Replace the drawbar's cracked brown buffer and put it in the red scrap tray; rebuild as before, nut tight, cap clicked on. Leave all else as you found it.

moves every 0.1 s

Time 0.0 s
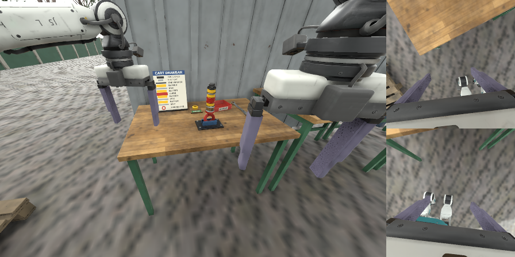C533 R542553291500600500599500487128e607498256 L453557344500600500599500487128e405502287

hold
B500500496
B500500484
B500500468
L502500500 B500500454
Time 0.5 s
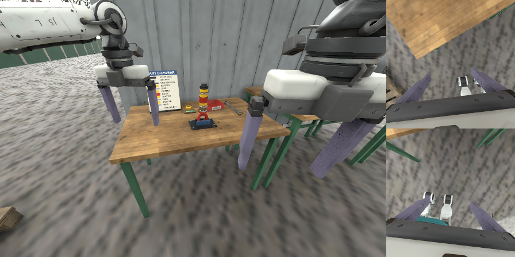C533 R542553291500600500599500487128e607498256 L453557344500600500599500487128e405502287

R501500500 B500500443
R501500499 B500500436
B500500432
L501500500 B500500432
B500500436
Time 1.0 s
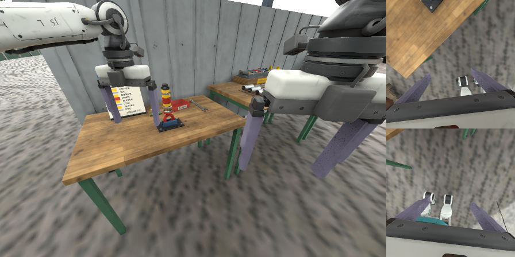C533 R542553291500600500599500487128e606498258 L453557344500600500599500487128e404502284

L500500500 B500500444
B500500455
L499500500 B500500469
L498500500 B500500484
R499500501 B502500496
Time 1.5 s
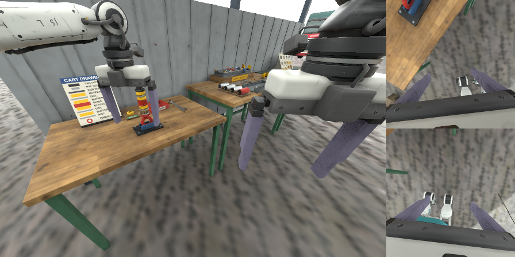C533 R542553291500600500599500487128e607498255 L453557344500600500599500487128e405502287

B507500502
B515500502
B522500501
L500501501 B529500501
B536500502
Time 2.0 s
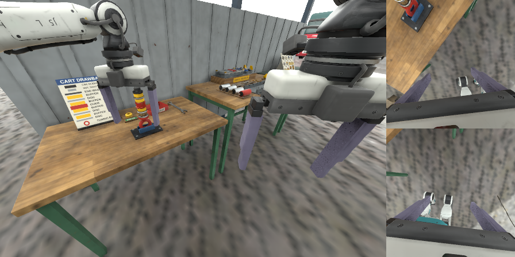C533 R542553291500600500599500487128e607498254 L453557344500600500599500487128e405502285

B542500502
B547500502
B552500502
L500500500 B557500503
B561500503
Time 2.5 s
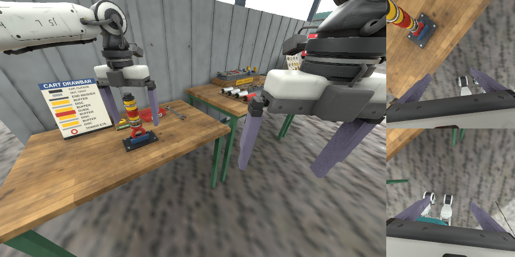C533 R542553291500600500599500487128e607498252 L453557344500600500599500487128e405502283

B565500503
B567501503
B569501503
B570500503
B570500504
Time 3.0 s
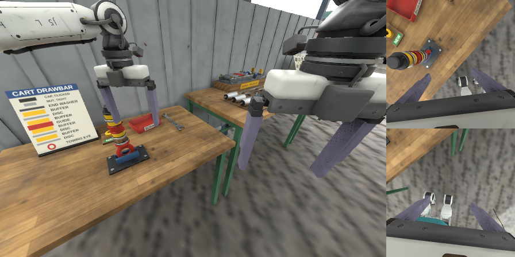C533 R542553291500600500599500487128e607498252 L453557343500600500599500487128e405502283

B569500504
B569500503
B567500503
B564500503
B561500503
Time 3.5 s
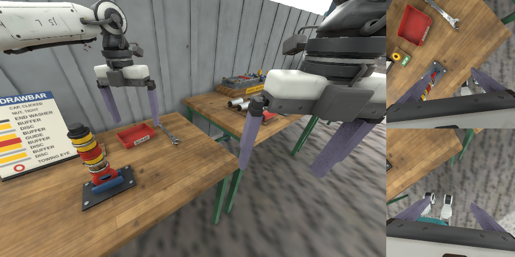C533 R542553291500600500599500487128e607498252 L453557343500600500599500487128e405502283

B557500503
B552501503
B547501502
B542500502
B536500502
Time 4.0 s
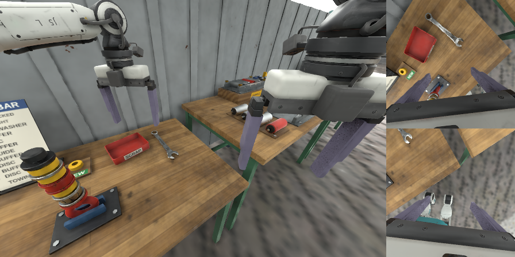C533 R542553291500600500599500487128e607498253 L453557343500600500599500487128e405502285

B529500501
B522500501
B514500501
B507500500
B502500502
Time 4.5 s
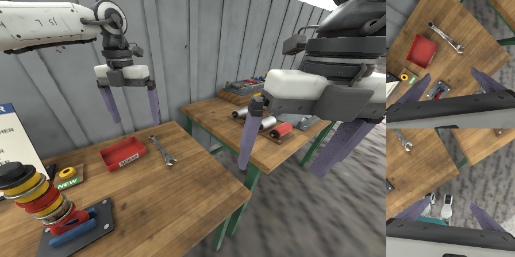C533 R542553291500600500599500487128e607498256 L453557343500600500599500487128e405502287

B500500509
B499500518
B499500527
R499500500 L499500500 B500500536
B500500545
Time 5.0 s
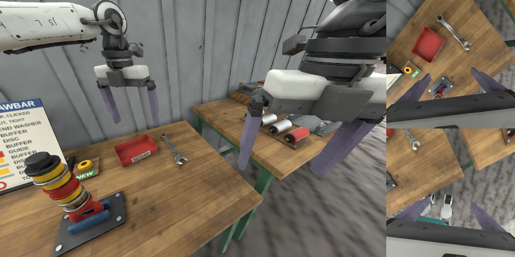C533 R542553291500600500599500487128e608498254 L453557343500600500599500487128e406502288

L499500500 B499500552
B499500559
B499499565
R499500501 L499500500 B499499570
B498500574
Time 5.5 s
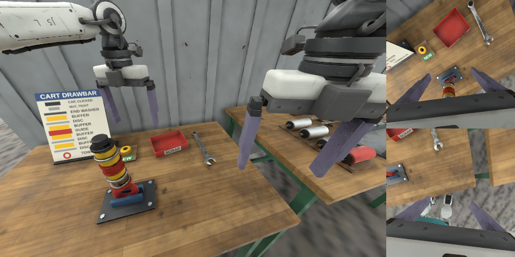C533 R542553291500600500599500487128e608498253 L452557343500600500599500487128e407502289

B498500577
B498500578
B499500579
B499500578
B498500577
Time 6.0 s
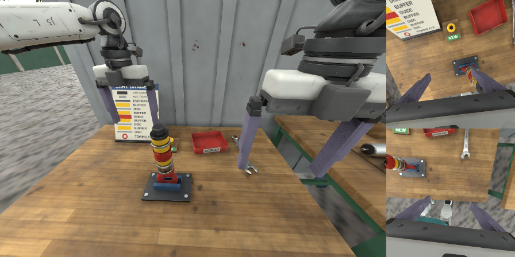C533 R542553291500600500599500487128e608498253 L452557343500600500599500487128e407502289

B498500574
B498500571
B499500566
B499500559
B499500552
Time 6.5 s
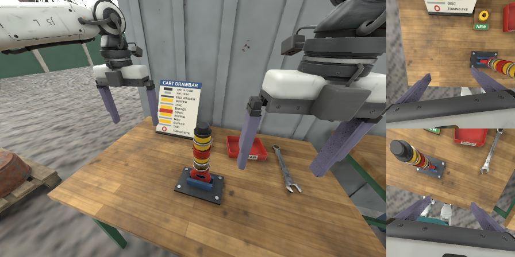C533 R542553291500600500599500487128e608498254 L452557343500600500599500487128e406502288

R501500499 L501500500 B499500545
B499500538
B499500529
L501500500 B500500520
R501500500 B500500510
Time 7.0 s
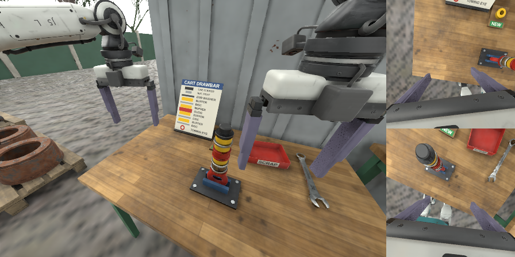C533 R542553291500600500599500487128e607498256 L453557343500600500599500487128e405502287

hold
L501500500
hold
hold
hold
R506504503500500500460 L508498498500500500460
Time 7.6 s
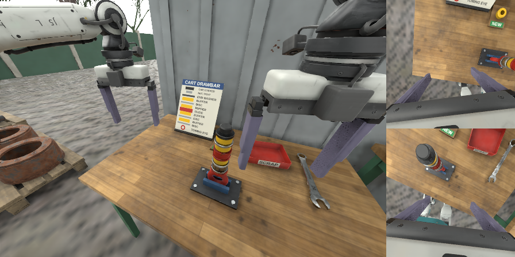C533 R542553291500600500599500487128e607498256 L453557343500600500599500487128e405502287

R514509506500500500460 L519495496500501500460
R526518510500502500460 L534488492500502500460
R536525514500503500500 L547481489500503500500
R543530516500504500460e524523488 L554477488500505500500e539484505
R546532516500504500464e523522486 L556477488500505500460e544485503
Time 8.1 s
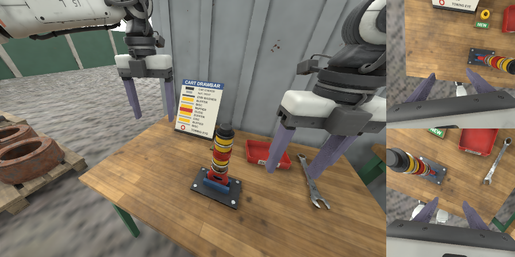C533 R558564297500600500599500483067e617507252 L473549339500600500598500482088e418497289

R546531517500505500500 L557479487500505500468e546488503
R545531519500505499500 L559483486500505500500e548492502
R545531522501505499500 L560491486500505500500e549497501
R544531524501505499500 L560500486500505499500e548502500
R544530526501504500500 L558507487500505499500e546505498
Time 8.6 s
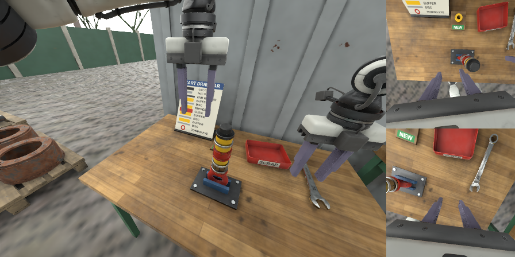C533 R583581308500600500596500474052e625519247 L506542331499600500596501473056e446493290

R543529527500504500500 L552510488500505499500
R543529528500505499500 L536507491
R542529529501505499500 L520502496
R541528529501505499500 L510500499
R541529529501505499500 L506500499
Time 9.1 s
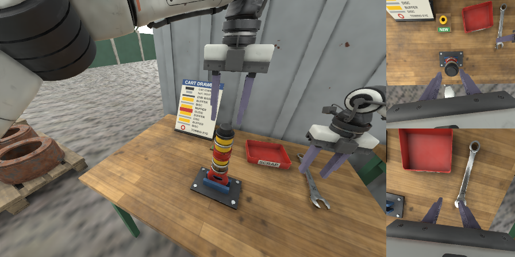C533 R607598323499600499594500465052e625527251 L523545327500600500595500468056e461496289

R540528528501504499500 L503500499
R536524524501503499500
R524516517
R512509510
R505504506
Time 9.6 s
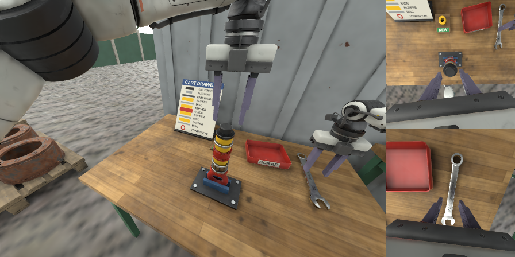C533 R623609333500600499592500461052e621533259 L524545326500600500595500469056e462496288

R503501504501500500500
R502500503
hold
hold
hold
hold
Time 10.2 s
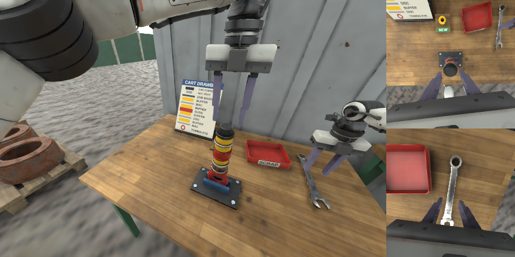C533 R624610334500600500592500461052e621533260 L524545326500600500595500469056e462496288

R499506500 L500504500
R499513500 L500508500
R499520500 L500514500
R499522501 L499517500
R499520501e498505502 L499514500
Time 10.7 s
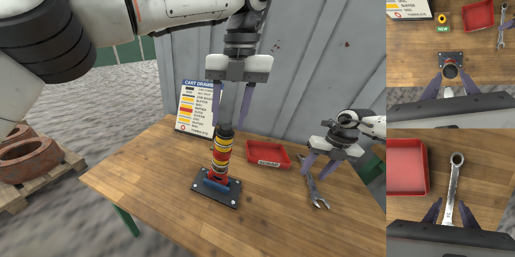C533 R624617334500600500592500461052e620537261 L524551326500600500595500469056e459498290

R499514501 L499510499
R500507500 L500506499
L500502500
hold
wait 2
R500500500
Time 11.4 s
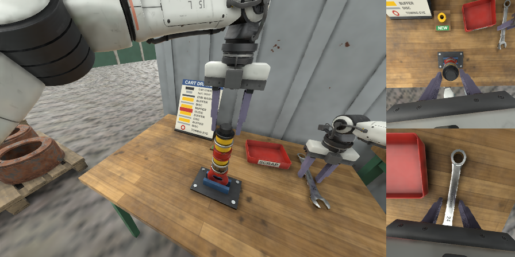C533 R624621335500600500592500461052e620537261 L524554326500600500595500469056e458498291

R500500500500500500460 L500500500500501500460
R500500500500500500460 L500500500500501500460
R500500500500500500460 L500500500500500500460
L500500500500500500460
R500500500500500500463 L500500500500500500490
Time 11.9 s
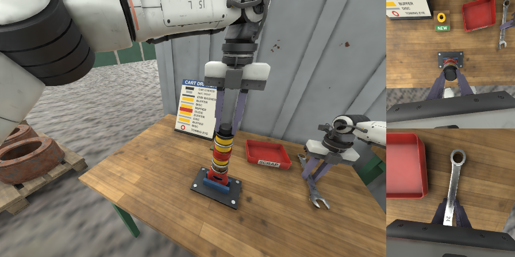C533 R624621335500600500592500461025e620537261 L524554326500600500595500468035e458498291

L500500500500500500490
R500497500 L500497500500500500490
R500490500 L500492500
R500477500 L500485500
R499463500500501500500 L500481499
R495453495500507500500 L496480500
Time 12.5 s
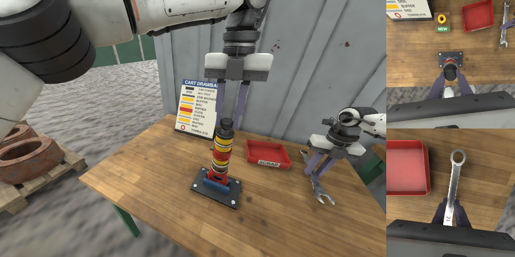C533 R624612334500600500592500461025e620534260 L524548326500600500595500468034e460497290

R487449485500516500500 L489478500
R480451476500525500500 L476483500
R473457469500532501500e511479473 L461495500e460488501
R467463466499537501500 L453512502e449492503
R464466464499538501500 L453527501
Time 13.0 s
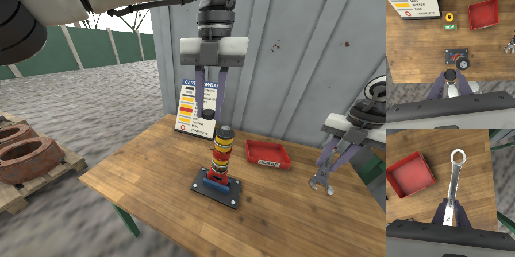C533 R612587321501600501561500421025e626523247 L508544327500600500595500468034e444493289

R462469464499538501500 L458540501
R460471465499539501500 L464547501
R458472466499539501500 L470551501
R457473467499539501500e498485491 L476553502e475516505
R456474468499539501500e495481494 L480555501
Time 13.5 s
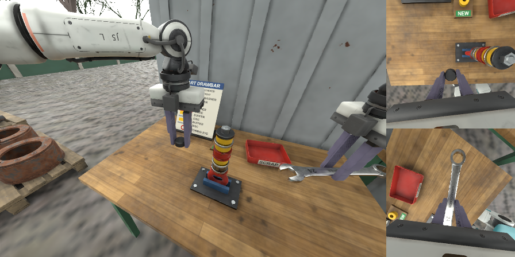C533 R592573304501600501499501400025e628516238 L490567327500600500595500468034e422500293

R454474469499540501500e492479498 L484557501
R452474471499540501500e488475501 L487558501
R451475473499540501500e484471503 L489558501
R450475476499540501500e479468505 L492556501
R448476480499540501500e473465507 L495553501
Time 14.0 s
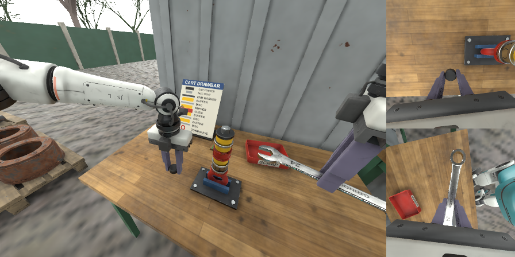C533 R564558287501600500424501435025e620502239 L482602328500600500595500468034e417512298

R449480488500534501500e469466509 L498546500
R453486498500523501500e468471513 L499536500
R462493508499512501500e471480517 L500525500
R472500517500505501500 L500516500
R482504519 L500509500
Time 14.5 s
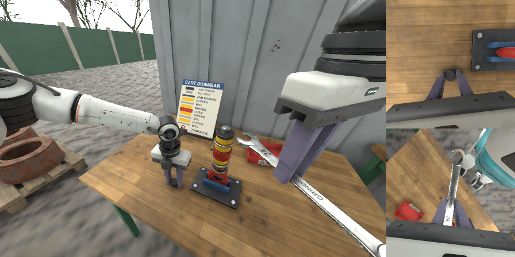C533 R542552288501600500405501468025e604488246 L482620328500600500595500468034e419521302

R489504514500500501500
R494502509
R496501506
hold
R499499502
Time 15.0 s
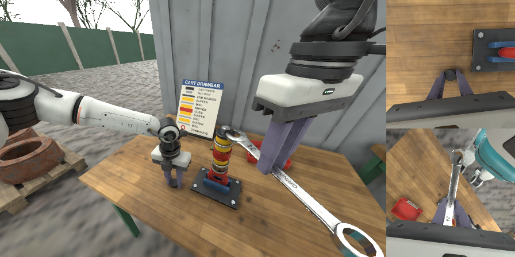C533 R539554293500600500405500468025e601488251 L482621328500600500595500468034e419521302

R499499501
hold
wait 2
L500500500500500500511
hold
hold
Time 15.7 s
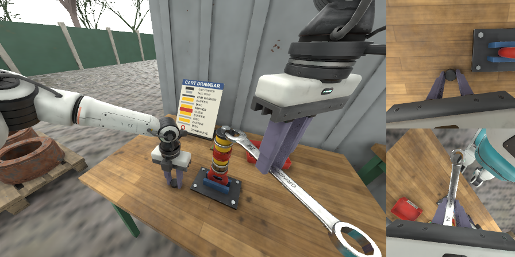C533 R538554293500600500405500468025e601488251 L482621328500600500595500468043e419521302

hold
R498499501
R496499505
R493500509
R492500511
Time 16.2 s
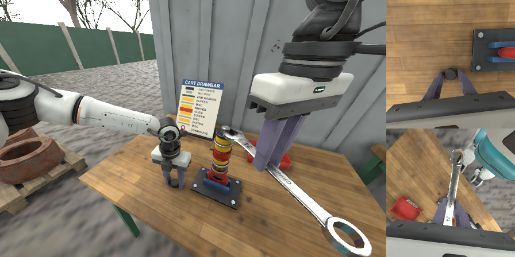C533 R537554295500600500405500468025e599488253 L482621328500600500595500468045e419521302

R492499510
R493499509
R497499507501498501500 L500495500
R502499505501495501500 L500487500
R508499505500490500500 L500473500500498500500
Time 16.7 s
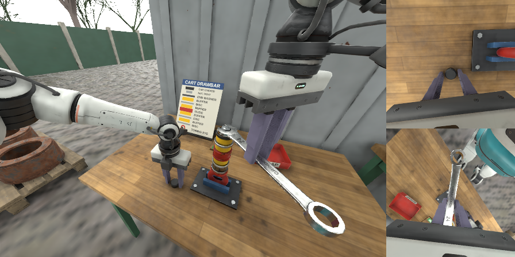C533 R535554300499600500406500465025e596489256 L482618328500600500595500468045e419520301

R514499507500484499500 L499458500500495500500
R519500511500478500500e510509502 L497447502500491500500
R521500514500475500500 L495441502500486500500
R520500517500474499500 L493439502500482501500e494471483
R518500518501474499500 L491438502499481501500e496472483
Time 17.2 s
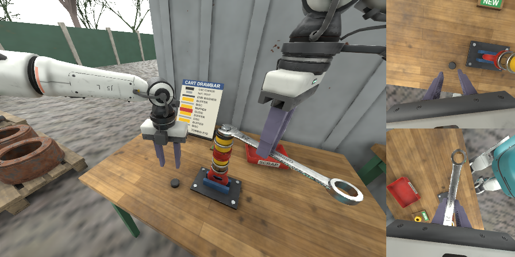C533 R543553305500600499425499434025e601494258 L479589329500600501599500489045e414507294

R515500519501476500500 L491438502499481500500e497476484
R512499518501478500500 L490438503500482500500e499478484
R508499514501483499500 L490440503500483500500e503479485
R504499509500490499500 L491443502500484500500e506480487
R502499505500494500500 L492453502500488501500e507485490
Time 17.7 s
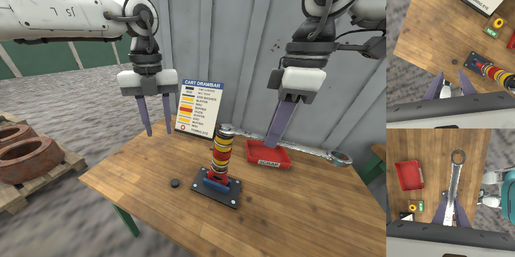C533 R549553313500600500451500413025e602498261 L475558330501600500598499520045e414494285

R501499503 L494468501499494501500e506490494
R500499501500498500500 L497483501499498500500
hold
hold
hold
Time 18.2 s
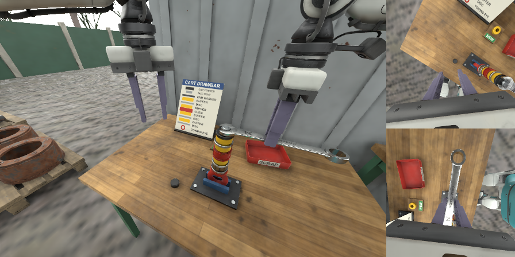C533 R550554314500600500455500411025e602498261 L473546331500600500596500528045e415492284

hold
R498499497500502500500
R499499495500504500500 L501500500
R505499495500503500500 L507498499
R514499495 L516495499
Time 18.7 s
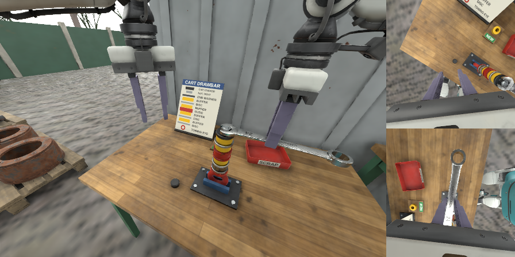C533 R550554313500600500451500413025e603498260 L474546330500600500596500528045e417491284

R524499494 L530489498
R532498493500499500500 L543484496
R541499492500497500500 L552484495e547492502
R549501492500493500500 L556487495
R552511499500482500500e525518481 L557493495
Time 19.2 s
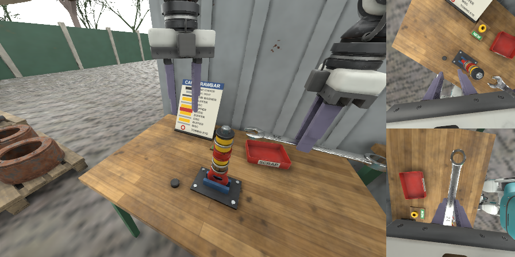C533 R570554309499600500457500410025e615504251 L498539329500600500596500528045e439488286

R551522507500472499500e521521487 L557501495
R547530514500467499500e516523494 L553513496
R544534518500465500500e512523499 L544523497
R541537521500464500500e508521502 L527526499
R538538523501464499500 L511525500
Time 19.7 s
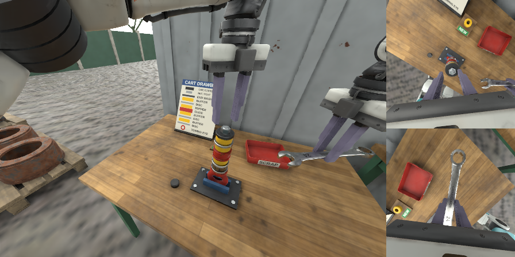C533 R596571316499600499517499402025e623516248 L523546326499600499596501528045e461494287

R536538524501464499500 L503521500
R536539524501464499500 L500516500
R535541524501464499500 L500509500
R533542524501465500500
R529543522501467500500
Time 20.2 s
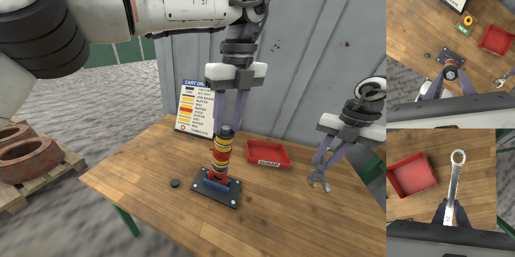C533 R614591327499600499571500430025e623527254 L524554326500600500596500528045e459496289

R525544519501470499500
R516540513501480499500
R507534507501491499500e496511509
R501529504
R500525502
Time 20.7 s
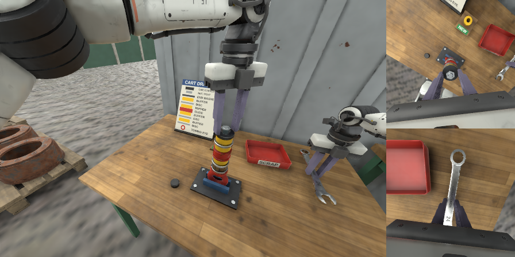C533 R624615334500600500592500462025e621536260 L524554326500600500596500528045e459496289

R499519500
R499511500
R499504501
hold
hold
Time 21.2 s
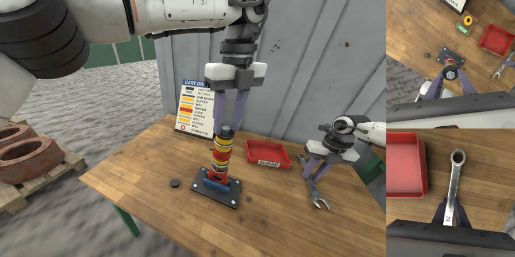C533 R624621334500600500592500461025e621539261 L524554326500600500596500528045e459496289

hold
R500500499500500500527 L500500500500499500460
L499500500500499500460
L499500500500500500460
L500499500500501500467
hold
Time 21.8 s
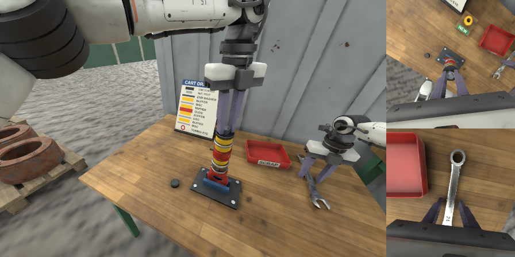C533 R624621334500600500592500461052e621539261 L524554326500600500596500528023e459496289

hold
R500496500 L500499500500486500500
R500487500 L500499500500463500500
R499472500 L500499500501448500500e504491491
R497456500502501500500 L500499500500444500500
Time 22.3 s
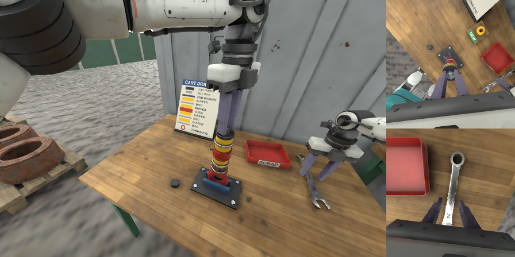C533 R624617334500600500592500461052e621536260 L524554326500600500579500561023e460494287

R490450498505503498500 L500499500500445500500
R480452494510505495500 L500499500500447501500e506493491
R471457491514506493500 L500499500500448500500
R462461487516507492500 L500499500500446500500e503497496
R454465485516508492500e506485479 L500499500500444501500e501501500
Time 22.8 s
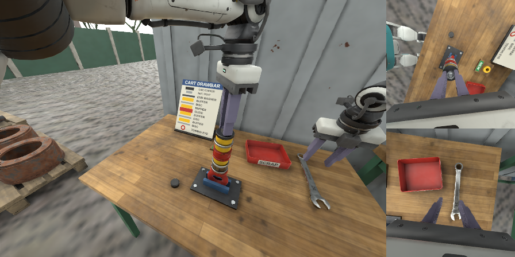C533 R611589331512597521588500453052e628526246 L524554326500600500478500597023e462491283

R450468483516509491500 L500499500500443500500
R450472482515509491500 L500499500500443500500e500500500
R451476482514508491500 L500499500500443500500
R456480483511506492500 L500499500500442500500e501500499
R468486487506504495500 L500499500500442500500e499502502
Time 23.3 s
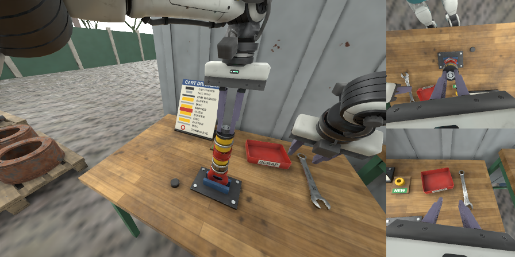C533 R587575322532585543580500441052e624516248 L524553326500600500407500536023e462490283

R481492492502502498500 L500499500500443500500
R491497497 L500499500500443500500e501499500
R497500499 L500499500500442500500e498502503
L500499500500442500500
L500499500500443500500e501500500
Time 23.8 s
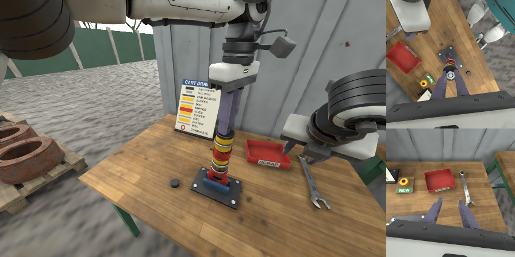C533 R579572319536582545579500438052e620513251 L524553326500600500434500425023e462490283

L499499500500443500500
L499499500500450500500
L499499500500471500500
hold
hold
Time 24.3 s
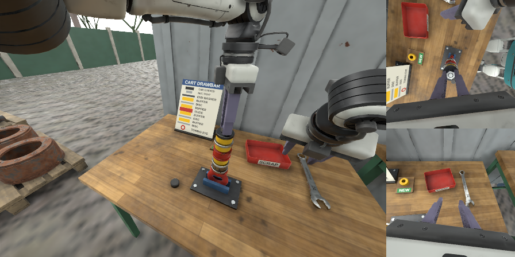C533 R579572319535582545579500438052e620513251 L524553326500600500497500400023e463490282

L499499500500500500517
hold
hold
L500500500
L501501500500501500500
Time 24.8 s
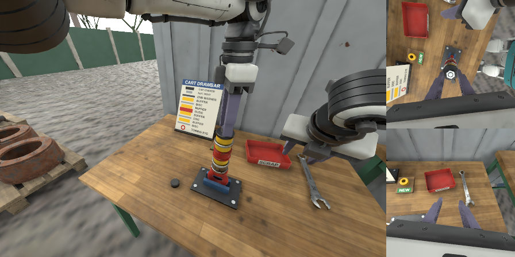C533 R579572319535582545579500438052e620513251 L524553326500600500497500400040e463489282

L501501500500518500500
L500500500500541500500
L499500500500554500500
L500500500500557500500
L500500500500557500500
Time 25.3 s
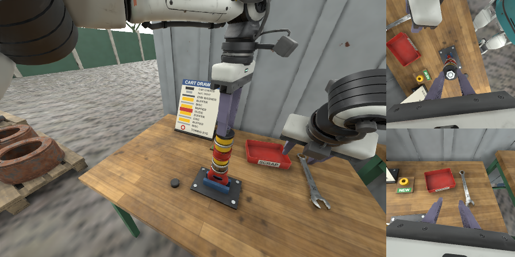C533 R579572319535582545579500438052e620513251 L524553326500600500439500421040e461492286

L500500500500557500500
L500500500500557500500
L500500500500556500500e498505505
L500500500500557500500
L500500499500557500500
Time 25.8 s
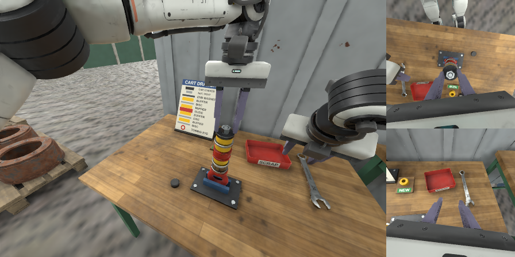C533 R579572319535582545579500438052e620513251 L524553326500600500404500528040e459496290

L500501500500557500500
L500500500500557500500
L500500500500557500500
L500500500500557500500
L500500500500557500500e500505503
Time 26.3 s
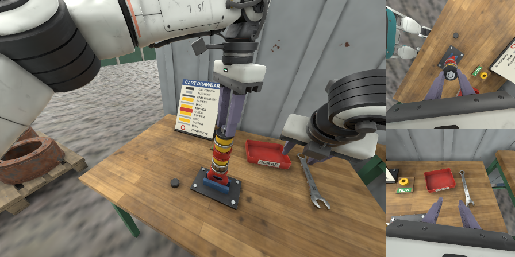C533 R579572319535582545579500438052e620513251 L524553326500600500481500598040e458501293

L501500500500557500500
L501500500500557500500
L500500500500557500500
L499500500500557500500
L500500500500557500500
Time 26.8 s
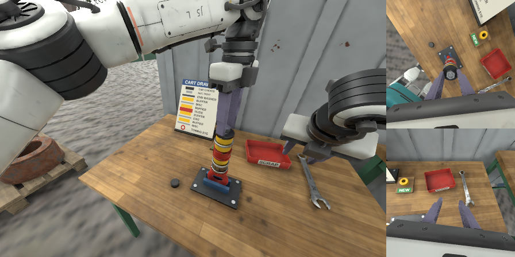C533 R579572319535582545579500438052e620513251 L524553326500600500578500562040e458505295

L500500500500557500500
L500501500500557500500e501503502
L500500500500557501500
L500500500500556501500
L500501499500539500500
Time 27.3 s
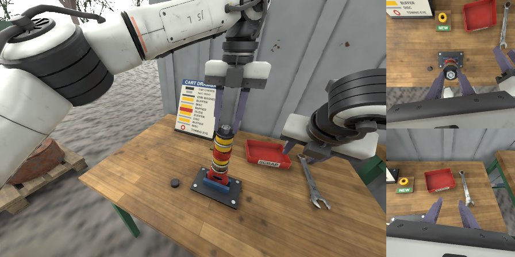C533 R579572319535582545579500438052e620513251 L524553326500600500595500470040e458507297

L500500500500516500500
hold
L501500500500500500500
L500500500500500500460
hold
hold
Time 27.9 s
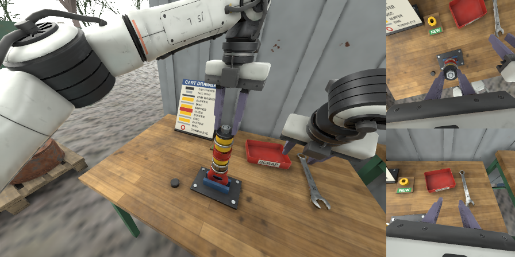C533 R579572319535582545579500438052e620513251 L524553326500600500585500447040e458508297

hold
hold
hold
L500500500500499500500
L500500500500482500500
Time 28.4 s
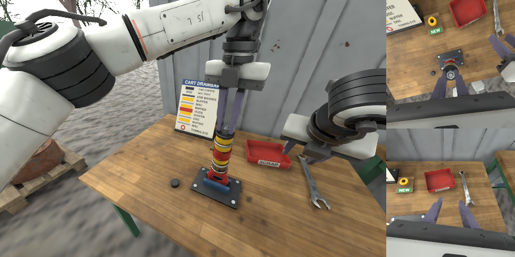C533 R579572319535582545579500438052e620513251 L524553326500600500585500447023e458508297

L500500500500459500500
L500500500500447500500
L500500500500444500500
L500500500500443500500
L500500500500443500500e499491496
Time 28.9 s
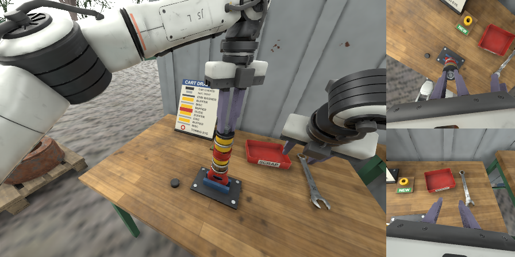C533 R579572319535582545579500438052e620513251 L524553326500600500592500538023e458506296

L500500500500443500500
L500500500500443500500
L500500500500443500500
L500500500500443500500
L500500500500443500500
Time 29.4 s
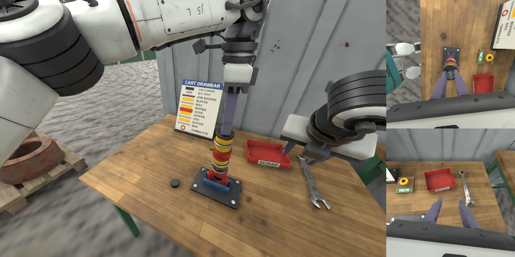C533 R579572319535582545579500438052e620513251 L524553326500600500509500600023e458502294

L500500500500443500500e502491493
L500500500500443500500
L500500500500443501500
L500500500500443500500
L500500500500443500500
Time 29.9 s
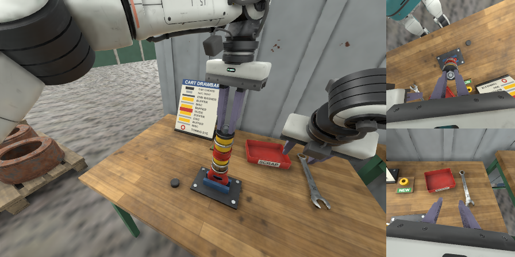C533 R579572319535582545579500438052e620513251 L524553326500600500416500554023e459498290

L500500500500443500500
L500500500500443500500
L500500500500443500500e504490491
L500500500500443500500
L500500500500443500500
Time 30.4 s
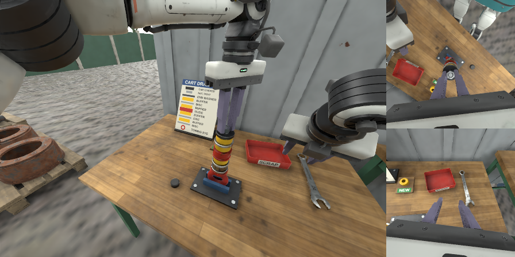C533 R579572319535582545579500438052e620513251 L524553326500600500413500450023e460493287

L500500500500443500500
L500500500500443500500
L500500500500443500500
L500500500500460500500
L500500500500484500500
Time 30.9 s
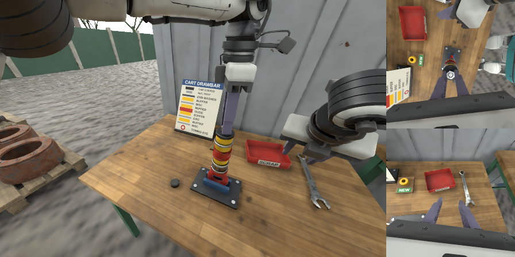C533 R579572319535582545579500438052e620513251 L524553326500600500494500400023e463490283

hold
hold
L500500500500500500517
hold
hold
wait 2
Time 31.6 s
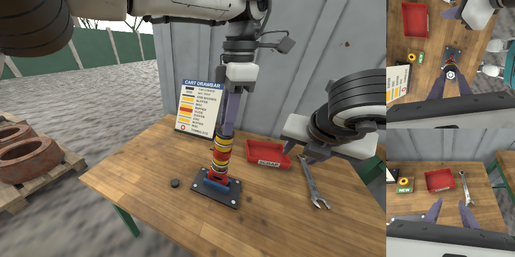C533 R579572319535582545579500438052e620513251 L524553326500600500497500400040e463490283

hold
L500500500500507500500
L500500500500529500500
L500500500500548500500e496504506
L500500500500556500500
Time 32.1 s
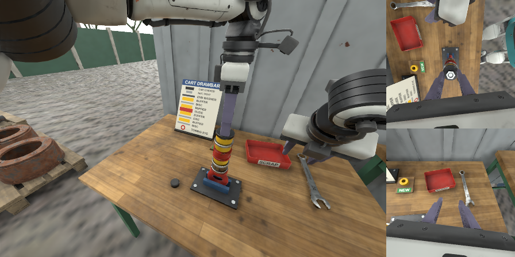C533 R579572319535582545579500438052e620513251 L524553326500600500467500405040e462491284

L499500500500557500500
L499500500500557500500
L500500500500557500500
L500500500500557500500
L500500500500557500500e499506505
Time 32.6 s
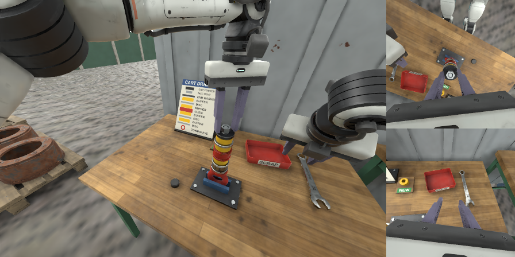C533 R579572319535582545579500438052e620513251 L524553326500600500400500496040e459496289

L500500500500557500500
L501500500500557500500
L500500501500557500500
L500501500500557500500
L500500500500557500500
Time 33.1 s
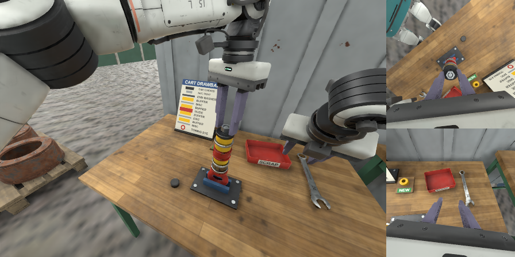C533 R579572319535582545579500438052e620513251 L524553326500600500441500581040e458500292

L500500500500557500500e499504504
L500500500500557500500
L500501500500557500500
L500500500500557500500
L500500500500557500500
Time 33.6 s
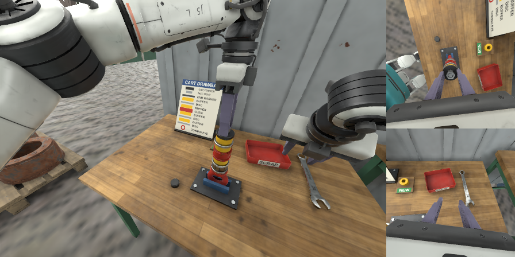C533 R579572319535582545579500438052e620513251 L524553326500600500554500584040e458503295

L500500499500557501500
L500500500500557501500
L501500500500557500500
L500500500500557500500e502503502
L500500500500557500500
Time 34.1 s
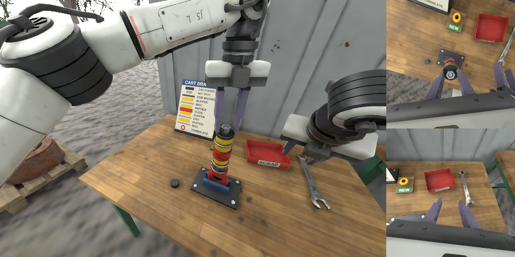C533 R579572319535582545579500438052e620513251 L524553326500600500600500491040e458507296

L500500500500549500500
L500501500500528500500
hold
hold
L500500500500500501460
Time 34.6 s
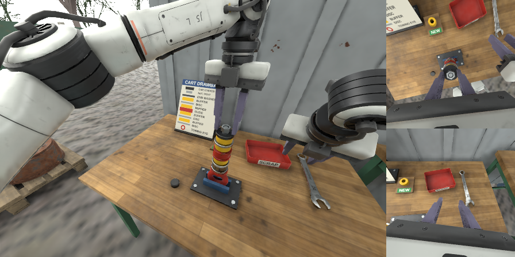C533 R579572319535582545579500438052e620513251 L524553326500600500585500447040e458508297

hold
hold
hold
hold
hold
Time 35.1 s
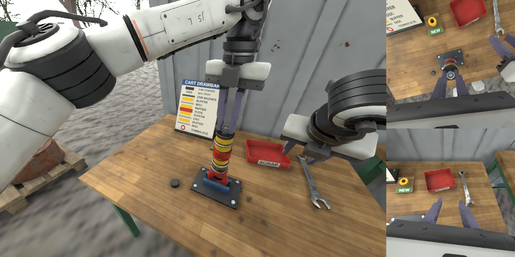C533 R579572319535582545579500438052e620513251 L524553326500600500585500447023e459508297

L500500500500499500500
L500499500500482500500
L500499500500459500500
L500499500500447500500
L500499500500443499500
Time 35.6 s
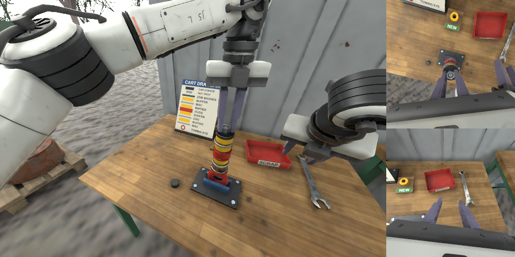C533 R579572319535582545579500438052e620513251 L524553326500600500600500506023e459507296

L500499500501443500500e497491495
L500499500500443500500
L500499500500443500500
L500499500500443500500
L500499500501443500500
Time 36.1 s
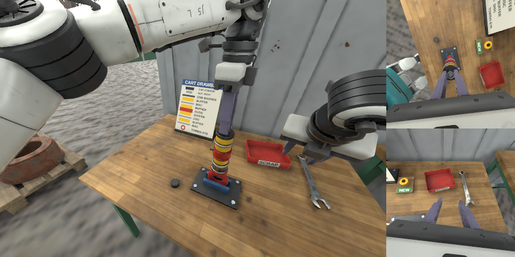C533 R579572319535582545579500438052e620513251 L524553326500600500540500592023e458503294

L500499500501443500500
L500499500500443500500e500491494
L500499500500443500500
L500499500500443500500
L500499500500443500500
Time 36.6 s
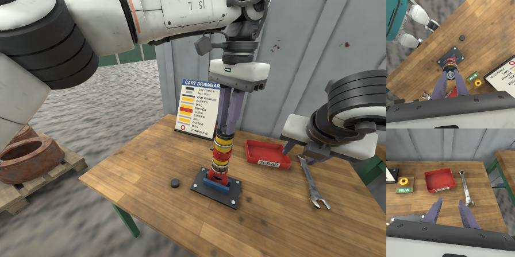C533 R579572319535582545579500438052e620513251 L524553326500600500438500578023e458500292

L500499500500443500500
L500499500500443500500
L500499500500443500500e504490491
L500499500500443500500
L500499500500443500500
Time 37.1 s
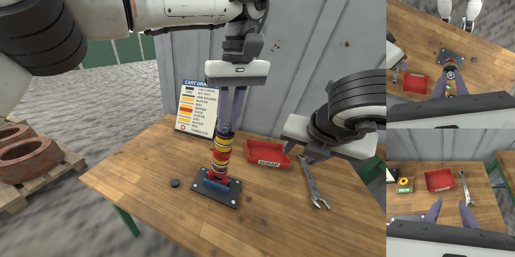C533 R579572319535582545579500438052e620513251 L524553326500600500400500491023e459495288

L500499500500443500500
L500499500500443500500
L500499500500443500500
L500499500500443500500
L500499500500444500500
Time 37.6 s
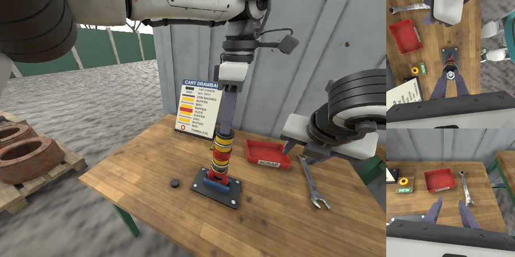C533 R579572319535582545579500438052e620513251 L524552326500600500462500408023e461491284

L499499500500460500500
L499499500500483500500
hold
hold
L500500500500500500517
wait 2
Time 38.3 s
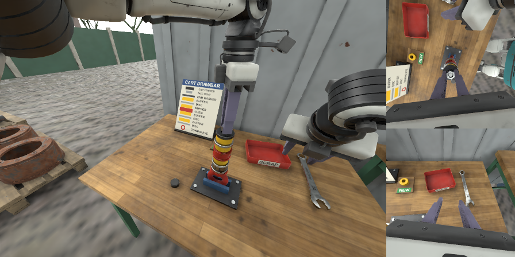C533 R579572319535582545579500438052e620513251 L524552326500600500497500400023e462490283

hold
hold
hold
L500500500500508500500
L500500500500529500500e499502502
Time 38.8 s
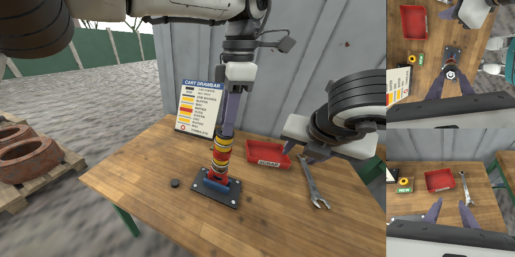C533 R579572319535582545579500438052e620513251 L524552326500600500486500401040e462490283

L500500500500548500500
L500500500500556500500
L500500500500557500500
L500500500500557500500
L500500500500557500500
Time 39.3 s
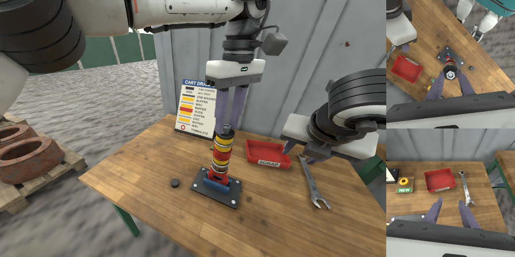C533 R579572319535582545579500438052e620513251 L524552326500600500411500454040e460494287

L500500500500557500500
L499500500500557500500e498505505
L500500500500557500500
L501500500500557500500
L500500500500557500500
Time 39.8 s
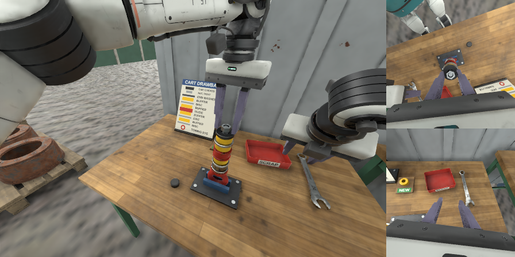C533 R579572319535582545579500438052e620513251 L524552326500600500425500566040e459498291

L500500500500557500500
L500500500500557500500
L500500500500557500500
L500500500500557500500e498504503
L500500500500557500500
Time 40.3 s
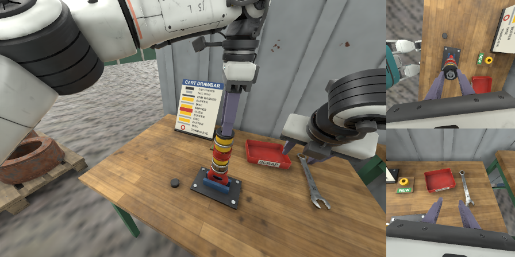C533 R579572319535582545579500438052e620513251 L524552326500600500524500597040e458502293

L500500500500557500500
L500500500500557500500
L500500500500557500500
L500500499500557500500
L500501500500557501500
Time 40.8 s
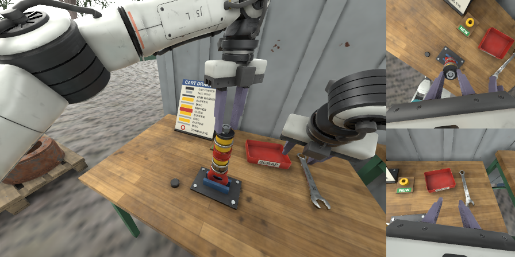C533 R579572319535582545579500438052e620513251 L524552326500600500597500523040e458506296

L500500500500557501500
L501500500500557500500e501503501
L500500500500550500500
L499500500500528500500
hold
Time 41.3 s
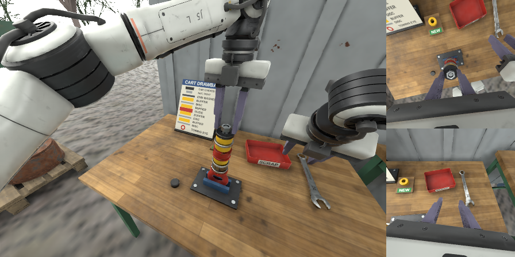C533 R579572319535582545579500438052e620513251 L524552326500600500585500447040e458508297

L500500500
hold
L500500500500500500460
L500500500
hold
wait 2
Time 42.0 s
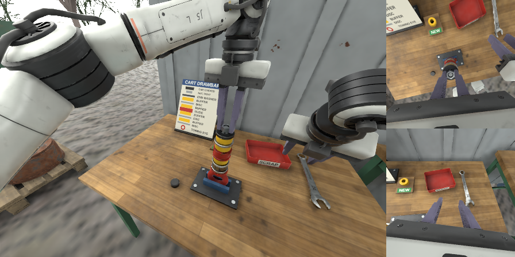C533 R579572319535582545579500438052e620513251 L524552326500600500585500447023e458508297

hold
L500500500500493500500
L500500500500471500500
L500500500500451500500
L500500500500444500500
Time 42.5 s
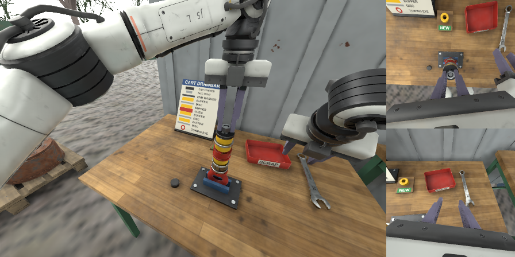C533 R579572319535582545579500438052e620513251 L524552326500600500599500485023e458507296

L500500500500443500500
L500500500500443500500
L500500500500443500500e501491495
L500500500500443500500
L500500500500443500500
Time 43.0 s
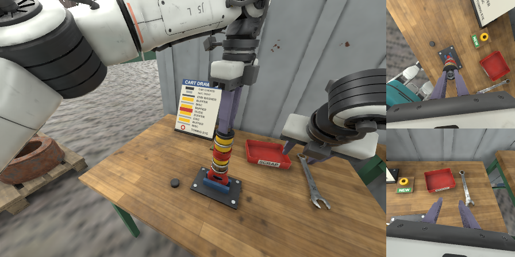C533 R579572319535582545579500438052e620513251 L524552326500600500559500581023e458503294

L500500500500443500500
L500500500500443500500
L500500500500443500500
L500500500500443500500
L500500500500443500500e500491494
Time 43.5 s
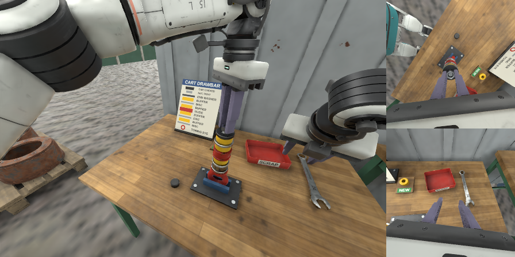C533 R579572319535582545579500438052e620513251 L524552326500600500456500590023e459500292

L500500500500443500500
L500500500500443500500
L500500500500443500500
L500500500500443500500
L500500500500443500500e502491491
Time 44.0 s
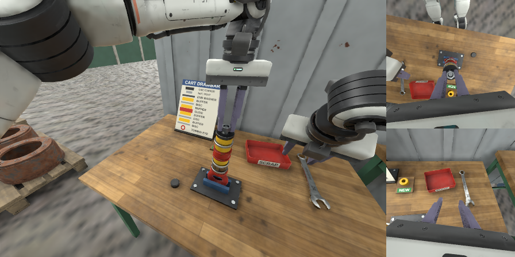C533 R579572319535582545579500438052e620513251 L524552326500600500400500502023e460496289

L500500500500443500500
L500500500500443500500
L500500500500443500500
L500500500500443500500
L500500500500443500500
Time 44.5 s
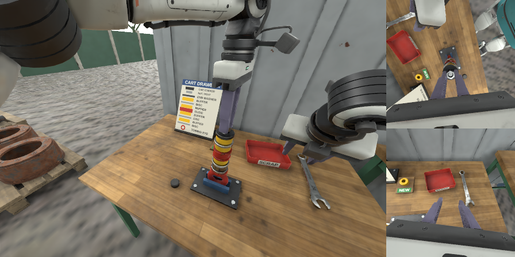C533 R579572319535582545579500438052e620513251 L524552326500600500452500412023e461492285

L500500500500450500500
L500500500500472500500
hold
L500500500500499500500
hold
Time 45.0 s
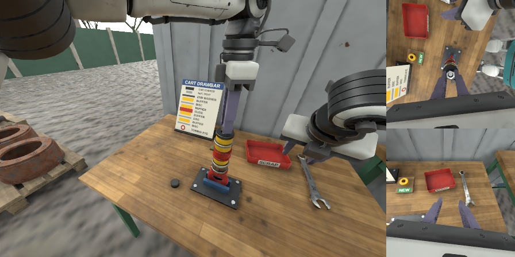C533 R579572319535582545579500438052e620513251 L524552326500600500497500400023e462491283

hold
L500500500500500500517
hold
hold
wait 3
L500500500500507500500
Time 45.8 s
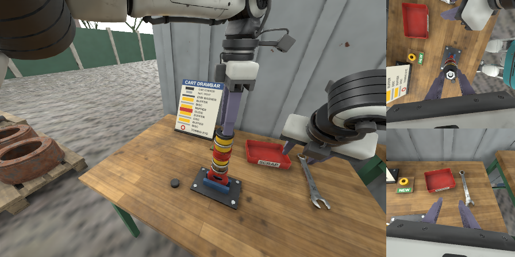C533 R579572319535582545579500438052e620513251 L524552326500600500497500400040e462491283

L500500500500529500500
L500500500500549500500e497504504
L500500500500556500500
L500500500501557500500
L500500501500557500500
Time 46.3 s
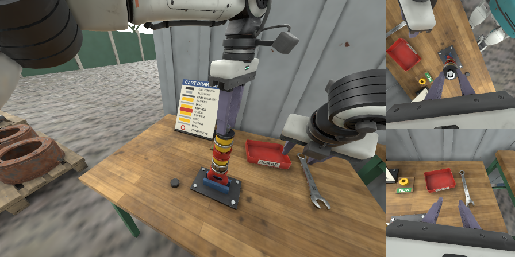C533 R579572319535582545579500438052e620513251 L524552326500600500423500436040e461493286

L500500500500557500500
L500500500500557500500
L499500500500557500500
L500500500500557500500
L500501500500557500500e498505504
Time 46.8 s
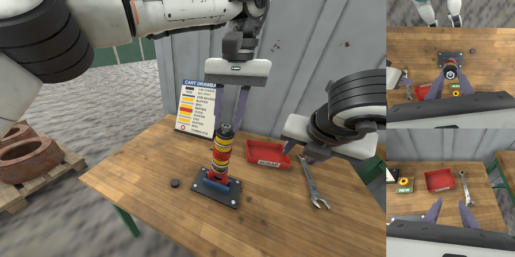C533 R579572319535582545579500438052e620513251 L524552326500600500408500539040e459498290

L500501500500557500500
L500500500500556500500
L500500500500556500500
L500500500500557500500
L500500500500557500500
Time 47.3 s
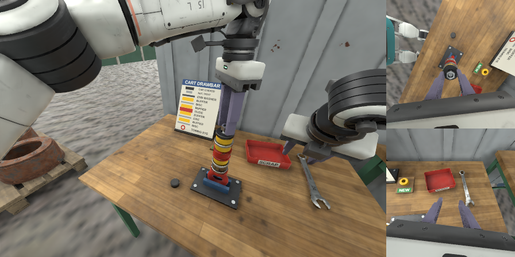C533 R579572319535582545579500438052e620513251 L524552326500600500491500600040e458501293

L500500500500557500500
L501500500500557500500
L500500500500557501500e502504502
L500500500500557501500
L500500499500557500500
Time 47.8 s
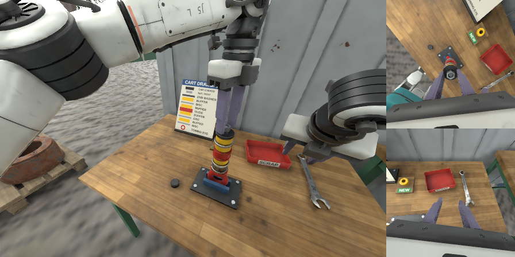C533 R579572319535582545579500438052e620513251 L524552326500600500584500554040e458505295

L500501500499557500500
L500500500500557500500
L501500500500557500500
L500500500500550501500
L500500500500528501500
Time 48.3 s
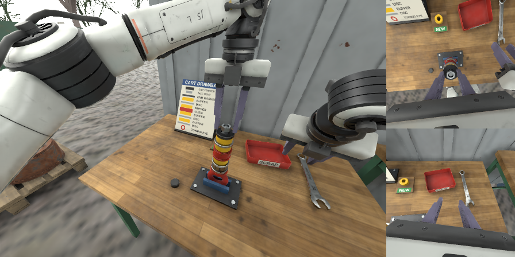C533 R579572319535582545579500438052e620513251 L524552326500600500589500454040e459508297

L500500500500509500500
hold
hold
L500500500500499500460
hold
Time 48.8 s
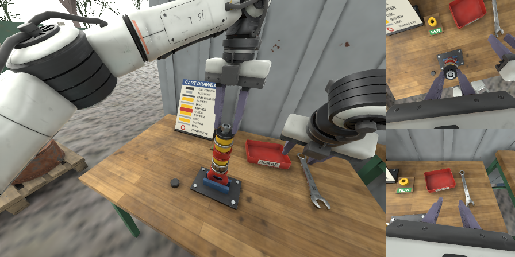C533 R579572319535582545579500438052e620513251 L524552326500600500585500447040e459508297

hold
hold
hold
hold
L500500500500493500500
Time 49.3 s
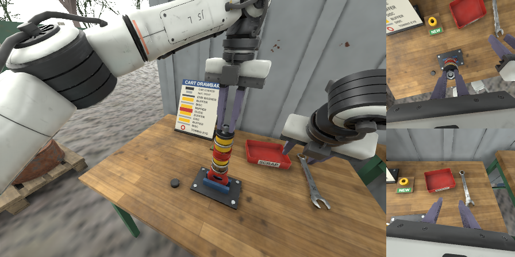C533 R579572319535582545579500438052e620513251 L524552326500600500585500447023e459508297

L500500500500472500500e499494497
L500499500500452500500
L500499500500445500500
L500499500500444500500
L500499500500444500500
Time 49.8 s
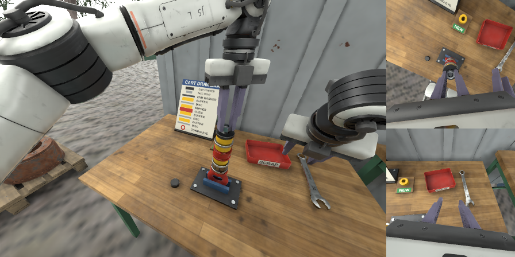C533 R579572319535582545579500438052e620513251 L524552326500600500596500527023e458506296

L500499500500444500500
L500499500500443500500
L500498500500443500500
L500498500500444500500e500491494
L500498500500444500500
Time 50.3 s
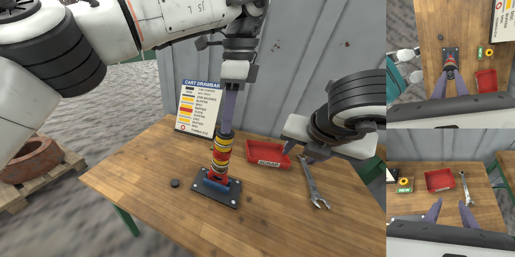C533 R579572319535582545579500438052e620513251 L524552326500600500522500598023e458502294

L499498500500444500500
L499498500500444500500
L500498500500443501500
L500497500500443501500
L500497500500444500500
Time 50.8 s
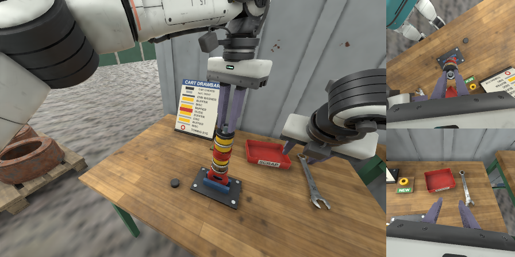C533 R579572319535582545579500438052e620513251 L524552326500600500424500565023e459499291

L500497500500444500500e503490492
L500497500500444500500
L500497500500444500500
L500497500500444500500
L500496500500444500500
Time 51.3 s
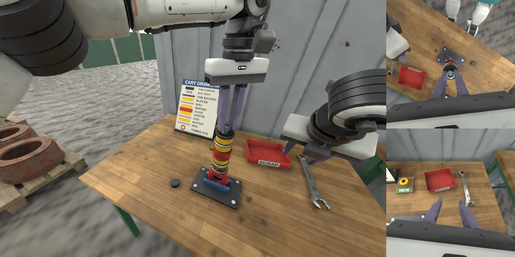C533 R579572319535582545579500438052e620513251 L524552326500600500406500465023e460495288

L500496500500443500500
L500496500500450500500
L500500499500473501500
L500502499500492501500
hold
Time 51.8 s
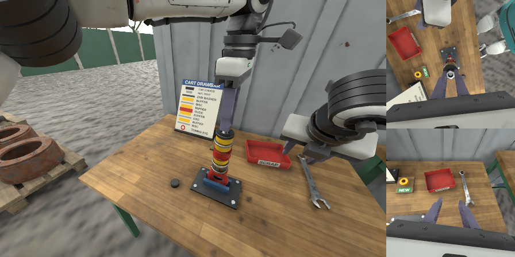C533 R579572319535582545579500438052e620513251 L524551326500600500449500414023e462492285

L499500500
hold
hold
L500494500
L500487500
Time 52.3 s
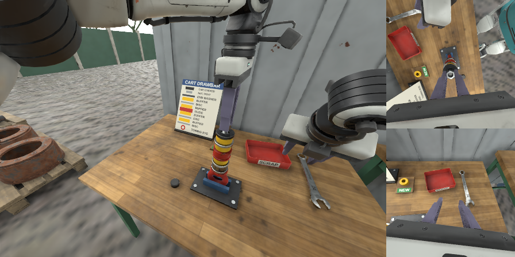C533 R579572319535582545579500438052e620513251 L524550326500600500449500414023e462492285

L492482495e495490493
L481481489500501500500e480482491
L469492482500502500500e461480492
L459509477499503500500e447482492
L457526476499503500500
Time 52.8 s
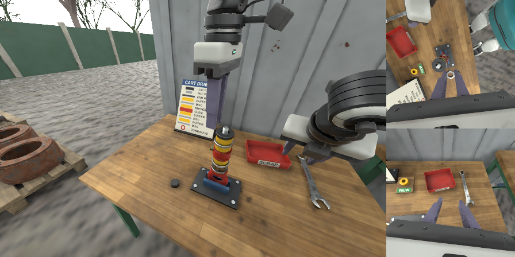C533 R579572319535582545579500438052e620513251 L511545319500600501447501415023e446484281

L460539478499503500500
L466549481499504501500
L472555484499504501500
L477558487499504500500
L481559490500504500500
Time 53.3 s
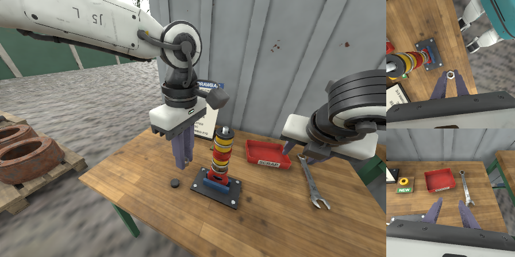C533 R579572319535582545579500438052e620513251 L493573310500600500441500419023e426486282

L485561492500504500500
L488562494500503500500
L491561496500503500500e504523520
L494558497500503500500e502533525
L496550499e501534524
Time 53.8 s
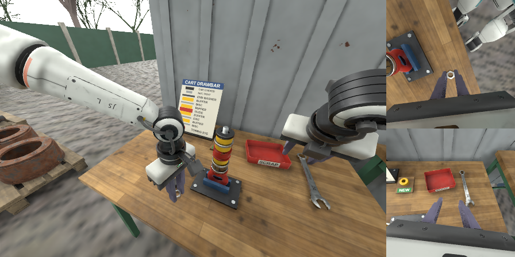C533 R579572319535582545579500438052e620513251 L487606306500600500436500423023e425499293

L498539500e503527518
L500527500e502521512
L500518500e500516508
L500509500e499509504
Le500503501
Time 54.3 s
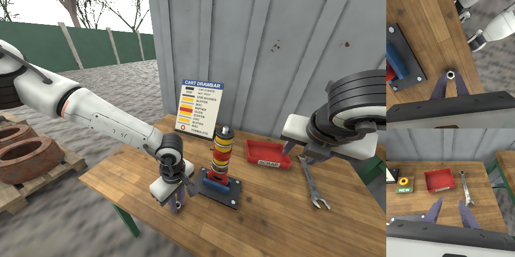C533 R579572319535582545579500438052e620513251 L487621306500600500436500423023e426509299

L500500500
hold
L500500500500501500540
L500500500500501500540
L500500500500500500540
L500500500500500500540
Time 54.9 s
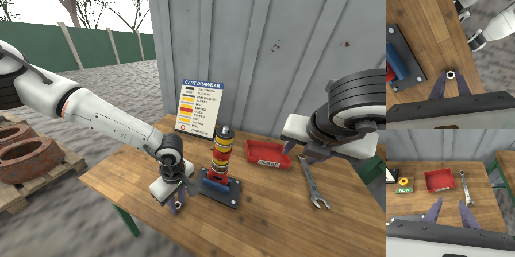C533 R579572319535582545579500438052e620513251 L487621306500600500435500424040e426509299

L500500500500500500536
hold
hold
hold
hold
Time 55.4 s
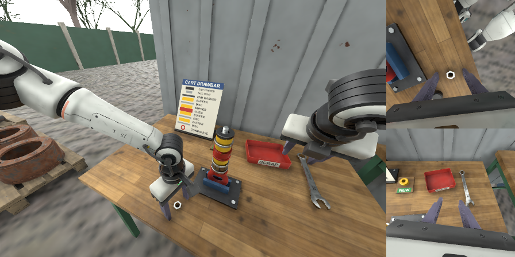C533 R579572319535582545579500438052e620513251 L487621306500600500435500424076e426509299

L500495500
L500487501
L501474503497498497500
L502461506492494491500
L507453514487489481500
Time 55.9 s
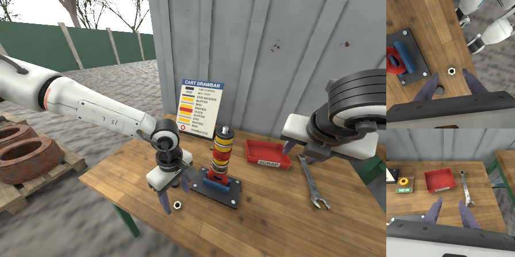C533 R579572319535582545579500438052e620513251 L487612307504600497437500422076e417508296

L513450523481484471500
L522451531479481465500
L531452536481480462500
L538456534485482462500
L543463528489483465500
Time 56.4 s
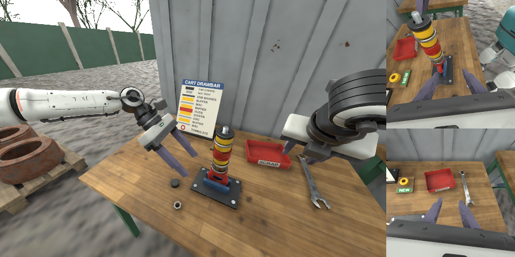C533 R579572319535582545579500439052e621513251 L501583324568569477468500405076e397526293

L542476518493487475500
L537490506497493488500
L535497497
L532500494
L527501494
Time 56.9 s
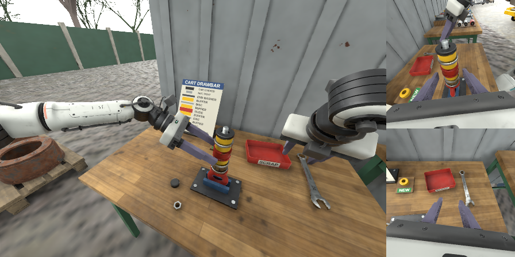C533 R579572319535582545579500438052e620513251 L521576327585550482480500402076e402532297

L522501496
L514500497
hold
hold
R500500500500500500528 L500500500500500499460
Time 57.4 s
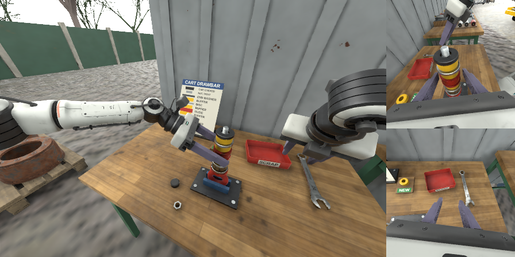C533 R579572319535582545579500438052e620513251 L527576325585550483480500402076e406531299

L500500500500500500460
L500500500500500500460
hold
hold
L500500500500500500460
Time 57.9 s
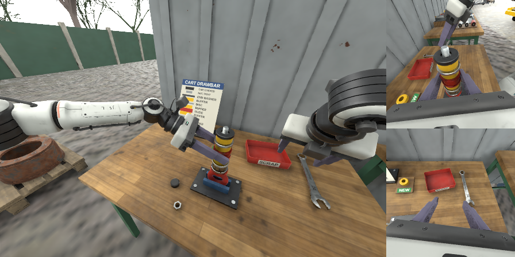C533 R579572319535582545579500438080e620513251 L527576325585550483480500402057e406532299

L500500500500500500490
L500498500500500500490
L500495500500500500490
L500487500
L500477500
R495499497500499500500 L500467500
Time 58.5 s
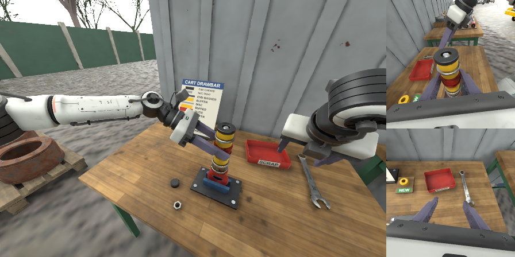C533 R579572319535582545579500439080e620513251 L527570325584551483480500402057e406529299

R486500494 L499460500
R471499488500495501500 L499456500
R456499480499489501500e487487510 L500456500
R445499475498484501500 L500460500
R440499475497483501500 L499466500
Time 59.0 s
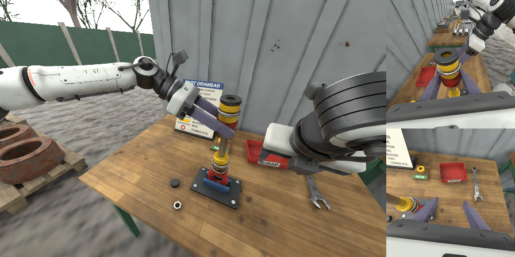C533 R557571310526583549589500454080e614508257 L527549325584551483480500402057e407519297

R437502481497482502500 L495472502
R434506489497482502500e463489527 L489474504
R437511500497483501500e460494529 L479477507
R443515513497485501500e464503528 L468480510
R460516523498489501500 L461487513
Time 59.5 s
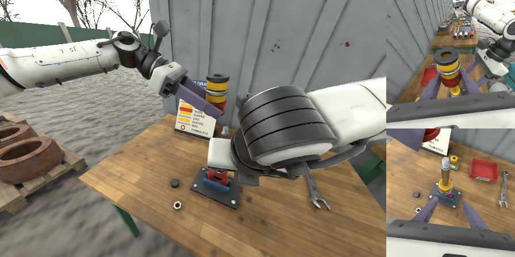C533 R525577310509586550599499483080e594504271 L516537329585550483480500402057e404515293

R482514528499494501500 L457495514e481504490
R497512531 L457503512
R503512531 L459508512
R504511527 L464510510
R503508523 L470508509
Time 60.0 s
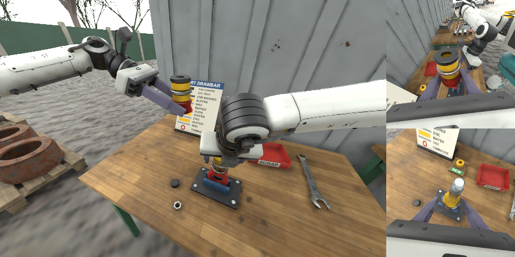C533 R523583324507587549599500486080e591511277 L496540335585550483480500402057e394520288

R502504514 L479504506
R501502505 L487502504
L493499501
L498498500
hold
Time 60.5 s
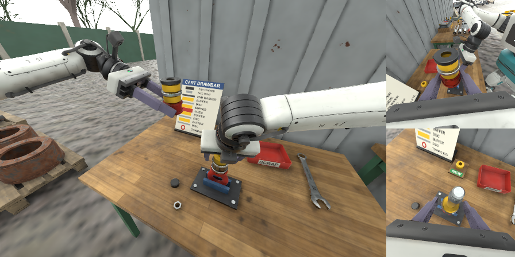C533 R524584328507587549599500486080e591512278 L489542337585550483480500402057e391522287

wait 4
L500497499
hold
hold
hold
R500499500500500500460
R500499500500500500460
R500500500500500500460
hold
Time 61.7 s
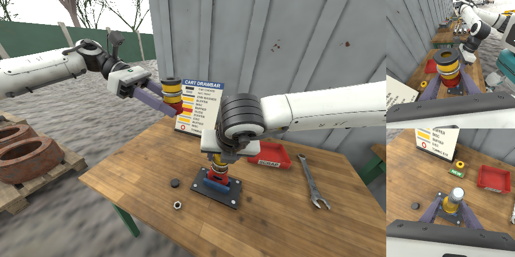C533 R524584328507587549599500486056e591512278 L489542337585550483480500402057e391522287

R500500499500500500460
R500500499500500500490
R500499499500500500490
R500494499500500500490
R500487500
R500475500
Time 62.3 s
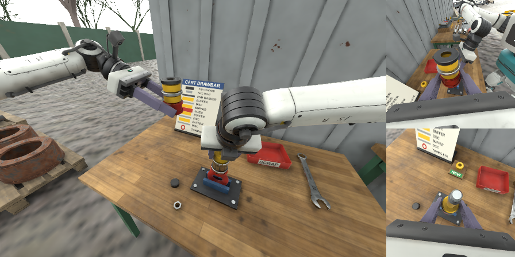C533 R524580328507587549599500486056e591511277 L489542337585550483480500402057e391522287

R499465499
R500457500
R500454500e499480489
R500452499e498479488
R500454499
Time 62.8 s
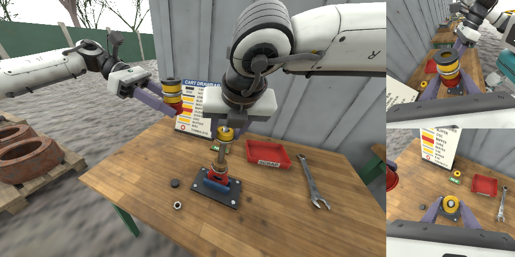C533 R524556328507587549599500486056e591502272 L489542337585550483480500402057e391522287

R500460500
R503468501
R513476504
R525486507501501500500
R537499510500502500500
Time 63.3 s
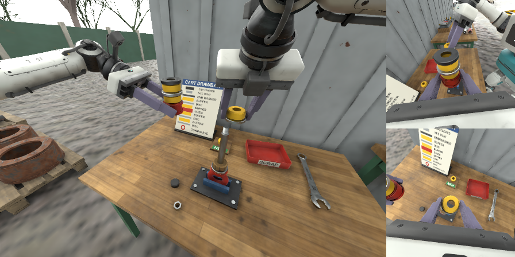C533 R532543330507587549599500485056e593498268 L489542337585550483480500402057e391522287

R543513512500503500500
R543527512500503500500
R539537510500503500500e527520492
R533542508500504500500e523520493
R527545506500504500500e519522496
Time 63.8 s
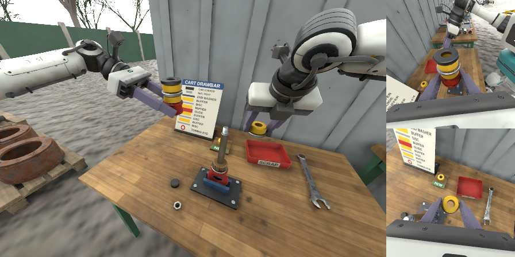C533 R553562336510587549598500479056e608509263 L489542337585550483480500402057e391522287

R523549505500503499500e515523498
R520551505500503499500e512523500
R516552504500503500500e510523501
R513552502501503500500e506521503
R510553501501503500500
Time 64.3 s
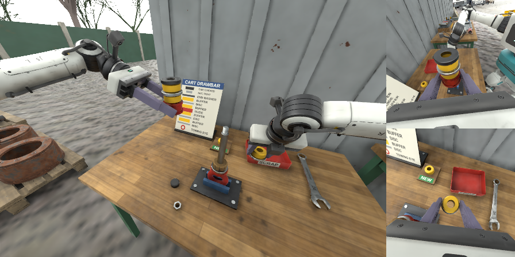C533 R562591338514586548596500474056e615521264 L489542337585550483480500402057e391522287

R507552501500503500500
R505549500500503500500
R503544500
R501535499
R500526499
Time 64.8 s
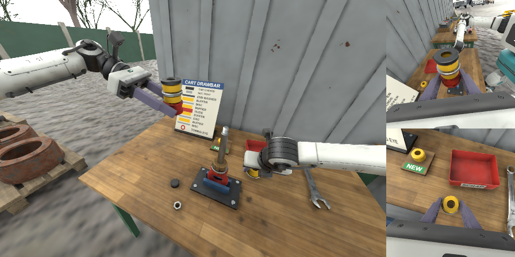C533 R564614339515586548595500470056e614534267 L489542337585550483480500402057e391522287

R500517499
R499510500
R500504500
hold
hold
R501501499499500500520
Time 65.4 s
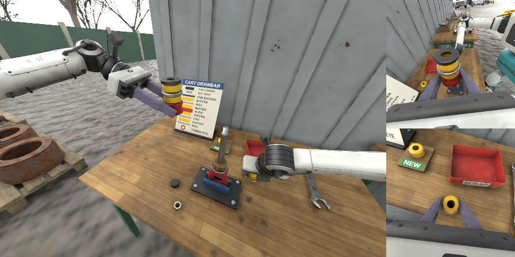C533 R564620339515586548596500470056e614536268 L489542337585550483480500402057e391522287

hold
hold
hold
R499499500
R499492500
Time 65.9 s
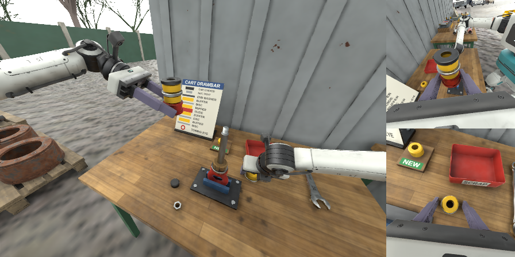C533 R564619339515587547596500471076e614536268 L489542337585550483480500402057e391522287

R499482500
R500472499
R498465498
R494460492501500500500e501478494
R489455487502499500500
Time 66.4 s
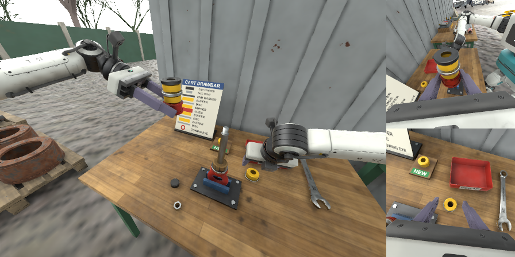C533 R562601336515586549596500471076e615528265 L489542337585550483480500402057e391522287

R483451481503497499500
R478449477503496499500
R474450475504496499500
R471453474505497498500
R466458472506497498500e481470503
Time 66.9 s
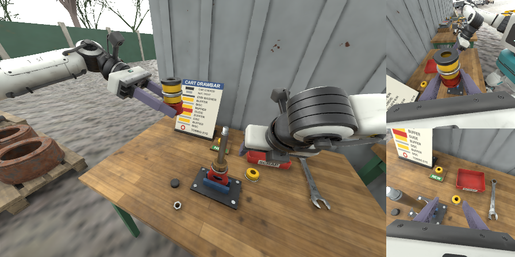C533 R549574323513581557597500477076e612515263 L489542337585550483480500402057e391522287

R461466472506496499500e476470506
R459483475506496499500e470477513
R459501480506496499500e463485520
R461521487507496499500e459496526
R466535494507496499500e459506528
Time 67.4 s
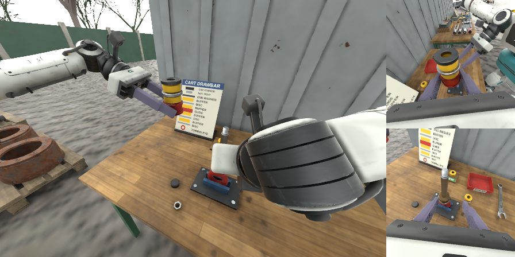C533 R527574313511573568599500485076e594505272 L489542337585550483480500402057e391522287

R478535500
R488526505502499500500 L500497500500500499500
R497517511 L500497499
R501511518
R503509523
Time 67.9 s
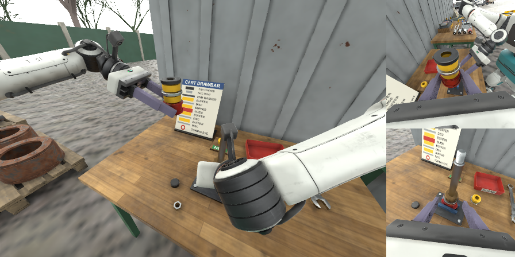C533 R523585319510571570599500486076e585510279 L489542337585550483480500402057e391522287

R504509525
R504508523
R502505517
R501503508
hold
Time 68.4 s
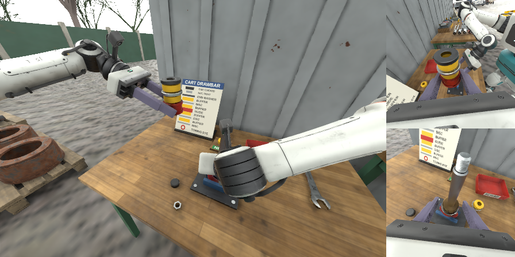C533 R524589328510571570599500486076e587514280 L489542337585550483480500402057e391522287

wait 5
R500499499
hold
hold
R500499500500500500460
R500499500500500500460
R500500500500500500460
hold
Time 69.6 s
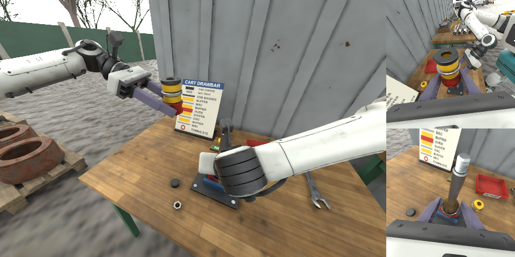C533 R524588328510571570599500486055e588514280 L489542337585550483480500402057e391522287

R500500499500500500460
R500500499500500500490
R500500500500500500490
R500496500500500500490
R500489500
R500475500
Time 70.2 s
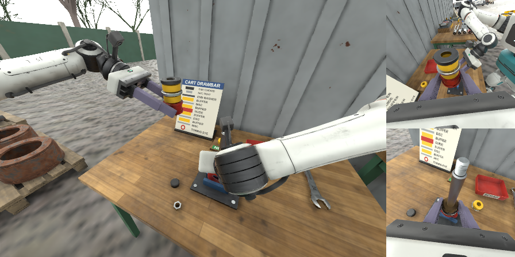C533 R524586328510571570599500486047e588513279 L489542337585550483480500402057e391522287

R500462499
R500452499
R500448500
R500447500
R500448499e503478483
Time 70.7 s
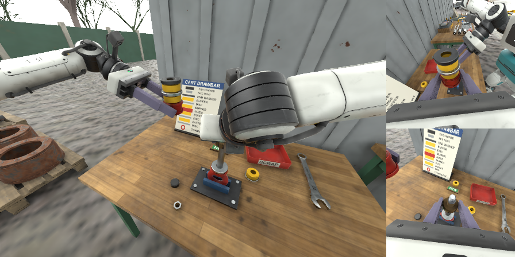C533 R524561328510571570599500486047e591502272 L489542337585550483480500402057e391522287

R502451500e503481484
R504457502e503486487
R514468509
R529479517
R541493524
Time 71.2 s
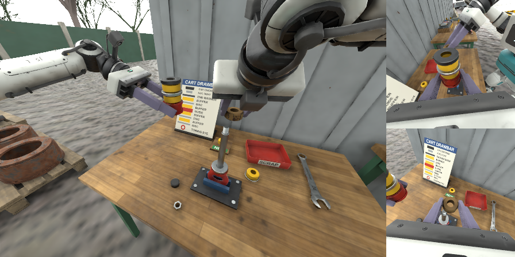C533 R531540332510571570599500486047e596497264 L489542337585550483480500402057e391522287

R548508528501501500500
R549518529501502500500
R548525528
R545531527500502500500
R543535525e520523493
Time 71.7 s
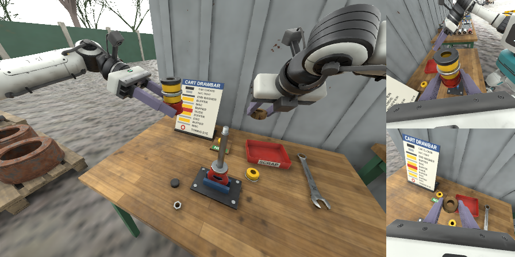C533 R557551348511571569599500484047e612510260 L489542337585550483480500402057e391522287

R541538524501501500500e518523493
R539540522501502500500e515523495
R537544521
R534546520500501500500
R532548519500501500500
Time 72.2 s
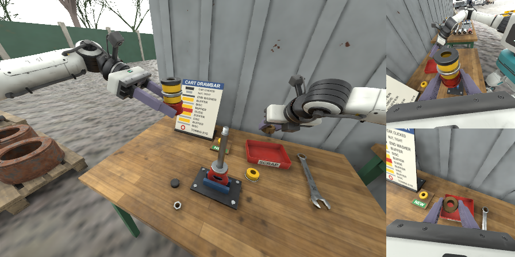C533 R578575360513571569598500481047e620524258 L489542337585550483480500402057e391522287

R529549518501502500500
R525550515
R521551513
R515546509500501500500e497517507
R507538504
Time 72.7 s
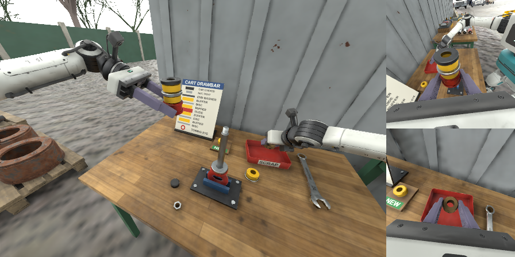C533 R591602368515571569598500479047e621536260 L489542337585550483480500402057e391522287

R501531500
R499528499
R500522500
R500516500
R499509499
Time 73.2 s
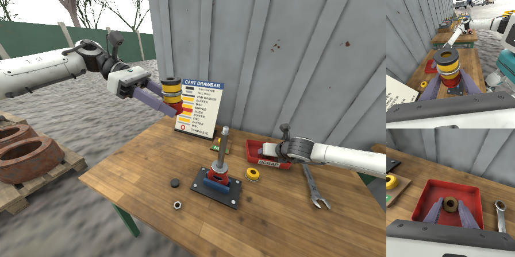C533 R592617368515571569598500479047e619542262 L489542337585550483480500402057e391522287

hold
hold
hold
R500500500500500500529
hold
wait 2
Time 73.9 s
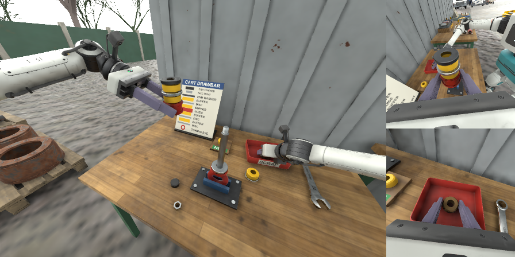C533 R592617368515571569598500479062e619542262 L489542337585550483480500402057e391522287

hold
hold
R500497500
R500490500
R500480500
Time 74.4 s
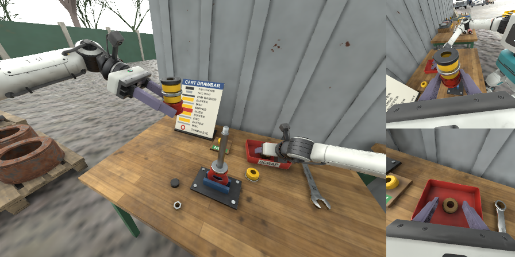C533 R592614369515571569598500479076e619542262 L489542337585550483480500402057e391522287

R500469500
R495461502500499500500
R480462508500495500500
R463468515500490500500e487482513
R451481521500488500500
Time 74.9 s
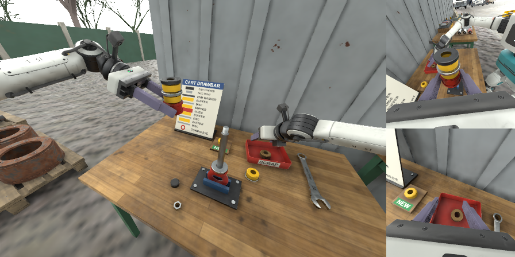C533 R581596374508571570599500489076e618533264 L489542337585550483480500402057e391522287

R443493525500487500500
R440507526500486500500
R442514525501486500500
R445518523501487500500
R452517521501489500500
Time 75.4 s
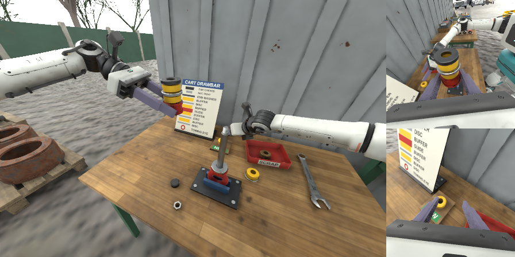C533 R552601386492571570599500512076e600536279 L489542337585550483480500402057e391522287

R467512514501493500500
R482506507
R492502504
R496501502500500501500
R497500501
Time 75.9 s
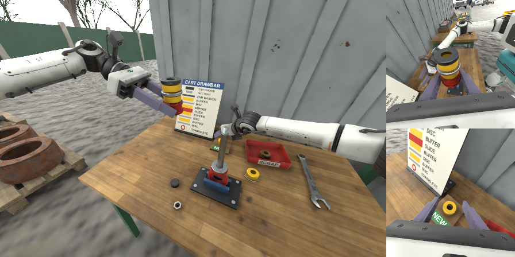C533 R541605391487571569598500518076e592540284 L489542337585550483480500402057e391522287

hold
hold
R501501500
R501505500500499500500
R500510500500497500500
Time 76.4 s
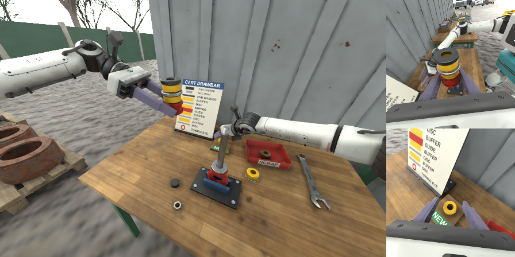C533 R541606391486571569598500520076e592540284 L489542337585550483480500402057e391522287

R499516501500496500500
R500520502500495500500
R499518501500495500500
R500513501501497500500
R500506500
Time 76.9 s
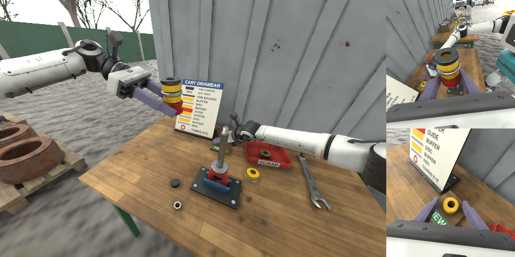C533 R540615392481570568596500527076e591546284 L489542337585550483480500402057e391522287

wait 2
R500499500500500500460
R500499500500500500460
R500499500500500500460
hold
R500499500500500500460
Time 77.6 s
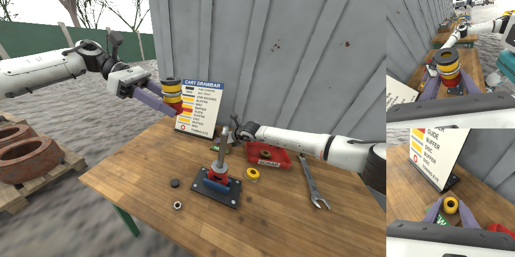C533 R540615392481570568596500527048e591546284 L489542337585550483480500402057e391522287

R500499499500500500490
R500498499500500500490
R500491500500500500490
R500480499
R499463495500501500500
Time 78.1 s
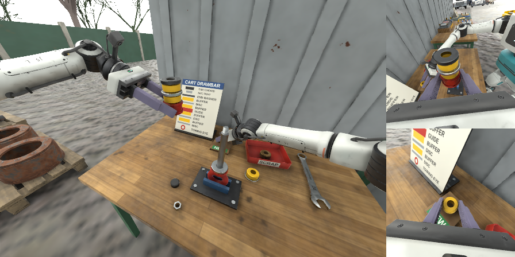C533 R540611392481571568596500527048e592544284 L489542337585550483480500402057e391522287

R498448491500503500500
R497442484499505500500e508462493
R496441479499507500500
R495442474500508500500
R494443471500508500500
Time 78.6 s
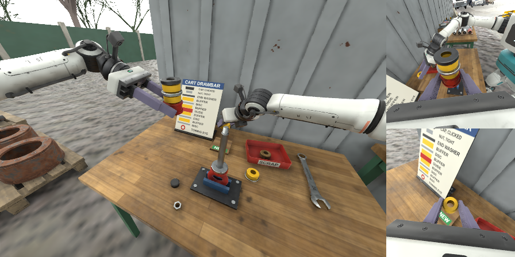C533 R539581382488570570599500517048e597525279 L489542337585550483480500402057e391522287

R493445468499507500500
R492447466499508500500
R491450462500508500500
R489453459500508500500
R488456455499508500500
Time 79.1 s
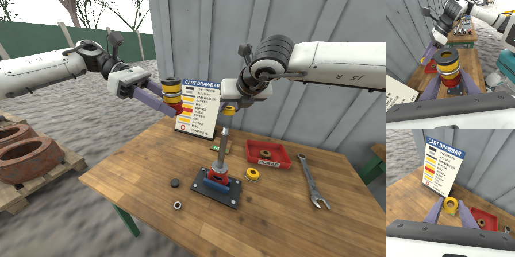C533 R534552363498570571600500502048e597508272 L489542337585550483480500402057e391522287

R487461451499508500500
R486469447499508500500e490470484
R484479444499507500500e488472485
R484495448499506499500e489480489
R487509458499504499500e491488495
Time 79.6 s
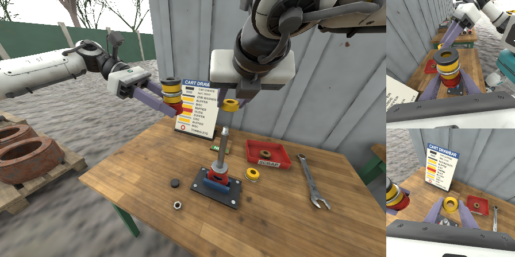C533 R526538335508570571599500488048e592493264 L489542337585550483480500402057e391522287

R492515475499502500500
R496514490 L500498500
R499511497
R500506499
R500503499
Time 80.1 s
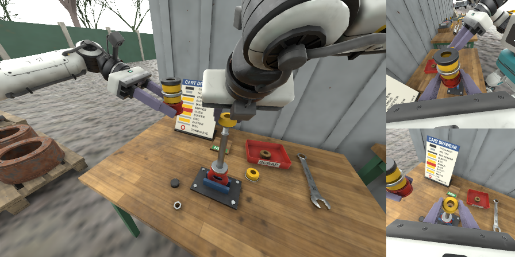C533 R524544328510571570599500486048e591493265 L489542337585550483480500402057e391522287

hold
hold
hold
hold
R500505500
R500511500
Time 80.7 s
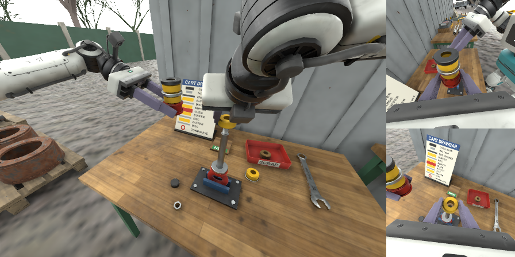C533 R524546328510571570599500486048e591493265 L489542337585550483480500402057e391522287

R500514499
R500515499
R500515499
R500516499
R500522499
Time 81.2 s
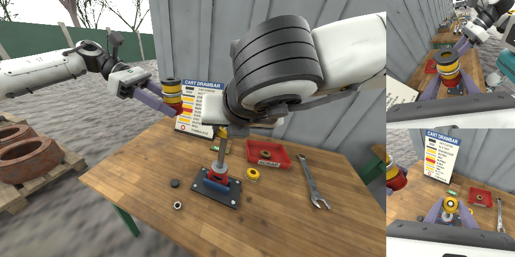C533 R524555328510570570599500486048e591496267 L489542337585550483480500402057e391522287

R499531498
R499535498
R500538498e496512511
R500541498e495514512
R499540498e494516513
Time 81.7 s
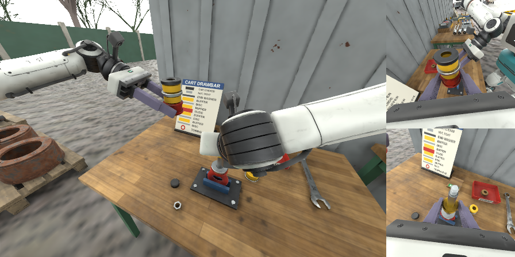C533 R524575328510570571599500486048e589503274 L489542337585550483480500402057e391522287

R499537498
R500531498
R500521498
R500511498
R499505498
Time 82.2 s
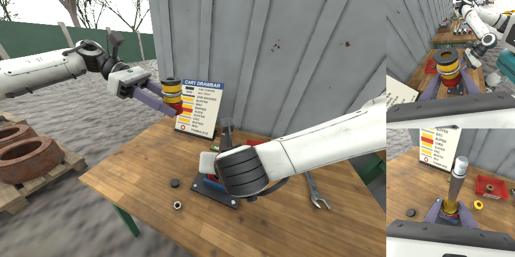C533 R524588328510570570599500486048e586510279 L489542337585550483480500402057e391522287

R499503498
hold
hold
R500500498499500500532
hold
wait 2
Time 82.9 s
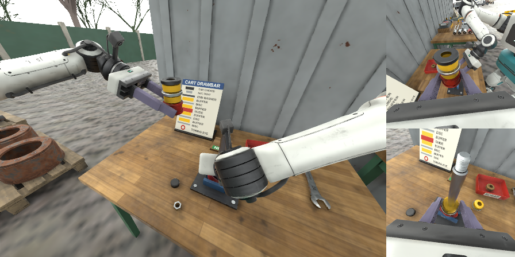C533 R524589328510571570599500486069e586510279 L489542337585550483480500402057e391522287

hold
hold
R500498499
R499496493
R498494485
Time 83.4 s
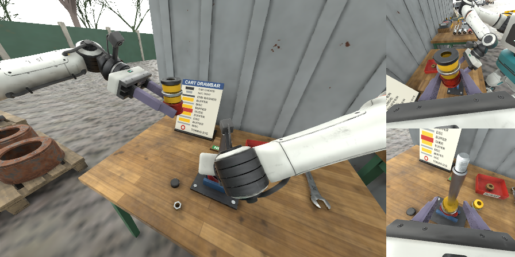C533 R524588327510571570599500486080e586510279 L489542337585550483480500402057e391522287

R497490475
R496487468
R497489474
R500491484
R505485491499501500500
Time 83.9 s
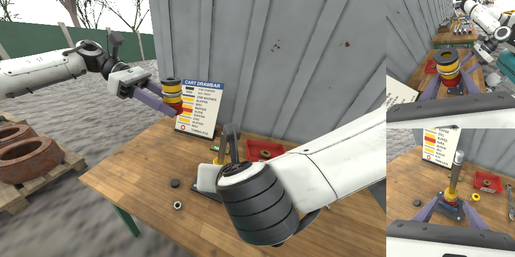C533 R522582314510571570599500486080e584505277 L489542337585550483480500402057e391522287

R512475495498501500500
R522465499495502501500
R530462502493504502500
R534473507493504501500
R534490512494504500500
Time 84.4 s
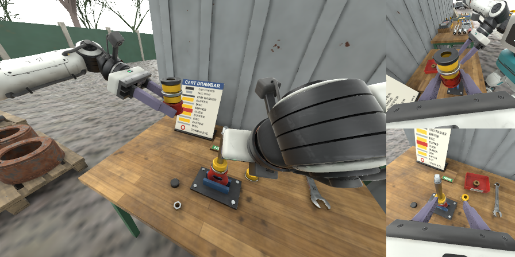C533 R535566314511577562598500482080e601501265 L489542337585550483480500402057e391522287

R533512518494504501500e524515490
R531530522494504501500e520521497
R527542524495504501500e514525504
R523548523495504501500e510526507
R522550522496503501500e507525507
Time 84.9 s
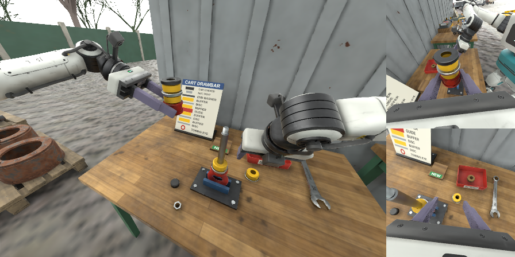C533 R551583326514584552597500475080e611513264 L489542337585550483480500402057e391522287

R521549523497503501500e505526508
R521546522498503501500
R521540521499502500500
R517525515500501500500
R511511508
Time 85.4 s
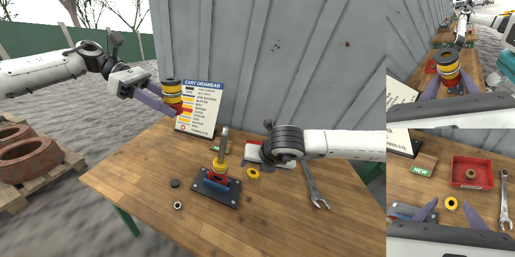C533 R562606337515587547596500470080e613526266 L489542337585550483480500402057e391522287

R506504504
R503502503
R501501502
hold
hold
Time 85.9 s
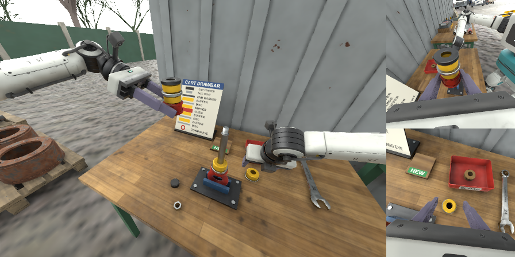C533 R564607339515587548596500470080e614527266 L489542337585550483480500402057e391522287

R500506499
R500514500
R500520500
R500523500
R500521501
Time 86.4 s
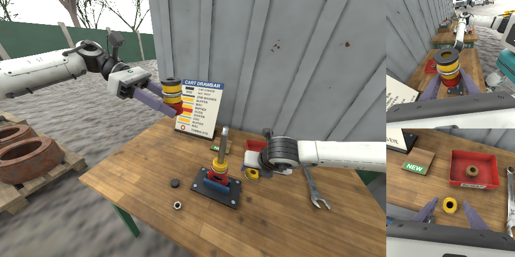C533 R564615339515587548596500470080e613531268 L489542337585550483480500402057e391522287

R500515501
R500508500
hold
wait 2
R500500499500500500460
R500500499500500500460
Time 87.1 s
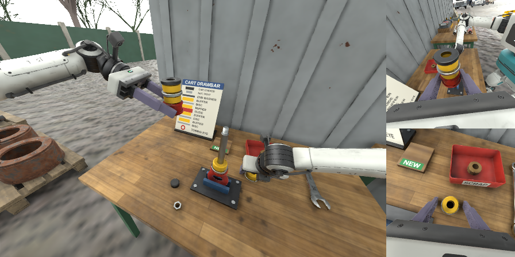C533 R564620339515586548596500470080e613533269 L489542337585550483480500402057e391522287

R500500499500500500460
hold
R500500500499500500460
R500500500500500500490
R500496500500500500490
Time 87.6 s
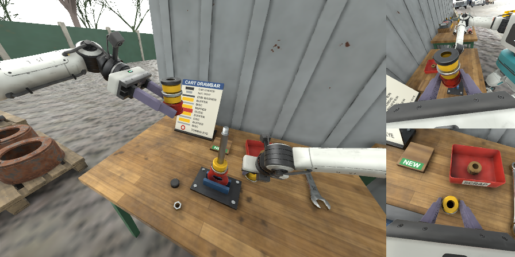C533 R564620339515587548596500470056e613533269 L489542337585550483480500402057e391522287

R500490500500500500490
R500476501e501486496
R499462500e502479493
R498449500500499500500e503476490
R495443498500497500500e503476489
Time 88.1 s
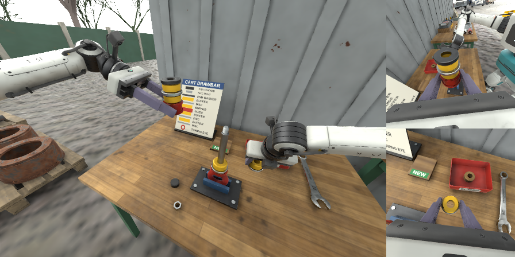C533 R564600339514587548596500472056e614525266 L489542337585550483480500402057e391522287

R493441497500497500500e501474489
R491441497500497500500e497474491
R488442497500497500500e495476493
R485442496500497500500e491476496
R481443495501496500500e488476497
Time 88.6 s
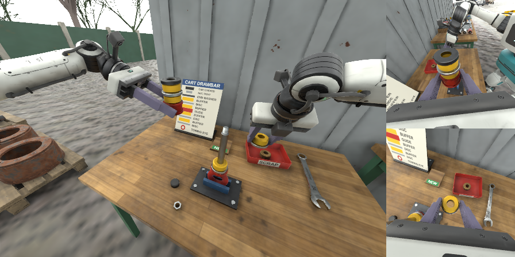C533 R558572337511587548597500477056e612511261 L489542337585550483480500402057e391522287

R477445493501496500500e485476499
R472449492500497500500e480476502
R466452491500497500500e475475504
R460460489501497500500e472477505
R455470486501497500500e469479507
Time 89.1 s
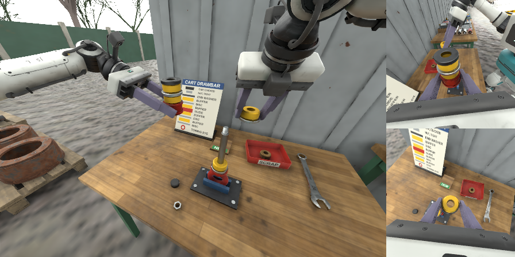C533 R538543332508587549599500484056e600498262 L489542337585550483480500402057e391522287

R456484487500497500500e470484508
R462500489
R474509492
R488510496
R498508499
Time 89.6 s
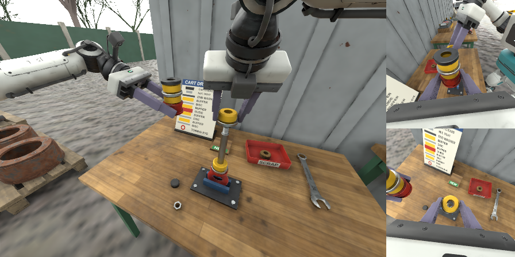C533 R524545328507587549599500486056e588493266 L489542337585550483480500402057e391522287

R501505500
R500502500
R500501499
R500500499
hold
hold
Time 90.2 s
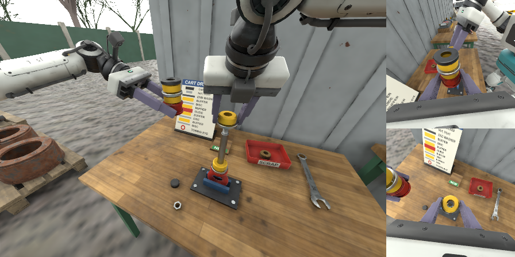C533 R524546328507587549599500486056e589494267 L489542337585550483480500402057e391522287

hold
R500504499
R501510498
R501514498
R500516499
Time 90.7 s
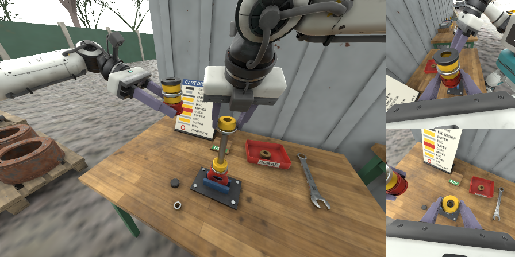C533 R524551327507587549599500486056e590495267 L489542337585550483480500402057e391522287

R500517500
R500518499
R500524499
R500533499e501509506
R500538499e500510507
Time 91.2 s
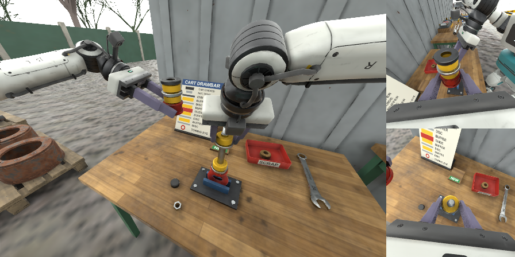C533 R524565328507587549599500486056e591500270 L489542337585550483480500402057e391522287

R500540499
R500538499
R500534498
R500523498
R500512499
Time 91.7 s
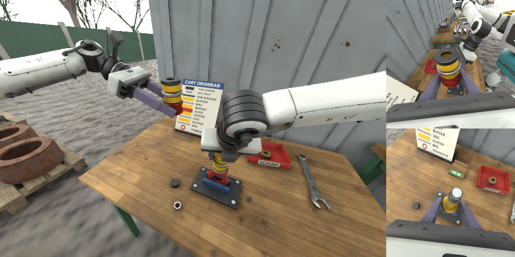C533 R524583328507586550599500486056e590507275 L489542337585550483480500402057e391522287

R500504499
R500502499
hold
hold
R500500499500500500520
hold
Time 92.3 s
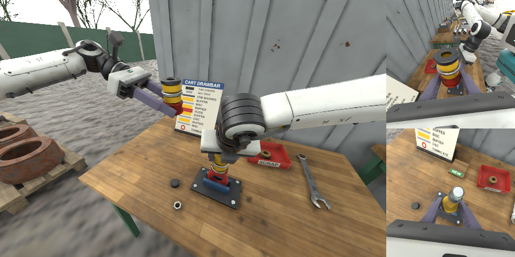C533 R524584328507587549599500486056e590507276 L489542337585550483480500402057e391522287

hold
hold
R500499498
R500497492 L503497498
R498493483 L507495497
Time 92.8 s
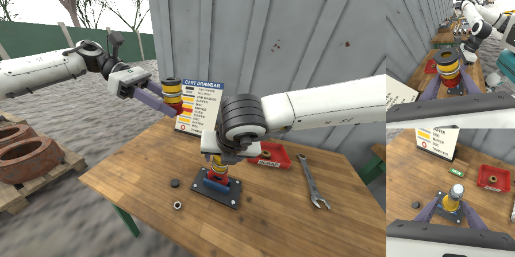C533 R524584326507587549599500486076e590507275 L490542337585550483480500402057e391522287

R496488472 L514492495
R496485463 L520490492
R503487462e505485487 L527488489
R513491466498501500500e514489485 L533486489
R532497473495502501500e532500479 L538487487
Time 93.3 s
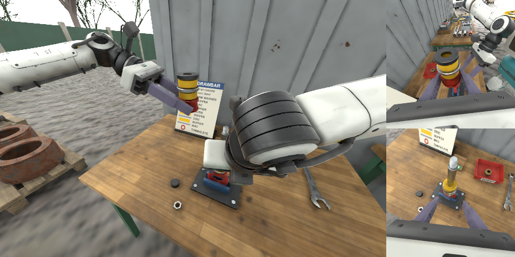C533 R525577308507587549599500486076e593501270 L503537333585550483480500402057e396518290

R549503481493503501500 L539491487
R558509490492504501500 L540499487
R560512498491504501500 L538506489
R560515505491504501500e542528465 L531513491
R558517511491505501500e533526469 L524517494
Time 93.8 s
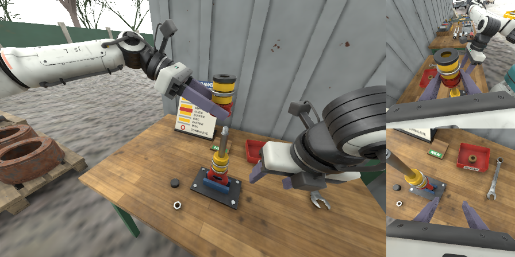C533 R555582304507593535598501479076e620513251 L524539326585550483480500402057e406515294

R556519517491505501500e523525477 L513518496
R555520520491505501500e516521484 L505516499
R553520523492505502500e510517490 L500515500
R552521525492505502500e504513499 L499514500
R551521526492505501500e500510506 L499515500
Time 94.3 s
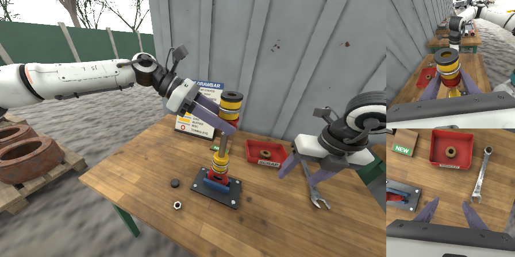C533 R585594315504598518596501470076e628524243 L528549325585550483480500402057e407519296

R550521528493505501500e496508513 L499514500
R550521528493505502500 L499514500
R550521528493504502500 L499516500
R548520527494504501500 L499522499
R544517524495503501500 L500525500
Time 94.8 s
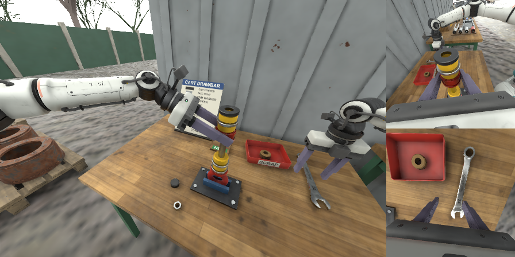C533 R613606329500600502593500462076e624530253 L527559325585550483480500402057e406524297

R531511517 L499527499
R517506510 L499527499
R508502506 L499523499
R504501504 L500518500
R502500502 L500511500
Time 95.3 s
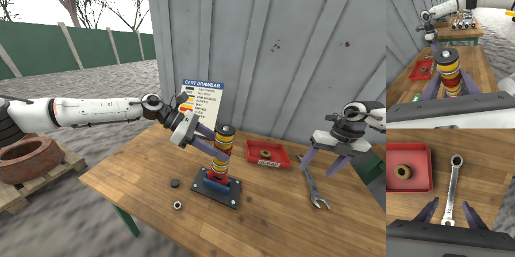C533 R623610334500600500592500461076e621533259 L528574325585550483480500402057e406531299

R501499501500501500500 L500506499
L499501499
hold
hold
L500500500500500500519
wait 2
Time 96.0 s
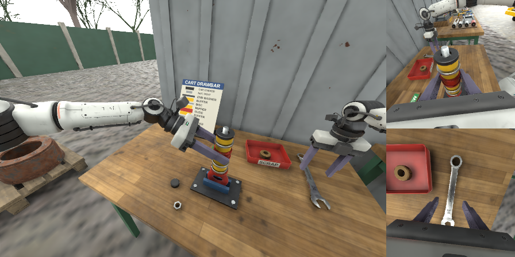C533 R624609334500600500592500461076e621533260 L528576325585550483480500402057e406532299

hold
hold
hold
L498501499
L492501501e495497497
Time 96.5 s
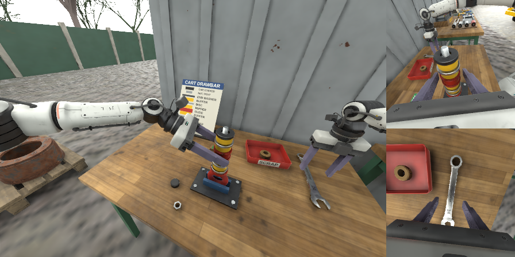C533 R624609334500600500592500461076e621533260 L527576325585550483480500402076e406532299

L483500503
L471500506
L462501507500501501500
L459506503501503506500
L460514497503507514500
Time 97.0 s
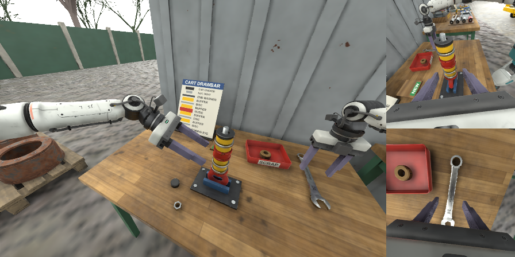C533 R624609334500600500592500461076e621533260 L509578327581555481477500403076e397532294

L460529486508513526500
L459543476512518536500
L465550470516520540500
L473551468519520540500
L480545471520518535500
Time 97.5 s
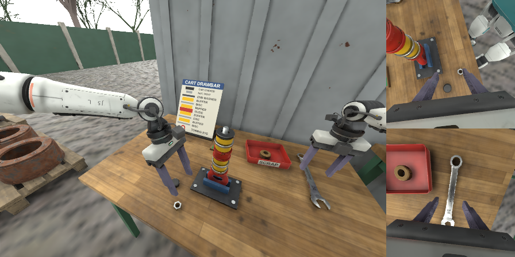C533 R624609334500600500592500461076e621533260 L490602313522596486446500416076e407515295

L486537476518515527500
L491524484512509516500
L495513490505504507500
L498507494e509496500
L500505497500501501500e505497500
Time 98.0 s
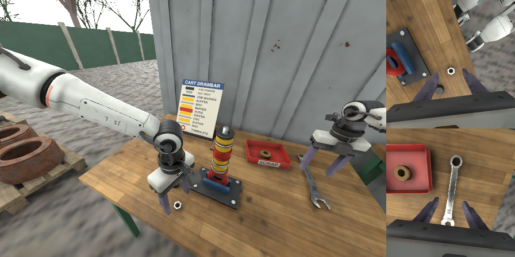C533 R624609334500600500592500461076e621533260 L487612307500600500436500423076e423505296

L500502499
L500501499500500500500
hold
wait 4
L500501500
hold
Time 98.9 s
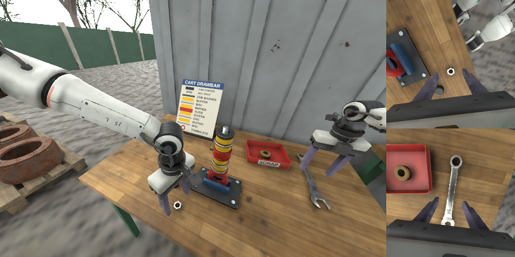C533 R624609334500600500592500461076e621533260 L487612306500600500436500424076e424505296

hold
hold
L500507500500500500470
L499515500
L499518500
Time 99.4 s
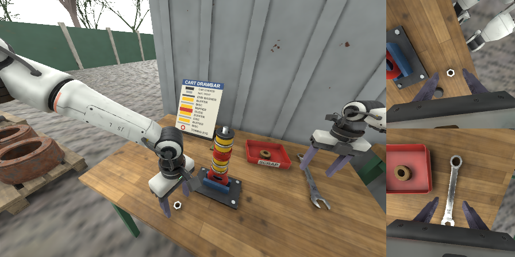C533 R624609334500600500592500461076e621533260 L486617306500600500436500423070e425507297

L499517500
L500510500
L500503500
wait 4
L500500500500500500460
L500500500500500500460
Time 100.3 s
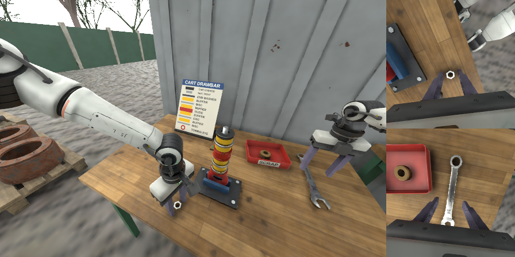C533 R624609334500600500592500461076e621533260 L486621306500600500436500423046e426509299

L500500500500500500460
L500500500500500500462
hold
hold
L500496500
L500488500
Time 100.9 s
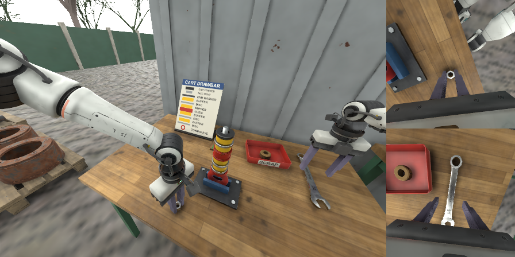C533 R624609334500600500592500461076e621533260 L486620306500600500436500423023e426509299

L501474500500499500500
L501458500500497500500
L502448501500494500500
L503443501500490501500
L506441502500487501500
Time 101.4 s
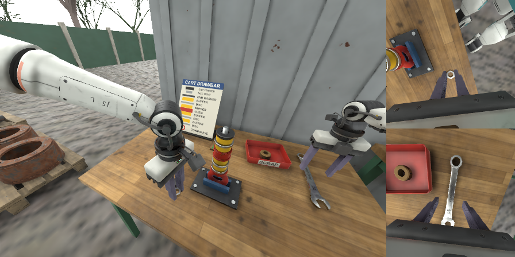C533 R624609334500600500592500461076e621533260 L487596307500600500443500418023e420499291

L509440503500487500500
L511441505499487500500
L514442507499487500500
L519444510500487500500e520481487
L522446512500487500500
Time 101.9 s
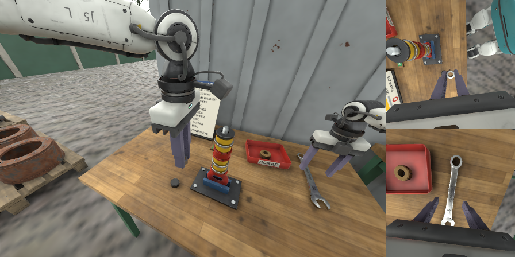C533 R624609334500600500592500461076e621533260 L494564310500600500466500406023e425487283

L527450515500487500500
L533455518500486500500
L539464522501487501500
L544477525501488500500
L541492525501490500500
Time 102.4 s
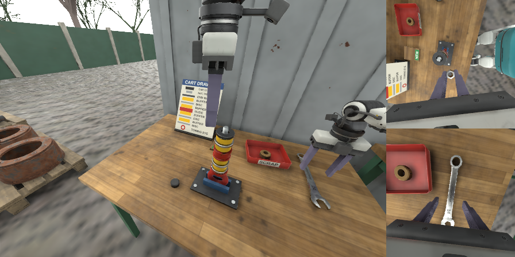C533 R624609334500600500592500461076e621533260 L514541320500600499490499401023e450486282

L533508521501493500500
L522517514
L509517507
L501512502
L500506501
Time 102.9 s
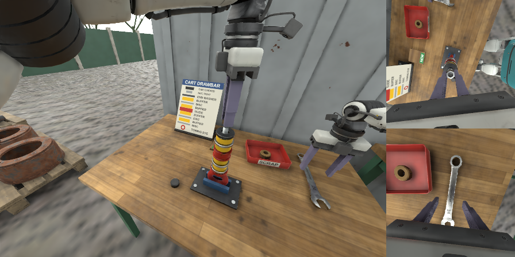C533 R624609334500600500592500461076e621533260 L524547326500600500496500400023e462492285

L500503500
hold
hold
hold
L500504501
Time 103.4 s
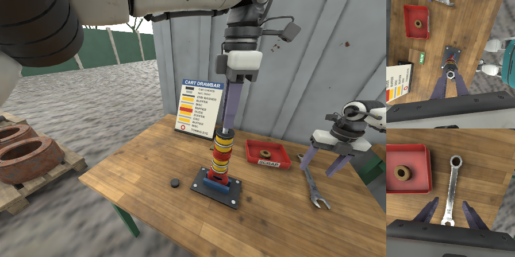C533 R624609334500600500592500461076e621533260 L524548326500600500496500400023e462492285

L499509501
L499510501
L500509500500503500500
L500506500500523500500
L500503501500546500500
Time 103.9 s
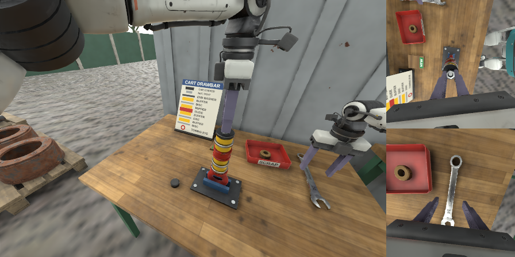C533 R624609334500600500592500461076e621533260 L524551326500600500472500404023e460494287

L500503500500556500500
L500502500500557500500
L500502500500558500500
L500502500500558500500e497505505
L500502500500558500500
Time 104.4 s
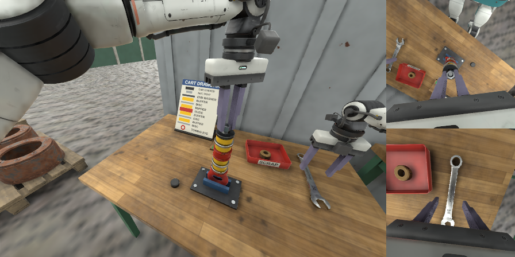C533 R624609334500600500592500461076e621533260 L524552326500600500402500480023e459497290

L500502500500558500500
L500502500500558500500
L499502500500558500500
L499502500500558500500
L499502500500557500500
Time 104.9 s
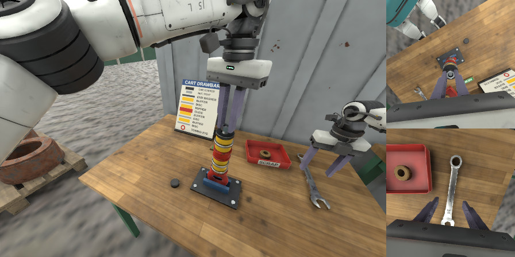C533 R624610334500600500592500461076e621533260 L524552326500600500437500578023e458502293

L499502500500557500500
L499502500500558500500
L499502500500558500500
L499502500500558500500e499504503
L499502500500558500500
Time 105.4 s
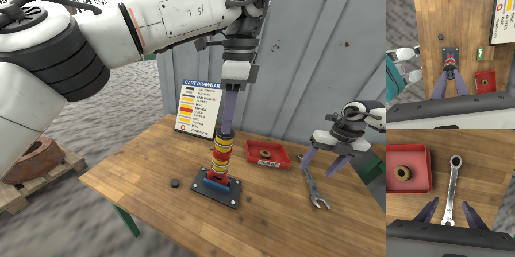C533 R624609334500600500592500461076e621533260 L524552326500600500540500592023e458505295

L499502500500557500500
L499501500500557500500
L499501500500558500500
L499501501500558500500
L500501501500557500500e501500500
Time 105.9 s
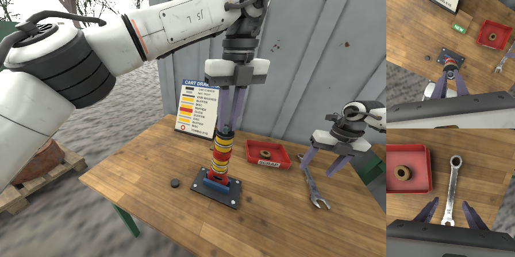C533 R624609334500600500592500461076e621533260 L524552326500600500600500506023e458508297

L500501501500557500500e500496498
L500501501500553500500
L500501500500533500500
hold
L500501500500502500500
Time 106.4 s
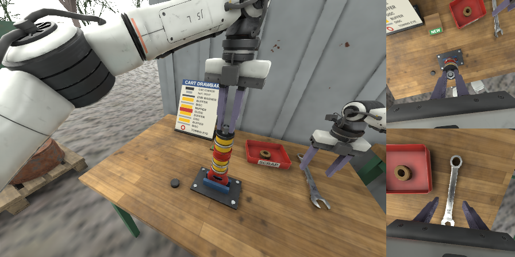C533 R624609334500600500592500461076e621533260 L524552326500600500585500447023e458508297

hold
hold
L500501500500499500517
hold
hold
hold
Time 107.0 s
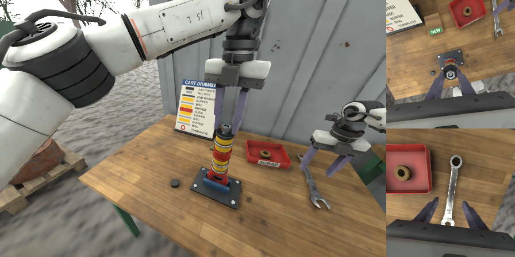C533 R624610334500600500592500461076e621533260 L524552326500600500585500447040e458508297

L500500500500496500500
L500500500500476500500
L501500500500455500500
L500500500500445500500
L500499500500443500500
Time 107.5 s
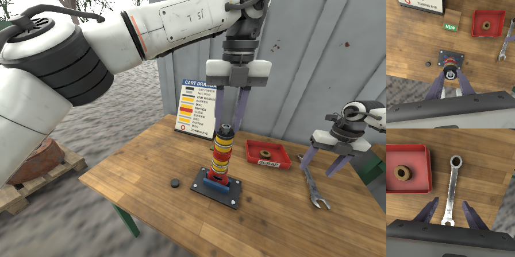C533 R624609334500600500592500461076e621533260 L524552326500600500600500502040e458507296

L500499500500443500500
L501500500500443500500e500492495
L500500500500443500500
L500500500500443500500
L500500500500443500500
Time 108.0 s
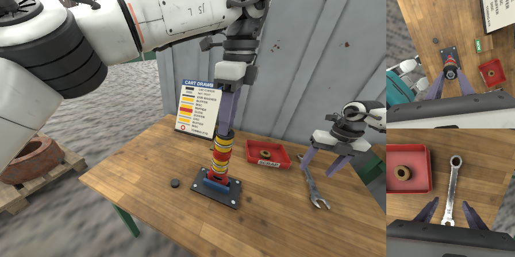C533 R624609334500600500592500461076e621533260 L524552326500600500544500590040e458503294

L500500500500443500500
L500500500500443500500
L500500500500443500500e500491493
L500500500501443500500
L500499500501443500500
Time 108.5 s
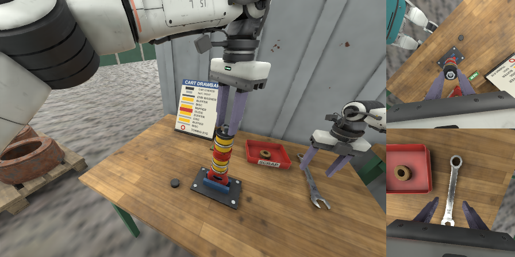C533 R624609334500600500592500461076e621533260 L524552326500600500441500581040e459499291

L500500500500443500500
L500500500500443499500
L500500500500443500500
L500499500500443500500
L501500500500443500500
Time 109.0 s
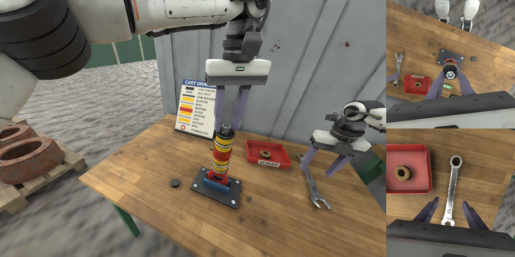C533 R624609334500600500592500461076e621533260 L524552326500600500401500485040e460496289

L500500500500443500500e504491491
L499500500500443500500
L500500500500443500500
L500500500500443500500
L500500500500447500500
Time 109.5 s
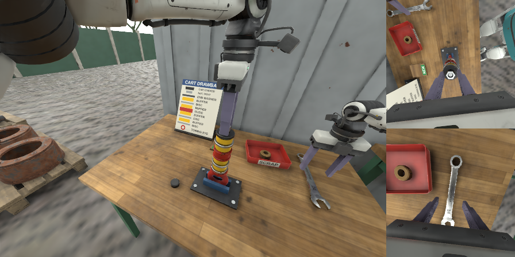C533 R624609334500600500592500461076e621533260 L524552326500600500468500405040e462491284

L500500500500467500500
hold
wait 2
L500500500500500500460
hold
hold
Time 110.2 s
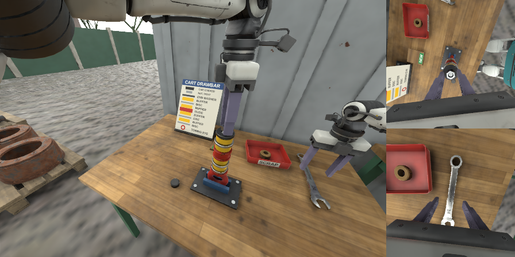C533 R624609334500600500592500461076e621533260 L524552326500600500497500400040e462490283

hold
hold
hold
L500500500500513500500
L500500500500536500500
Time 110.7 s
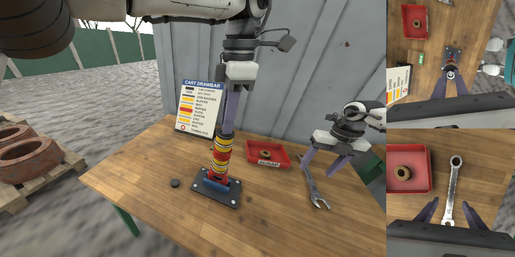C533 R624609334500600500592500461076e621533260 L524552326500600500489500401023e462491283

L500500500500552500500
L500500500500557500500e497505506
L500500500500557500500
L500500500500557500500
L500500500500557500500
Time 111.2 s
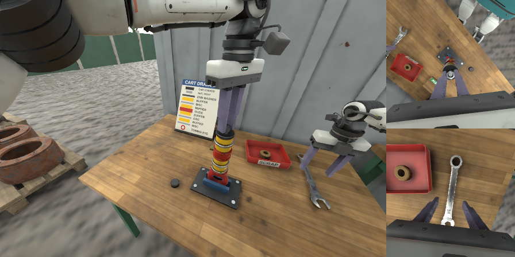C533 R624609334500600500592500461076e621533260 L524552326500600500408500460023e460494287

L500500500500557500500
L500500500500557500500
L500500500500557500500
L500500500500557500500
L500500500500557500500e499504504
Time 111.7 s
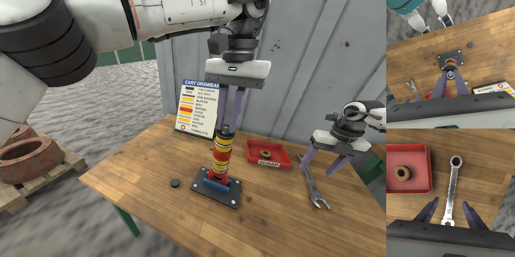C533 R624609334500600500592500461076e621533260 L524552326500600500422500563023e459499291

L500500500500557500500
L500500500500557500500
L500500500500557500500
L500500500500557500500
L500500500500557500500
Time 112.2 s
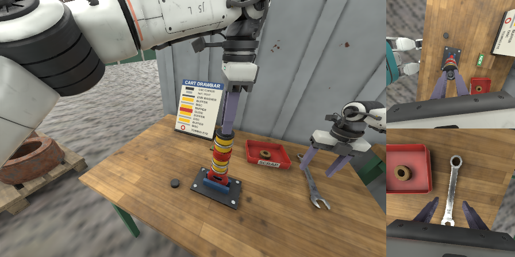C533 R624610334500600500592500461076e621533260 L524553326500600500520500598023e458503294

L500500500500557500500
L500500500500557500500
L500500500500557500500
L500500500500557500500e500503501
L500500500500557500500
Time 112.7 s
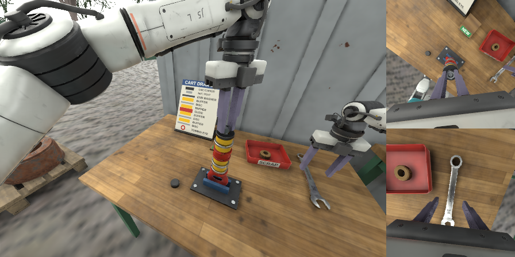C533 R624610334500600500592500461076e621533260 L524553326500600500596500528023e458506296

L500500500500557500500
L500500500500557500500
L500500500500544500500
L500500500500521500500
hold
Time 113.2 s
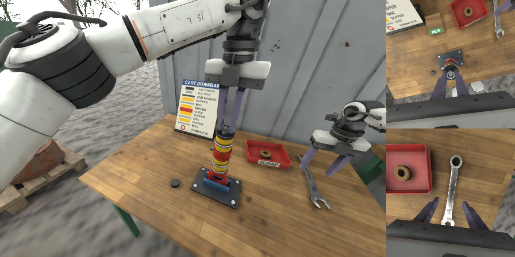C533 R624609334500600500592500461076e621533260 L524553326500600500586500448023e458508297

hold
L500500500500500500517
hold
hold
hold
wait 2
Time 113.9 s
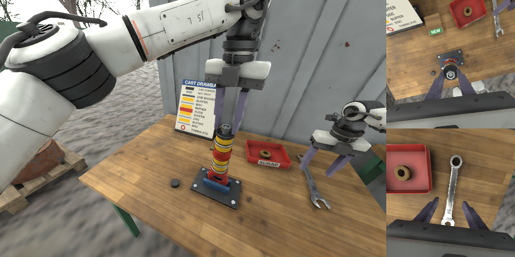C533 R624609334500600500592500461076e621533260 L524553326500600500585500447040e458508297

L500500499500496500500
L500500500500476500500
L500500500500454500500
L500500500500445500500
L500500500500443500500e499492496
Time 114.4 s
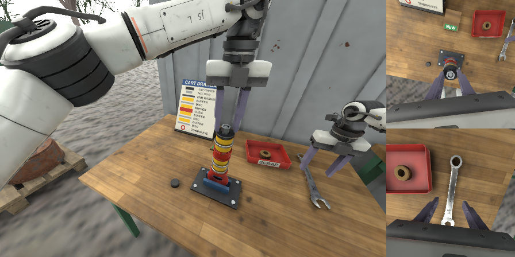C533 R624609334500600500592500461076e621533260 L524553326500600500600500502040e458507296

L500500500500443500500
L500500500500443500500
L500500500500443499500
L500500500500443499500
L500499500500443500500
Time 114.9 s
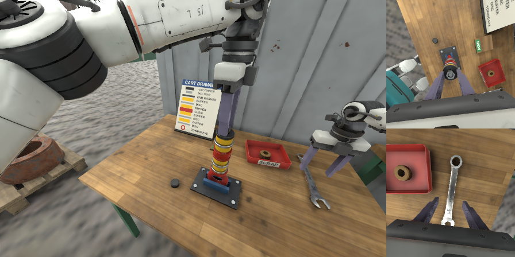C533 R624610334500600500592500461076e621533260 L524553326500600500544500590040e458504295

L500499500500443500500
L500500500500443500500e500491494
L500500500500443500500
L500500500500443500500
L500500500500443500500
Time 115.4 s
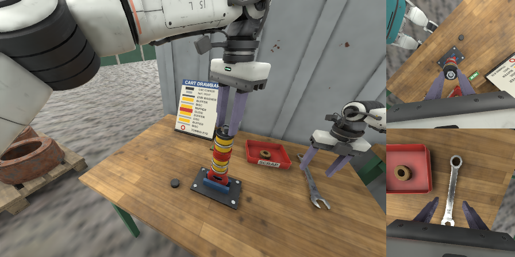C533 R624610334500600500592500461076e621533260 L524553326500600500441500581040e459500292

L500500500500443500500
L500500500501443500500
L500500500501443500500
L500500500500443500500e504491492
L500500500500443500500
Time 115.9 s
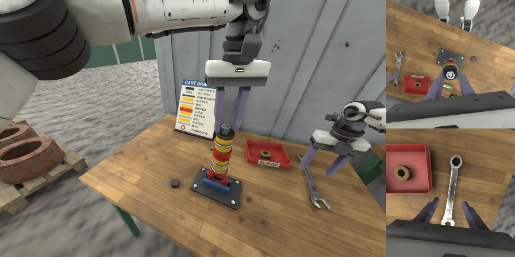C533 R624610334500600500592500461076e621533260 L524553326500600500401500485040e460496289

L500500500500443500500
L500500500500443500500
L500500500500443500500
L500500500500443500500
L500500500500447500500e506492490
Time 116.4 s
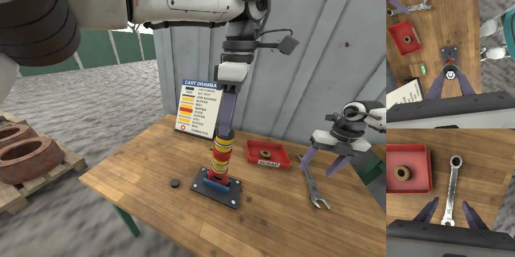C533 R624610334500600500592500461076e621533260 L524553326500600500458500409040e461492285

L500499500500468500500
L500499500500489500500
hold
hold
L500501500500501500460
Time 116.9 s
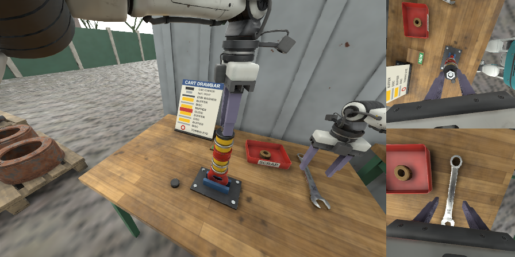C533 R624610334500600500592500461076e621533260 L524552326500600500497500400040e463490283

hold
L500500500
hold
hold
hold
L500500500500504500500
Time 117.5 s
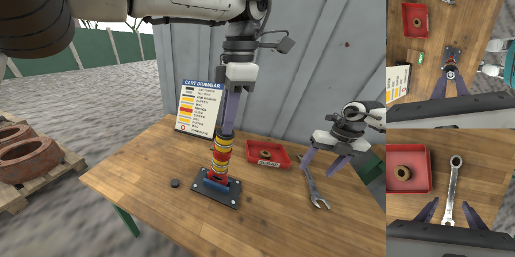C533 R624610334500600500592500461076e621533260 L524553326500600500496500400023e463490283

L500500500500524500500
L500500500500545500500
L500500500500555500500
L500500500500557500500
L500500500500557500500
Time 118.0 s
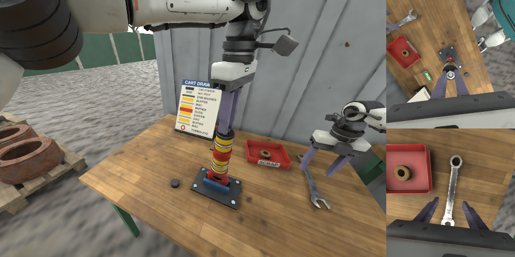C533 R624610334500600500592500461076e621533260 L524553326500600500426500433023e460494287

L500500500500557500500
L500500500500557500500
L500500500500557500500
L500500500500557500500e499505504
L500500500500557500500
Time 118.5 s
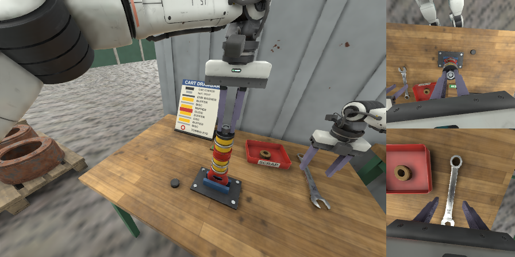C533 R624609334500600500592500461076e621533260 L524553326500600500406500534023e459498290

L500500500500557500500
L500500500500557500500
L500500500500557500500
L500500500500557500500
L500500500500557500500
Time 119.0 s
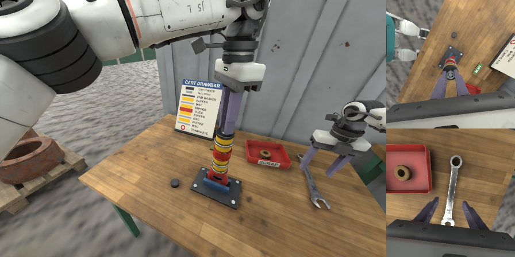C533 R624609334500600500592500461076e621533260 L524553326500600500487500599023e458502294

L500500500500557500500
L500500500500557500500e501504503
L500500500500557500500
L500500500500557500500
L500500500500557500500
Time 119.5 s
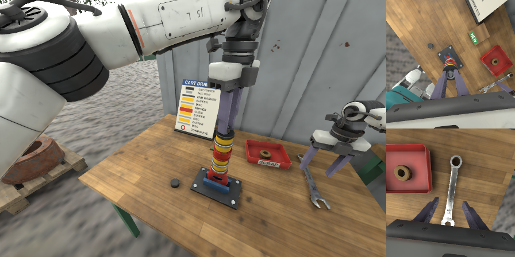C533 R624609334500600500592500461076e621533260 L524553326500600500582500557023e458505296

L500500500500557500500
L500500500500557500500
L500500500500557500500
L500500500500553500500
L500500500500533500500
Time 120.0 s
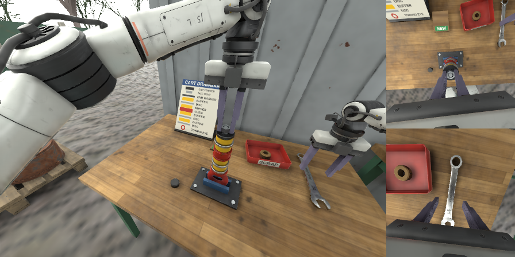C533 R624609334500600500592500461076e621533260 L524553326500600500594500465023e458509297

L500500500500512500500
hold
hold
L500500500500500500517
hold
hold
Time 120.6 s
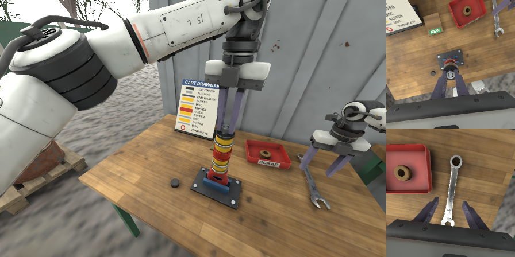C533 R624609334500600500592500461076e621533260 L524553326500600500585500447024e458509297

hold
hold
hold
L500500500500496500500
L500500500500475500500e499494497
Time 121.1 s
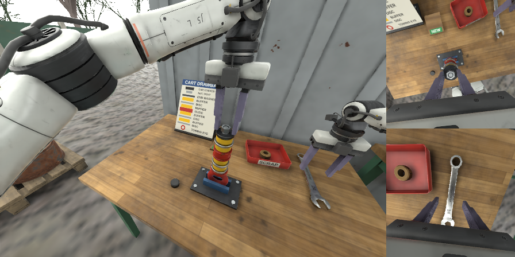C533 R624609334500600500592500461076e621533260 L524553326500600500588500453040e458509297

L500500500500454500500
L500499500500445500500
L500499500500443500500
L500500500500443500500
L500500500500443500500
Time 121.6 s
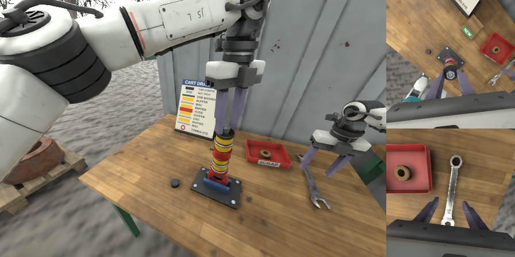C533 R624609334500600500592500461076e621533260 L524553326500600500584500554040e458506296

L500500500500443500500
L500500499500443500500
L500500500500443500500e499491495
L500500500500443500500
L500500500500443500500
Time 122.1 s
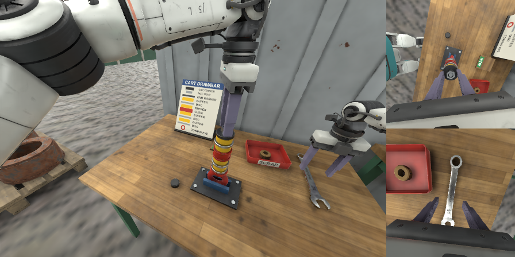C533 R624610334500600500592500461076e621533260 L524553326500600500491500600040e458502294

L500500500500443500500
L500500500501443500500
L500500500501443500500
L500500500500443500500
L500500500500443500500e503491492
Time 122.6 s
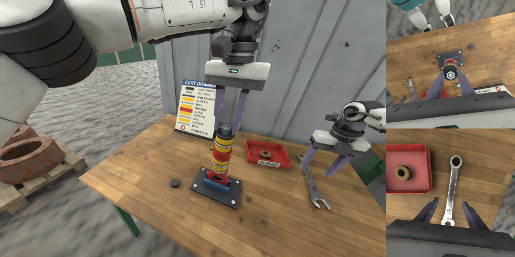C533 R624610334500600500592500461076e621533260 L524553326500600500408500538040e459499291

L500500500500443500500
L500499500500443500500
L500500500500443500500
L500500500500443500500
L500500500501443500500
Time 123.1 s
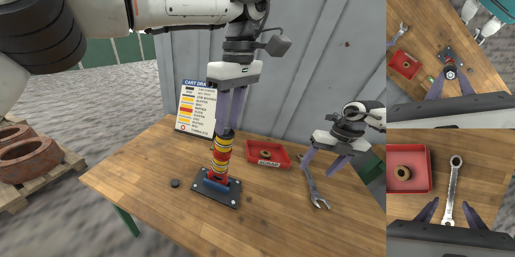C533 R624609334500600500592500461076e621533260 L524553326500600500424500436040e460494287

L500500500500443500500
L500500500500443500500e506492490
L500500500500447500500
L500500500500468500500
L500500500500489500500
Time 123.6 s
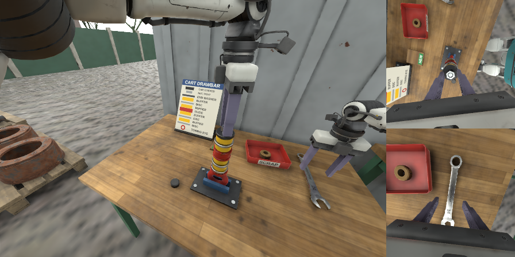C533 R624609334500600500592500461076e621533260 L524553326500600500496500400040e462491283

hold
hold
L500500500500501500460
hold
hold
hold
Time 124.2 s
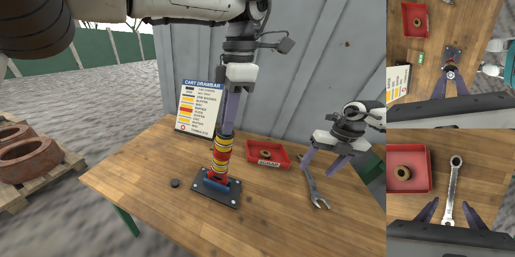C533 R624609334500600500592500461076e621533260 L524553326500600500496500400023e462491283

hold
hold
L500500500500504500500
L500500500500524500500
L500500500500546500500
L500500500500555500500
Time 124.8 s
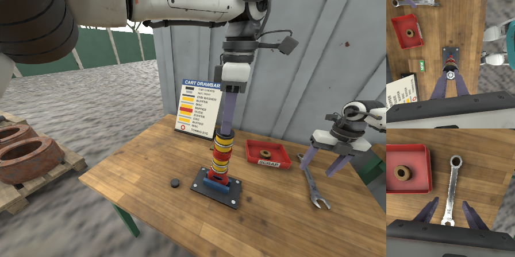C533 R624609334500600500592500461076e621533260 L524553326500600500461500408023e461492285

L500500500500556500500
L500500500500557500500
L500500500500557500500
L500500500500557500500e498505505
L500500500500557500500
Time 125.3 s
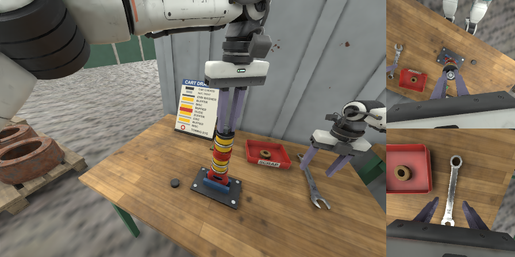C533 R624609334500600500592500461076e621533260 L524553326500600500400500492023e459496289

L500500500500557500500
L500500500500557500500
L500500500500557500500
L500500500500557500500
L500500500500557500500
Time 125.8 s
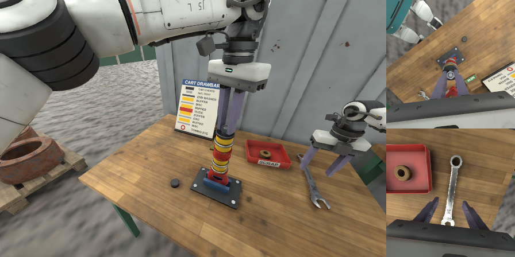C533 R624609334500600500592500461076e621533260 L524553326500600500447500585023e458501293

L500500500500557500500
L500500500500557500500e500504503
L500500500500557500500
L500500500500557500500
L500500500500557500500
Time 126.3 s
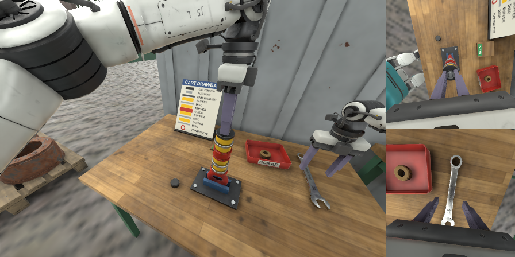C533 R624609334500600500592500461076e621533260 L524553326500600500550500586023e458504295

L500500500500557500500
L500500500500557500500
L500500500500557500500
L500500500500557500500
L500500500500557500500
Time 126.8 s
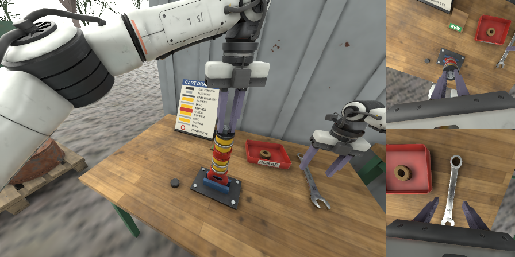C533 R624609334500600500592500461076e621533260 L524553326500600500600500496023e458508297

L500500500500553500500e500501500
L500500500500533500500
hold
L500500500500502500500
hold
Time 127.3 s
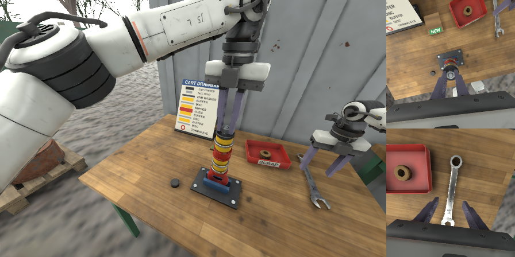C533 R624609334500600500592500461076e621533260 L524553326500600500585500447023e458508297

hold
L500500500500500500517
hold
hold
hold
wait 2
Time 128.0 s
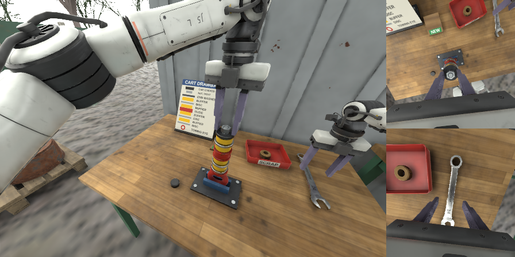C533 R624609334500600500592500461076e621533260 L524553326500600500585500447040e458508297

L500500500500496500500
L500500500500476500500
L500500500500456500500
L500500500500447500500
L500499500500446500500
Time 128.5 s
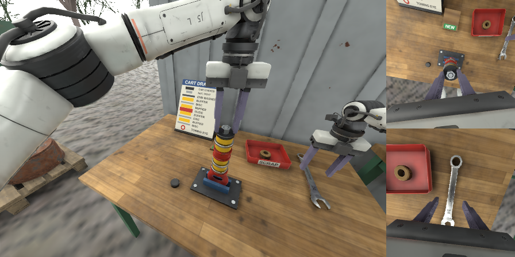C533 R624609334500600500592500461076e621533260 L524553326500600500600500500040e458507297

L500499500500445500500
L501500500500445500500
L500501500500445500500
L500500500500445500500
L500500500500446500500e499491495
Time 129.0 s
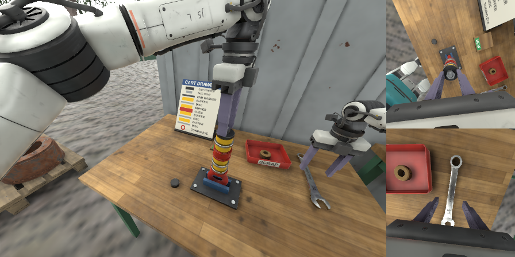C533 R624609334500600500592500461076e621533260 L524553326500600500559500581040e458505295

L500500500500446500500
L500499500501445500500
L500500500500445500500
L500500500500445500500
L500500500500445500500
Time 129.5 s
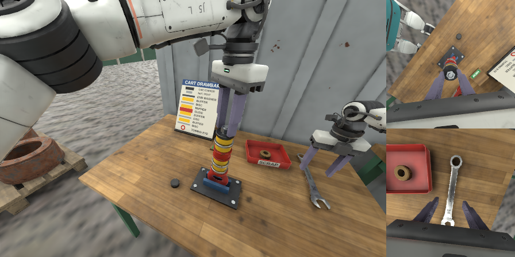C533 R624610334500600500592500461076e621533260 L524553326500600500450500587040e458501293

L500500500500446500500
L500500500501446500500
L500500500501445500500e501490492
L500500500500445500500
L500499500500445500500
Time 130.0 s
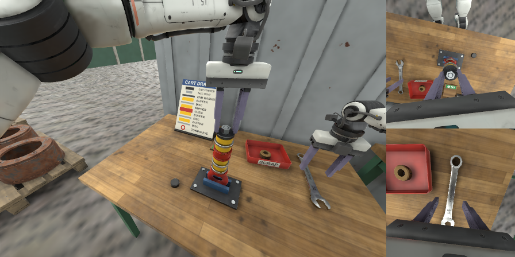C533 R624609334500600500592500461076e621533260 L524553326500600500400500500040e459497290

L500500500500449500500
L500500500500469500500
L500500500500490500500
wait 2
R500500500500500500476 L500500500500500500460
hold
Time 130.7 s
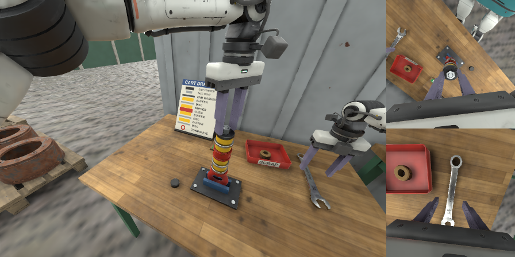C533 R624609334500600500592500461076e621533260 L524553326500600500412500453040e460495288

hold
hold
hold
hold
R500501500 L500500500500504500500
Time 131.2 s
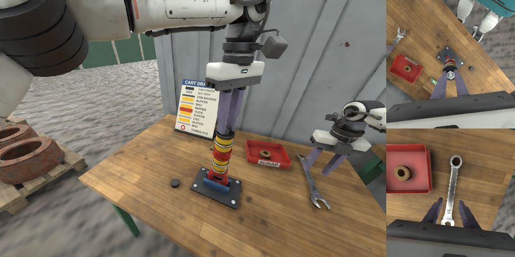C533 R624609334500600500592500461052e621533260 L524553326500600500412500453023e460495288

R500506500 L500500500500524500500
R500512500 L500500500500545500500
R500518500 L500500500500554500500
R500522500 L500500500500556500500e498505505
R500520501 L500500500500556500500
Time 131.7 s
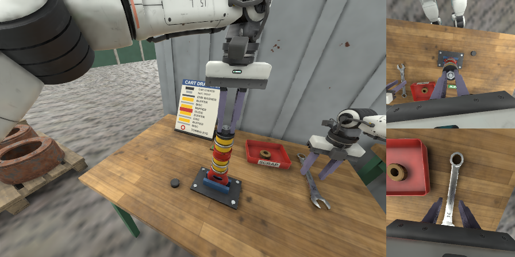C533 R624617334500600500592500461052e621536260 L524553326500600500404500529023e459498291

R500515500 L500500500500555500500
R500508500 L500500500499556500500
L500500500499556500500
L500500500500556500500
L500500500500556500500
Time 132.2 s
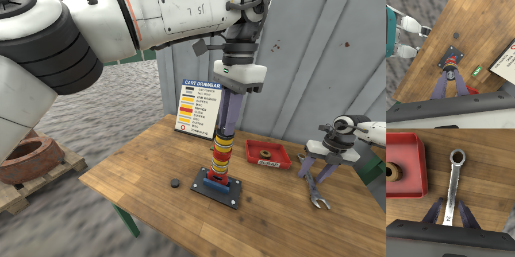C533 R624621334500600500592500461051e620538261 L524554326500600500479500598023e458502294

L500500500500556500500
L500500500500556500500e501504502
L500500500500556500500
L500500500500555500500
L500500500500555500500
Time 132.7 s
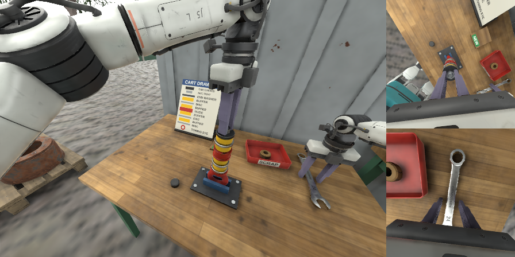C533 R624621334500600500592500461052e620538261 L524553326500600500576500566023e458505296

L500500500500556500500
L500500500500556500500
L500500500500555500500
L500500500500551500500
L500500500500545500500
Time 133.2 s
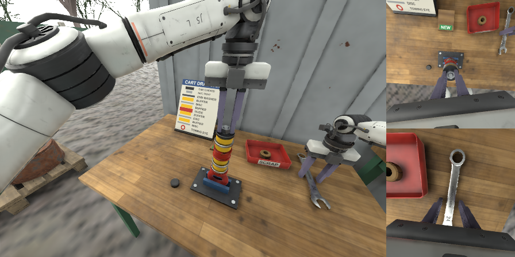C533 R624621334500600500592500461052e620538261 L524553326500600500595500470023e458509297

L500500500500533500500
L500500499500520501500
L500500499500510500500
hold
hold
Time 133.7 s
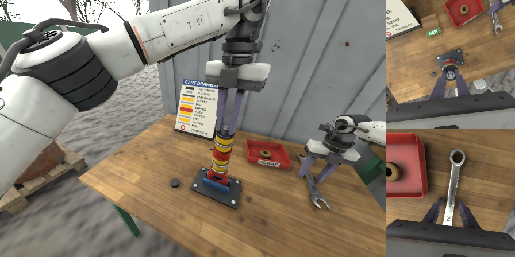C533 R624621334500600500592500461052e620538261 L524553326500600500581500441025e458510298

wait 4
R499500501
hold
R500500500
hold
R501500500500500500460 L500500500500502500531
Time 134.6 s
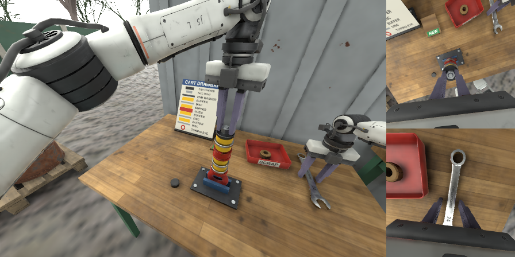C533 R624621335500600500592500461052e620538261 L524553326500600500581500441025e458510298

R500500500500500500460
R500500500500500500460
hold
R500500500500500500470
hold
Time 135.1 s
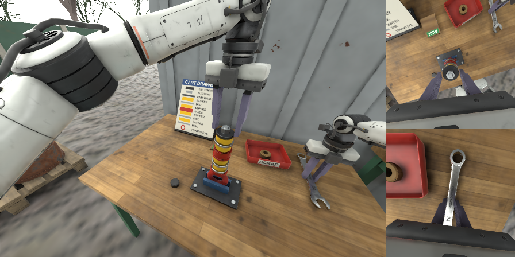C533 R624621335500600500592500461025e620538261 L524553326500600500580500440056e458510298

R500497500e499494500 L500495500
R500490500e500492499 L500487500e504490495
R499476500 L496480499
R499462499500501500500 L489477499
R492451499500507500500 L476484500500499500500e480489498
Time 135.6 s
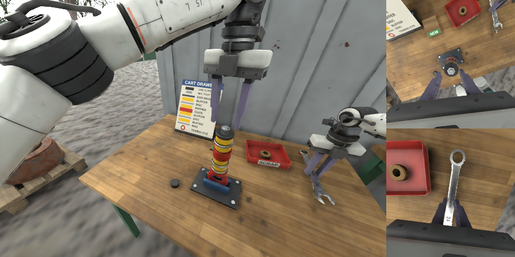C533 R623612334500600500592500460025e620533260 L522546326500600500580500440056e458506296

R482445498500516500500 L459497500500497500500e456491503
R473445497500524500500 L450514500500496500500e443501508
R466448496500528500500 L452532500500496500500e443513510
R463452495499529500500 L461546501500496500500e451521509
R461454494499529500500 L470554501499496500500e462524507
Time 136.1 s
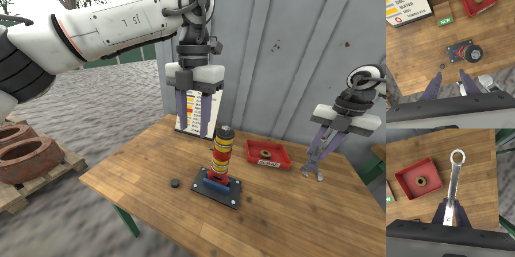C533 R608583333500600500565500424025e619520258 L499557326500600501584500445056e431509299

R459455494500529501500 L478558501499497501500
R458456494500530501500 L483560502500497501500
R457458494500531500500e482474504 L486561502500496500500
R454459493500530500500e480473504 L486561502500496500500
R454464492500527500500e479476505 L485559502500496500500e485532503
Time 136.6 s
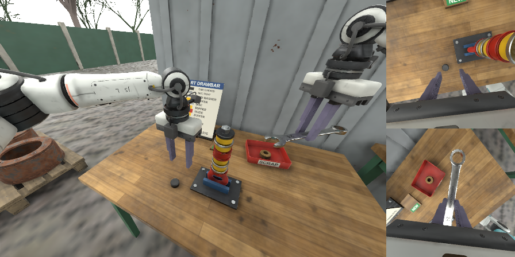C533 R585559329501600500514500401025e610506260 L489591327500600500587500451056e418524302

R454473493500523501500e479480505 L484555502500496500500
R457484493500516501500 L486544501
R464496494500507501500 L490527501
R474503495500502501500 L494513500
R483504497 L497507500
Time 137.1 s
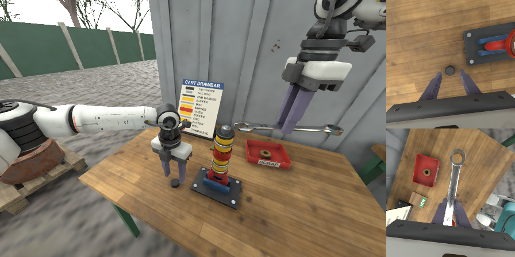C533 R564552326500600500489500401025e602500263 L482611328500600500589500454056e413535302

R490502498 L498503500
R494501499 L499501500500499500500
R496500499
hold
R499499500 L500500500
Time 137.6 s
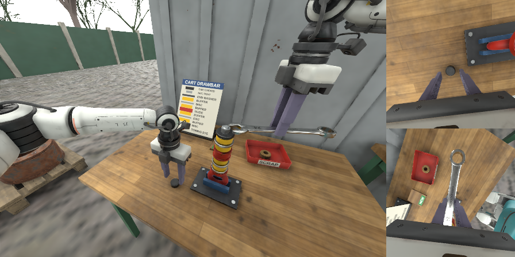C533 R560553325500600500489500401025e601500263 L482612328500600500589500455056e412535302

hold
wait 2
R500500501 L500504500
R499500502 L500508500
R496500501500499500500 L500514500
R492499498 L500518500
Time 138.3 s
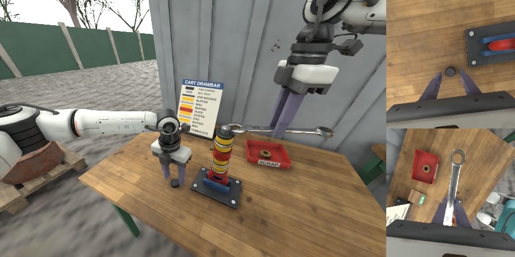C533 R559554326500600500489500401025e600500264 L482615328500600500589500455056e412537302

R488499497 L500515500
R487498498 L500510500
R487498498 L500505500
R489499497500501500500
R494499495500503500500 L500500500
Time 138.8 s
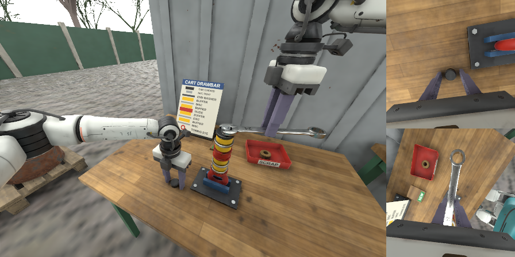C533 R553554324500600500489500401025e598499265 L482620328500600500589500455056e413539303

R498499493500506500500
R498499491500509500500
R498499488499512500500e503494492
R497499486499514501500e503492491
R496499486499514501500e504494492
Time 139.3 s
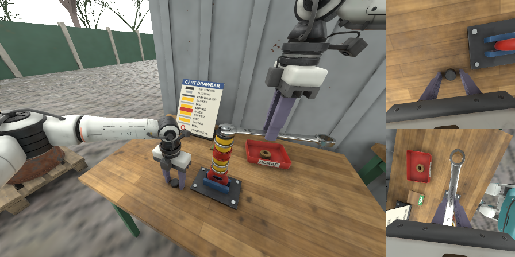C533 R552554320500600500473501404025e599496262 L482621328500600500589500455056e413539303

R495499486499514501500
R495499485499515501500
R495499488500513500500
R495499490500511500500
R494499488499511501500
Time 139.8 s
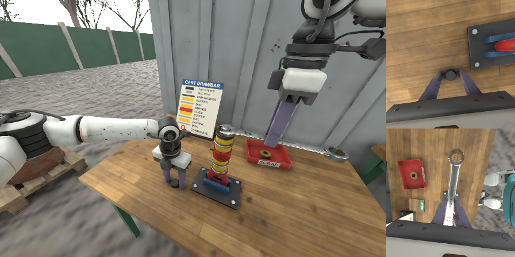C533 R550554314500600502453502412025e600494258 L482621328500600500589500455056e412539302

R493499487498510501500
R493498486496508501500
R493498486496507501500
hold
R493498485
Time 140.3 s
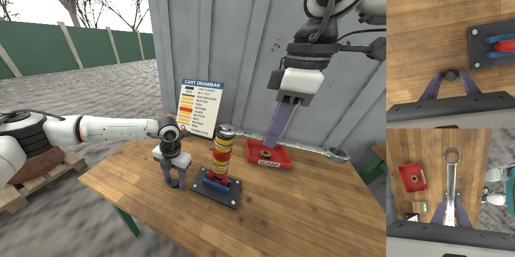C533 R549554314501600504446504416027e601493256 L482621328500600499589500455056e412539302

hold
hold
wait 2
L498497497
hold
hold
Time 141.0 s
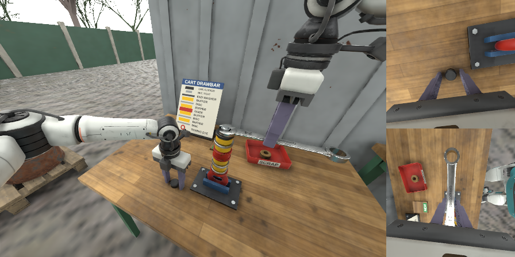C533 R549554314501600504446504416027e601493256 L481621327500600499589500455056e412539302

L499498498501500500460
L499498498501500500460
L499498498500500499460
hold
hold
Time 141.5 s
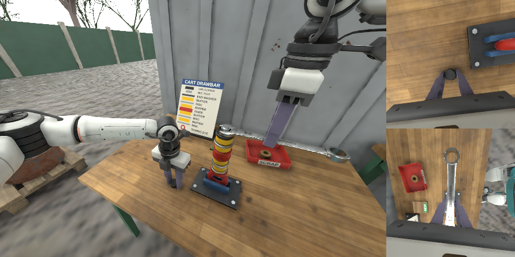C533 R549554314501600504446504416027e601493256 L481621327500600499589500455035e411539302

L500498498501500500464
hold
R495499487495501501500 L499493498
R497499492495496501500 L499485498
R499499496495491501500 L500470498
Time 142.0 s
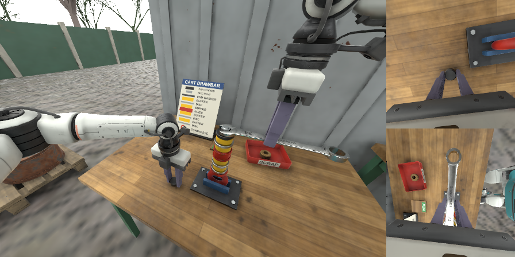C533 R550554314500600502452502413026e601494258 L482616327500600500589500455035e411538302

R501499501497490501500 L500454498
R507499502498493500500 L502443498
R514499500499497500500 L505440498e506470497
R523499497 L508439498
R533497495e518504485 L511438497
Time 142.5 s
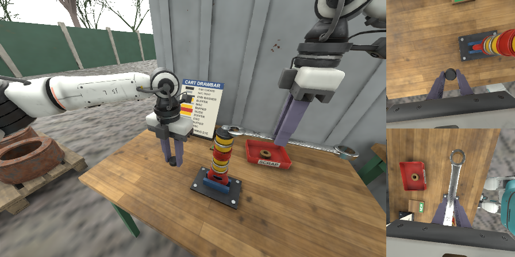C533 R556554315500600500459500409025e604497258 L484587327500600501589500455035e413524301

R543499496500497500500e523507482 L515440497
R552503497500492500500e527513481 L519442498
R556513501500482500500e526520485 L524444498
R554525508500472499500e523525491 L529446498e538468493
R550534514500466499500e518526498 L536451499e545466490
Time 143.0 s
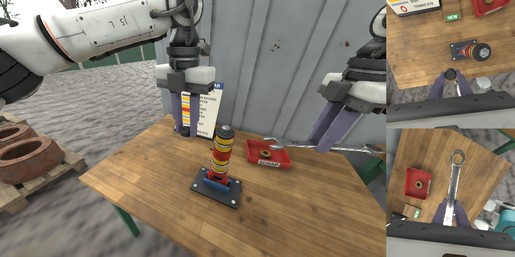C533 R586561316500600500492500400025e618506249 L497552326500600500589500455035e428508298

R546539518500463500500e513524501 L543457500e553473489
R543542520500463500500 L548469500
R541543522501463499500 L552484501
R539544522501462499500 L542500502
R538545522501462500500 L526513502
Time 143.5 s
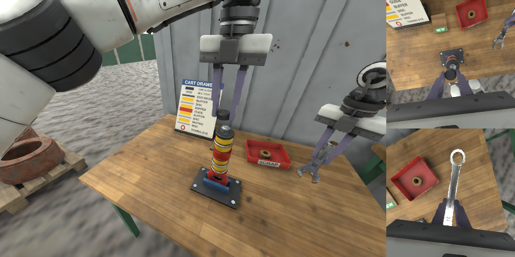C533 R610586326499600499560500420025e622520252 L521542325499600500589501455035e458501293

R534546522501462500500 L511516502
R532547521501463499500 L503513501
R525546516501471499500e494519515 L500509500
R515542510501482499500e496517509 L500506500
R507536506501492499500e498516505 L499503500
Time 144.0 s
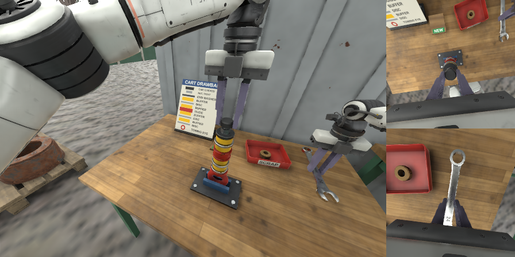C533 R624611334500600499592500460025e620532260 L524548326500600500589500455035e459503294

R501531503501497500500e498511505
R499524502e498507503
R499516500e499506503 L500500500
R499508500e500505501
hold
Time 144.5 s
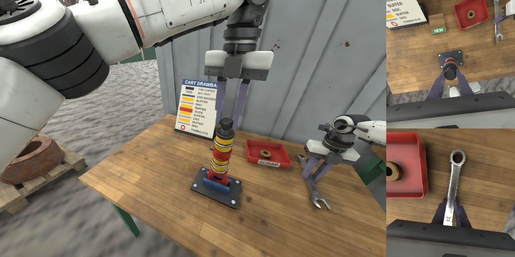C533 R623621335500600500592500461025e620537261 L524548326500600500589500455035e459504294

hold
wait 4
L501501501
L501501502
hold
hold
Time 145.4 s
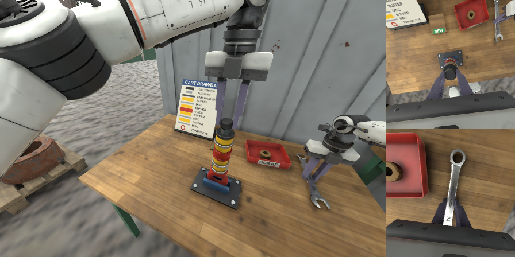C533 R624621335500600500592500461025e620537261 L524549326500600500589500455035e459504294

R500500500500500500527
hold
hold
hold
hold
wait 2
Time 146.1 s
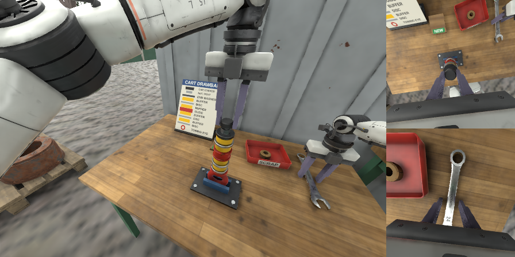C533 R624621335500600500592500461052e620537261 L524549326500600500589500455035e459504294

R500494500 L500501499
R500484500 L500502499
R500468500 L499503500
R500455500 L499504500
R500448500 L500505500
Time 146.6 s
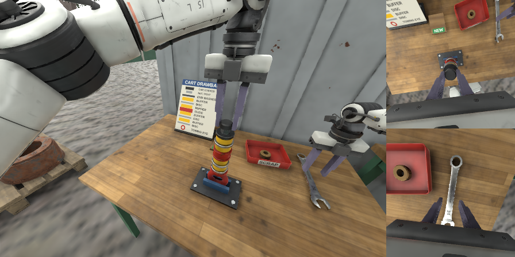C533 R624608335500600500592500461052e620532260 L524550326500600500589500455035e459504295

R500448500 L500505500
R499459500 L500503500
R499473500
R500487499
R501495500
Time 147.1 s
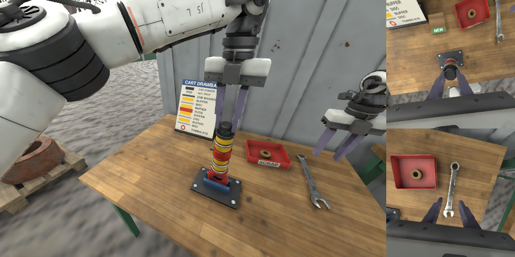C533 R623589335500600500592500461052e619525259 L524551326500600500589500455035e458505295

hold
R500501500
hold
L500503500
R500500500 L500507500
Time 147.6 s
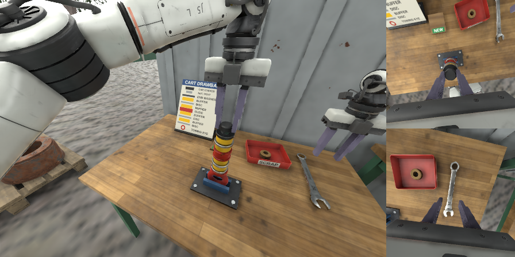C533 R624589335500600500592500461052e619525260 L524552326500600500589500455035e458505295

L500510500
L500512500
L500516500
L500519500
L500518499
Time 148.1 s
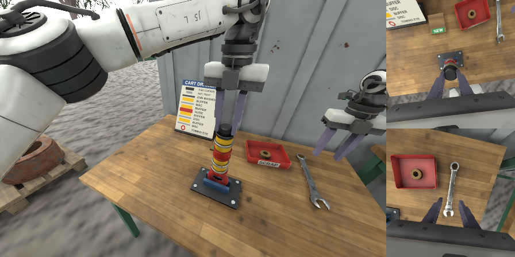C533 R624589335500600500592500461052e619525260 L524554326501600501589500455036e457506297

L500516500
hold
hold
L500510500
L500507500
L500503500
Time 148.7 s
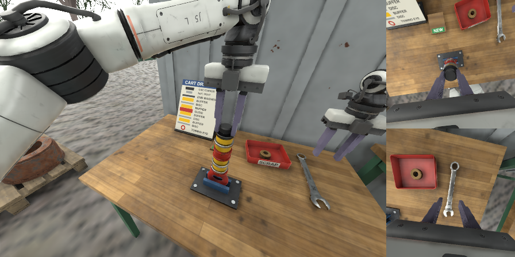C533 R624589335500600500592500461052e619525260 L524554326501600501589500455035e457506297

L500501500
L500499500
hold
hold
L500499500500500500521
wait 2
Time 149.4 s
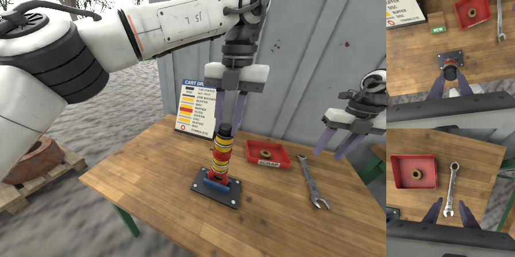C533 R624588335500600500592500461052e619525260 L524554326500600500589500455035e457506296

hold
hold
hold
L500496500
L500489500
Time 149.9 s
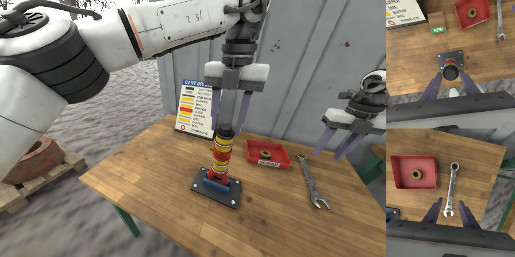C533 R624589335500600500592500461052e619525260 L524553326500600500589500455056e457506296

L499482499
L497475498
L488472495
L473472490e476482495
L459480485e456478494
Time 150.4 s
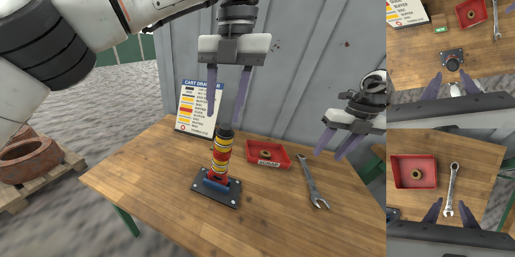C533 R624589335499600500592500461052e619525260 L517540324500600501589500455056e454499293

L451493481e444484496
L450503481e442495498
L453509482e447502497
L462509485
L475507490
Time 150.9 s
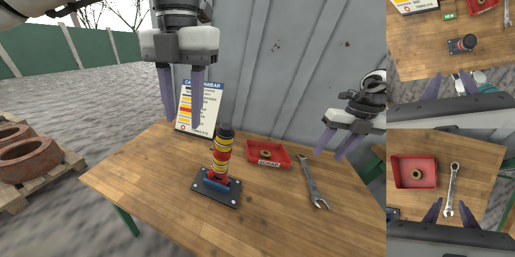C533 R624588335500600500592500461052e619525260 L493540314501600501589500455056e424496290

L487503495
L495501498499500501500
hold
hold
hold
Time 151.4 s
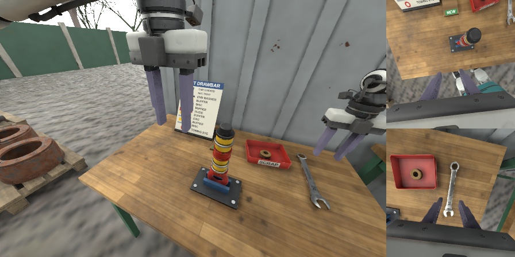C533 R624588335500600500592500461052e619525260 L489541313500600500589500455056e421497290

hold
hold
hold
hold
hold
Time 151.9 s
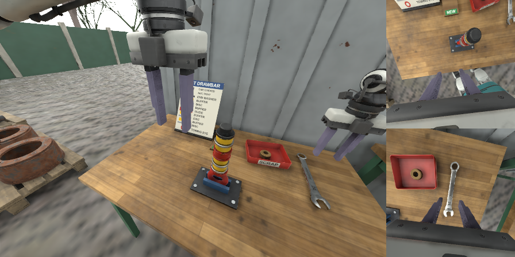C533 R624588335500600500592500461052e619525260 L489541313500600500589500455056e421497290

hold
hold
hold
hold
hold
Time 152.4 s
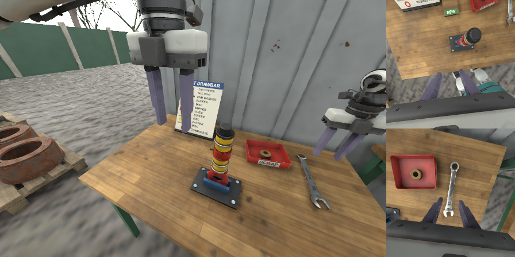C533 R624588335500600500592500461052e619525260 L489541313500600500589500455056e421497290

done
